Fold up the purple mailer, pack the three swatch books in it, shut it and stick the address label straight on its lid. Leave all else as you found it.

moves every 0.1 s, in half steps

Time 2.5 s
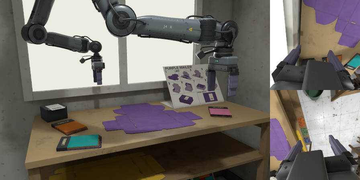C512 R576544446500600500536500407094e487480435 L441555581500600500536500407094e376482526

hold
R501498502
R507492502497500497500
R518482503495502491500
R529472507494504487500
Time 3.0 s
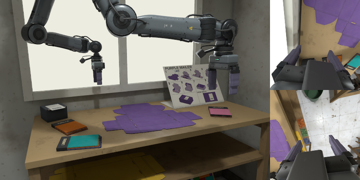C512 R578542447503600498535497406094e487480434 L441555581500600500536500407094e376482526

R539460512493504482500
R547448521492502475500e513494478
R547440531491502471500e514492473
R545434540494504468500e515490471
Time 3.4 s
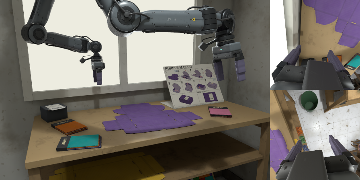C512 R588531451520598492531485406094e490479430 L441555581500600500536500407094e376482526

R540432556496502467500e517490470
R529434568499498464500e517488467
R512440579503496466500e514486464
R492450589508494469500e514486461
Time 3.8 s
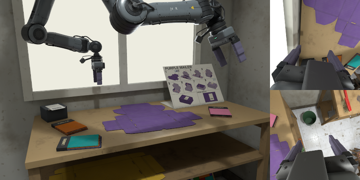C512 R594517466545589490526477406094e494476423 L441555581500600500536500407094e376482526

R470466594511490472500e515486459
R444484595513488478500e513484457
R422504590515486487500e510480457
R399524579517484496500e510478457
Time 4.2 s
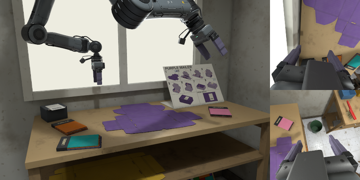C512 R582513486559580503531480407094e497472414 L441555581500600500536500407094e376482526

R379544561517486504500e508480454
R361558540516488513500e506480455
R348568519514488520500e504478455
R341572496508492525500e502478456
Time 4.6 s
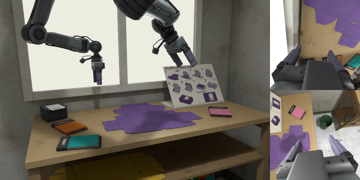C512 R553524496552583517540494409094e499467403 L441555581500600500536500407094e376483526

R339572475503496529500e500478460
R344566459503498531500e499478462
R353560444499500533500e500480463
R363550435495504531500e500482469
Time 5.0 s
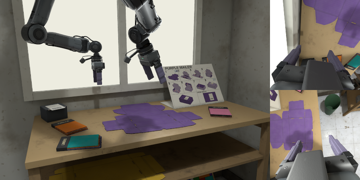C512 R522537489535591520542503409094e499462395 L441555581500600500536500407094e376482526

R377538436493506529500e498484473
R394528438494506526500e498484476
R414520445494504521500e499486480
R435514455495504515500e500488487
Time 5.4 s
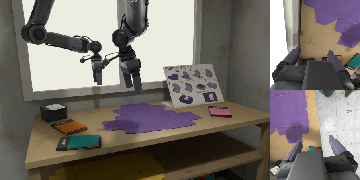C512 R495545473515598514537507408094e498459389 L441555581500600500536500407094e376483526

R456508470495504510500e499494493
R477504485497502505500
hold
hold
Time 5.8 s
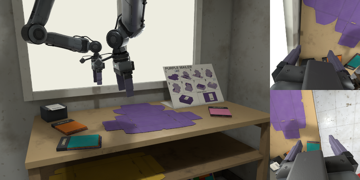C512 R488547469511599511535507407094e498458388 L441555581500600500536500407094e376483526

hold
hold
B500499501
B501497505
B502493511
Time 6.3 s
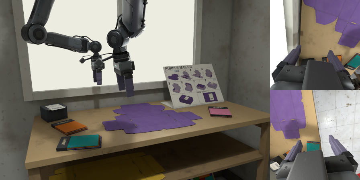C512 R489547469511599511536507407094e499458388 L441555580500600500536500407094e376483525

B503488518
B503482525
B505478532
B506473539
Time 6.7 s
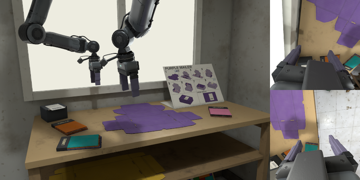C512 R494547468510599512543507410094e510458388 L438555576500600500543500410094e378483516

B507469545
B508466551
B510463556
B511459561
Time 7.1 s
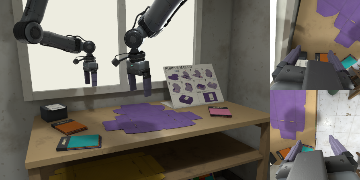C512 R505547468508599514556507417094e533458391 L433555566500600500556500417094e382483497

B512455566
B512452570
B513451573
B514449577
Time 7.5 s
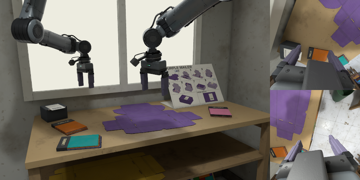C512 R520547470505599515572507431094e563458401 L429555550500600500572500431094e394483473

B515447579
B515446581
B515445582
B515444583
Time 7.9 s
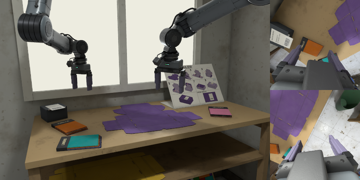C512 R536547477501599516587507451094e595458420 L428555532500600500587500451094e413483449

B515444583
B516445583
B516445582
B515446580
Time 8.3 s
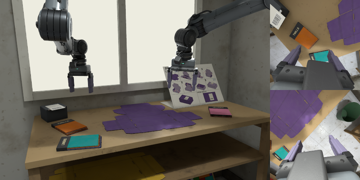C512 R550547488497599516596507474094e622458448 L432555514500600500597500475094e439483430

B514448577
B513450574
B512453571
B512455567
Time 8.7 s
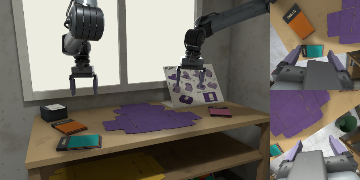C512 R561547500494599515600507497094e639458478 L440555499500600500600500497094e465483418

B511458563
B510461558
B509464553
B508468547
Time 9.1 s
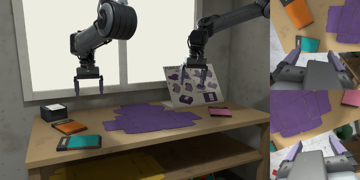C512 R566547512491599513599507515094e648458504 L448555488500600500599500515094e488483414

B506473541
B505477534
B504481528
B503486521
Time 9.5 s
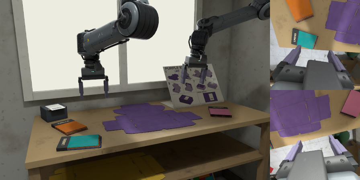C512 R569547519490599512596507526094e651458520 L454555483500600500597500526094e501483413

B502490514
B501495507
hold
hold
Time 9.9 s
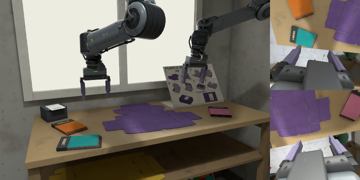C512 R570547521490599512596507528094e651458524 L455555481500600500596500529094e505483413

hold
hold
hold
hold
L500500503
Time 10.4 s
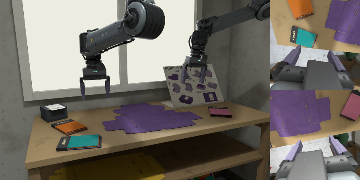C512 R569547521490599512596507528094e651458524 L455555481500600500596500529094e505483413

L502496514503500500500
L504490533507500502500
L509484553510502502500
L511478572513502502500
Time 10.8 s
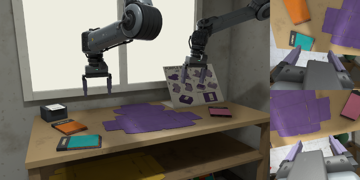C512 R569547521490599512596507528094e651458524 L456552490499600506596500528094e503483414

L517470591518502503500e463514521
L527464603521502503500e453514522
L537456611523504502500e452514527
L551448615524506500500e450514534
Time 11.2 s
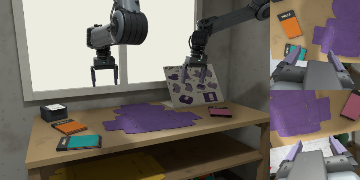C512 R570547521490599512596507528094e651458524 L463543513497598521597497526094e494486419

L561442614526506499500e445512537
L572440606526506496500e442510539
L585440596525508495500e437506543
L593442581523510493500e433502544
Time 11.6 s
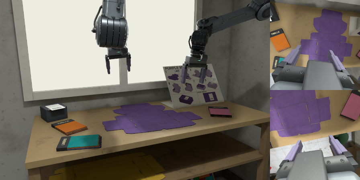C512 R569547521490599512596507528094e651458524 L480530536501592539598491519094e480489428

L599448560519510492500e431496546
L602460536515510490500e430492544
L600472515511512488500e427488544
L590488491505510488500e427482541
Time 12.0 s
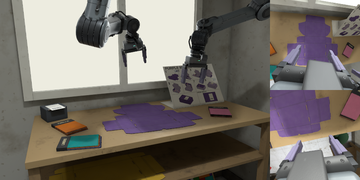C512 R570547521490599512596507528094e651458524 L499523542509588547598484512094e464487437

L579502472499508490500e427476538
L565516453495508491500e429470537
L546528440489506493500e429468534
L524538432486504496500e432464534
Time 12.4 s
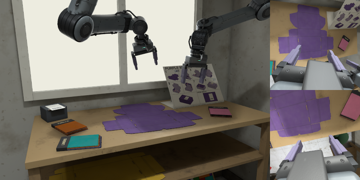C512 R569547521489599512596507528094e651458524 L514526531517589542597478507094e448481446

L504542428483500499500e434460530
L485546424482496500500e437458525
L469546427481494503500e440456522
L456546430481492506500e446456520
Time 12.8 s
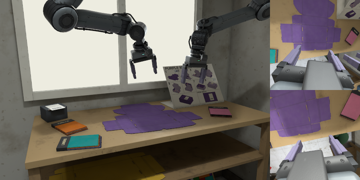C512 R569547521489599512596507528094e651458524 L509536515514594531597481514094e434472451

L448542436482492507500e453456516
L445536442484490506500e459460511
L445530447485490507500e465464509
L448524455487490506500e471468506
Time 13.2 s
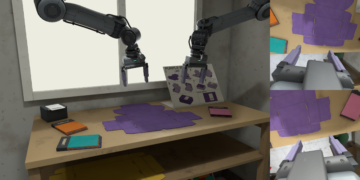C512 R569547521489599512596507528094e651458524 L497544503507598521597488523094e424463454

L456518464490490506500e477472504
L464514470491492505500e484480503
L476510478493494504500e488488502
L487506488e494492502
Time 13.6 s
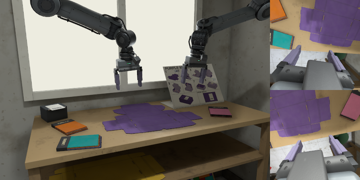C512 R569547521490599512596507528094e651458524 L491546497503599516596493529094e420458454

hold
hold
L500500500
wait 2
R500508500e500510500 L500508500e500510500
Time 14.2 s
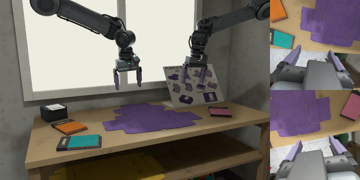C512 R569547521490599512596507528094e651458524 L490547497503599515596493529094e420457454

R500524500e500526500 L500524500e500526500
R500540500e500538500 L502540499e500538500
R500548500e500542497 L502548499e502542499
R500550500e500542497 L500550500e500542497
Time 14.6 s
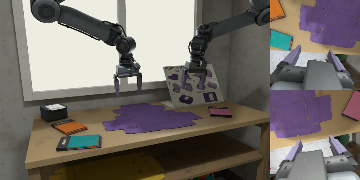C512 R569553521490599512596507528094e651465524 L490553497503599515596493529094e420464454

R500544500e500540500 L500544500e500540500
R500538500e500540500 L500538500e500540500
R500538500e500540500 L498538501e500540500
R502540499e500540500 L499540498e500540500
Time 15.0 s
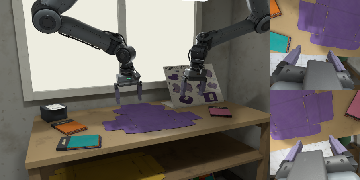C512 R569564521490599512596507528094e651474524 L490564497503599515596493529094e420473454

R500534500e501538502 L499534498e498538501
R500522500e500532503 L500522500e498532501
hold
hold
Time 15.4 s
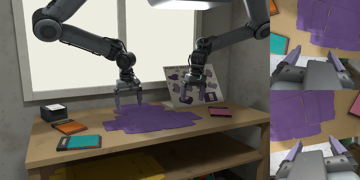C512 R569569520490599512596507528094e651480524 L490569497503599515596493529094e420480454

hold
hold
hold
R499538511496500498476 L498538510494500500476
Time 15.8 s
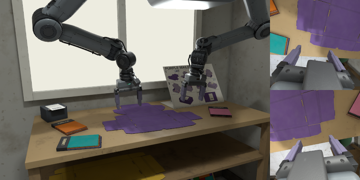C512 R569570521490599511596507528094e651480524 L490570497503599515596493529094e420480454

R498576520489500496500 L497576521490500498500
R498590523488498495500 L497588524489500496500
R498588520489498496500 L497588518487502498500e532528528
R499590508489500496500 L498590510489502499500e536530530
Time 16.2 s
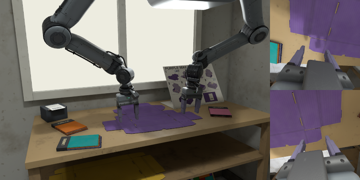C512 R569590525493600502596506529070e645486524 L489589501504600505596494529070e426486459

R501586502489500496500 L501586504490500498500e538530523
R499562498 L502564499
R497536500499500498500 L501538502
R500518500 L501516502
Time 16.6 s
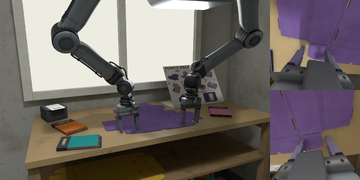C512 R569601525496600499596505528070e638491523 L489601502505600502596495529070e433490462

L501508502500500500500
hold
hold
R497506500 L504504502
R493504498 L507504502
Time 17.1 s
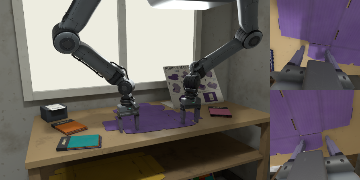C512 R569601525497600499596504528070e637491523 L489601502503600501596496529070e433491463

R486504496 L514502504
R479504494e488502505 L522502507
R476504494 L521504506
R479502494 L518502506
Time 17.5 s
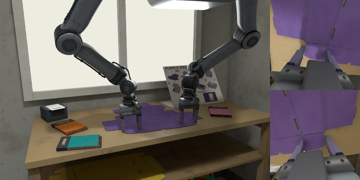C512 R566601525496600499596504528070e635491524 L492601503503600501596496529070e435492464

R483494496 L514492504
R486480496 L514480504
R482464494 L517464504
R476454494 L522454507
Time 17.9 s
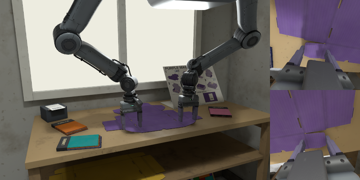C512 R566596524497600499596503528072e636491524 L493596503503600501596497529072e434491463

R469452492 L529452509
R467458492498500507500 L530458511502500493500
R485478495493500519500 L514478504506500482500
R507498502489500533500 L490498498510500468500e448466458
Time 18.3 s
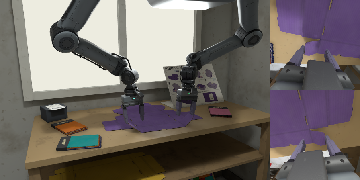C512 R563590523489599496595511528071e638489524 L496590503511599503595489529071e432490462

R526522506488500542500 L474522491512500458500e443462443
R532534510491500539500 L467534489513500460500
R528526508495500525500 L474526491509500477500
hold
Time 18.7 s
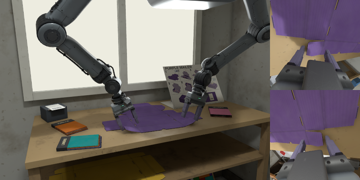C512 R568595525467594490590534527070e651484520 L490595502532594510590466527070e424484453

hold
hold
hold
hold
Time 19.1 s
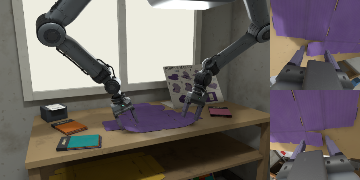C512 R568595525467594490590534527070e651484520 L490595502532594510590466527070e424484452

R497506500496500511500 L501506502504500489500
R493510498494500521500 L507510502507500478500
R488506495493500522500 L513506502506500476500
R481496493494500521500e503498500 L518496506506500479500
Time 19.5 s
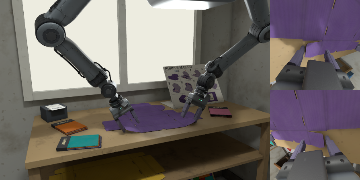C512 R566596524455588486584547525070e652484518 L493596502546588514584452525070e424484450

R476480497496500520500 L521480509507500481500
R474466494496500520500 L525466508506500482500
R464462489496500514500 L538462510502500487500
R457464487497500505476 L546464514500500494476
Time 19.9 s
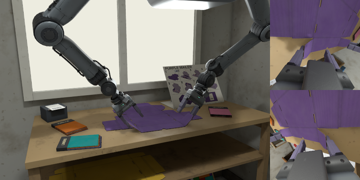C512 R560589522445582484579557523070e653483518 L499589504554582516579443524070e423484449

R454470486 L547470515
R451480486500500500500 L547480515
R450494485502500499500 L547496515500500503500e518516524
R457506487502500493500 L540506513498500507500
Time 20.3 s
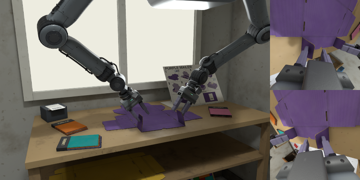C512 R551585520446583484579556523046e650485519 L507585507554583516579444524046e425486452

R462518490504500489500 L537518513498500510500
R468528490504500489500 L533528508498500513500
R472532489504500486500 L529532507496500514500
R475530492504500486500 L525530508495500512500
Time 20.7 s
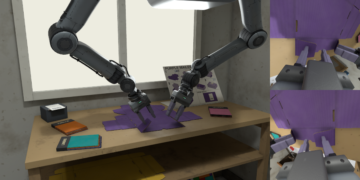C512 R543591517455588486585547525046e641491520 L516591509545588514584453525046e432491458

R480528496 L518528506498500507500
R490526498 L510524502
R497516497 L504516499
hold
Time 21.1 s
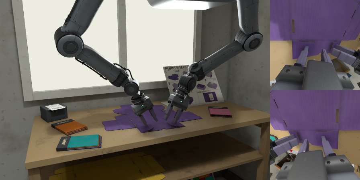C512 R541595517456589487585545525046e636494519 L518595510544589513585454525046e437494460

L500502500
hold
R502500499500500500524 L499500498498500501524
R510488502502500493500 L490488498497500508500
R521474506504500483500e504486520 L479472494496500517500
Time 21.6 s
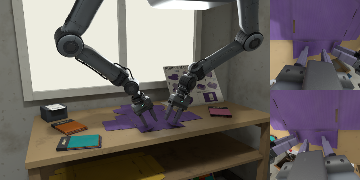C512 R542594517458590488586544526046e636494519 L517595510541590512586457526046e436494460

R527462519508500475500 L467462499494500524500
R529458531508500472500 L458458509492500528500
R532470559506500476500 L442470534494500524500e493480538
R533488591504500483500 L424488559496500517500e494478542
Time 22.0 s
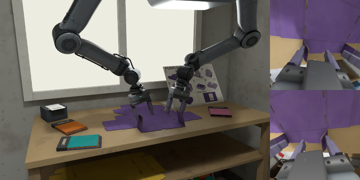C512 R548587524475597493593526528070e636490526 L508587512525597508593474528070e433490465

R525500610502500487500 L419500577495500512500e499480545
R515504610504500489500 L427504584495500510500e507484549
R510504610504500489500 L432504587496500511500e516486555
R505506611504500489500 L435504590496500511500e524486559
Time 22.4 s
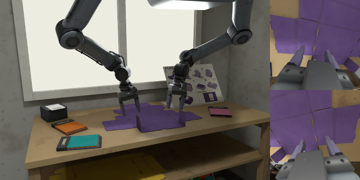C512 R552587548484599495594517528070e629486533 L491587530516599505594483528070e435486476

R503504611504500489500 L437504593498500510500e529484562
R501506609502500490500 L439506592498500510500
R502522595502500490500 L446522578496500511500
R504542578504500489500 L457540563496500511500
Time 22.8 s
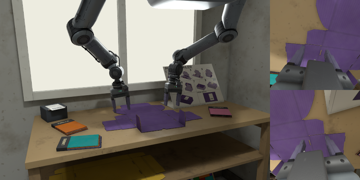C512 R553590572491600497595509528070e614483540 L477590549509600502595491529070e443483489

R504552544503500492500 L475552535499500508500
R500552516 L489552512
R499540498 L502542499
R495524497 L507524499
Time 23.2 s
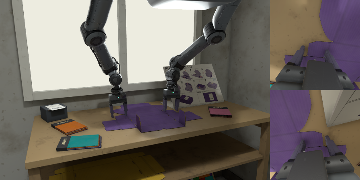C512 R553600577495600498596506528070e601485539 L474600554505600502596494529070e454485496

R492510499 L510510505
R486506496 L512504505
R482504494 L516504507
R478504493 L522502507
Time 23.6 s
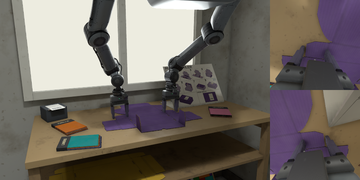C512 R551601577496600499596504528071e598486539 L476601554504600501596496529071e457486497

R482496494 L519494507
R488484495 L513482502
R483468496 L517468504
R479456494 L521458506500500497500
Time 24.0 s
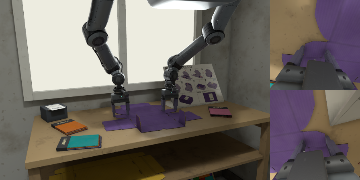C512 R550598576496600499596504528072e600485540 L477598555504600501596496529072e455485496

R471454491e516484515 L529454509
R467456489e509486513 L533456511
R482474494495498515500 L520472504506500482500
R506496500490498532500 L495494497510500468500e449498468
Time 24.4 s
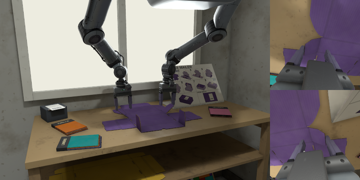C512 R547589576493600498596507529071e605482542 L480589556507600502595493529071e450483495

R527520504488500539500 L474522488512502461500
R536536509488500539500 L466536487512502461500
R528530508492500528500 L471528491508500472500
L487510498
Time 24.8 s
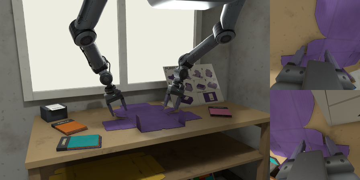C512 R552595577468594490590533527070e614485539 L475594554532594509590467527070e444485488

hold
hold
hold
hold
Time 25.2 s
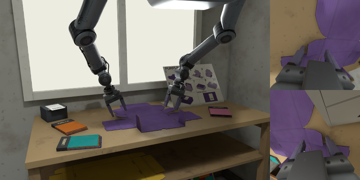C512 R552595577468594490590534527070e614485539 L475595554533594510590466527070e444485488

R497506500496500511500 L503506503504500489500
R493510498494500524500 L508510503507500478500
R488506495494500524500 L513506502507500478500
R479494494494500518500 L520496504507500481500
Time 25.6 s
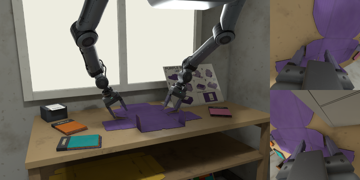C512 R551596577455588486584547526070e613486538 L477596555545588514585453525070e445486488

R475478495493500519500 L522480507506500479500
R474468491494500521500 L522466507504500480500
R467462489496500514500 L535462510502500487500
R457464487498500504476 L546464514502500496476
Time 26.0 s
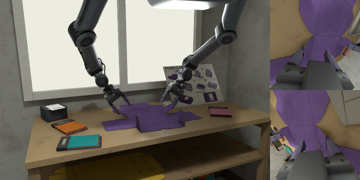C512 R544589575445582483579557524070e615486538 L483589556555582516579443524071e443486486

R453470488 L547470515
R451480486 L547480515
R450494485502500499500 L547494512498500501500
R457506487502500493500 L542506512498500507500
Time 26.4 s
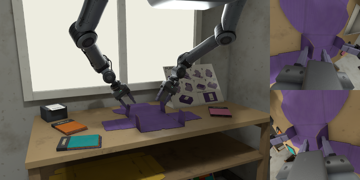C512 R534586572447583484580556524046e614487537 L493585559553583516580445524046e444487487

R464520489504500489500 L538518510498500510500
R469528492505500488500 L532528510496500511500
R472532492504500486500 L528532508496500514500
R475530492502500487500 L526530509498500513500
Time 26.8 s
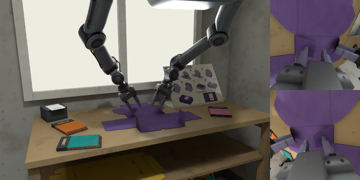C512 R527591570455588486584547526046e604488537 L500591562545588514584453525046e453488492

R482528494 L518528506498500507500
R489526496 L510526502
R496516498 L506516500
hold
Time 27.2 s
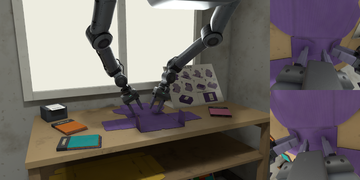C512 R525596569456589486585546526046e597488536 L502595562543589513585455525046e460488495

hold
R508486503502500490540 L486486496498498510540
R519468507507500481540e531486518 L472468492496498520540e455488494
R525456502509500474540e541482520 L469458485492500525540
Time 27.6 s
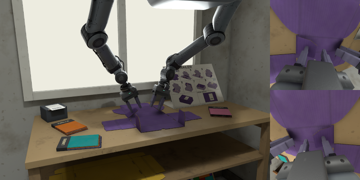C512 R528591570465593490589536527046e600487538 L498591561534593511589464527047e455487494

R533456490508500472540e540484516 L477456473491500526540
R554474467506500479540 L475472443493500522540
R572494449504500486540 L468494417495500515500
R583504437502500487527 L465506404496500511500
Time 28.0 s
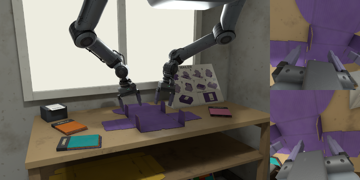C512 R538586564478597494593522528082e613486538 L493586550521598507593478529094e444486487

R582504445501500489500 L462504409496500511500
R586504466502500490500 L445504423496500511500
R595506482504498489500 L431506435495500510500e451484455
R598508495504498489500 L421508441495500510500e453480461
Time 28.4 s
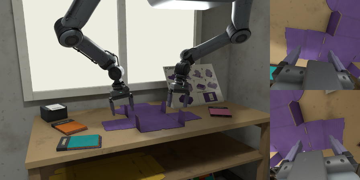C512 R561587555488599497595513529094e630485534 L479587531512599504595487529094e433485475

R595512503502500490500 L419512451496500511500e462480464
R580528508502500490500 L428528462496500511500
R561546506502500490500 L447546472498500510500
R533554501502500493500 L470554483
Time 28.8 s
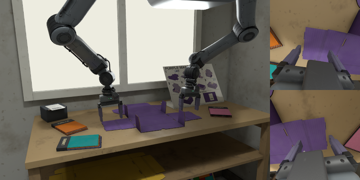C512 R575593557494600498595506529094e637483532 L466593523505600502595495530094e428483469

R509550498e479514500 L493550495
R497534500 L504534502498500501500
R493518504 L507518502
R490508498 L511506504
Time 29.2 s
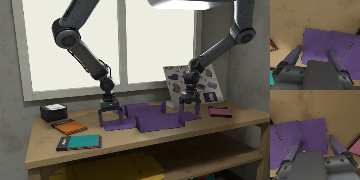C512 R576601556496600499596504529094e634486531 L466601523504600501595496530094e431486470

R485504495 L514504504
R479504494 L520502504
R477502491 L520500504
R482492494 L515490503502502496500
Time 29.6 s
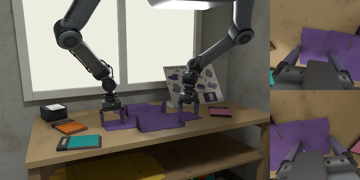C512 R575601556497600499596503529094e632487532 L467601523503600501595497530094e433487471

R484480493 L514478504
R479464494 L518464506
R475454495 L525454510
R467450492 L533452511
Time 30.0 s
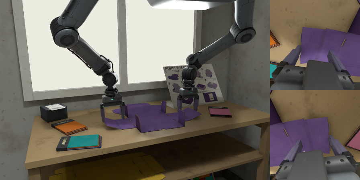C512 R573593555498600499596502529094e634485532 L469593524502600501596498529094e430485470

R465456490497500508500 L533456511503500492500
R485476495494500521500 L515476505506500479500e476484484
R508498501490500535500 L492496497510500465500
R526520506487500540500 L474520491512500458500
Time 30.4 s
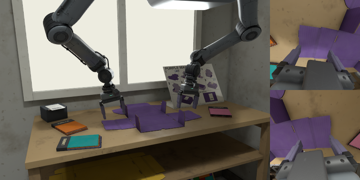C512 R572590555482598494594519528094e640482531 L470589524519598505594480529094e425482467

R535532510488500539500 L464534489512500461500
R526524509494500526500 L475524495509500477500
L490506498
hold
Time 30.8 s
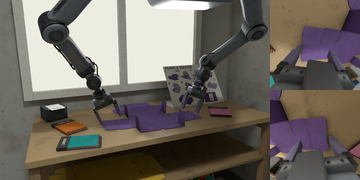C512 R577594556467594490590535527094e646482528 L465594523532594510590466527094e423482461

L498500501
L500502500500500497500
R501504502496500511500 L508504503504500489500
R500508503494500521500 L514506507507500481500
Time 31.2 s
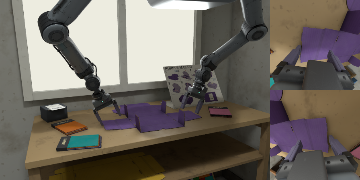C512 R577594557462592488588540526094e646482527 L466594523538592512588461527094e423482460

R494504500494500521500 L518504506507500478500
R484494493493500519500 L521494506506500479500
R476476494494500521500 L522476507506500479500
R469462492494500521500e513488500 L529464509506500479500
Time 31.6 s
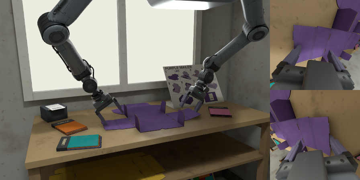C512 R574592556450585485582552525094e647483526 L470592525550585516581447525094e424483459

R468460490498500513500 L533462508502500487500
R458462488 L542462512
R456468485 L544468515
R454476486 L543476513
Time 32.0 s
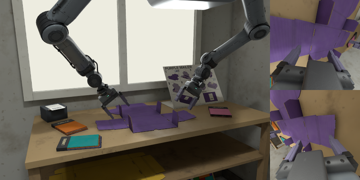C512 R564584553445582484579557524094e648481526 L480584528555582517578443524094e423482458

R453488488500500497500 L546488514500500503500
R451500486502500493500 L547500515498500507500e514510522
R454512486502500490500 L546512514496500511500
R457522487502500487500 L543520513498500513500
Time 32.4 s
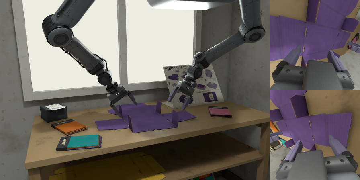C512 R554584550450585485582552525094e643484527 L490584531550585515582448525094e426484463

R460524487504500486500 L542526512496500514500
R463526487504500486500 L538526510496500514500
R475530492 L526528509
R485532497 L514532504
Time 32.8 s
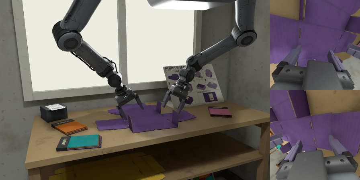C512 R547590548457589487585545526094e634489528 L496589533543589514585455526094e433489468

R495522497 L507522499
hold
hold
L498500501
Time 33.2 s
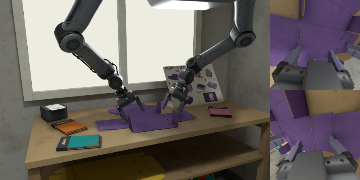C512 R547592548457589487585546526094e632490528 L497592533543589514585455526094e435490469

R503494500502500499500 L497496500
R521472506503500492500e522478510 L483472496498502504500
R547452515504502486500 L461450491498502510500
R575462526506502482500 L431462488496500511500
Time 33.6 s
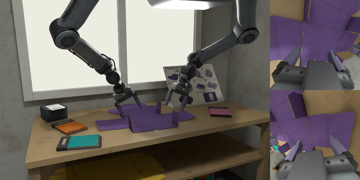C512 R554586550463592490589539526094e637486529 L491585532539591512587459526094e431487467

R591494527504502480500 L412488477496500511500
R578534520501502486500 L404500474496502511500e462468480
R550558515502500493500 L403502475496502511500e464468483
R522544507502500496500 L400500478496500511500e469470482
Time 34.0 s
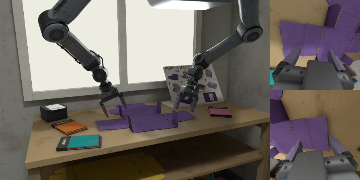C512 R568593554472595492592530526094e641484529 L470585526531594510591467526094e423480463

R507516502 L405508476496500511500
L429534482
L457560490
R499512498500500497500 L486556496498500501500
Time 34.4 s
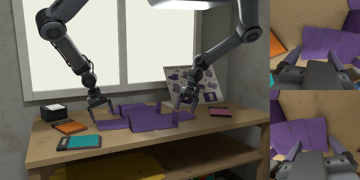C512 R569594554472596492592529526094e641484529 L457594522528596508592471527094e421479461

R496522498502500496500 L501536502498500504500
R490518498 L505518503
R489508496500500503500 L507508502502500499500
R489496496495500515500 L508496501504500489500
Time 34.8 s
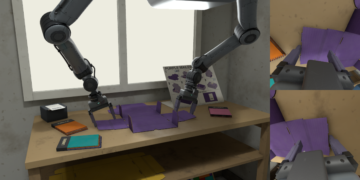C512 R567597554471596492592530526094e638486529 L458597523528596508592470526094e424482463

R490488498492500528500 L507486502506500479500
R490484498492500531500 L506480500509500471500
R486482496492500531500 L507476502510500468500
R479472494492500528500 L518470506508500469500
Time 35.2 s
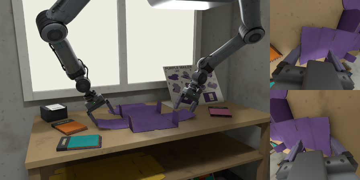C512 R565594553452587486584550523094e642485526 L459593523547587514584451524094e422481460

R478462495494500524500 L526466509508500475500
R467458492496500514500e513488502 L538464510504500486500
R457462487 L544464512
R449468486 L550470515
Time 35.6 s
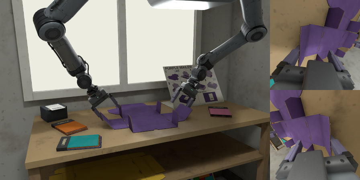C512 R558585551446583484580556522094e645483526 L467585526554583516579444523094e421480458

R449476486 L550478515
R446488486502498499500 L554488514500502500500e507504515
R447500484503500495500 L551500514500500506500
R447512484503500492500 L553512516498500510500
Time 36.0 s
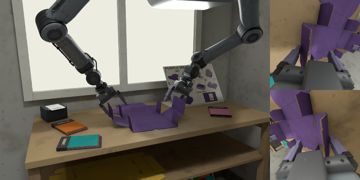C512 R548583549449585486582553523094e641485528 L476583529551585515582447523094e422480460

R446522483502500490500 L554522514498500510500
R451526486502500490500 L550526512496500511500
R449528483503500492500 L543526510498500510500
R443538483 L549536511501502502500
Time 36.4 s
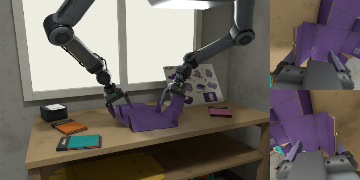C512 R545587548463592489589539524094e632488529 L481587530539592511588460526094e426483465

R442544481 L552544511503502492500
R496498498498500501500 L500498500502500499500
R489480496498500507500 L506482500502500493500
R496500498
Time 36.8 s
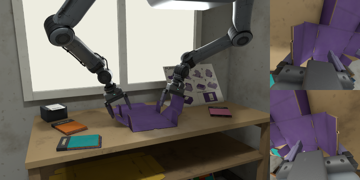C512 R545587549467594490591535524094e631489530 L479588530535593510589464527094e427484466

L509502498
hold
hold
R506480500503498495500 L496480498499502508500
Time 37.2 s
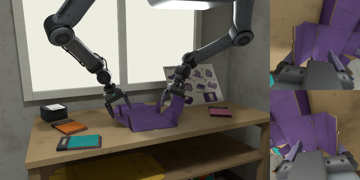C512 R546587548465593490590536524094e631488530 L480587530536593510589463526094e427484465

R514458504505498485500 L487458498496502520500
R503448510509500477500 L494448508494502526500
R484452506508500472500 L512452514493500529500
R473458499508500472500 L524458513492500528500
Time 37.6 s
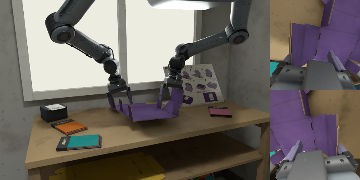C512 R545577549482598495595518526094e628486534 L481577531517598505595482527094e426481470

R469464498506500479500e437492525 L528466511494500521500
R466486495501500502500e475496508 L532486512500500500500
R467510492494500524500 L533510511506500476500
R480530488489498536500 L525530502510500462500
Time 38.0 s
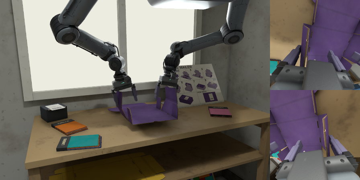C512 R538575548480598494594521526094e622486536 L486575533520598505594479527094e430482474

R486532496490498540500 L513534502512500461500
R493520501495500528500 L504520505509500474500
hold
R498500501
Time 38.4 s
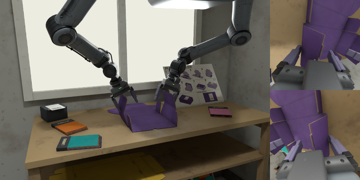C512 R537579547461592490588540525094e629488531 L488579534538592511588460525094e428484468

hold
hold
hold
R504500502500500497460 L496502498500500503460
R526506509503500482460 L471508493494502518460e496490514
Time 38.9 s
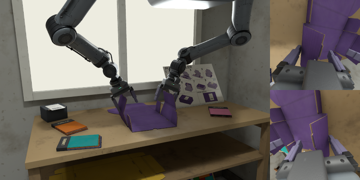C512 R537579547462592490589539525094e629488531 L488579533537592511589461525094e428483468

R547512518508500467460 L448512489490502532460e498486525
R544512518512500461500 L450510490490500538500
R535510510510500462466 L464510489488500539462
R532514507510500460500 L470514489488500539500
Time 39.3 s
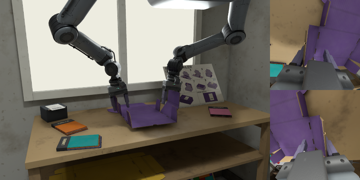C512 R546582550487599496595514527051e623487535 L478582531513599503596487527056e429482474

R532520510512500458500 L471520493490500540500
R529528509512500458500 L468530493488500542500
R528536508510500460500 L472538492488500542500
R525542508512500461500 L478540493488500539500
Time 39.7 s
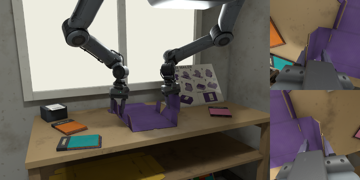C512 R552588552517599504595483527046e607489536 L472588530483598495595518526047e440485483

R521540506510500462500 L481540493491500536500
R513536502510500468500 L486536496492500531500
R504532499508500475500 L496534495492500525500
R500526497504500486500 L504528499
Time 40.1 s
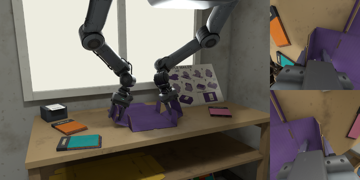C512 R555595553537592510589462525046e589490532 L469594529463592489589538525046e454489490

R493520495 L513520500
R481512493 L524512503
R470504489498500507500 L534504505502500493500
R460498487494500526500e537496516 L541498507508500475500
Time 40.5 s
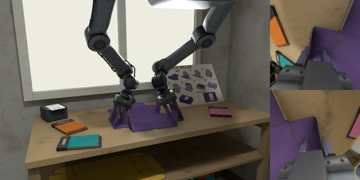C512 R552597552539591511588459525046e585491530 L472597530461591489588541525047e458490492

R468494488490500538500 L532492504510500462500
R479492491492500528500 L524492503508500472500
L511498501
L504502499500500497500
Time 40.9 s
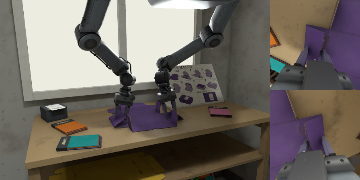C512 R548596551523597506594476526047e596490534 L476596531477597494594524526047e449489487

hold
R497500497498500507500 L502502499502500493500
R492498497491500529500 L508498501507500471500e450486472
R486496493484500553500 L514494501513500447500
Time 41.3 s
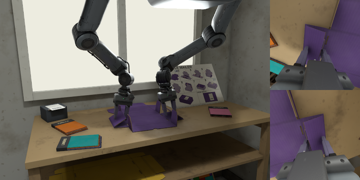C512 R547596551518598505595481527047e602490535 L477596531482598495595519527047e445488484

R485494495481500564500 L515494503516500436500
R485494495481500564500 L517496501518500435500
R486500496484500558500 L514500504516500442500
R488506495488500550500 L511506504514500451500
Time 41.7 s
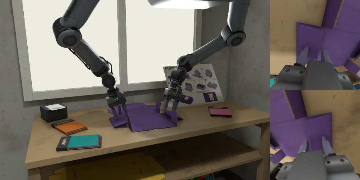C512 R544594550469595491591532525046e624489532 L480595532531595508591468526047e432485471

R492506497492500531500 L508506503509500471500
L503502500504500489500
R498502501500502503500
hold
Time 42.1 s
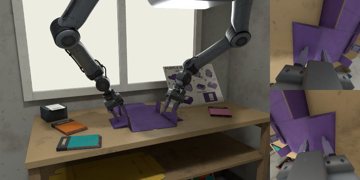C512 R543595550457589488586545524046e628490529 L481595532543589512586455524046e431486468

R500502500
R500498500 L499498498
R507478502502500490500e509486513 L489478496498500510500e482484500
R517456504506500482500 L478456493496500520500e470472499
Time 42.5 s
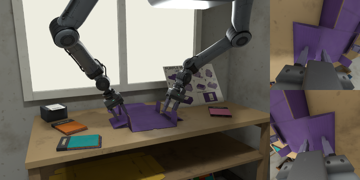C512 R544593550459591489587542524046e629488531 L480593532541591511587458524046e429485468

R529450509508500475500 L464448491492500525500e469468500
R543450510508500469540 L457450490491500529540
R539442509507500465540 L462442490490500535540
R528434505509494464540 L478436495493506535540
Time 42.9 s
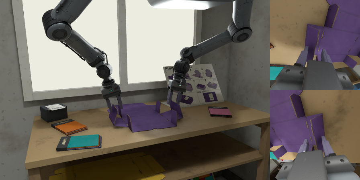C512 R552581551480598494594521526046e631483535 L472581529520598506594479526046e424478469

R503452479510468475540 L521454509501530523540
R484476451507442489540 L565480518506558508536
R480490436505424496532e469494516 L589494521508574501500
R480492443505416496500 L587494525513578500500
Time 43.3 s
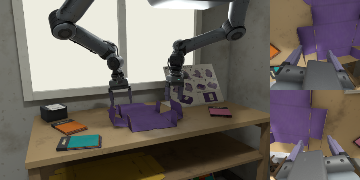C512 R550574543492600496579508560090e625481540 L483575532512599504599489489090e428478478

R482494445505414496500 L586498527514578498500e537500553
R489500441505414496500 L585506522513578500500e543500553
R499510440506414498500 L585516522513578500500e550502552
R506518445506414498500 L583526521513578500500
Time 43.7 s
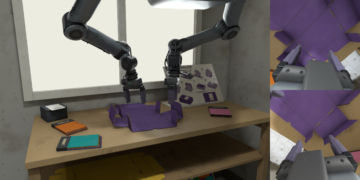C512 R548574530497600497525503597094e619480542 L501576538515599506575493434094e437478490

R507532452505416496500 L577538519513578500500
R506550464505424496500 L568550518512574498500
R502582480502454499500e474520488 L544572512509554498500
R502600493e476528478 L524588506507532499500
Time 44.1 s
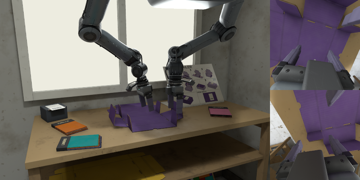C512 R549586523501600500474500597093e613483541 L515587542520598505532499405094e451481498

R502568499e487520482 L507574499
R502524499501500502500 L500548500
L498530501500500500500
R498498501 L500522500
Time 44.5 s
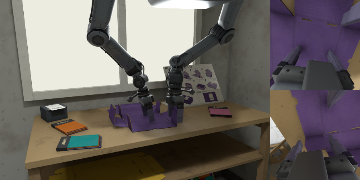C512 R549595522500600500473500596093e612485538 L516600542520598506527500404094e459485498

R496498511 L499518496
R494500521 L499522493
R495500522 L500526484500502500500
R496498517 L500530479
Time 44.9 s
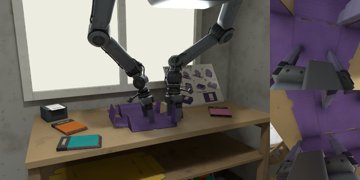C512 R548595526500600500473500596094e611485539 L517600542520598506526500404094e460485498

R496492517
R495486522
R495478531
R491470539
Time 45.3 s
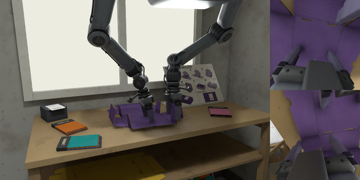C512 R547592527501600497472503596094e611483540 L517600542520598506526500404094e460485498

R488468547 L500530479500504500500
R484470553
R483478557
R484486556
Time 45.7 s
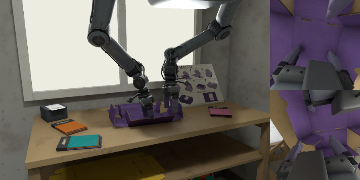C512 R545585534501600496472504596094e609480544 L517600542520598506526500403093e460485498

R486496551
R487504543
R489510536
R492514528506502500500
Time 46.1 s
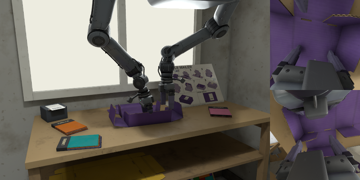C512 R542584545500600498472502596094e606478545 L517600542520598506526500403093e460486497

R498514513
R501514502 L499528480500502500500
R502512499 L500512487500500500500
L498486494500500500460
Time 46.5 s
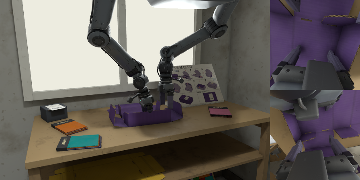C512 R541584547501600497473503596094e605478545 L517600542520598506526500403093e460486498

L489440491500498503460e457470508
L482396489500498506460
L484392466498500507500
L493414440497500508500
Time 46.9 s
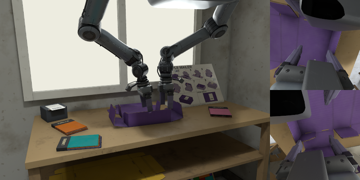C512 R541584547501600497473503596094e605478545 L514582538516599505527500404078e448478498

L508460420497500508460
L518502413498500507470
L515514437
L505506478498500501500e501502502
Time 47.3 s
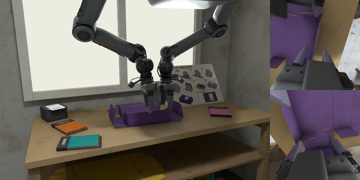C512 R541584547501600497473503596093e605478545 L517579522512599504527501404054e444480494

Re500500500 L499500498
hold
hold
hold
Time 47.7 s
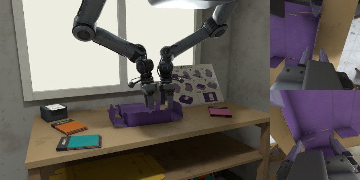C512 R541584547501600497473503596094e605477546 L517579522512599503527500404034e445479495

hold
hold
hold
L500502497
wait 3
L499532498
L499560498500500500466
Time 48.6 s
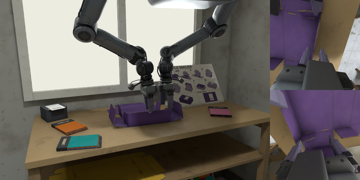C512 R541584547501600497473503596094e605477546 L517584522512599503527500404034e445480494

L500562497
L499548498
L499526498
L499508498
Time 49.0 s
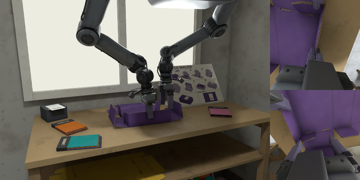C512 R541584547501600497473503596094e605477546 L517592522512599503527500404007e449484493

hold
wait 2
R502508499
R502488499
R500466500
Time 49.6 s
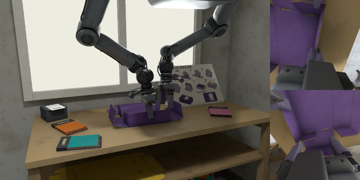C512 R541582547500600498473502596093e605477546 L517592522512599504527500404007e449484493

R500468503 L500506500
L498512501
L500516500
R502502499 L500522500
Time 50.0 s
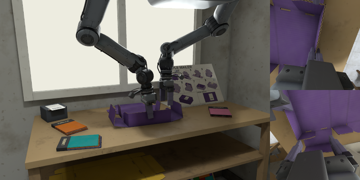C512 R541579547500600500473500596093e607475547 L517592522512599504527500404007e449484493

hold
hold
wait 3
R504500499
R506500498
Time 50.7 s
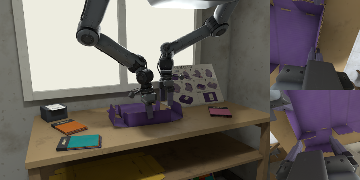C512 R541579547500600500473500596093e607475547 L517592522512599504527500404007e449484493

hold
hold
hold
R493496535
R483494572
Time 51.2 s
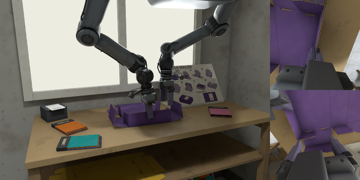C512 R541579550500600500473500596093e606475547 L517592522512599504527500404007e449484493

R477494590
R477500588
R479510583
R481522577
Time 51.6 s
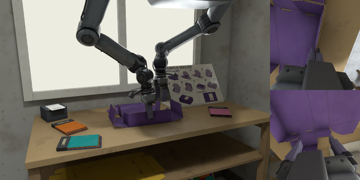C512 R535579569500600499473501596093e595472549 L517592522511599504527500404007e449484493

R492552546
R500576516
R504568499502498499500
R503544497
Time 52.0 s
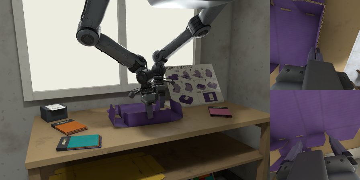C512 R534592575500600499472501596093e581477542 L517592522511599504527500404007e449484493

R507520489
R512508477
R510502478
R509498479
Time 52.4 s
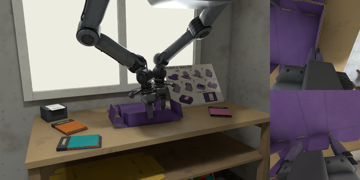C512 R535594573500600501473499596094e584478542 L517592522511599504527500404007e449484493

R509496474
R511492470497500500500e527494514
R511482467
R511476464
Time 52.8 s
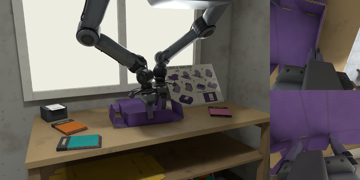C512 R535591570499600502473498596094e591477545 L517592522511599503526500403007e449485493

R514476454
R516478444
R517486440
R521494435
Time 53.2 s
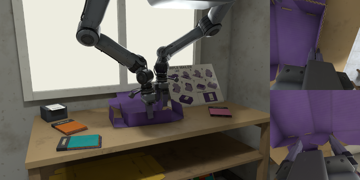C512 R536584564499600504473496596094e599475547 L517592522512599503526500403007e449485493

R521504429
R522512424
R521518429
R521524438
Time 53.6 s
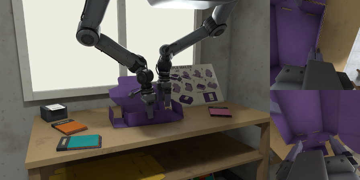C512 R539582553499600505473495596094e605476547 L517592522512599503526500403007e449484493

R517526459
R514524473
hold
hold
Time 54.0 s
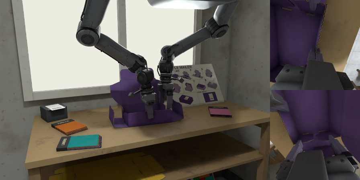C512 R540583548499600504473496596093e606478546 L517592522512599503526500403007e449484493

hold
L502500499500500500500
hold
hold
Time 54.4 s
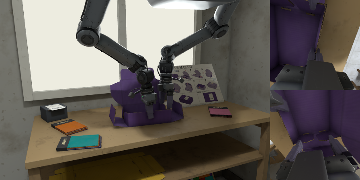C512 R540583548499600503473497596093e606478546 L517592521511599503526500403007e449485493

hold
hold
L500500500
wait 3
R507518496493500498482 L498500501500500500515
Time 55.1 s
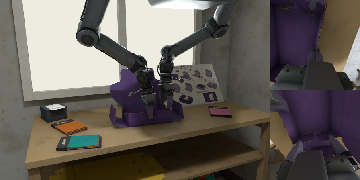C512 R540583548499600503472497596093e606478546 L517592521511599503526500403007e449484493

R506518495 L498494501500500500540
L500466503500498500540
L495436504500492500540
L477438507496466501527
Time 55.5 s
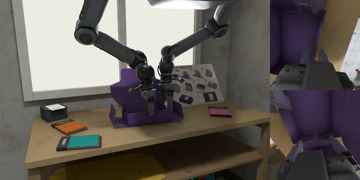C512 R541583547499600502472498596086e606478546 L517584522511599504528501404039e446482493

R504514499 L459458511494436502500
L448478513494418502500e472500477
L444490514493414504500
L439496515493412504500
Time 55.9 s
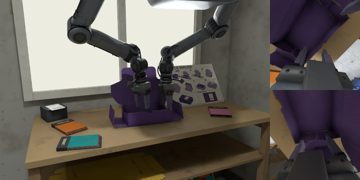C512 R541584547500600499472500596075e606478546 L506578525507600504575498434052e440482488

L441498514494412505500
L439496515494412505500
R503510500502500499506 L441498517493414504500
L439508515494420502500e491500487
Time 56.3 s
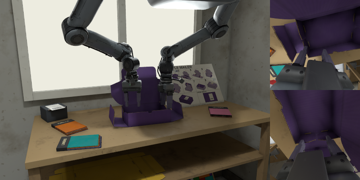C512 R541584547500600500472500596075e606478545 L494577528502600503599498486052e437484482

L443524517495434504500
L462558517497462503500
L486586515500488500463
L498584507
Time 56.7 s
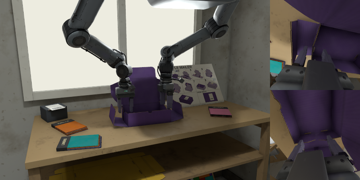C512 R541584547500600500472500596081e606478545 L484588532500600500596500527052e439486481

L500568500
L500548500
L500532500
L500524500500500500500
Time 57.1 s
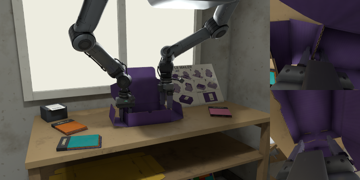C512 R541584547500600500472500596081e606478545 L484600532500600500597500526028e445490482

L500520500500500500472
L503516500
hold
hold
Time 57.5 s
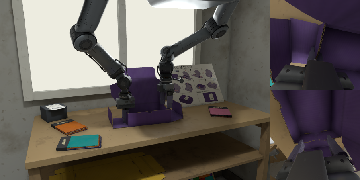C512 R541584547500600501472499596081e606478545 L484601532500600500597500526006e445490482

hold
R500514497
R495514497
R493514495
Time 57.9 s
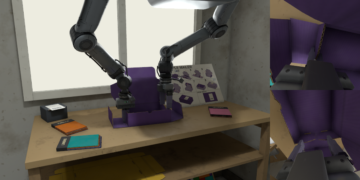C512 R540583547500600501472499596081e605478545 L484601532500600500597500526006e445490482

hold
R500514497
hold
L499516498500500500524
L499510498
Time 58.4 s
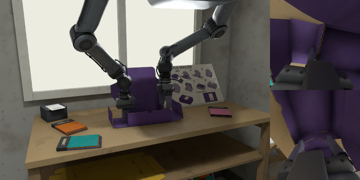C512 R539584547500600501472499596081e604478545 L484601532500600500597500526006e445490482

L499504498
hold
hold
L489504496
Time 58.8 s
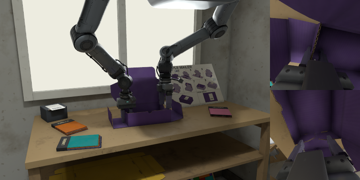C512 R539584547500600501472499596081e604478545 L486601532501600500597499526029e445490482

hold
L489498496
L487494498500504503486e491492505
L491494505500504500500e495492510
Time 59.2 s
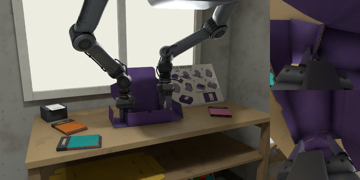C512 R539584547500600501472499596081e605478545 L484600532500600500597500524030e444489482

L495498510
L497504505
L498508501
L500512500
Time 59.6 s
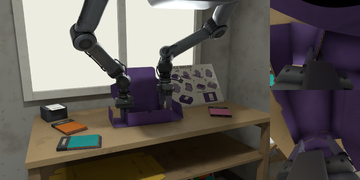C512 R539584547500600501472499596081e604478545 L483601533500600500597500524016e445489483

L500516500
L500516500500500500484
hold
hold
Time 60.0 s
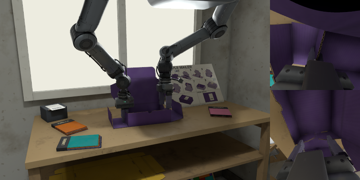C512 R539584547500600501472499596081e604478545 L483601534500600500597500524007e445489483

hold
hold
hold
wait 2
R510492484496522501475
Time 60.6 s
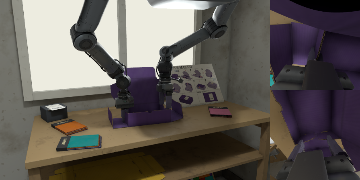C512 R539584547500600501472499596081e604478545 L483601534500600500597500524007e445489483

R518474469494544502500
R529472478493562504500
R535480501493574504500
R542488512491578505500
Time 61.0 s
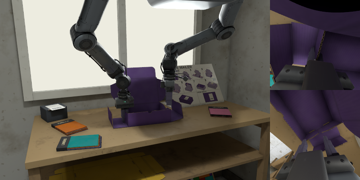C512 R545579543497600496516504599056e615480543 L483601534500600500597500524007e445489483

R539492514491578505500e561500485
R540494516491578505500
R538492517491578505500
R541494515493578504500
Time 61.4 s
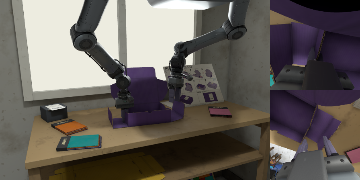C512 R553577547490599493568512572056e628480539 L483601534500600500597500524007e445489483

R537496519493576504500
R526512528493568504500
R511530535495554504500
R498554523498530501500e484518493
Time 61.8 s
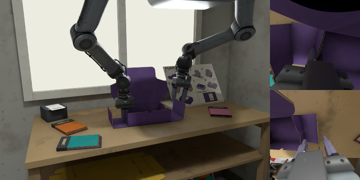C512 R559579552484599495594517529056e635482534 L483601534500600500597500524007e445489483

R491572505500510497500e462524496
R485576497503502492500
R485570495504500489500
R489554496504498489500
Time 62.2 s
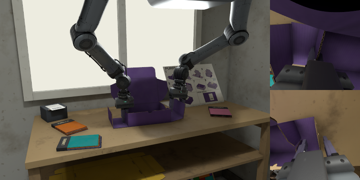C512 R556595552489599497596512525056e625488533 L483601534500600500597500524007e445489483

R495538497502498490500
R496522498502500493500
R494514500
R493508498
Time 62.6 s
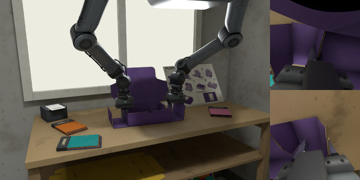C512 R554601552494600498597506525056e618491532 L483601534500600500597500524007e445489483

R489502496
R486496496
R488486495
R496478498
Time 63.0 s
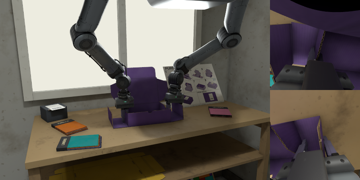C512 R552599551494600498597506525056e618491532 L483601534500600500597500524007e445489483

R496472498
R492468499498500504500
R490466498498500510500
R487466498496500517500e534486505
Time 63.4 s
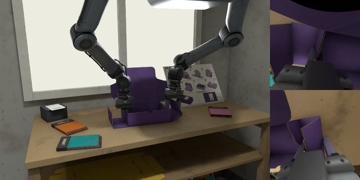C512 R550593551490600498596510525056e621489533 L483601534500600500597500524007e445489483

R489466496494500524538
R507470502492500531500
R526482506490500535500
R529500507488500539500
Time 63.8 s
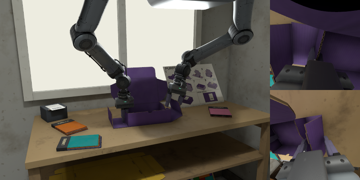C512 R551587551470595492592532524068e634486531 L483601534500600500597500524007e445489483

R515516503490500543500
R504524499491500542500
R496524498491500536500
R485512497494500524500
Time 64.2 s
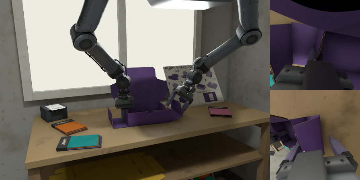C512 R552591551443581485578559521094e638488526 L483601534500600500597500524007e445489483

R478498495496500514500
R474478494
R472464492
R472460492
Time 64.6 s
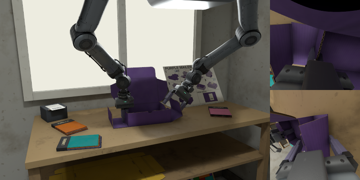C512 R547587550438577484574564520094e638488525 L483601534500600500597500524007e445489483

R469462492
R465466490500500503500e498494507
R462472490498500504500
R469482492497500508500
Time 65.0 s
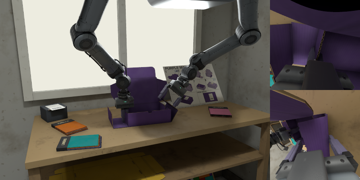C512 R539580548437576483574565519094e638487527 L483601534500600500597500524007e445489483

R479492494498500513500
R492498497
hold
hold
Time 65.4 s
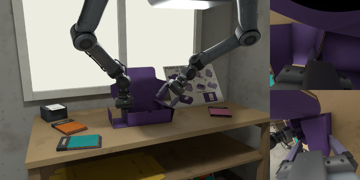C512 R537578547433572483570569518094e637488526 L483601534500600500597500524007e445489483

R500500500
R500500500498500501468
hold
hold
hold
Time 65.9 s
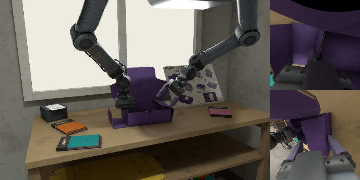C512 R537578547433572482570569518081e637488526 L483601534500600500597500524007e445489483

hold
hold
R500500500502500499492
R499506498505500485500
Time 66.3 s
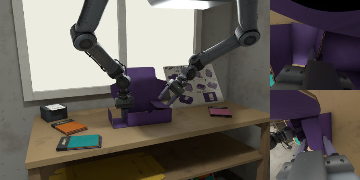C512 R536578547433572483570569518054e637488526 L483601534500600500597500524007e445489483

R499512498507500471494
R497516500511502467500
R498520504515504466493
R501522504521506466500
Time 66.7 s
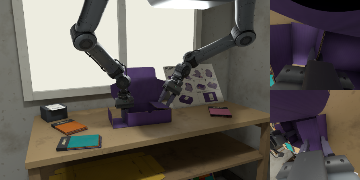C512 R537582548452587490584549522042e632489528 L483601534500600500597500524007e445489483

R498520504525506468494
R501520507529508470500
R496520511533508471491e470512502
R500520513536506474500e470510502
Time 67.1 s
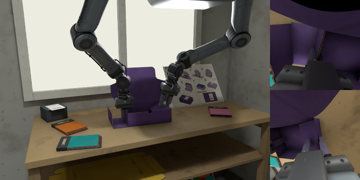C512 R537586549474596512594522525028e626491529 L483601534500600500597500524007e445489483

R495518515538506480497e470510502
R499522517538504483500
R501524517538502486500
R506526516534502487500
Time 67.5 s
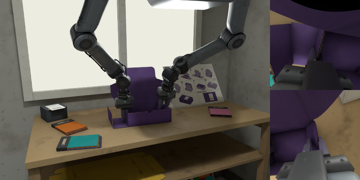C512 R537589552488591539597501526026e620492530 L483601534500600500597500524007e445489483

R505524509522500489500
hold
hold
R502500499500500500490 L502500499
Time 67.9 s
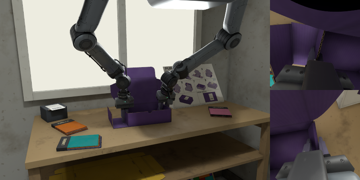C512 R537591553492588548596495526027e617492531 L483601534500600500597500524007e445489483

hold
hold
R501500502502500499510
hold
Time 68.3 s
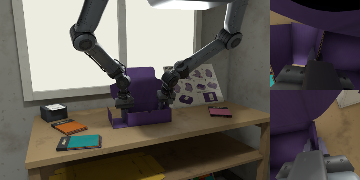C512 R537590553490588547597497526025e618492531 L483601534500600500597500524007e445489483

hold
R503508503503500492500 L501506502
R505514506507500489491 L500512500500498500500
R505512506 L500514500
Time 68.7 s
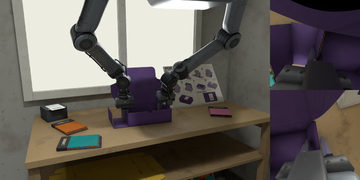C512 R537592554493587549596493526037e615492531 L483601534500600500597500524007e446489483

R504504505503500495500 L500516500
hold
hold
hold
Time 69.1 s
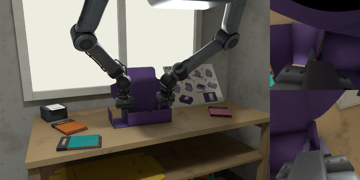C512 R537592554494586550596492526031e614492531 L483601534500600500597500525007e446490483

R504502502500502497495
hold
hold
R512508505508500491500
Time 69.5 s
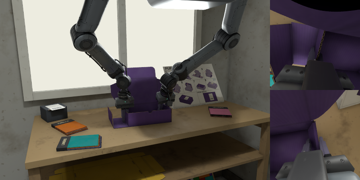C512 R537592554494586550596492526030e615492531 L483601534500600500597500525007e446490483

R520516512513500484500
R530520514514500480500
R540522519516500479500 L497516500
R548522519514500480500 L496516498
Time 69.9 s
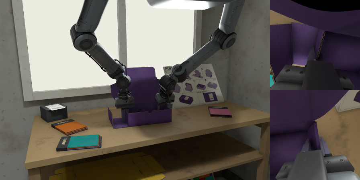C512 R537592554497583556595486527033e612492532 L483601534500600500597500525007e446490483

R555520521513502481492 L493516498
R559520523
R558520522 L488516495
R555520519
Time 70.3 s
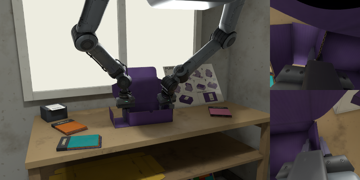C512 R540592556496581558595485527033e612491533 L485601535501600500597499525006e447490484

R551522517
hold
R550524515
R547530515507504478500
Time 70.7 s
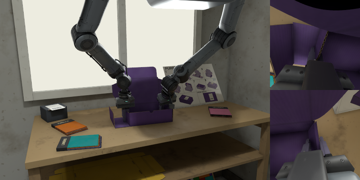C512 R540592556496581558595485527033e612491533 L484601535501600500597499525006e447490484

R546536514508504475500 L484516487
R543544513508504472500 L487516488
R543552513507502471500 L490516488
R542556512505502469490 L491516489
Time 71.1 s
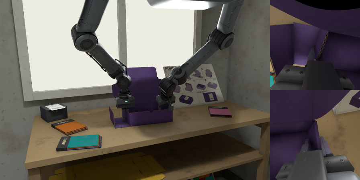C512 R540594556502580560594478526035e609492532 L484601535501600500597499525007e446490484

R542554509507502471500 L494516490
R528538502506502476500
R527538504504502480500
hold
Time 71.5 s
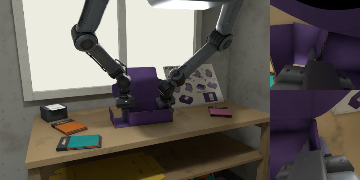C512 R541596557507579561592472526032e606494530 L484601535500600500597500525007e446490484

R527538504505504485500
hold
hold
R520524504505502493500 L498516494
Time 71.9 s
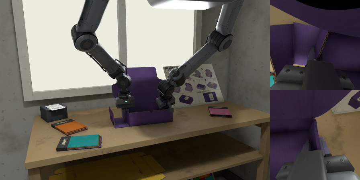C512 R541596557507579560592472526032e606494530 L484601535500600500597500525007e446490484

R514512507503504500500 L499516496
R510502505501502510500 L500516497
R503496503498500520490e520480520
R500494503498500525490
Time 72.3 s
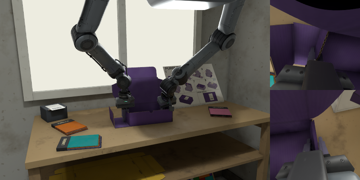C512 R541596557499582558596484525026e610493532 L484601535500600500597500525007e446490484

R497494503496498527490
R494496500497498518474
hold
hold
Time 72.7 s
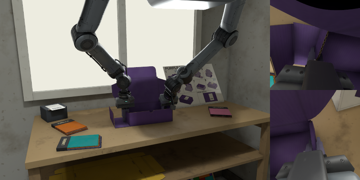C512 R540595557489582556597496526013e614490534 L484601535501600500597499525007e446490484

R503502500
R502500499500500500500 L502500499500500500500
hold
hold
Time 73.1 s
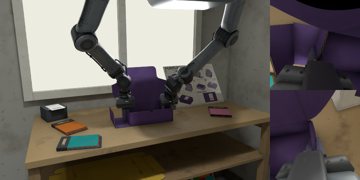C512 R541595557488582555597497526013e615490534 L484601535501600501597499525007e446490484

hold
hold
R500504500 L497508500
R500504500503500497500 L496514498498500504500
L495516497
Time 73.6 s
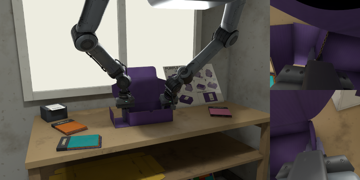C512 R540595557488582555597497526013e615490534 L484601535501600500597499525007e446490484

hold
hold
R500500500502500496514
hold
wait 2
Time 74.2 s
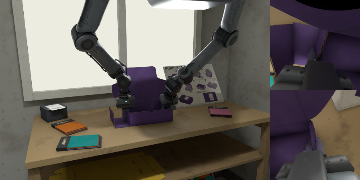C512 R540595557488582556597497526017e614490534 L484601535501600500597499525007e446490484

hold
hold
R503502500502500496500
R511500504504500489500
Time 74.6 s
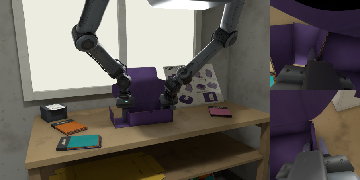C512 R541595557490582557596494526027e614490534 L484601535500600500597500525007e447490484

R517500504504500480500
R518502503506500476500
R515504503506500479500
R518510503504500483500
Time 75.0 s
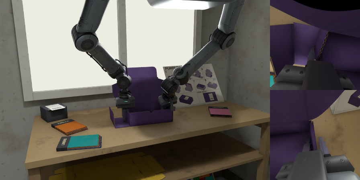C512 R542595557501580560594479525028e610492532 L484601535500600500597500525007e447490484

R520516504504500486500
R522522505502502487500
R526524506502502487500
R526526506504500486500 L495516497
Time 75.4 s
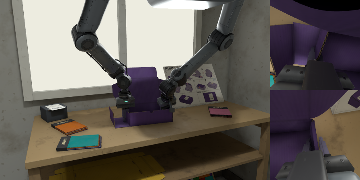C512 R542597557506580560593474526029e608493531 L484601535500600500597500525007e447490484

R529528507505502485500
R529528507507502486500
R529528507
R529528507507504489497
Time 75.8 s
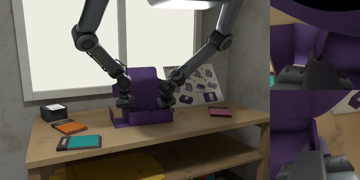C512 R542597557508580560592471527030e607494530 L484601535500600500597500525007e447490484

hold
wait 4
L504500499500500500500
hold
hold
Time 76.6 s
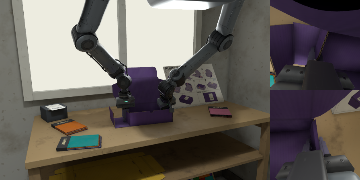C512 R542597557508580560592471526029e607494530 L484601535500600500597500525007e447490484

hold
hold
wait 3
R524526503504504499505 L504502499500500500518
R518524500501504504500 L504494499500500500540
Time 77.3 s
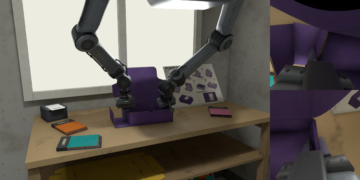C512 R542597557507580559593473526029e607494530 L484601535500600500597500525007e447490484

R513522500499502508500 L503464497500500500540
R507518499501502510500 L502428499500500500540
R504518499502502506503 L503404500500500497540
L493398501502500490540
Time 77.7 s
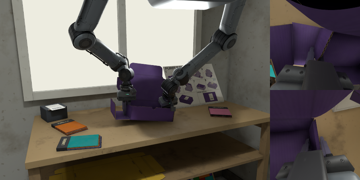C512 R543597557501583556595481525037e611493531 L485588535496600499597504525013e443487484

L459420493504500480540
L432452482506500474540e409460436
L417492474505500472500
R507518499505498496497 L432522479505500475500
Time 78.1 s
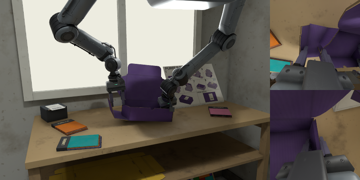C512 R542597557502582557595481524032e610494530 L472577532510599503596490525056e427480474

R507518499503498497500 L464552489
L497574497502500499500
L520580502498500507500
L517574501496500511500
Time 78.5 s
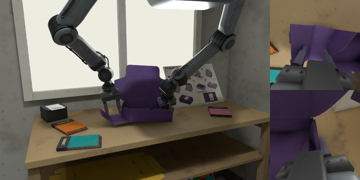C512 R542597557503582557595480524031e610494530 L469591531513599503596486525056e430484472

L513556500496500511500
L510538499498500510500
L510526499500500506500
L513520500
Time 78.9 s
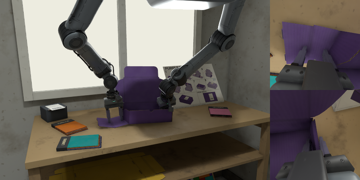C512 R541597557504582557595480523030e609494530 L470600532506600501597494525056e437488476

L517514501
L523508502
L525500502
L527490504
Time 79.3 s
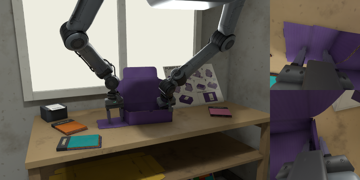C512 R541598557503582557595480524030e609494530 L472600532505600501597495525056e438489477

L520480502e491490502
L508472501
L508470501502500496500
L513468500502500490500
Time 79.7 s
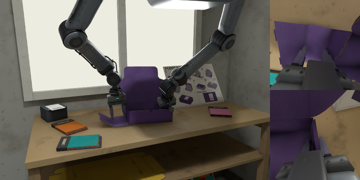C512 R541598557502583556595481524031e610494530 L475595533507600502597492525056e436487476

L515464503504500483500
L515464503506500476538
L496474495505500469500
L475486490507500465500
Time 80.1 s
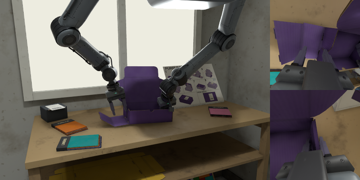C512 R541598557502583556595481524031e610494530 L476587533524597506594475524056e430484471

L475502492510500460500
L488516495510500457500
L500524497510500460500
L510524499509500464500
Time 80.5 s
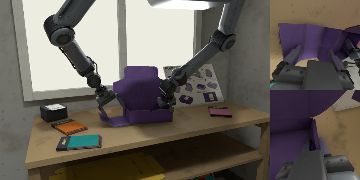C512 R541598557502583556595480524030e610494530 L473589532552585513582447521094e428485465

L520514502508500475500
L528498505504500486500
L531480505
L532466507
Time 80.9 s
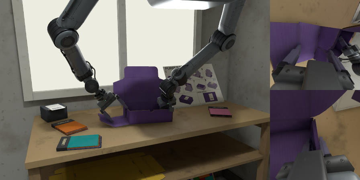C512 R541598557502583556595480524031e610494530 L477589533562577516575436519094e430486466

L532462504e484488490
L534462505502500499500
L536466509500500497500
L539474506500500494500
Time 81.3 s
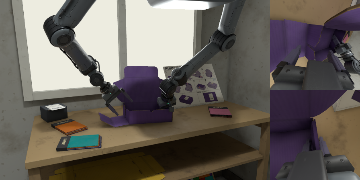C512 R541598557502583556595480525030e610494530 L483581535562577516574436519094e427485464

L532484507502500490500
L521492503502500490500
L510498502502500493500
L504500499
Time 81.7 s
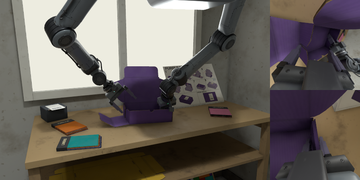C512 R541598557502583556595481525031e610494530 L489578536567573517570431518094e428486464

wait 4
L503502497
hold
L503502497
hold
hold
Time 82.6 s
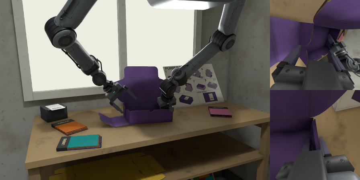C512 R542598557502583556595480525030e610494530 L489578536567572517570431518094e428486464

R507516499 L461492488496500517460
R504516499 L421482478492500533460
R500516497 L399488474491500539460
R497516497 L400502472490500538460
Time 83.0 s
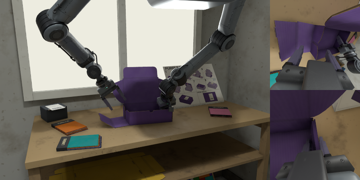C512 R541597557503582557595480524030e609494529 L473576532548587513584450521070e422480461

R496516495 L400508472488500539469
R496516495 L401510474490500538500e479472503
R496516495 L420536477492500531500
L440556483494500521500
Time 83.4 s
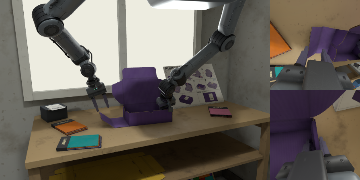C512 R541598557503582556595480525030e609495529 L454582527526596507593474524046e418475461

R496516495 L470542489
hold
hold
L497500497
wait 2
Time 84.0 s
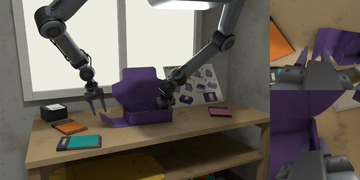C512 R541598557503583556595480525030e608495529 L451585527524597506594476524046e420477462

hold
L495498497
hold
hold
hold
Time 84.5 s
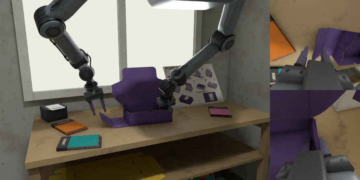C512 R541598557503583556595480525030e608495529 L451585526524597506594476524046e420477462

L503526497508500491500
L512550495515498484500
L526538488513498494500
L539510493511498509500
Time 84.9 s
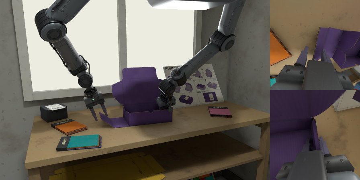C512 R541598557503583556595480525031e608495529 L454592526529595514592468522046e421480459

L543496501502498530500
L541492502492498543500
L546496508487500556500
L546506508485500563500e580544587
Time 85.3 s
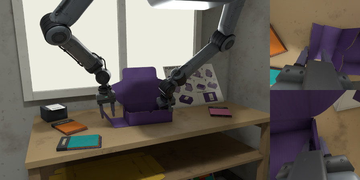C512 R541598557503583556595480525031e609494529 L462590527498599510597499524048e426484464

L547522509487500559500
L541536505488500550500
L531544500491500536500
L524550498496500520507
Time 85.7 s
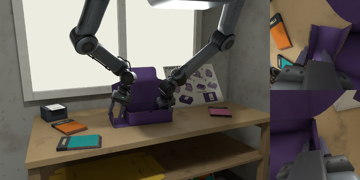C512 R540598557502583556595480525031e608494529 L470591529459591501589540522048e449494480

L506544492498500507500
L496522495
L508504503502500496500
L517502504504500489500
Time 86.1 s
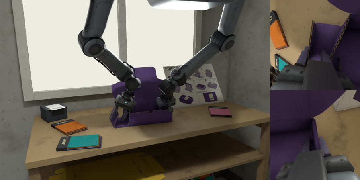C512 R540598557502583556595480525031e609495529 L472597529457590500588542521045e453495482

L526498506505500475500
L531496505506500458500
L517492501508498448497
L513492500509498443500e427472455
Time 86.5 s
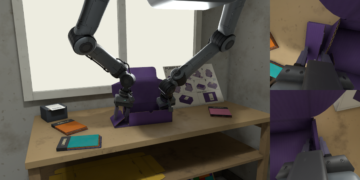C512 R540598557502583556595480525031e609495529 L477596530483598504596516523047e443492476

L510494499507500441500e437474457
L507496499506502439500
L503500497505502441500
L500504497504502446500
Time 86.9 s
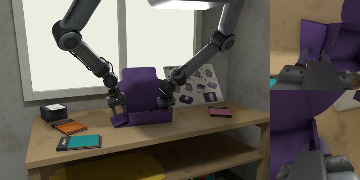C512 R540598557502583556595480525031e609495529 L479595531522597508595477523044e432488468

L499504498503502466500
L497502497501500489513
L495488497498500507500
L488474495496500520500
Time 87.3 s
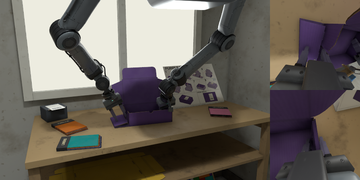C512 R540598557502583556595480525031e608495529 L479594531539592509589460522046e431487466

L475472498493500529500
L463476500492500533500
L457486505494500526500
L457498505494500518500
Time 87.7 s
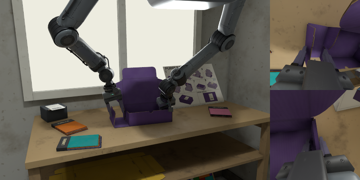C512 R540598557502583556595480525031e608495529 L472589532519598505595481523057e429485469

L473502502
hold
L497502497
hold
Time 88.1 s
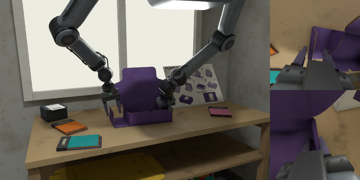C512 R540598557502583556595480525031e608495529 L469589532515599504596484523057e430484470

L499504498
L502528499498500507500
L506552498496500511500
L509552498496500511500
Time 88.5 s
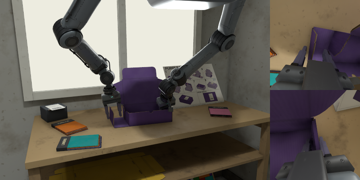C512 R540598557502583556595480525031e608495529 L470595533511599502597489524057e434487473

L503538497498500510500
L503524500
L504514499
L509506498
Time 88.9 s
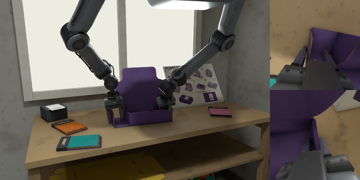C512 R540598557502583556595480525031e608495529 L471601533507600501597493524057e438489476

L510502499
L513494500e500496506
L510486499
L512478498
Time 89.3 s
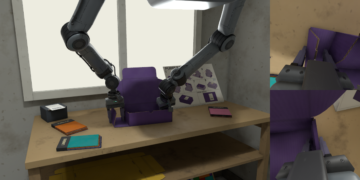C512 R540598557502583556595480525031e609494529 L472599533506600501597494524058e438489476

L513472500
L516468500500500494500
L520466502502500490500
L520464502506502482497
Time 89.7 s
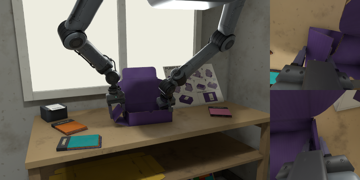C512 R540598557502583556595480525031e609494529 L474593534508600502597491524057e435487475

L518464500506502474537
L500470497508500467500
L479480491507500462500
L471500491507500459500
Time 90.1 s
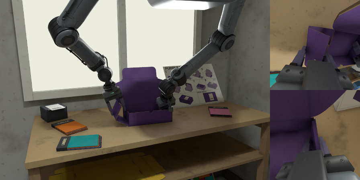C512 R540598557502583556595480525031e608494529 L474587533531595507592468523068e429484468

L482516494510500457500
L496524495510500460500
L506522500510500465500
L515512503508500475500
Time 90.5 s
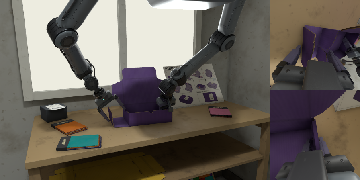C512 R540598557502583556595480525031e608494529 L473591533557581514579441519094e430487466

L523498502504500486500
L528478505500500494500
L536462506e485490492
L535458504
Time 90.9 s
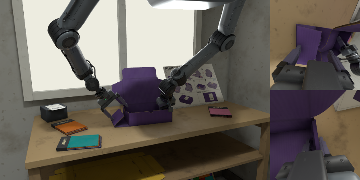C512 R540598557502583556595480525031e608494529 L478587535562577515575436518094e430487465

L532462504
L536468506500500497500
L536472509500500494500
L528482505502500490500
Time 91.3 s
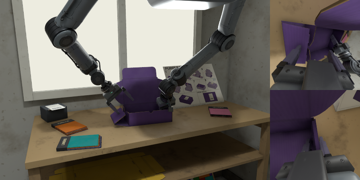C512 R540598557502583556595480525031e609495529 L486579537563576515574435518094e429486464

L518492503504500489500
L509498498502500493500
hold
hold
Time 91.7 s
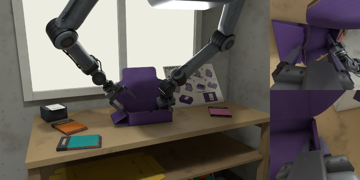C512 R540598557502583556595480525031e609495529 L489578537567572517570431517094e429487464

hold
hold
L475494492
L451486486500500503500
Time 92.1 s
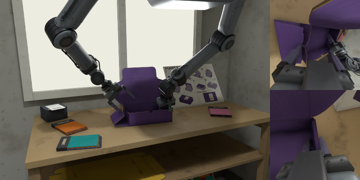C512 R540598557502583556595480525031e608495529 L485577536567573517571431517094e428486464

L442488484498500504500
L444502484498500504500
L446526486
L451546486
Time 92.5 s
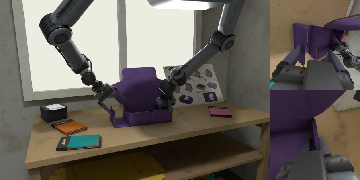C512 R540598557502583556595480525031e609495529 L473580533565574516572433518094e425483462

L470558489
L484562493
L500548497
L510526502
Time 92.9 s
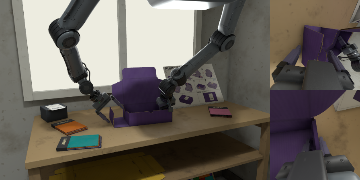C512 R540598557502583556595480525031e608495529 L472591533565574516572433517094e431487467

L517512501
L520504502
L523500502
L529496504
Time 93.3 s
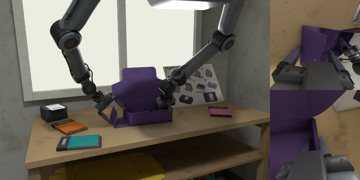C512 R540598557502583556595480525031e609494529 L474592534563576516574435518094e432488467

L532484504
L532472504
L536458506
L539452506
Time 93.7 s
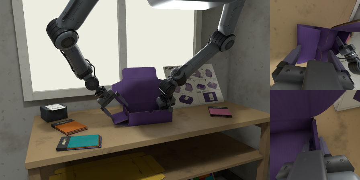C512 R540598557502583556595480525031e609494529 L478585535562576516574436519094e430487465

L552454508e490492495
L559462510
L534476505502500493500
L520490502501500492500
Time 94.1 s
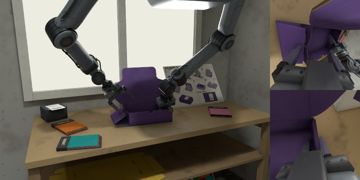C512 R540598557502583556595480525031e608494529 L488578537566574516572432517094e429486464

L510498499
L502500499500500497500
hold
L497500497
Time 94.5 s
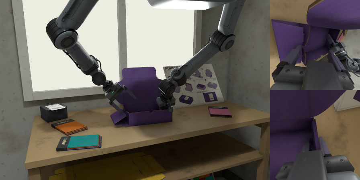C512 R540598557502583556595480525031e608494529 L489578537567572516570431517094e429487464

L495500497500500503460
L478502490497500521460
L458506481493498541460
L442520476493496553500
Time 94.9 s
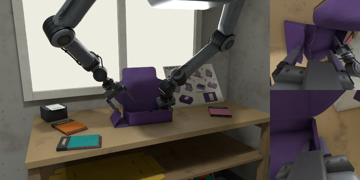C512 R540598557502583556595480525031e608494529 L482579535550585514583448520092e427485463

L433538471494496561500
L430554470494498563460
L431560475494498561460
L450552482493498553460
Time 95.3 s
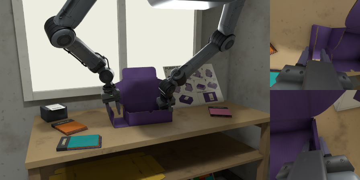C512 R540598557502583556595480525031e608494529 L468591529508599511597490524034e428485464

L471540488492500543460
L488522495494500524500
L495508497497500508500
hold
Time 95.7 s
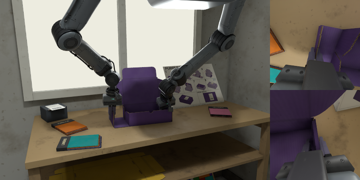C512 R540598557502583556595480525031e608494529 L466594528492599507597506524007e433488468

hold
hold
L502502499
L503492497500500503500
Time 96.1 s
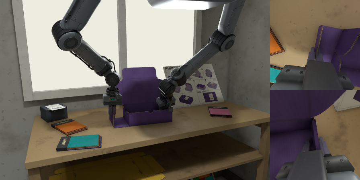C512 R540598557502583556595480525031e608494529 L466594528492599507597507524007e433488468

L507478499498500507500e500496513
L511468501496502511500
L517466501496502514500
L523466502496502517500
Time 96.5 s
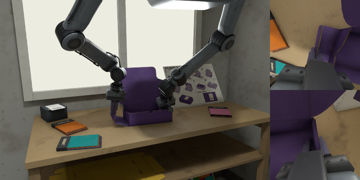C512 R540598557502583556595480525031e609495529 L468587529481598504595518524007e435488472

L527466504496502520500
L534468505494502521500
L535472507494502521500e561506559
L524484506498502513500e538496544
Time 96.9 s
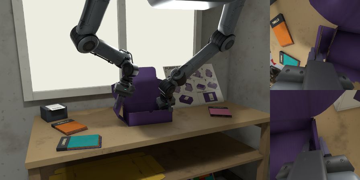C512 R540598557502583556595480525031e609494529 L474581530464593500591535523007e446491482

L508498501498502501540
L490512495502502493540
L479522491504500486540
L475530490504500480540
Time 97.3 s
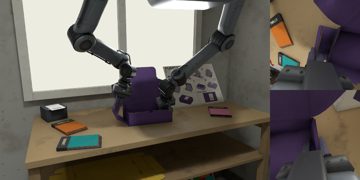C512 R540598557502583556595480525031e608494529 L471584530470595502593529523015e444490481

L477532491505502475540
L479526494505500459540
L488514502506500442540
L501506510507500431540
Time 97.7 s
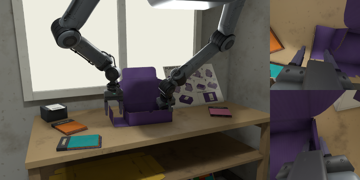C512 R540598557502583556595480525031e608494529 L469588530503600505597496524072e431486470

L512502511509502427529
L515502511512502424500
L511502509511502430500
L504500505508500457500
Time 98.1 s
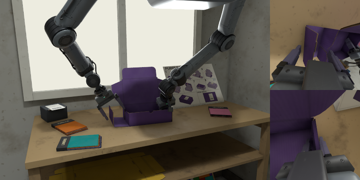C512 R540598557502583556595480525031e608494529 L471589533551585512583447520094e428485465

hold
L500500497
hold
L499502498500500497500
L497510497502500490500
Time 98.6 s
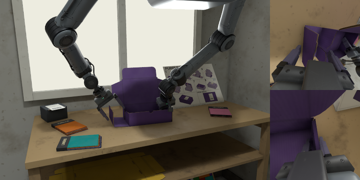C512 R540598557502583556595480525031e608494529 L472589533554583513581444520094e429486465

L497518497504500483500
L502516496504500483500
L507510499504500489500
L514506501
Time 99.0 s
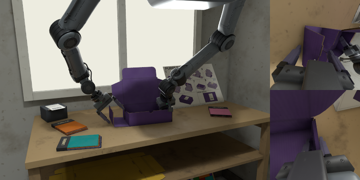C512 R540598557502583556595480525031e608494529 L472591533563576515574435518094e432488467

L518502503499500498500
L521500503499500498500
L521498503502500496500
L518498500
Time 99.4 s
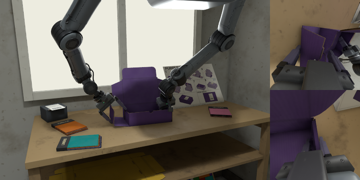C512 R540598557502583556595480525031e609494529 L476592534564576516573434518094e433489467

hold
L507500499
hold
L503500497499500498500
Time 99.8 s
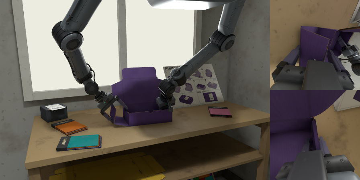C512 R540598557502583556595480525031e608494529 L477592534565575516573433517094e434489468

hold
hold
L500496497
L504490499
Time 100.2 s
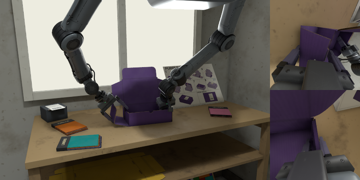C512 R540598557502583556595480525031e608494529 L478591534565575516572433518094e433489468

L508480501e485490492
L511468501
L517462501
L521462503
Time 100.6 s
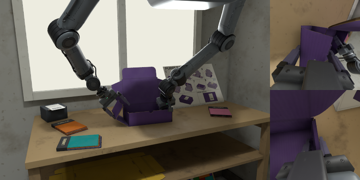C512 R540598557502583556595480525031e608495529 L480585535565575516572433518094e430487465

L527464504
L531470505
L529480504500500497500
L524490503502500493500
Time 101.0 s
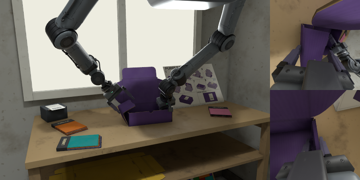C512 R540598557502583556595480525031e608495529 L486579537565574516572433518094e429487464

L511496501502500493500
L504500499
hold
hold
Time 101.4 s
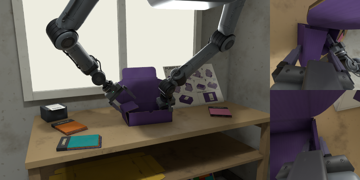C512 R540598557502583556595480525031e608495529 L488578537567572516570431517094e430487464

L500502497500500500468
hold
hold
hold
hold
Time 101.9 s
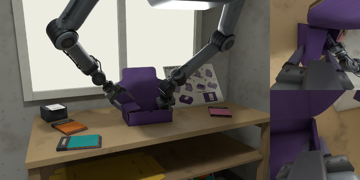C512 R540598557502583556595480525031e608495529 L488578537567572516570431517077e430487464

hold
hold
hold
L499502498498500504492
L500508497496500517500
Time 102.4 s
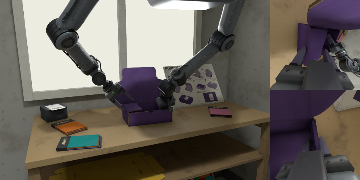C512 R540598557502583556595480525031e608495529 L488578537566573516571432518062e430487464

L502512499495500531486
L502516499494498536500
L498520501498496538480
L497520503504494539500
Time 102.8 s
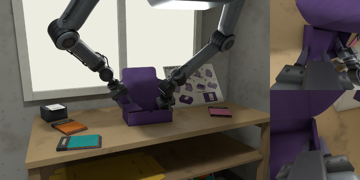C512 R540598557502583556595480525031e609495529 L488582537545588514586453521043e431487466

L502520506508494538494
L500522506513492539500
L501522510518492540490
L498520510522494539500e512510498
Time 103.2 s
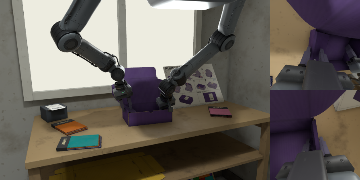C512 R540598557502583556595480525031e609494529 L486586539514596524595480523028e433490465

L502520514526496533500
L497522515527496529500
L495524512526498528500
L494524505521500524500
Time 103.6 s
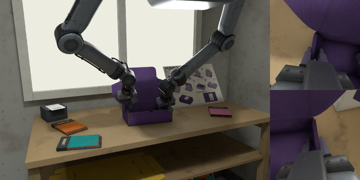C512 R540598557502583556595480525031e608495529 L485589542490591541597500524028e435491466

L494520500516500518500
L496512498508500509500
hold
hold
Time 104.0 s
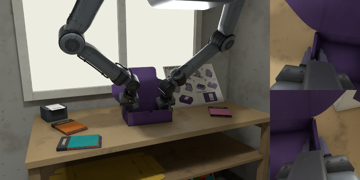C512 R540598557503583556595480525031e608495529 L484592542482587547597507524028e437492468

L496512498505502503500
L491518502511502504490
L491518502513500500490
L490516501510500497490
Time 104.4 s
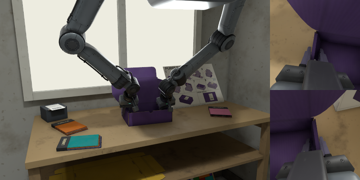C512 R540598557503583556595480525031e608495529 L484593543483583553597505524028e437492469

hold
L490508498501500502490
L493508498500500506490
L493508498500500506490
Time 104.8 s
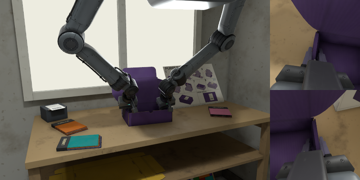C512 R540598557502583556595480525031e608495529 L484594543485582555597502523022e437491469

L493508498498500504490
L494508500498498504490
L496508498498498507491e508502512
L496508498498500507491
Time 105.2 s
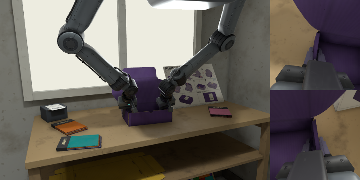C512 R540598557503583556595480525031e608495529 L483594543485582555597501524017e437491469

L496508498500500506491
hold
L499508498498500507492
L499508498498500507493
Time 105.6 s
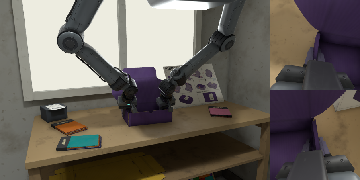C512 R540598557503583556595480525031e609495529 L483594543485582556597502524015e436491469

L500508500498500504493
hold
hold
hold
hold
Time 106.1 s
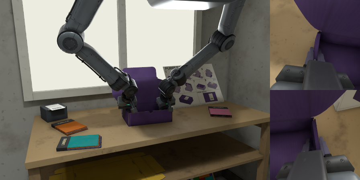C512 R540598557503583556595480525031e609495529 L483594543485582555597502524013e436491469

hold
L502508499498500504514
hold
L496504498
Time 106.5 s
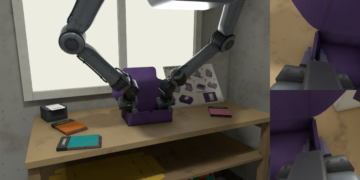C512 R540598557503583556595480525031e608495529 L483595543484582555597503524028e437492470

hold
R500514497 L492500497498500507500
R503514497 L485500495497500515500
R506514498 L481500493494500521500
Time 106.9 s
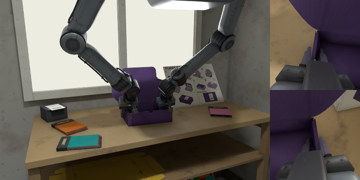C512 R540598557502583556595481525031e609495529 L483595543479581554597510523029e438492471

R510514499 L474504494494500524500
R513516500 L471508493495500522500
R516516500 L471514493496498520500
R517516501 L468522493496498517496
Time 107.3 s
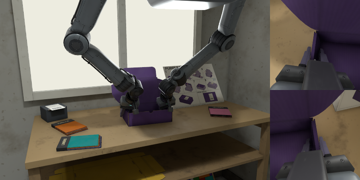C512 R540598557503583556595480524030e609495529 L482595543471580552595520522030e441493473

R518516500 L468528493496498517500
L468528490494498518500
L468528490496498517500
L471532491496498517500
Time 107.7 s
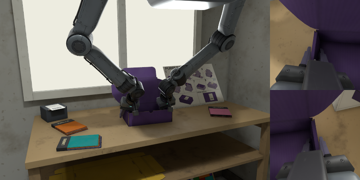C512 R541598557503583556595480524030e609495529 L481596543467579551594526521029e444494474

L471532491496498517500
L471532491
hold
L471530491500496513500
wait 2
L478522493502496509490
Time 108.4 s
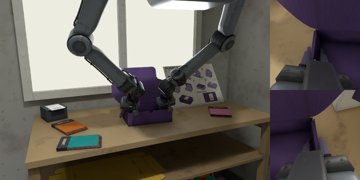C512 R541598557503583556595480524030e609495529 L481596542466580550594527521030e444494474

L482514494503496503500
L485510495
hold
L485512495504500507490
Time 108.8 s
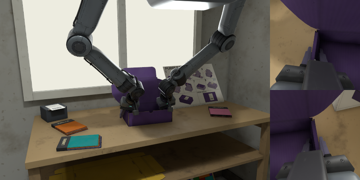C512 R541598557503583556595480524030e609495529 L481596542467580549594525523026e444494473

L485512495504500507490
L482518494502502509490
L482522494
L479528494500500513500
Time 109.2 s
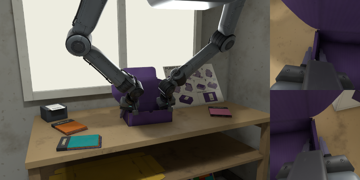C512 R541598557504583556595480524030e609495529 L481596542468581550595523523024e443494473

L478532493500500516510
L475532492500500518503
L475532492500500518500
L475532492
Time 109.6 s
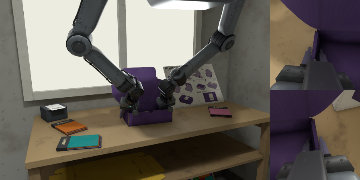C512 R541598557503583556595480524030e609495529 L481597542467580549594525522032e444494473

L475532492
hold
hold
hold
R510510499505498506504 L486522493504498499505e504498505
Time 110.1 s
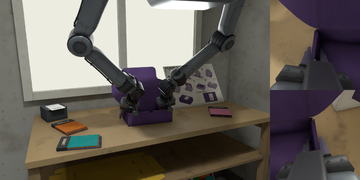C512 R541598557504583556595480524030e609495529 L481597542466580549594527521029e445495474

R504504499503498510500 L496514495505496488500e490496495
R503498497500498513500 L499504496504496480500e480494486
R502490496498498513500 L502490496506500476500
R498478494495500515500 L503474497505500478500
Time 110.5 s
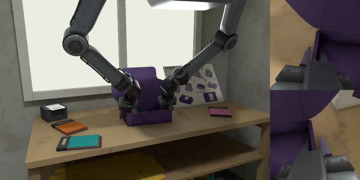C512 R541597556499583555596486523034e613494530 L481597542475584549596515524028e439493470

R492460494490500516510e539480512 L509456498500500482510
R500446484491500511500 L510444487498500488500
R505440472493500504500 L508440472495500494500
R507448459483500499500e541504481 L507448462484500493500
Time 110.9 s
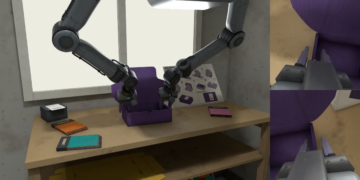C512 R540587554492586550597496524044e622491531 L483586539485586548597504524044e431489464

R509452464473500496500 L506452464474500491500
R514454470471500496500 L501454467471500491500
R521460469471502496500 L496460464471500491500
R524464469472502495500 L492464460471498491500
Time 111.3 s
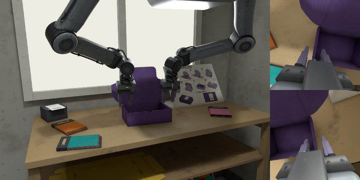C512 R544575545494595530597499524044e628498518 L484575530492595530597501523044e432491456

R522474479478500495500 L490472469478498493500
R513490491 L493488485
hold
R502502499
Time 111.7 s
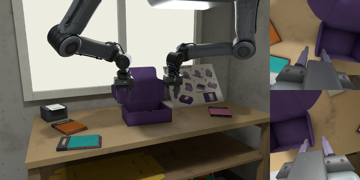C512 R547571542496598521597499524044e626503509 L482571526495598521597500524044e434493455

hold
hold
hold
hold
R496502501 L503502503
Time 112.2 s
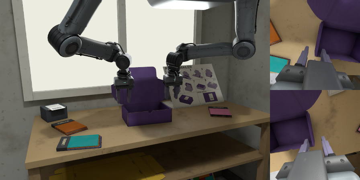C512 R547571542496598521597499524044e625503509 L482571526495598520597500524044e434494455

hold
hold
R500500500
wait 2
B499503500
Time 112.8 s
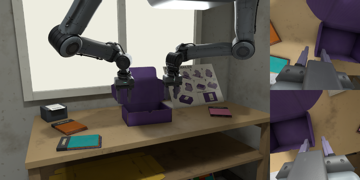C512 R546571542496598521597499524044e625503509 L483571527495598520597500524044e435494456

B496510499
L499500498 B491518499
B487526499
B484533498
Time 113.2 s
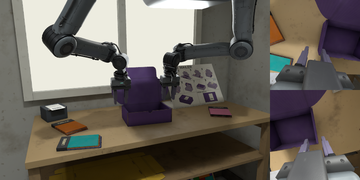C512 R541571537496598521597499524044e619503504 L477571522495598520597500524044e429494451

B481540497
B479546497
B476551497
B474555496
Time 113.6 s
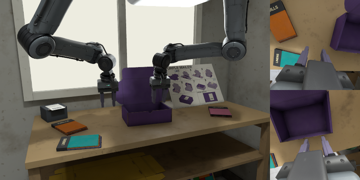C512 R525571523496598521597499523044e603503489 L462571508495598520597500523044e413494437

B472558496
B471561496
B471562496
B471562496
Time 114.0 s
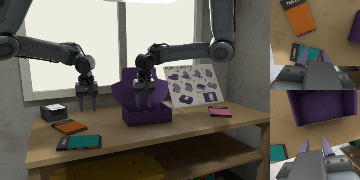C512 R504571503496598521598499522044e582503468 L440571489495598520598500522044e391494419

B471561496
B472559496
B473556497
B475553497
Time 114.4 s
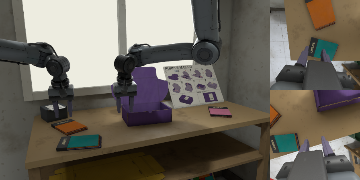C512 R483571484496598521598499521044e561503449 L419571471496598520598500520044e369494402

B477548497
B480542497
B483536498
B486529498
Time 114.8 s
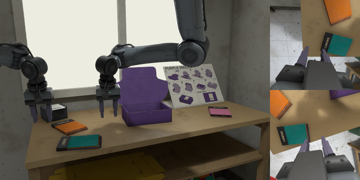C512 R468571471497598521598499520044e545503434 L404571458496598520598500520044e353494389

B490521498
B494513499
B497506500
hold
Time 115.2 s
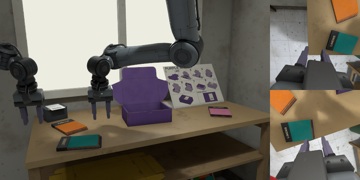C512 R462571466497598521598499520044e539503429 L398571453496598521598500519044e347494385

hold
hold
hold
hold
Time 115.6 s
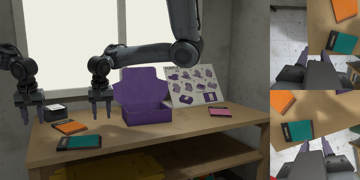C512 R463571466497598521598499520044e540503429 L398571454496598521598500519044e347494385

hold
R517524517500504500500 L515524524500502500500
R534548534498506501500 L529550546500506500500
R544560539498508501500 L537562553500508500500
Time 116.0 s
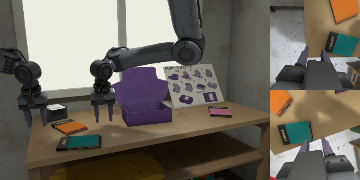C512 R466577469497598520598499517044e543501432 L401577458496598520598500517044e351495389

R533566530501506502500 L528566542500506500500
R519576513501504502500 L511574522500504500500
R510576505 L502576509500504500500
R503548500500502500500 L500548503
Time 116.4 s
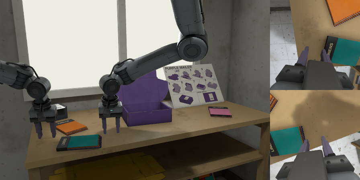C512 R471592474497598520599500514044e545499435 L405592465497598520599500513044e358498395

hold
L498500501
hold
hold
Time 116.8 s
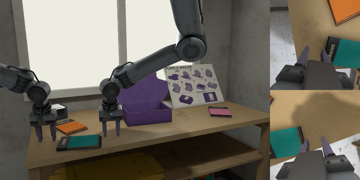C512 R471594474498598520599500513044e545499435 L405594465497598520599500513044e358498395

hold
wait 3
R500522500 L503524500e506500510
R498542501 L507544502
R489532499e479502510 L514532504
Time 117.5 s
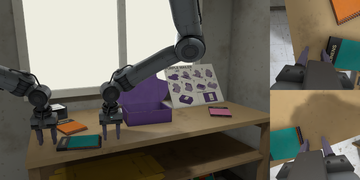C512 R471599474498598520599500513044e543500435 L406599465497598520599500513044e360498397

R479510497 L521510503
R476500500 L524500503
R480498498 L520498502
R480488498 L520488502
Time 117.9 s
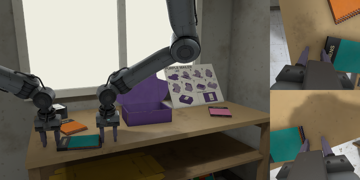C512 R468600473499598521599499513042e539500436 L408600466496598520599501514042e363499398

R480474498 L521474500
R479446500500496506500 L521446500502500496500
R479422500500494506500 L521424497500498494500
R479414497500492506500 L521414490500494494500e486500478
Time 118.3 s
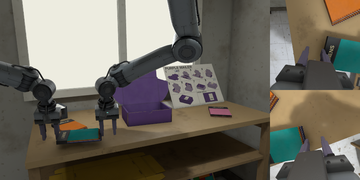C512 R468590474499598521599498515041e542500435 L409590465495598520599502516041e360499396

R475414492500488506500 L520414477500490494500e492506472
R473416484500486506500e494508490 L520416465500488494500
R473422478500486506500e485512486 L517424462500490494500
R474450482 L517452477
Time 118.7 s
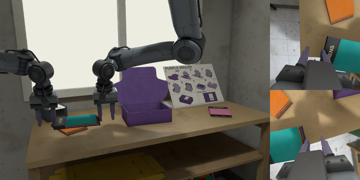C512 R466573472498598521597497523041e542501433 L409573458492598520597503524041e360501388

R478480490498496507500
L520494502502500493500
hold
hold
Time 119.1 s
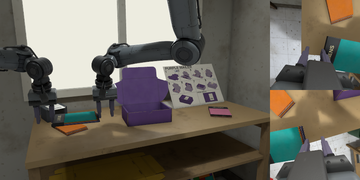C512 R466571471497598521597497524041e541502432 L408571457492598520597502526041e360501387

hold
B501499500
B503494500
B507486500
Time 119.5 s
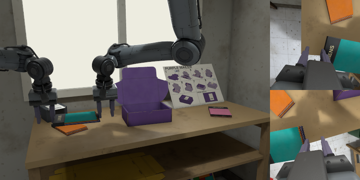C512 R466571472497598521597497524041e542502433 L409571457492598519597503526041e361501388

B512478500
B516470501
B520462501
B524455501
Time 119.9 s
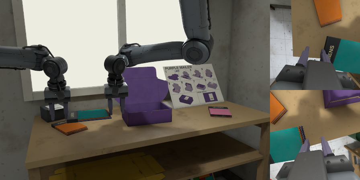C512 R479571483497598521597497524041e552502442 L421572468492598519597503526041e371501397

B527450501
B528447501
B530444501
B532441501
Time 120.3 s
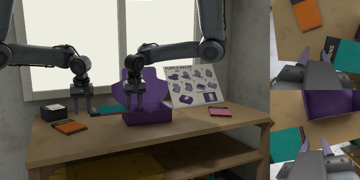C512 R499571501497598521597497525041e572502460 L441572487492598519597502526041e391501415

B532440501
B531440501
B530442501
B529445501
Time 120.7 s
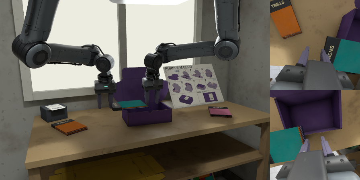C512 R518571519497598521597497525041e594502480 L461572504492598519596502526041e413501434

B528450500
B525455500
B521461501
B517467501
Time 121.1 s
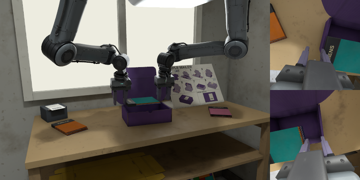C512 R537571537497598521597497525041e611502496 L479571521492598520596502527041e430501450

B513475500
B509483500
B505492500
hold
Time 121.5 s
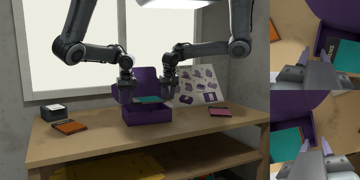C512 R542571542497598521597497525041e617502503 L485571526492598519596502527041e437502456

R479496491
hold
hold
hold
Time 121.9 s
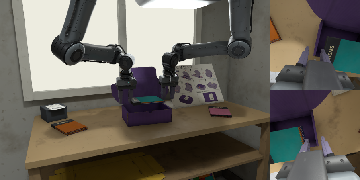C512 R542571541497598521597497525041e617502503 L484571526492598519596502526041e437501456

hold
R482512528 L518512540
R484534558 L520534570500504494500
R483558548500500506500 L524558561
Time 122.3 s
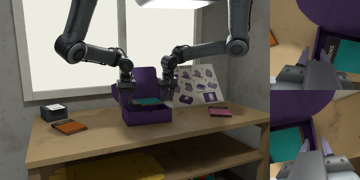C512 R542577550498598521597497525041e617500506 L484577535492598519597503526041e438501461

R483580514 L522580526
R481594490 L518592500
R482586494e481500511 L520586502e511498519
R484560500 L518560508
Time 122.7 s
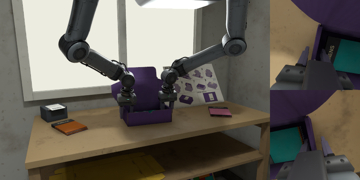C512 R542596550498598520597497524042e614499509 L484597536492598519597503526042e439500466

R489534499 L512534505
R496514495 L500514497
R504494499 L492494497
R506456500 L490456498
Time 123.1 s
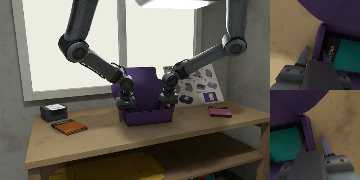C512 R543597550495598520597499525044e614499510 L483598535494598520597501525044e439499466

R504416502 L494416500
R501400502e524494498 L498400501e479494484
R503402495e513498494 L499402493e488498486
R514418467e520504477 L496418461
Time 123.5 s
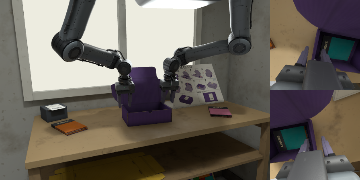C512 R543579550495598521597500525044e620498508 L483579535495598520597500525044e435498462

R526442438e527508464 L497442432
R521472448 L499470443
R510490484
hold
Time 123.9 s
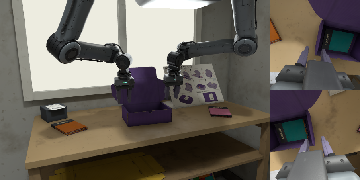C512 R547571541495598521597500525044e624499503 L483571525495598520597500525044e433500455

L498500501
L499502496500500500500
hold
R499500498 L500500500
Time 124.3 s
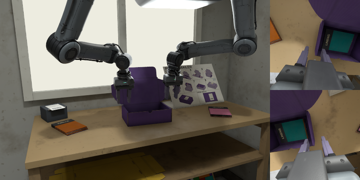C512 R547571542495598520597500525044e624499503 L482571525495598520597500525044e433500455

R497502497
hold
hold
hold
B500501500
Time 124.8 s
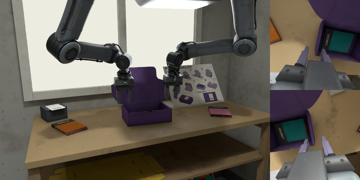C512 R546571541495598520597500525044e623499503 L482571525495598520597500525044e433500455

B500505500
B500513500
B500523499
B501533499
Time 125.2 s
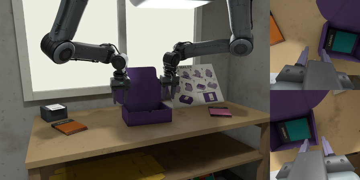C512 R542571540495598520597500525044e618499502 L478571524495598520597500525044e428500454

B501542499
B501549499
B501555498
B502560498
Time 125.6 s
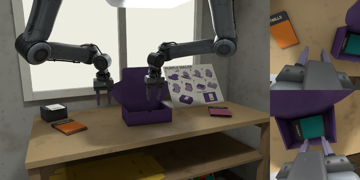C512 R519571534495598520597500524044e598499497 L455571519495598520597500524044e407500450

B502564498
B502566498
B501567498
B501568498
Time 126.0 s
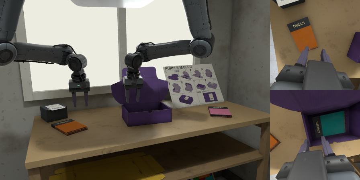C512 R490571528495598520597500524044e570499490 L426571513495598520597500524044e379500444

B502566498
B502563498
B501558498
B501553499
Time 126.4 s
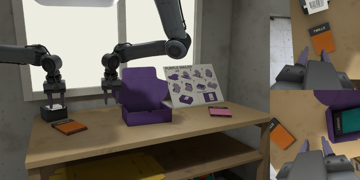C512 R464571522495598520597500523044e543499483 L400571507495598520597500523044e352500439

B501546499
B501538499
B501530499
B501521499
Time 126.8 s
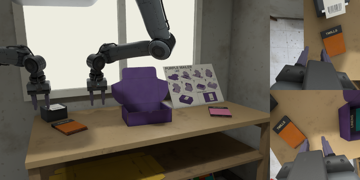C512 R449571519495598520597500523044e526499479 L384571504495598520597500523044e335500435

B500511499
hold
hold
hold
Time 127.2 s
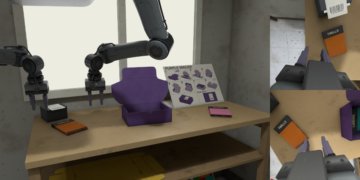C512 R448571518496598521597500523044e524499478 L384571504496598520597500523044e332500435

hold
hold
hold
R494522468 L494514536
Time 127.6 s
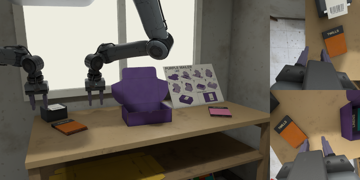C512 R447571518495598521597500523044e524499478 L383571504495598520597500523044e332500435

R487544435 L489528570
R487560429 L488530584
R489570444 L486532583
R494580468e497492518 L488542576
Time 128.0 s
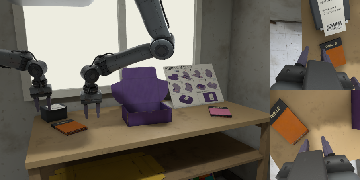C512 R445586504496598520597499523044e526499476 L380579522495598520597500523044e336498446

R498582488e487496522 L489556562
R502552499 L494572536
L498578513
L500552500
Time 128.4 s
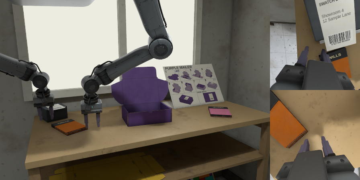C512 R445595503496598521597500523044e524499479 L379594529495598520597500523044e341497453

R500500500
L500502500
hold
hold
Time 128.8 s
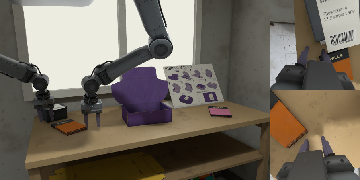C512 R445595504495598520597500523044e524499479 L379595529495598520597500523044e342497454

hold
L500498500
R501500502 L502498499
hold
hold
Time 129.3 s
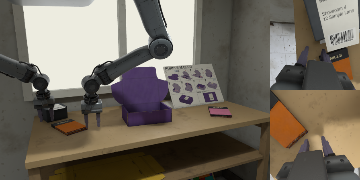C512 R445595504495598520597500523044e524499479 L380594529495598520597500523044e342497453

hold
R503518503 L503520500
R505534506 L506536498e515500511
R503528516 L508528488
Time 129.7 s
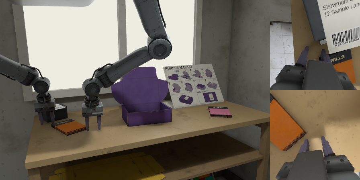C512 R446599505496598520597500523044e523499479 L380599528495598520597500523044e344498455

R497512524 L505510478
R499502533 L499502464
R506500537 L493502458
R505500543 L499502456
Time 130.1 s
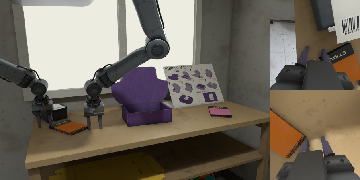C512 R446600512496598520597500523044e521499481 L380600521495598521597500523044e341499450

R501498547 L502500456
R494498542e484496521 L505500456
R490498543 L508500457
R487498543 L512500458
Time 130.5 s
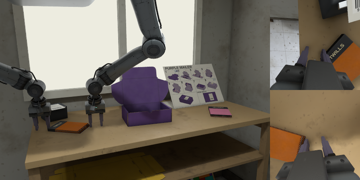C512 R446600522496598521597499523044e518498485 L380600511495598520597500523044e336499443

R484498540 L517500459
R480500535 L520500462e493500485
R479498534 L521498466
R493488519 L507490484
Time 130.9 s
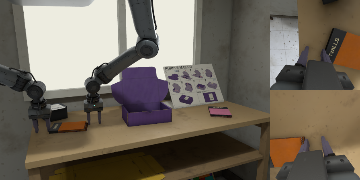C512 R442600530495598521597500523044e512498488 L384600503495598520597500523044e334500439

R510480497 L490482501
R521474472500504500500 L481474524500502500500
R518474456500506500500 L481474540500506500500
R512484468500504500500 L489482530
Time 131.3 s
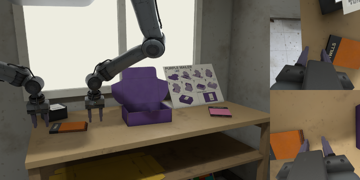C512 R446594523496598520598500520044e518498485 L380594509496598521598500520044e332498439

hold
L500500500
L500500500
R499504498500502500500 L501504502500502500500
R501524489500506500500 L504524505500508500500
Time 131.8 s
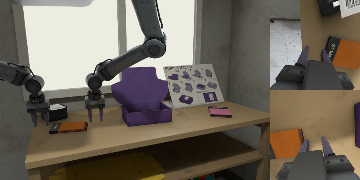C512 R446594523496598521598500519044e519498484 L381594510496598521598500519044e333498440

R502542477500512500500 L506542508500512500500
R493532480e485508497 L514530504
R481510490 L521508503
R476498502 L521500506
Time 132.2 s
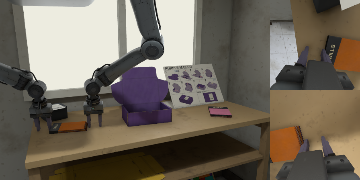C512 R444600520497598521599500514044e516500483 L383600511497598521599500514044e336499443

R479498497 L520498504
R482488497 L521488503
R480472498 L523474502e498498504
R480446498498498504500 L521446500e489494496
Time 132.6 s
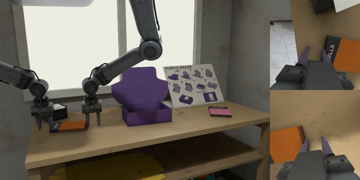C512 R443598520499598521599498513041e515500483 L384598511495598520599502515041e336499444

R477424498498496504500 L521424497500498494500e487496488
R479414497500492506500 L522414489500496494500
R479412491498488507500 L523414481500494494500
R482416482498488507500e500508484 L525416468500492494500
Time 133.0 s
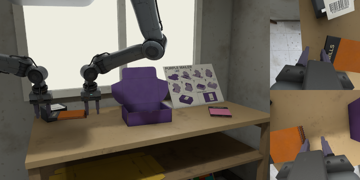C512 R443581520499598521598498518041e519500481 L384581508494598520598502519041e334499439

R481424477500490506500e491512484 L525424465500492494500
R480452483500492506500 L522452479502494493500
R479480491
L518494503500502494500
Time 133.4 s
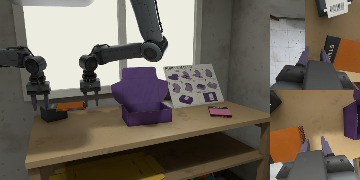C512 R443572517498598521597497523041e518502479 L385571503493598520597502524041e336502434

R482494494
hold
hold
B500499500
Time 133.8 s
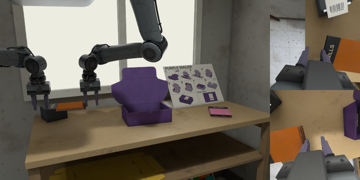C512 R443571517498598521597497523041e518502479 L385571503492598520597503524041e336502434

B500495500
B500486500
B500476500
B500467501
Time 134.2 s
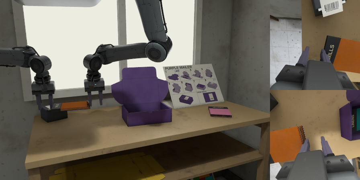C512 R450571519498598521597497523041e523502480 L392571505492598520597503524041e342502435

B500459501
B500451501
B500445501
B500439501
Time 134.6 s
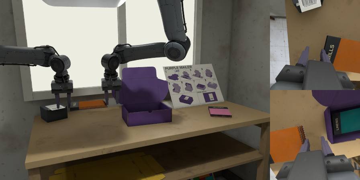C512 R471571524498598521597497523041e543502485 L413571510492598520597503524041e362502440

B500436500
B500433501
B500432501
B500432501
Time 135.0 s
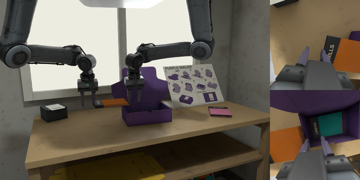C512 R500571531498598521597497523041e571502492 L442571517492598520597503524041e390502446

B500434501
B500437501
B500442501
B500448501
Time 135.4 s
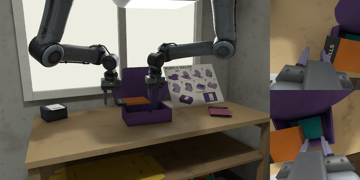C512 R526571537498598521597497524041e598502499 L468571523492598519597503524041e418502453

B500454500
B500462500
B500471500
B500480501
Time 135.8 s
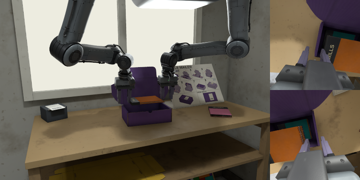C512 R541571541498598521597497524041e615502503 L484571527492598519597503525041e434502457

B500489501
hold
hold
hold
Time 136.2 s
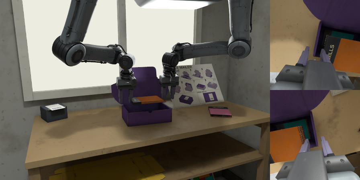C512 R542571541497598521597497524041e618502504 L484571527492598519597503525041e437502457

hold
hold
hold
R481512521 L519512531
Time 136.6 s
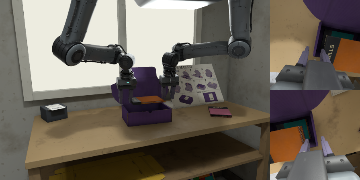C512 R542572542497598521597497524041e618502504 L485572527492598519597503525040e437502457

R482532547 L520532554
R481550540 L520550548
R482566513498500507500 L521566522
R481576493 L520576502
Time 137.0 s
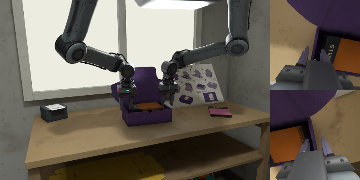C512 R542583549498598520597497523041e617499509 L485583535492598519597503525041e437500464

R481572493 L520572502
R483552499e488498510 L518552506e503496513
R487532498 L514530504
R497512500500498506500 L501510502
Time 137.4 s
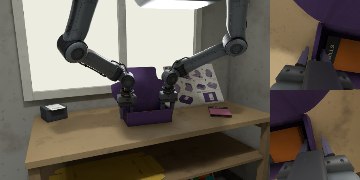C512 R543596549497598520597498523042e615499510 L484596535493598519597502524042e438500466

R506494500 L492494497
R506462500 L492464497
R504432502 L494432500
R501418502 L498418501
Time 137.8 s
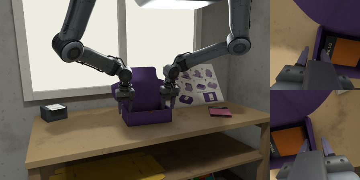C512 R543585549495598520597500524044e619498509 L483585534495598520597500524044e434499463

R503418495e512500492 L499418493e495502488
R515428466 L497428460
R525444440 L495442433
R520472449 L496472443
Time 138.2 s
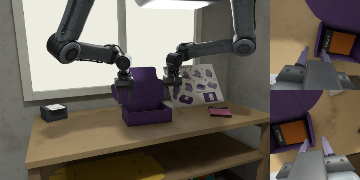C512 R546571541495598520597500524044e623499504 L483571525496598520597499524044e432500456

R508492482 L497492479
R501498504
hold
hold
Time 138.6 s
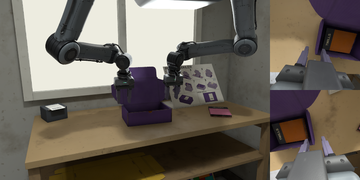C512 R547571540495598520597500524044e624500503 L483571524495598520597500524044e432500454

hold
R499500498
L499500498
hold
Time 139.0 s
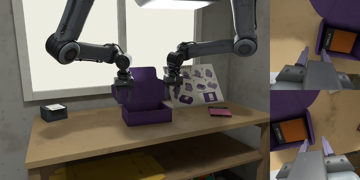C512 R547571540495598520597500524044e624500503 L483571524495598520597500524044e432500454

hold
hold
B500498500
B500492500
B500483500
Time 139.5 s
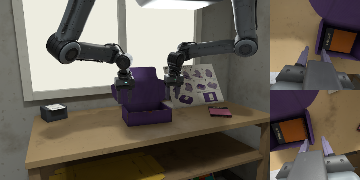C512 R548571540495598520597500524044e625500503 L484571524495598520597500524044e433500455

R504500502 B499474500
B499465500
B499457500
B499451501
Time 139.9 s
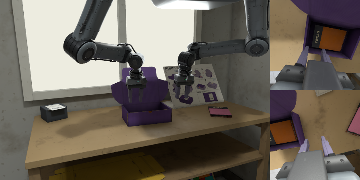C512 R564571544495598520597500524044e639500506 L500571528495598520597500524044e448500458

B498445501
B498440500
B498436500
B499433500
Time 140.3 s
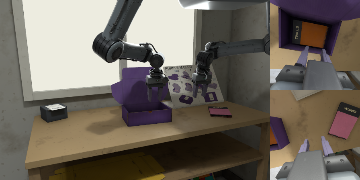C512 R591571550495598520597500524044e664500512 L527571533495598520597500524044e473500463

B499431501
B498431501
B498432500
B498434500
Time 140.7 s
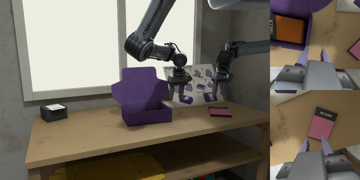C512 R621571556495598520597500524044e694500519 L556571540495598520597500524044e503500470

B499438500
B499442501
B499447501
B499453500
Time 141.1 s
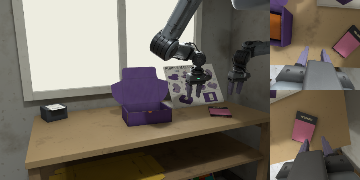C512 R645571562495598520597500524044e719500525 L581571546495598520597500524044e528500475

B499461500
B499469500
B499477500
B499486500
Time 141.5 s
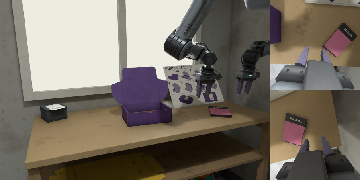C512 R657571565495598520597500524044e734500528 L593571548495598520597500524044e542500478

L497500500 B500494500
hold
hold
hold
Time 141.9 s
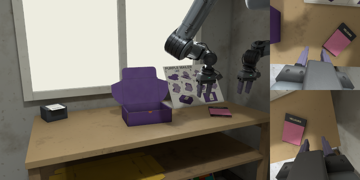C512 R657571565495598520597500524044e735500528 L593571549495598520597500524044e543500479

hold
hold
hold
R487514537 L519524479
R471526574 L537548458
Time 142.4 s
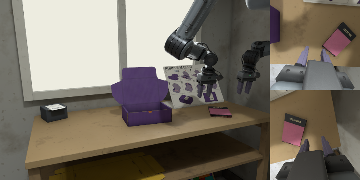C512 R657571566495598520597500524044e734500530 L594571548495598520597500524044e543500478

R466528590 L538564455
R465532585 L528572465
R469542581 L514580480e493492522
R475552569 L505578493
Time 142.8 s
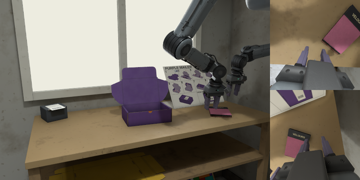C512 R649580587495598520597500524044e722498540 L601589539495598520597500524044e542499479

R484570543 L500548500
R493582516e466496513
R498558501
hold
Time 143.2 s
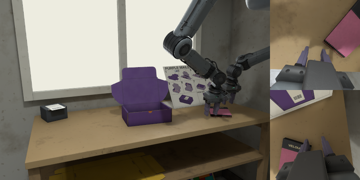C512 R647595592495598520597500524044e714497543 L601595539495598520597500524044e542499480

R503500500
hold
L500500500
hold
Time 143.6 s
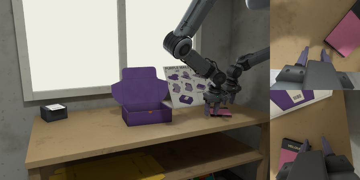C512 R647595593495598520597500524044e715497543 L601595539495598520597500524044e542499480

hold
L501500502
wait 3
R498520501 L500518503
R497536500 L500536506
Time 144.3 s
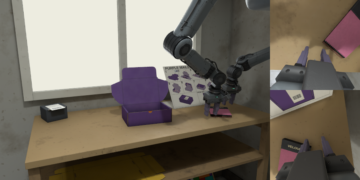C512 R647596593495598520597500524044e714497543 L602596540495598520597500524044e543499481

R499528490 L496528511
R506510479 L493510519
R519504470 L483502530
R525502465 L476500534
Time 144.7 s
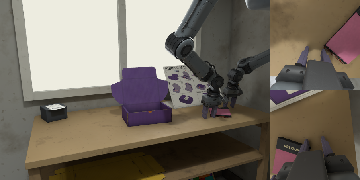C512 R649600589495598520597500524044e715498541 L600600543495598520597500524044e545500483

R525502458 L474500541
R520500456 L478500542e502494524
R518500456 L484498546
R512500456 L489498546
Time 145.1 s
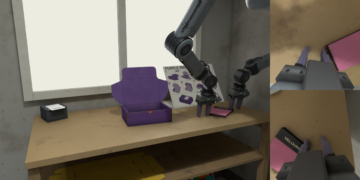C512 R654600582495598520597500524044e724499537 L594600551495598520597500524044e545499488

R508500454 L494498545
R504500452e522500486 L496498545
R498500454 L503498547
R496498459 L505496543
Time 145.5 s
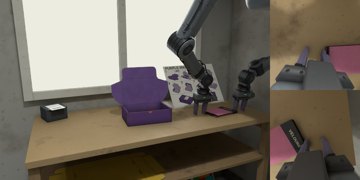C512 R656600571495598520597500524043e729500533 L592600562494598520597501525043e549499493

R502492477 L500488521
R508482506500498500500 L494480492
R503474537500492500500 L494474463500492500500
R494472552500488500500 L503474442500486500500e471502457
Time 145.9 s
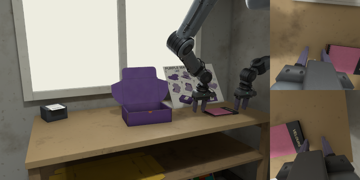C512 R657596571495598520596500527044e731499533 L592596561494598520596500527044e547499492

R493482538500490500500 L506484458500490500500
R498494513 L501494486
hold
hold
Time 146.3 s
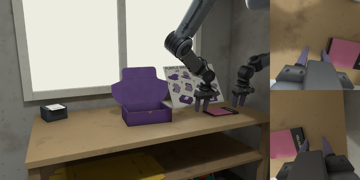C512 R656594576494598520595500531044e730498536 L593594556494598520595500531044e545499488

hold
hold
R501500502
R500500503
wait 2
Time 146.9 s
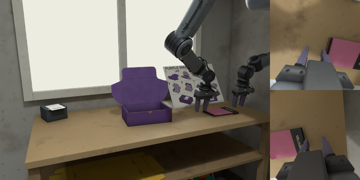C512 R656594576494598520595500531044e730498536 L593594556494598519595500531044e545499488

hold
R499524496 L502524499
R495544491 L505544496
R488532489 L512532498
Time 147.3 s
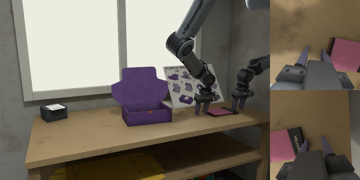C512 R655600575494598520595500531044e728499535 L593600555494598519595500531044e546499489

R479510491 L520510504
R478500495 L521500509
R479498494e485500505 L521498506
R479488491e494498505 L520488504
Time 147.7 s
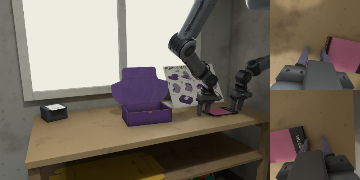C512 R653600575495598520595498531042e725500536 L596600556492598519595502531042e549500490

R479472491 L520472504
R479446491498500504500 L519446507502502496500
R481424490497502505500 L519424507502504496500e487496490
R483414483498504507500 L520412504503506495500e488498489
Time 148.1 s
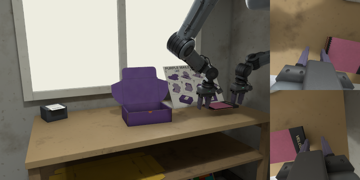C512 R652588574496598520596498529041e727499535 L596588556491598519595503530041e547500488

R485414473500504506500 L523412499502508493500e495502485
R486418459497506505500 L524416488502510493500
R488424458497506505500 L524422482500510494500
R485452470 L522450489
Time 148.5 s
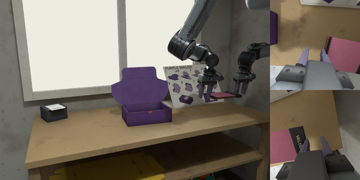C512 R654572567497598521597497524041e729502528 L596572553492598519597503525040e548501484

R484480487
L520494504
hold
hold
B500504500
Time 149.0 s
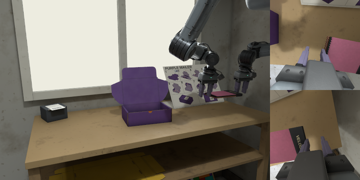C512 R654571567498598520597497524041e728503527 L596572553492598519597503525041e549502484

B500511500
B500520500
B501529500
B501538500
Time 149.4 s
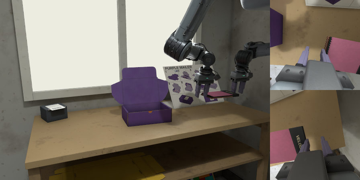C512 R647571565498598520597497524041e721503525 L589572551492598519597503525041e541502482

B501545500
B501551500
B501557500
B501562500
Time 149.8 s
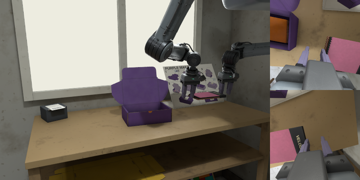C512 R625571561498598520597497524041e699503520 L568572546492598519597503525041e520502477

B501565500
B501567500
B502568500
R481496493 B502569500
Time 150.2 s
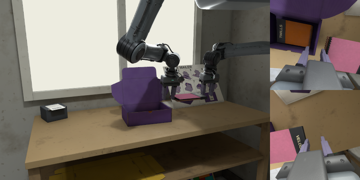C512 R596571554498598520597497524041e670503513 L539572539492598519597503525041e491502470

B501567500
B501565500
B501561501
B501556501
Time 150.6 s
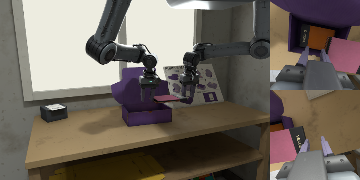C512 R568571547498598520597497524041e642503507 L510572533492598519597503525041e463502464

B501550500
B501544500
B501537500
B501528500
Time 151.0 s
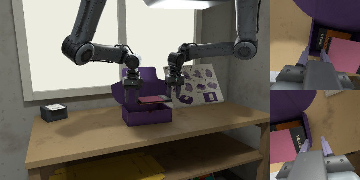C512 R548571543498598520597497524041e623503502 L490572528492598519597503525041e443502459

B500519500
B500511500
hold
hold
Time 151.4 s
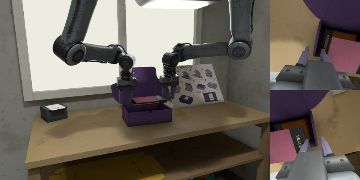C512 R542571541498598520597497524041e617503501 L485572527492598519597503525041e438502458

hold
hold
hold
hold
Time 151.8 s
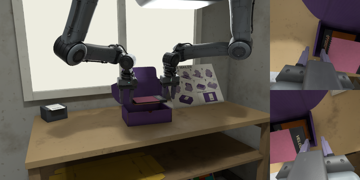C512 R543571542498598520597497524041e617503501 L485572527492598519597503525041e438502458

hold
R478518529 L517516541
R474544562498500507500 L514544575
R475570553 L516570565
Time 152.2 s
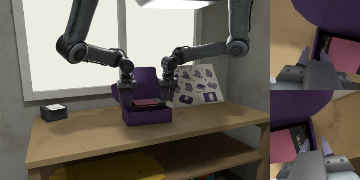C512 R542578551498598520597497523041e616501506 L484579537492598519597503525041e438501463

R479588515 L518588524
R485574489 L519572497
R488538492501498507500 L514536501
R495510504e508494506 L501510507505502493500e486492502
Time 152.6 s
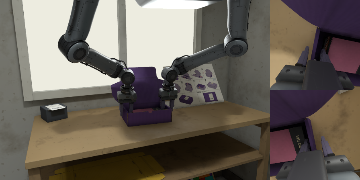C512 R543592551497598520597498523042e615500508 L484592537493598519597502525042e439500466

R504496505 L492496499
R506470500 L492470497
R506444500 L496444498
R501434502 L498432501
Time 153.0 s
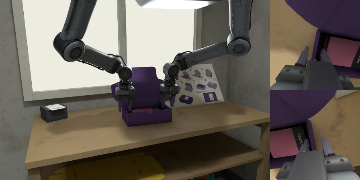C512 R543583551495598520597500524044e619499508 L483584536495598520597500524044e435499465

R502434496 L496434495
R514440464e516504479 L497440460
R523448438e527506467 L498448430
R520472449 L500470445
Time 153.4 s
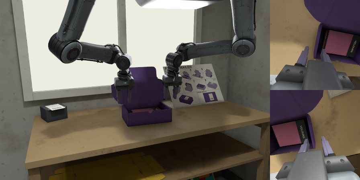C512 R546571543495598520597500524044e622500503 L483571527495598520597500524044e434500457

hold
R500498503
hold
L500502497
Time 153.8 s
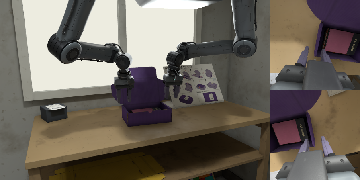C512 R547571542495598520597500524044e623500502 L483571526495598520597500524044e433500456

hold
hold
L502500499
hold
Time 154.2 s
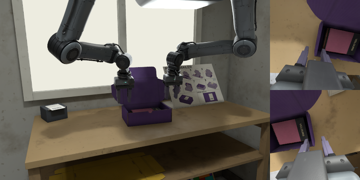C512 R547571542495598520597500524044e623501502 L483571526495598520597500524044e434500456

L503500500
hold
hold
hold
R502480514508470512500 L488496510510524494510
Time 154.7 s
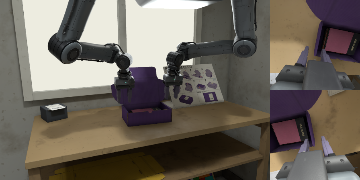C512 R547571542495598520597500524044e623501502 L483571526495598520597500524044e434500456

R502458527515440524500 L474490522522548486500
R503448531518430530500 L470484526528556484500
R501448528517428533500 L472482526528556484500
R502446530519428531500 L474484525527556482500
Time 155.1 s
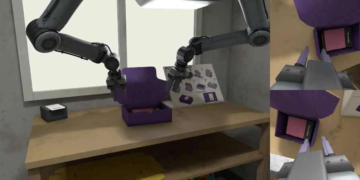C512 R547561548465591521573512567044e643487506 L477568531516592535598489485051e416488450

R505446530519428531500 L471484525527556482500e450450482
R503446529519430531500 L470482523528556484500
R502448527518430530500 L471482522528556484500
R496458532518430530500 L473484518527556482500
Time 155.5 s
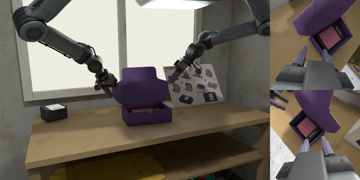C512 R548549554438578507525512596044e651476509 L471565536543581540581485443054e407479448

R487468540518430530500 L472482519527556482500
R476478549515440527500 L472482516527556482500
R471484562511454519500 L472484516525556484500
R463492571506474510500 L476484518525556484500
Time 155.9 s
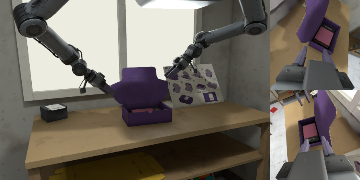C512 R543544565426565484480501598044e641475522 L465561540568566531548491413054e406476454

R456498577 L477484525524552485500
R444524548 L477488544515532490500
R434546512500500500460 L478494564506514495500
R446548489499500498460 L482500571502504499500
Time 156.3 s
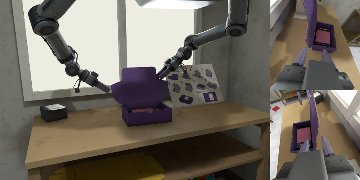C512 R531549575425564481476500597044e624477532 L460559549580557519524500403054e412474473

R467532483500502497460 L484502577
R489512478502502499500 L494502576
R502500469500500500460 L507500567
R508498472500500500473 L524502540
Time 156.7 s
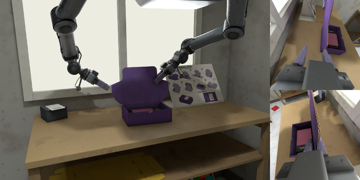C512 R527552570426564482476500597013e623480529 L459558565580557519524500403054e426471493

R506500476 L532502510
R504500486 L527504482
L519500470
L514500461
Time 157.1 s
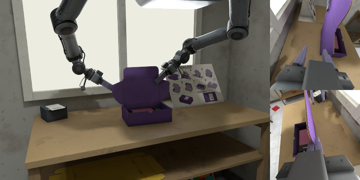C512 R528552567426564481476500597007e626481528 L465559563580557519524500403054e423473489

L514500461
L520500462
L526500462
L535500467
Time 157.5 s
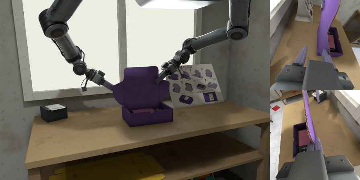C512 R528552567426564481476500597007e626481528 L468559556579558520524500403054e417476478

L543500474
L551500483
L554500493
L555500506
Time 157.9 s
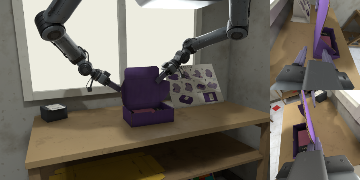C512 R528552567426564481475501597007e626481528 L478559551579558519524500403054e416479473

L554500514
L553500516
L548502519500500500460
L529508522500506500460
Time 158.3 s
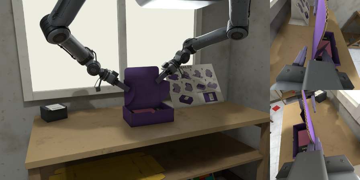C512 R529552567426564481476501597007e626481528 L488559554580558519523500403054e420482476

L511514519500512500460
L500512513500510500500
L498504507501504502460
L497502503501500502473
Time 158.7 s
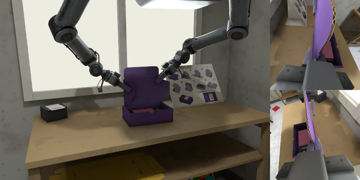C512 R528552567426564481476501597007e626481528 L490561556581557513517500401013e425481483

hold
hold
R497502500501500502510
R497502500501500502507
hold
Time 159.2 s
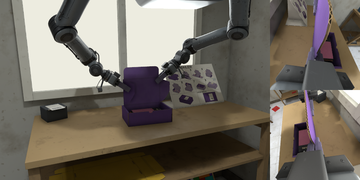C512 R528552567426564482476501597007e626481527 L490561556581558514517499401009e425481483

hold
hold
hold
R501498502
hold
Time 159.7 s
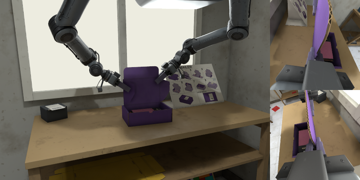C512 R528552567425564482476500597014e626481527 L490561556581558513517499401009e425481483

R504496502
R528476508
R554456517
R563454533497502497500
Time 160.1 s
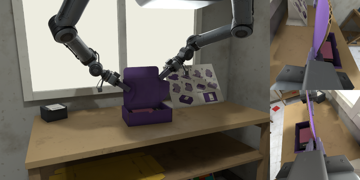C512 R536546570426564482477500597014e631478527 L489561556581558514517499401009e425481483

R555468543493506495500
R544508542490510495500
R537550531488510495500
R533574517486510493500 L500500500
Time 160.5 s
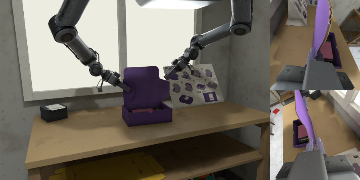C512 R545551578427566482484509598014e630475530 L490561556581558514517499401009e425481483

R529574507489510493500
R520550480495506497500
R512520456
R505504441 L502500496507500502500
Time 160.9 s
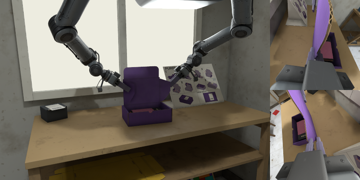C512 R549559572428567482488513598013e630478527 L490561556580558514517500401009e425481483

R497504434503500500500 L502502490513500502500
R484510429507500502500 L501502486521498503500
R476516429510500502500 L504504480529498507500
R470524434510500502500e524514461 L505506475536498509500e467510434
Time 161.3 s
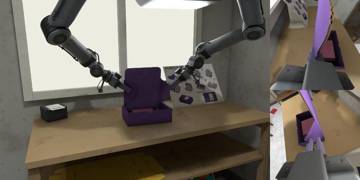C512 R546562558427567486488507599014e639481517 L491561552578558524516518403009e420483474

R466528442511500504500 L505510472541498507500e470510431
R473534452514500504500 L507514471545498509500
R482540460514500504500 L507518468549498511500
R493546467515500503500 L508524467554498511500
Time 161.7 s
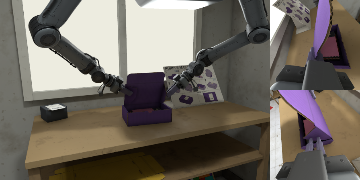C512 R541568548425566491488499599014e642485510 L492563547574554540513547413009e415485460

R501550473517500504500 L508530467557498512500
R504554480518500506500 L507536468559498513500
R508546488518500503540 L506536474556500513500
R529488497513502497540 L503524485533500508500
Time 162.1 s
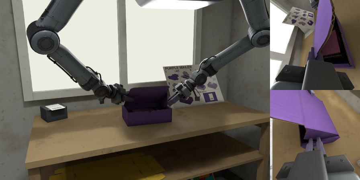C512 R543579543424565500487485598014e641489504 L494570539569538561507581442008e418491447

R548426498508502491540 L502510496513500502500
R539396490512504477540
R510394468514506464540 L501502502
R473402460516508460500
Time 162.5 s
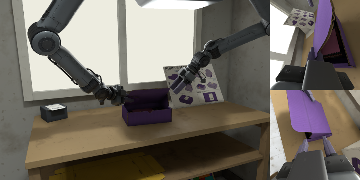C512 R549557539439578510487478597059e655477502 L494571539569537562506583444008e419492447

R449418465517508459500
R421450478517508459500
R399480486516508460500e351578572
R383498489514506467500e320576570
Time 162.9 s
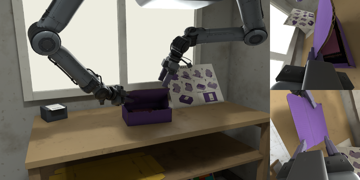C512 R534548534462590522486471595063e638487511 L494571539569537562506583444008e419492447

R385508488513504476500e319564541 L500500500500498500500
R426516481508502485500e384538512
R475524480
R506536482501500492500
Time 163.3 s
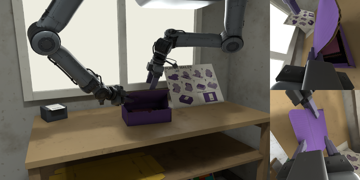C512 R518552530473592529484466593063e614496516 L494571539568537563506583444008e419492446

R506546482500500487500
R501552489500500484500
R499554498499498483500
R495554512498498486500
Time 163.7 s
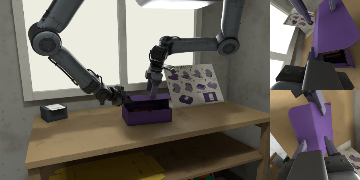C512 R518563529484595528480469593063e608498514 L494571539568537563506583445008e420492446

R494550524498500488500
R493540535
R490532543499500498500
R490520550 L500498500
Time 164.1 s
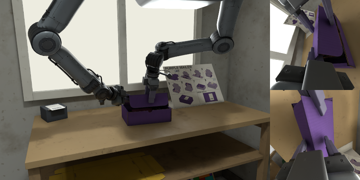C512 R516570536488596527479471593064e603497518 L494571540568537563507583445008e420492446

R489508549
R498500513
R506498474
R510500468
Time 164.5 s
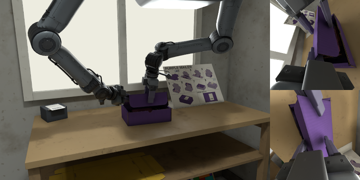C512 R516570536488596527478471593064e602496519 L494571540568537563507583444008e419492446

R505500485
hold
hold
R498504504 L500502497500502500536
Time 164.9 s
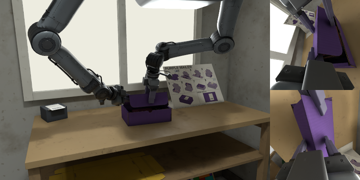C512 R516570535488596527479471593064e603497518 L494571539568537563507583444008e420492446

R498508507
hold
hold
hold
L497500497
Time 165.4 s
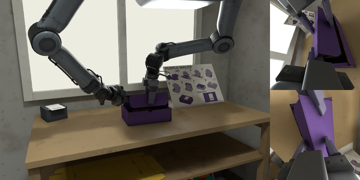C512 R516571536488596527479471593064e603496518 L494571539568537563507583445008e420492446

L484506490
L463512481
L446508483
R498502501502500499490 L443500486500500500540
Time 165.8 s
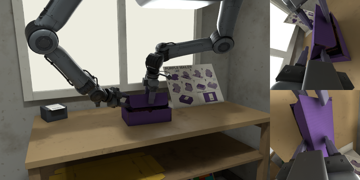C512 R516571536488596527479471593064e603496518 L487573536569537563507583444044e417490444

R500502503503500500490 L447494487500500500540
R498504504504500502490 L455488491500500500536
R500504506504500502500 L461484494498498501500
R498504507506500500500 L461486497498494504500
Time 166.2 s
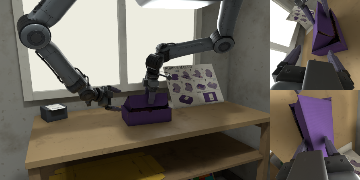C512 R516571537487595529479469592055e604496519 L477570534568537563507583444094e412485441

R498506501508500501495 L463488500497486508500
R498510501511502504500 L468490506495480512500
R498512501515502505493 L473490515495476515500
R502514499517502504504 L476490521493474516500
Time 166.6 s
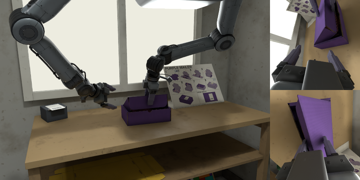C512 R515573537486592537480460590055e605493523 L469568535555545570507581442094e409482437

R502514496513500502500 L481490524493474516500
R503516495504500502510 L485490529493474516500
R502516493490500498503 L491492529493474516500
R502516493476498494500 L489492528493474516500
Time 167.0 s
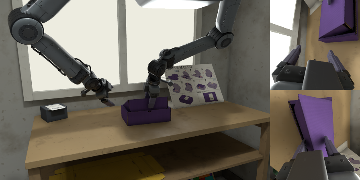C512 R516576535485590540481458589065e604492524 L466566541534555576509579439094e410482436

R502518490464498491500 L489492528493474516500
R502520487456498488500e462530464 L489490528493474516500e513516515
R505520485456498488500 L489490528495474515500
R504518489461498491500 L489492528493474516500
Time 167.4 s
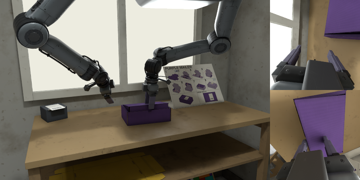C512 R516579534492599513477485596058e598497518 L463564547512562578512577437094e413486438

R502516490468498493500 L491492526493474516500
R502514493476498494500 L491490526493474516500
R502512496487500498500 L490490525493474516500
R502508496 L493492522493476514500
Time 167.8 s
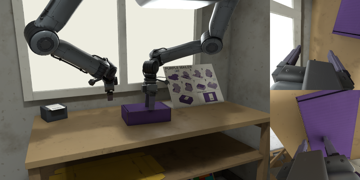C512 R517582533496600496476503597058e591497518 L461562553489566574515575436094e420492443

R502496496 L496496511497486508500
R506480498500500500536
R526452499506508508500
R552436503516516515500 L500500503500500500500
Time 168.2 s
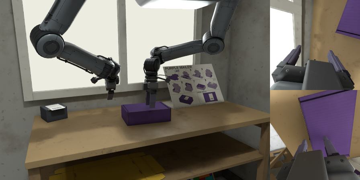C512 R518577532493600498478501598058e596497518 L460561554482567572516575435094e422494446

R584450512520518520500 L504500502
R596470520518518521500
R600476525518518521500
R595478524520518520500
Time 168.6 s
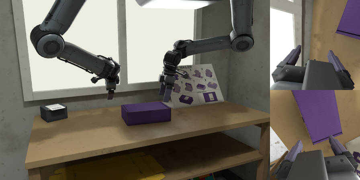C512 R538569536479597514493484599094e628493511 L460561554482567572516574435094e422494446

R560486515513512512500
R520496504
hold
R498500501
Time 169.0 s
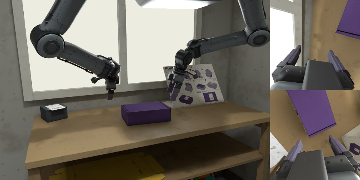C512 R546567538474594521499478598094e639489507 L460561554482567572516575435094e422494446

B500500501
B504501508
B511503522
B518505538
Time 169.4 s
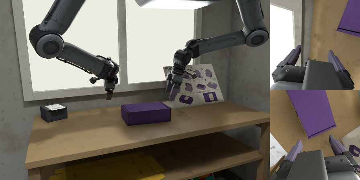C512 R543567540474595520496479598094e636489512 L456562553480567572518574436094e421494444

B524508551
B529510561
B533511568
B534511570
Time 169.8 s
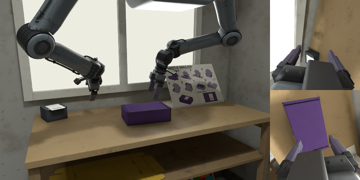C512 R518567550471594515479478595094e615489539 L431561548468567567529574440094e416494434

B532511569
B529510563
B525508554
B520506542
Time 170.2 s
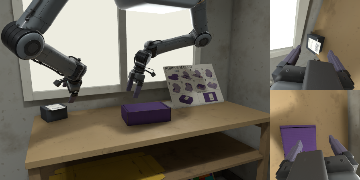C512 R490567556469595509461478589094e588489564 L404561537455567560540574447094e412494422

B513504527
R502500499 B506502512
hold
hold
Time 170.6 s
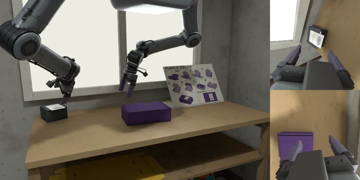C512 R482567557468595507456479587094e579489570 L398561533452567557543574449094e411494419

hold
hold
L502536499516500513460
L503572497533500527460
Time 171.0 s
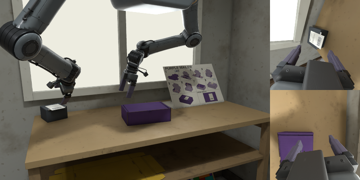C512 R482567557468594507456478587094e580489569 L398564534450562560540578453094e413495420

L506580498539500533460
L498570507537500531500e593556550
L478552529531500527500e585548569
L461540549520500520460e564528593
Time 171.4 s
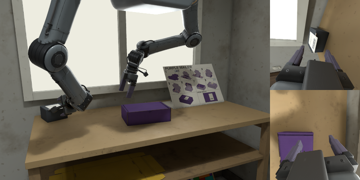C512 R483567557468595507456479587094e580489570 L397580536440532573521595476066e430506432

L458518552509500511466
L470506536503500503500
L485504513500500500500
hold
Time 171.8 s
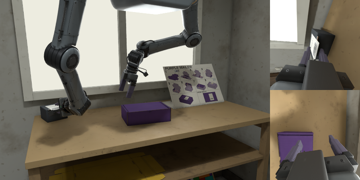C512 R482567557468595507456478587094e580489570 L390582544438525574516597480032e434508444

hold
hold
L500500500500500500487
hold
hold
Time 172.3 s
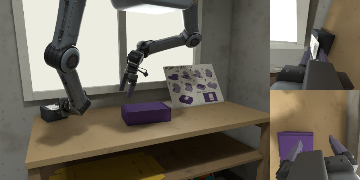C512 R482567557468595507456478587094e580489570 L390582544438526575516597480028e434508444

hold
hold
hold
L500500500500500500481
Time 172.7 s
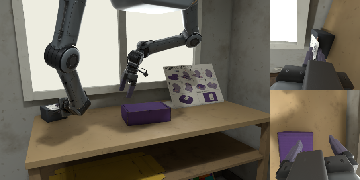C512 R482567557468595507456478587094e580489570 L390582544438526575516597480012e434508444

hold
hold
hold
hold
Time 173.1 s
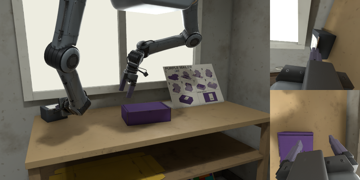C512 R482567557468595507456478587094e580489570 L390581544438524575515597481000e435508444

L502498496
L505486493
L510464487
L516444479
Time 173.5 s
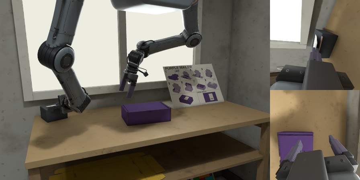C512 R482567557468595507456479587094e580489570 L391577543438525574516597480000e431507439

L517434477
L519436479
L512456487
hold
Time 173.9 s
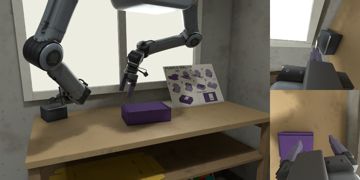C512 R482567557468595507456479587094e580489570 L394565539438526574516597480000e425504427

hold
hold
L500500500
B495497498
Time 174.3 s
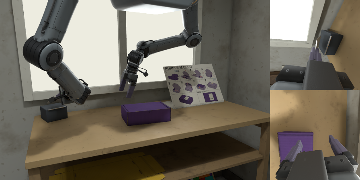C512 R482567557468594507456478587094e580489570 L394564539438526575516597480000e425504427

B484491493
B471484488
B460477484
B453473481
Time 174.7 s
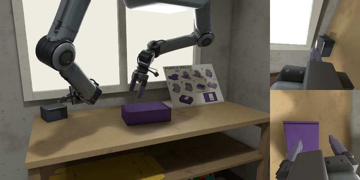C512 R501567552469595509460479589094e595489563 L412564538441526577515597479000e436504426

B450472479
B450472479
B454474481
B462479484
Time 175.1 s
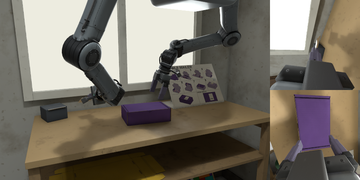C512 R529567544469595510465479591094e624489549 L440565535446526580514597478000e457504422

B473485489
B486492494
hold
hold
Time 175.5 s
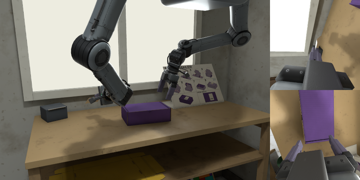C512 R536567542469594511467478592094e634489543 L446565534447526581514597478000e464504420

hold
hold
hold
hold
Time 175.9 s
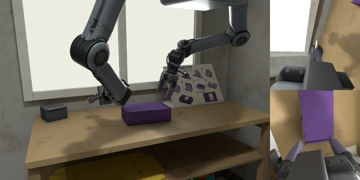C512 R535567542469595511467478592094e634489543 L446565535448526581514597478000e464504420

hold
R496498527494506484460e447506521 L549500502500506500500
R493496553488514468460e393504544 L597500506500512500500
R491488566486518462460e369486556 L616500509500514500500
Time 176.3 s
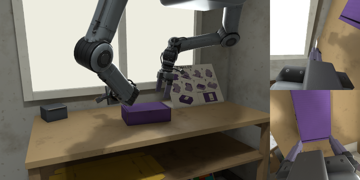C512 R534566549484598507471488595089e623489548 L459564535452526584512597478000e466505420

R495488559486516462500e375468557 L616500509500514500500
R498492538491510474460e418474536 L619502507500514500500
R500496513498504488460e466490513 L616500506500514500500
R504502499500502497460 L617502505500516500500
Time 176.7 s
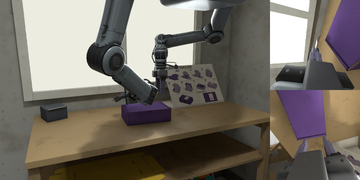C512 R534565555499600503476497597047e606485556 L485565537462526589510597476000e475509422

R502500499500500500460 L617502505500516500500
R498498501500500500460 L614500508502514499500
L611504507502514499500
L603518504500514500500
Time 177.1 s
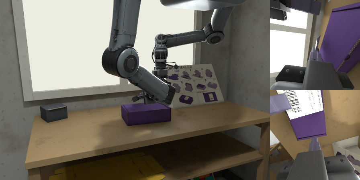C512 R534565556499600503476497597000e606485556 L510565538472525593507597476000e486511425

R494502500 L585530504500514500500
R465510499e462486511 L549534502
R431518499e426472521 L514532498
R415524502e409470517 L498530494
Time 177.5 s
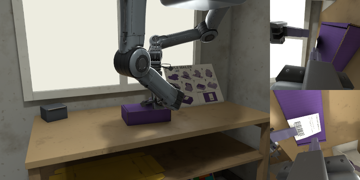C512 R524568555499600503476497597000e598482558 L519573539476525594506597476000e495512428

R422534501e415484499 L499532490
R452556499 L504530489
R480572498 L503526492497502500513
R496562498 L502514496
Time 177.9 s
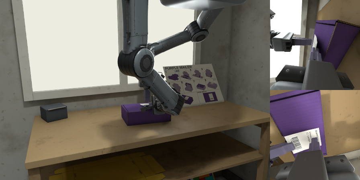C512 R515580555500600502476498597000e584482555 L519579537477526594506597475001e499512429

R500538500 L499504498500500500517
R501516502 L498500501
L502500496
L507496468
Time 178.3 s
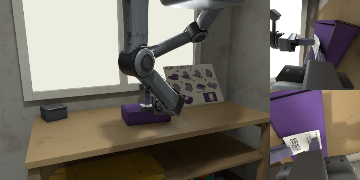C512 R514582555499600502476498597000e583483554 L520578536477526594506597475017e499512429

R502506499 L509490437e479500457
R503498495 L488472424
R505488488 L459454430500500500540
R509490464 L434448444500500500540
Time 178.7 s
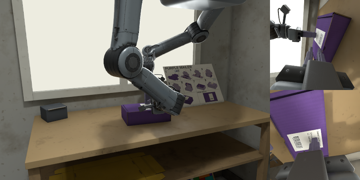C512 R515581553499600503476497597000e584483554 L515571520477527594506596474017e489511417

R513502444 L425450461501500502540
R512512458 L450470482501500502540
R504516483 L483490496502500499540
R503510500 L501498504502500499540
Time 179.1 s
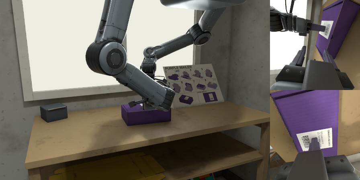C512 R517583546499600503476497597000e586486552 L506566517477526594507597475069e477508410

R503506500 L498500501500500500533
R504498499
R507488489 L500500500
R510490465
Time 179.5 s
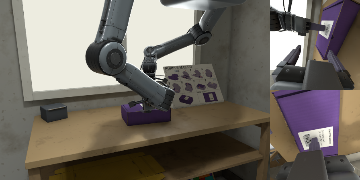C512 R517581544499600503476497597000e587486552 L506566517477526594506596475094e477508410

R511500446
R510512457
R504518483
R502512499
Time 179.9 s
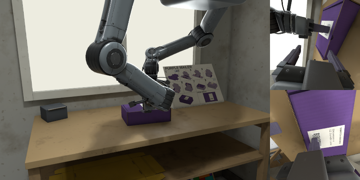C512 R519583537499600503476497597000e588488550 L506566517477526594506597475094e477508410

R500504500500500500540
R500486500500500500540
R500464500500500500540
R505440503504506507540
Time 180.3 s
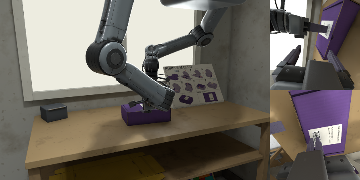C512 R519578537498600503476497597016e589488551 L506566517477526594506596475094e477508410

R517428504506514513540e548484525
R535432501507516515540
R545440501509516516540
R555448500509516516540
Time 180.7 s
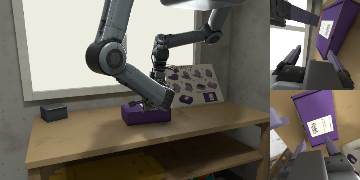C512 R527563537487599510489488599074e603485556 L506566517477526594506596475094e477508410

R557454499507514515527
R537472500505510509500
hold
R497500500
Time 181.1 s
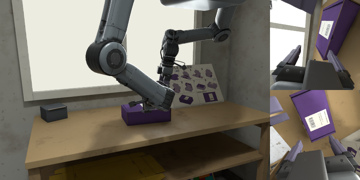C512 R533558537482597514496485599094e614483557 L506566517477526594506597475094e477508410

hold
hold
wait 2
R500500503
hold
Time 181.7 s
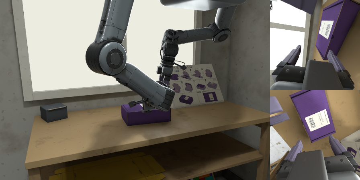C512 R533558537483597514495485599094e614483557 L506566517477526594506596475094e477508410

hold
hold
hold
hold
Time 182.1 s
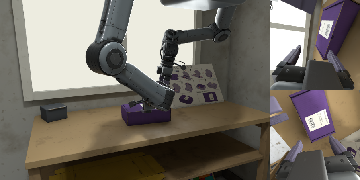C512 R533558538483597514495485599094e614483557 L506566517477526594506596475094e477508410

hold
hold
hold
hold
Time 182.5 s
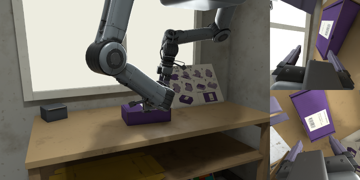C512 R533558538483597514495485599094e614483557 L506566517477526594506597475094e477508410

done
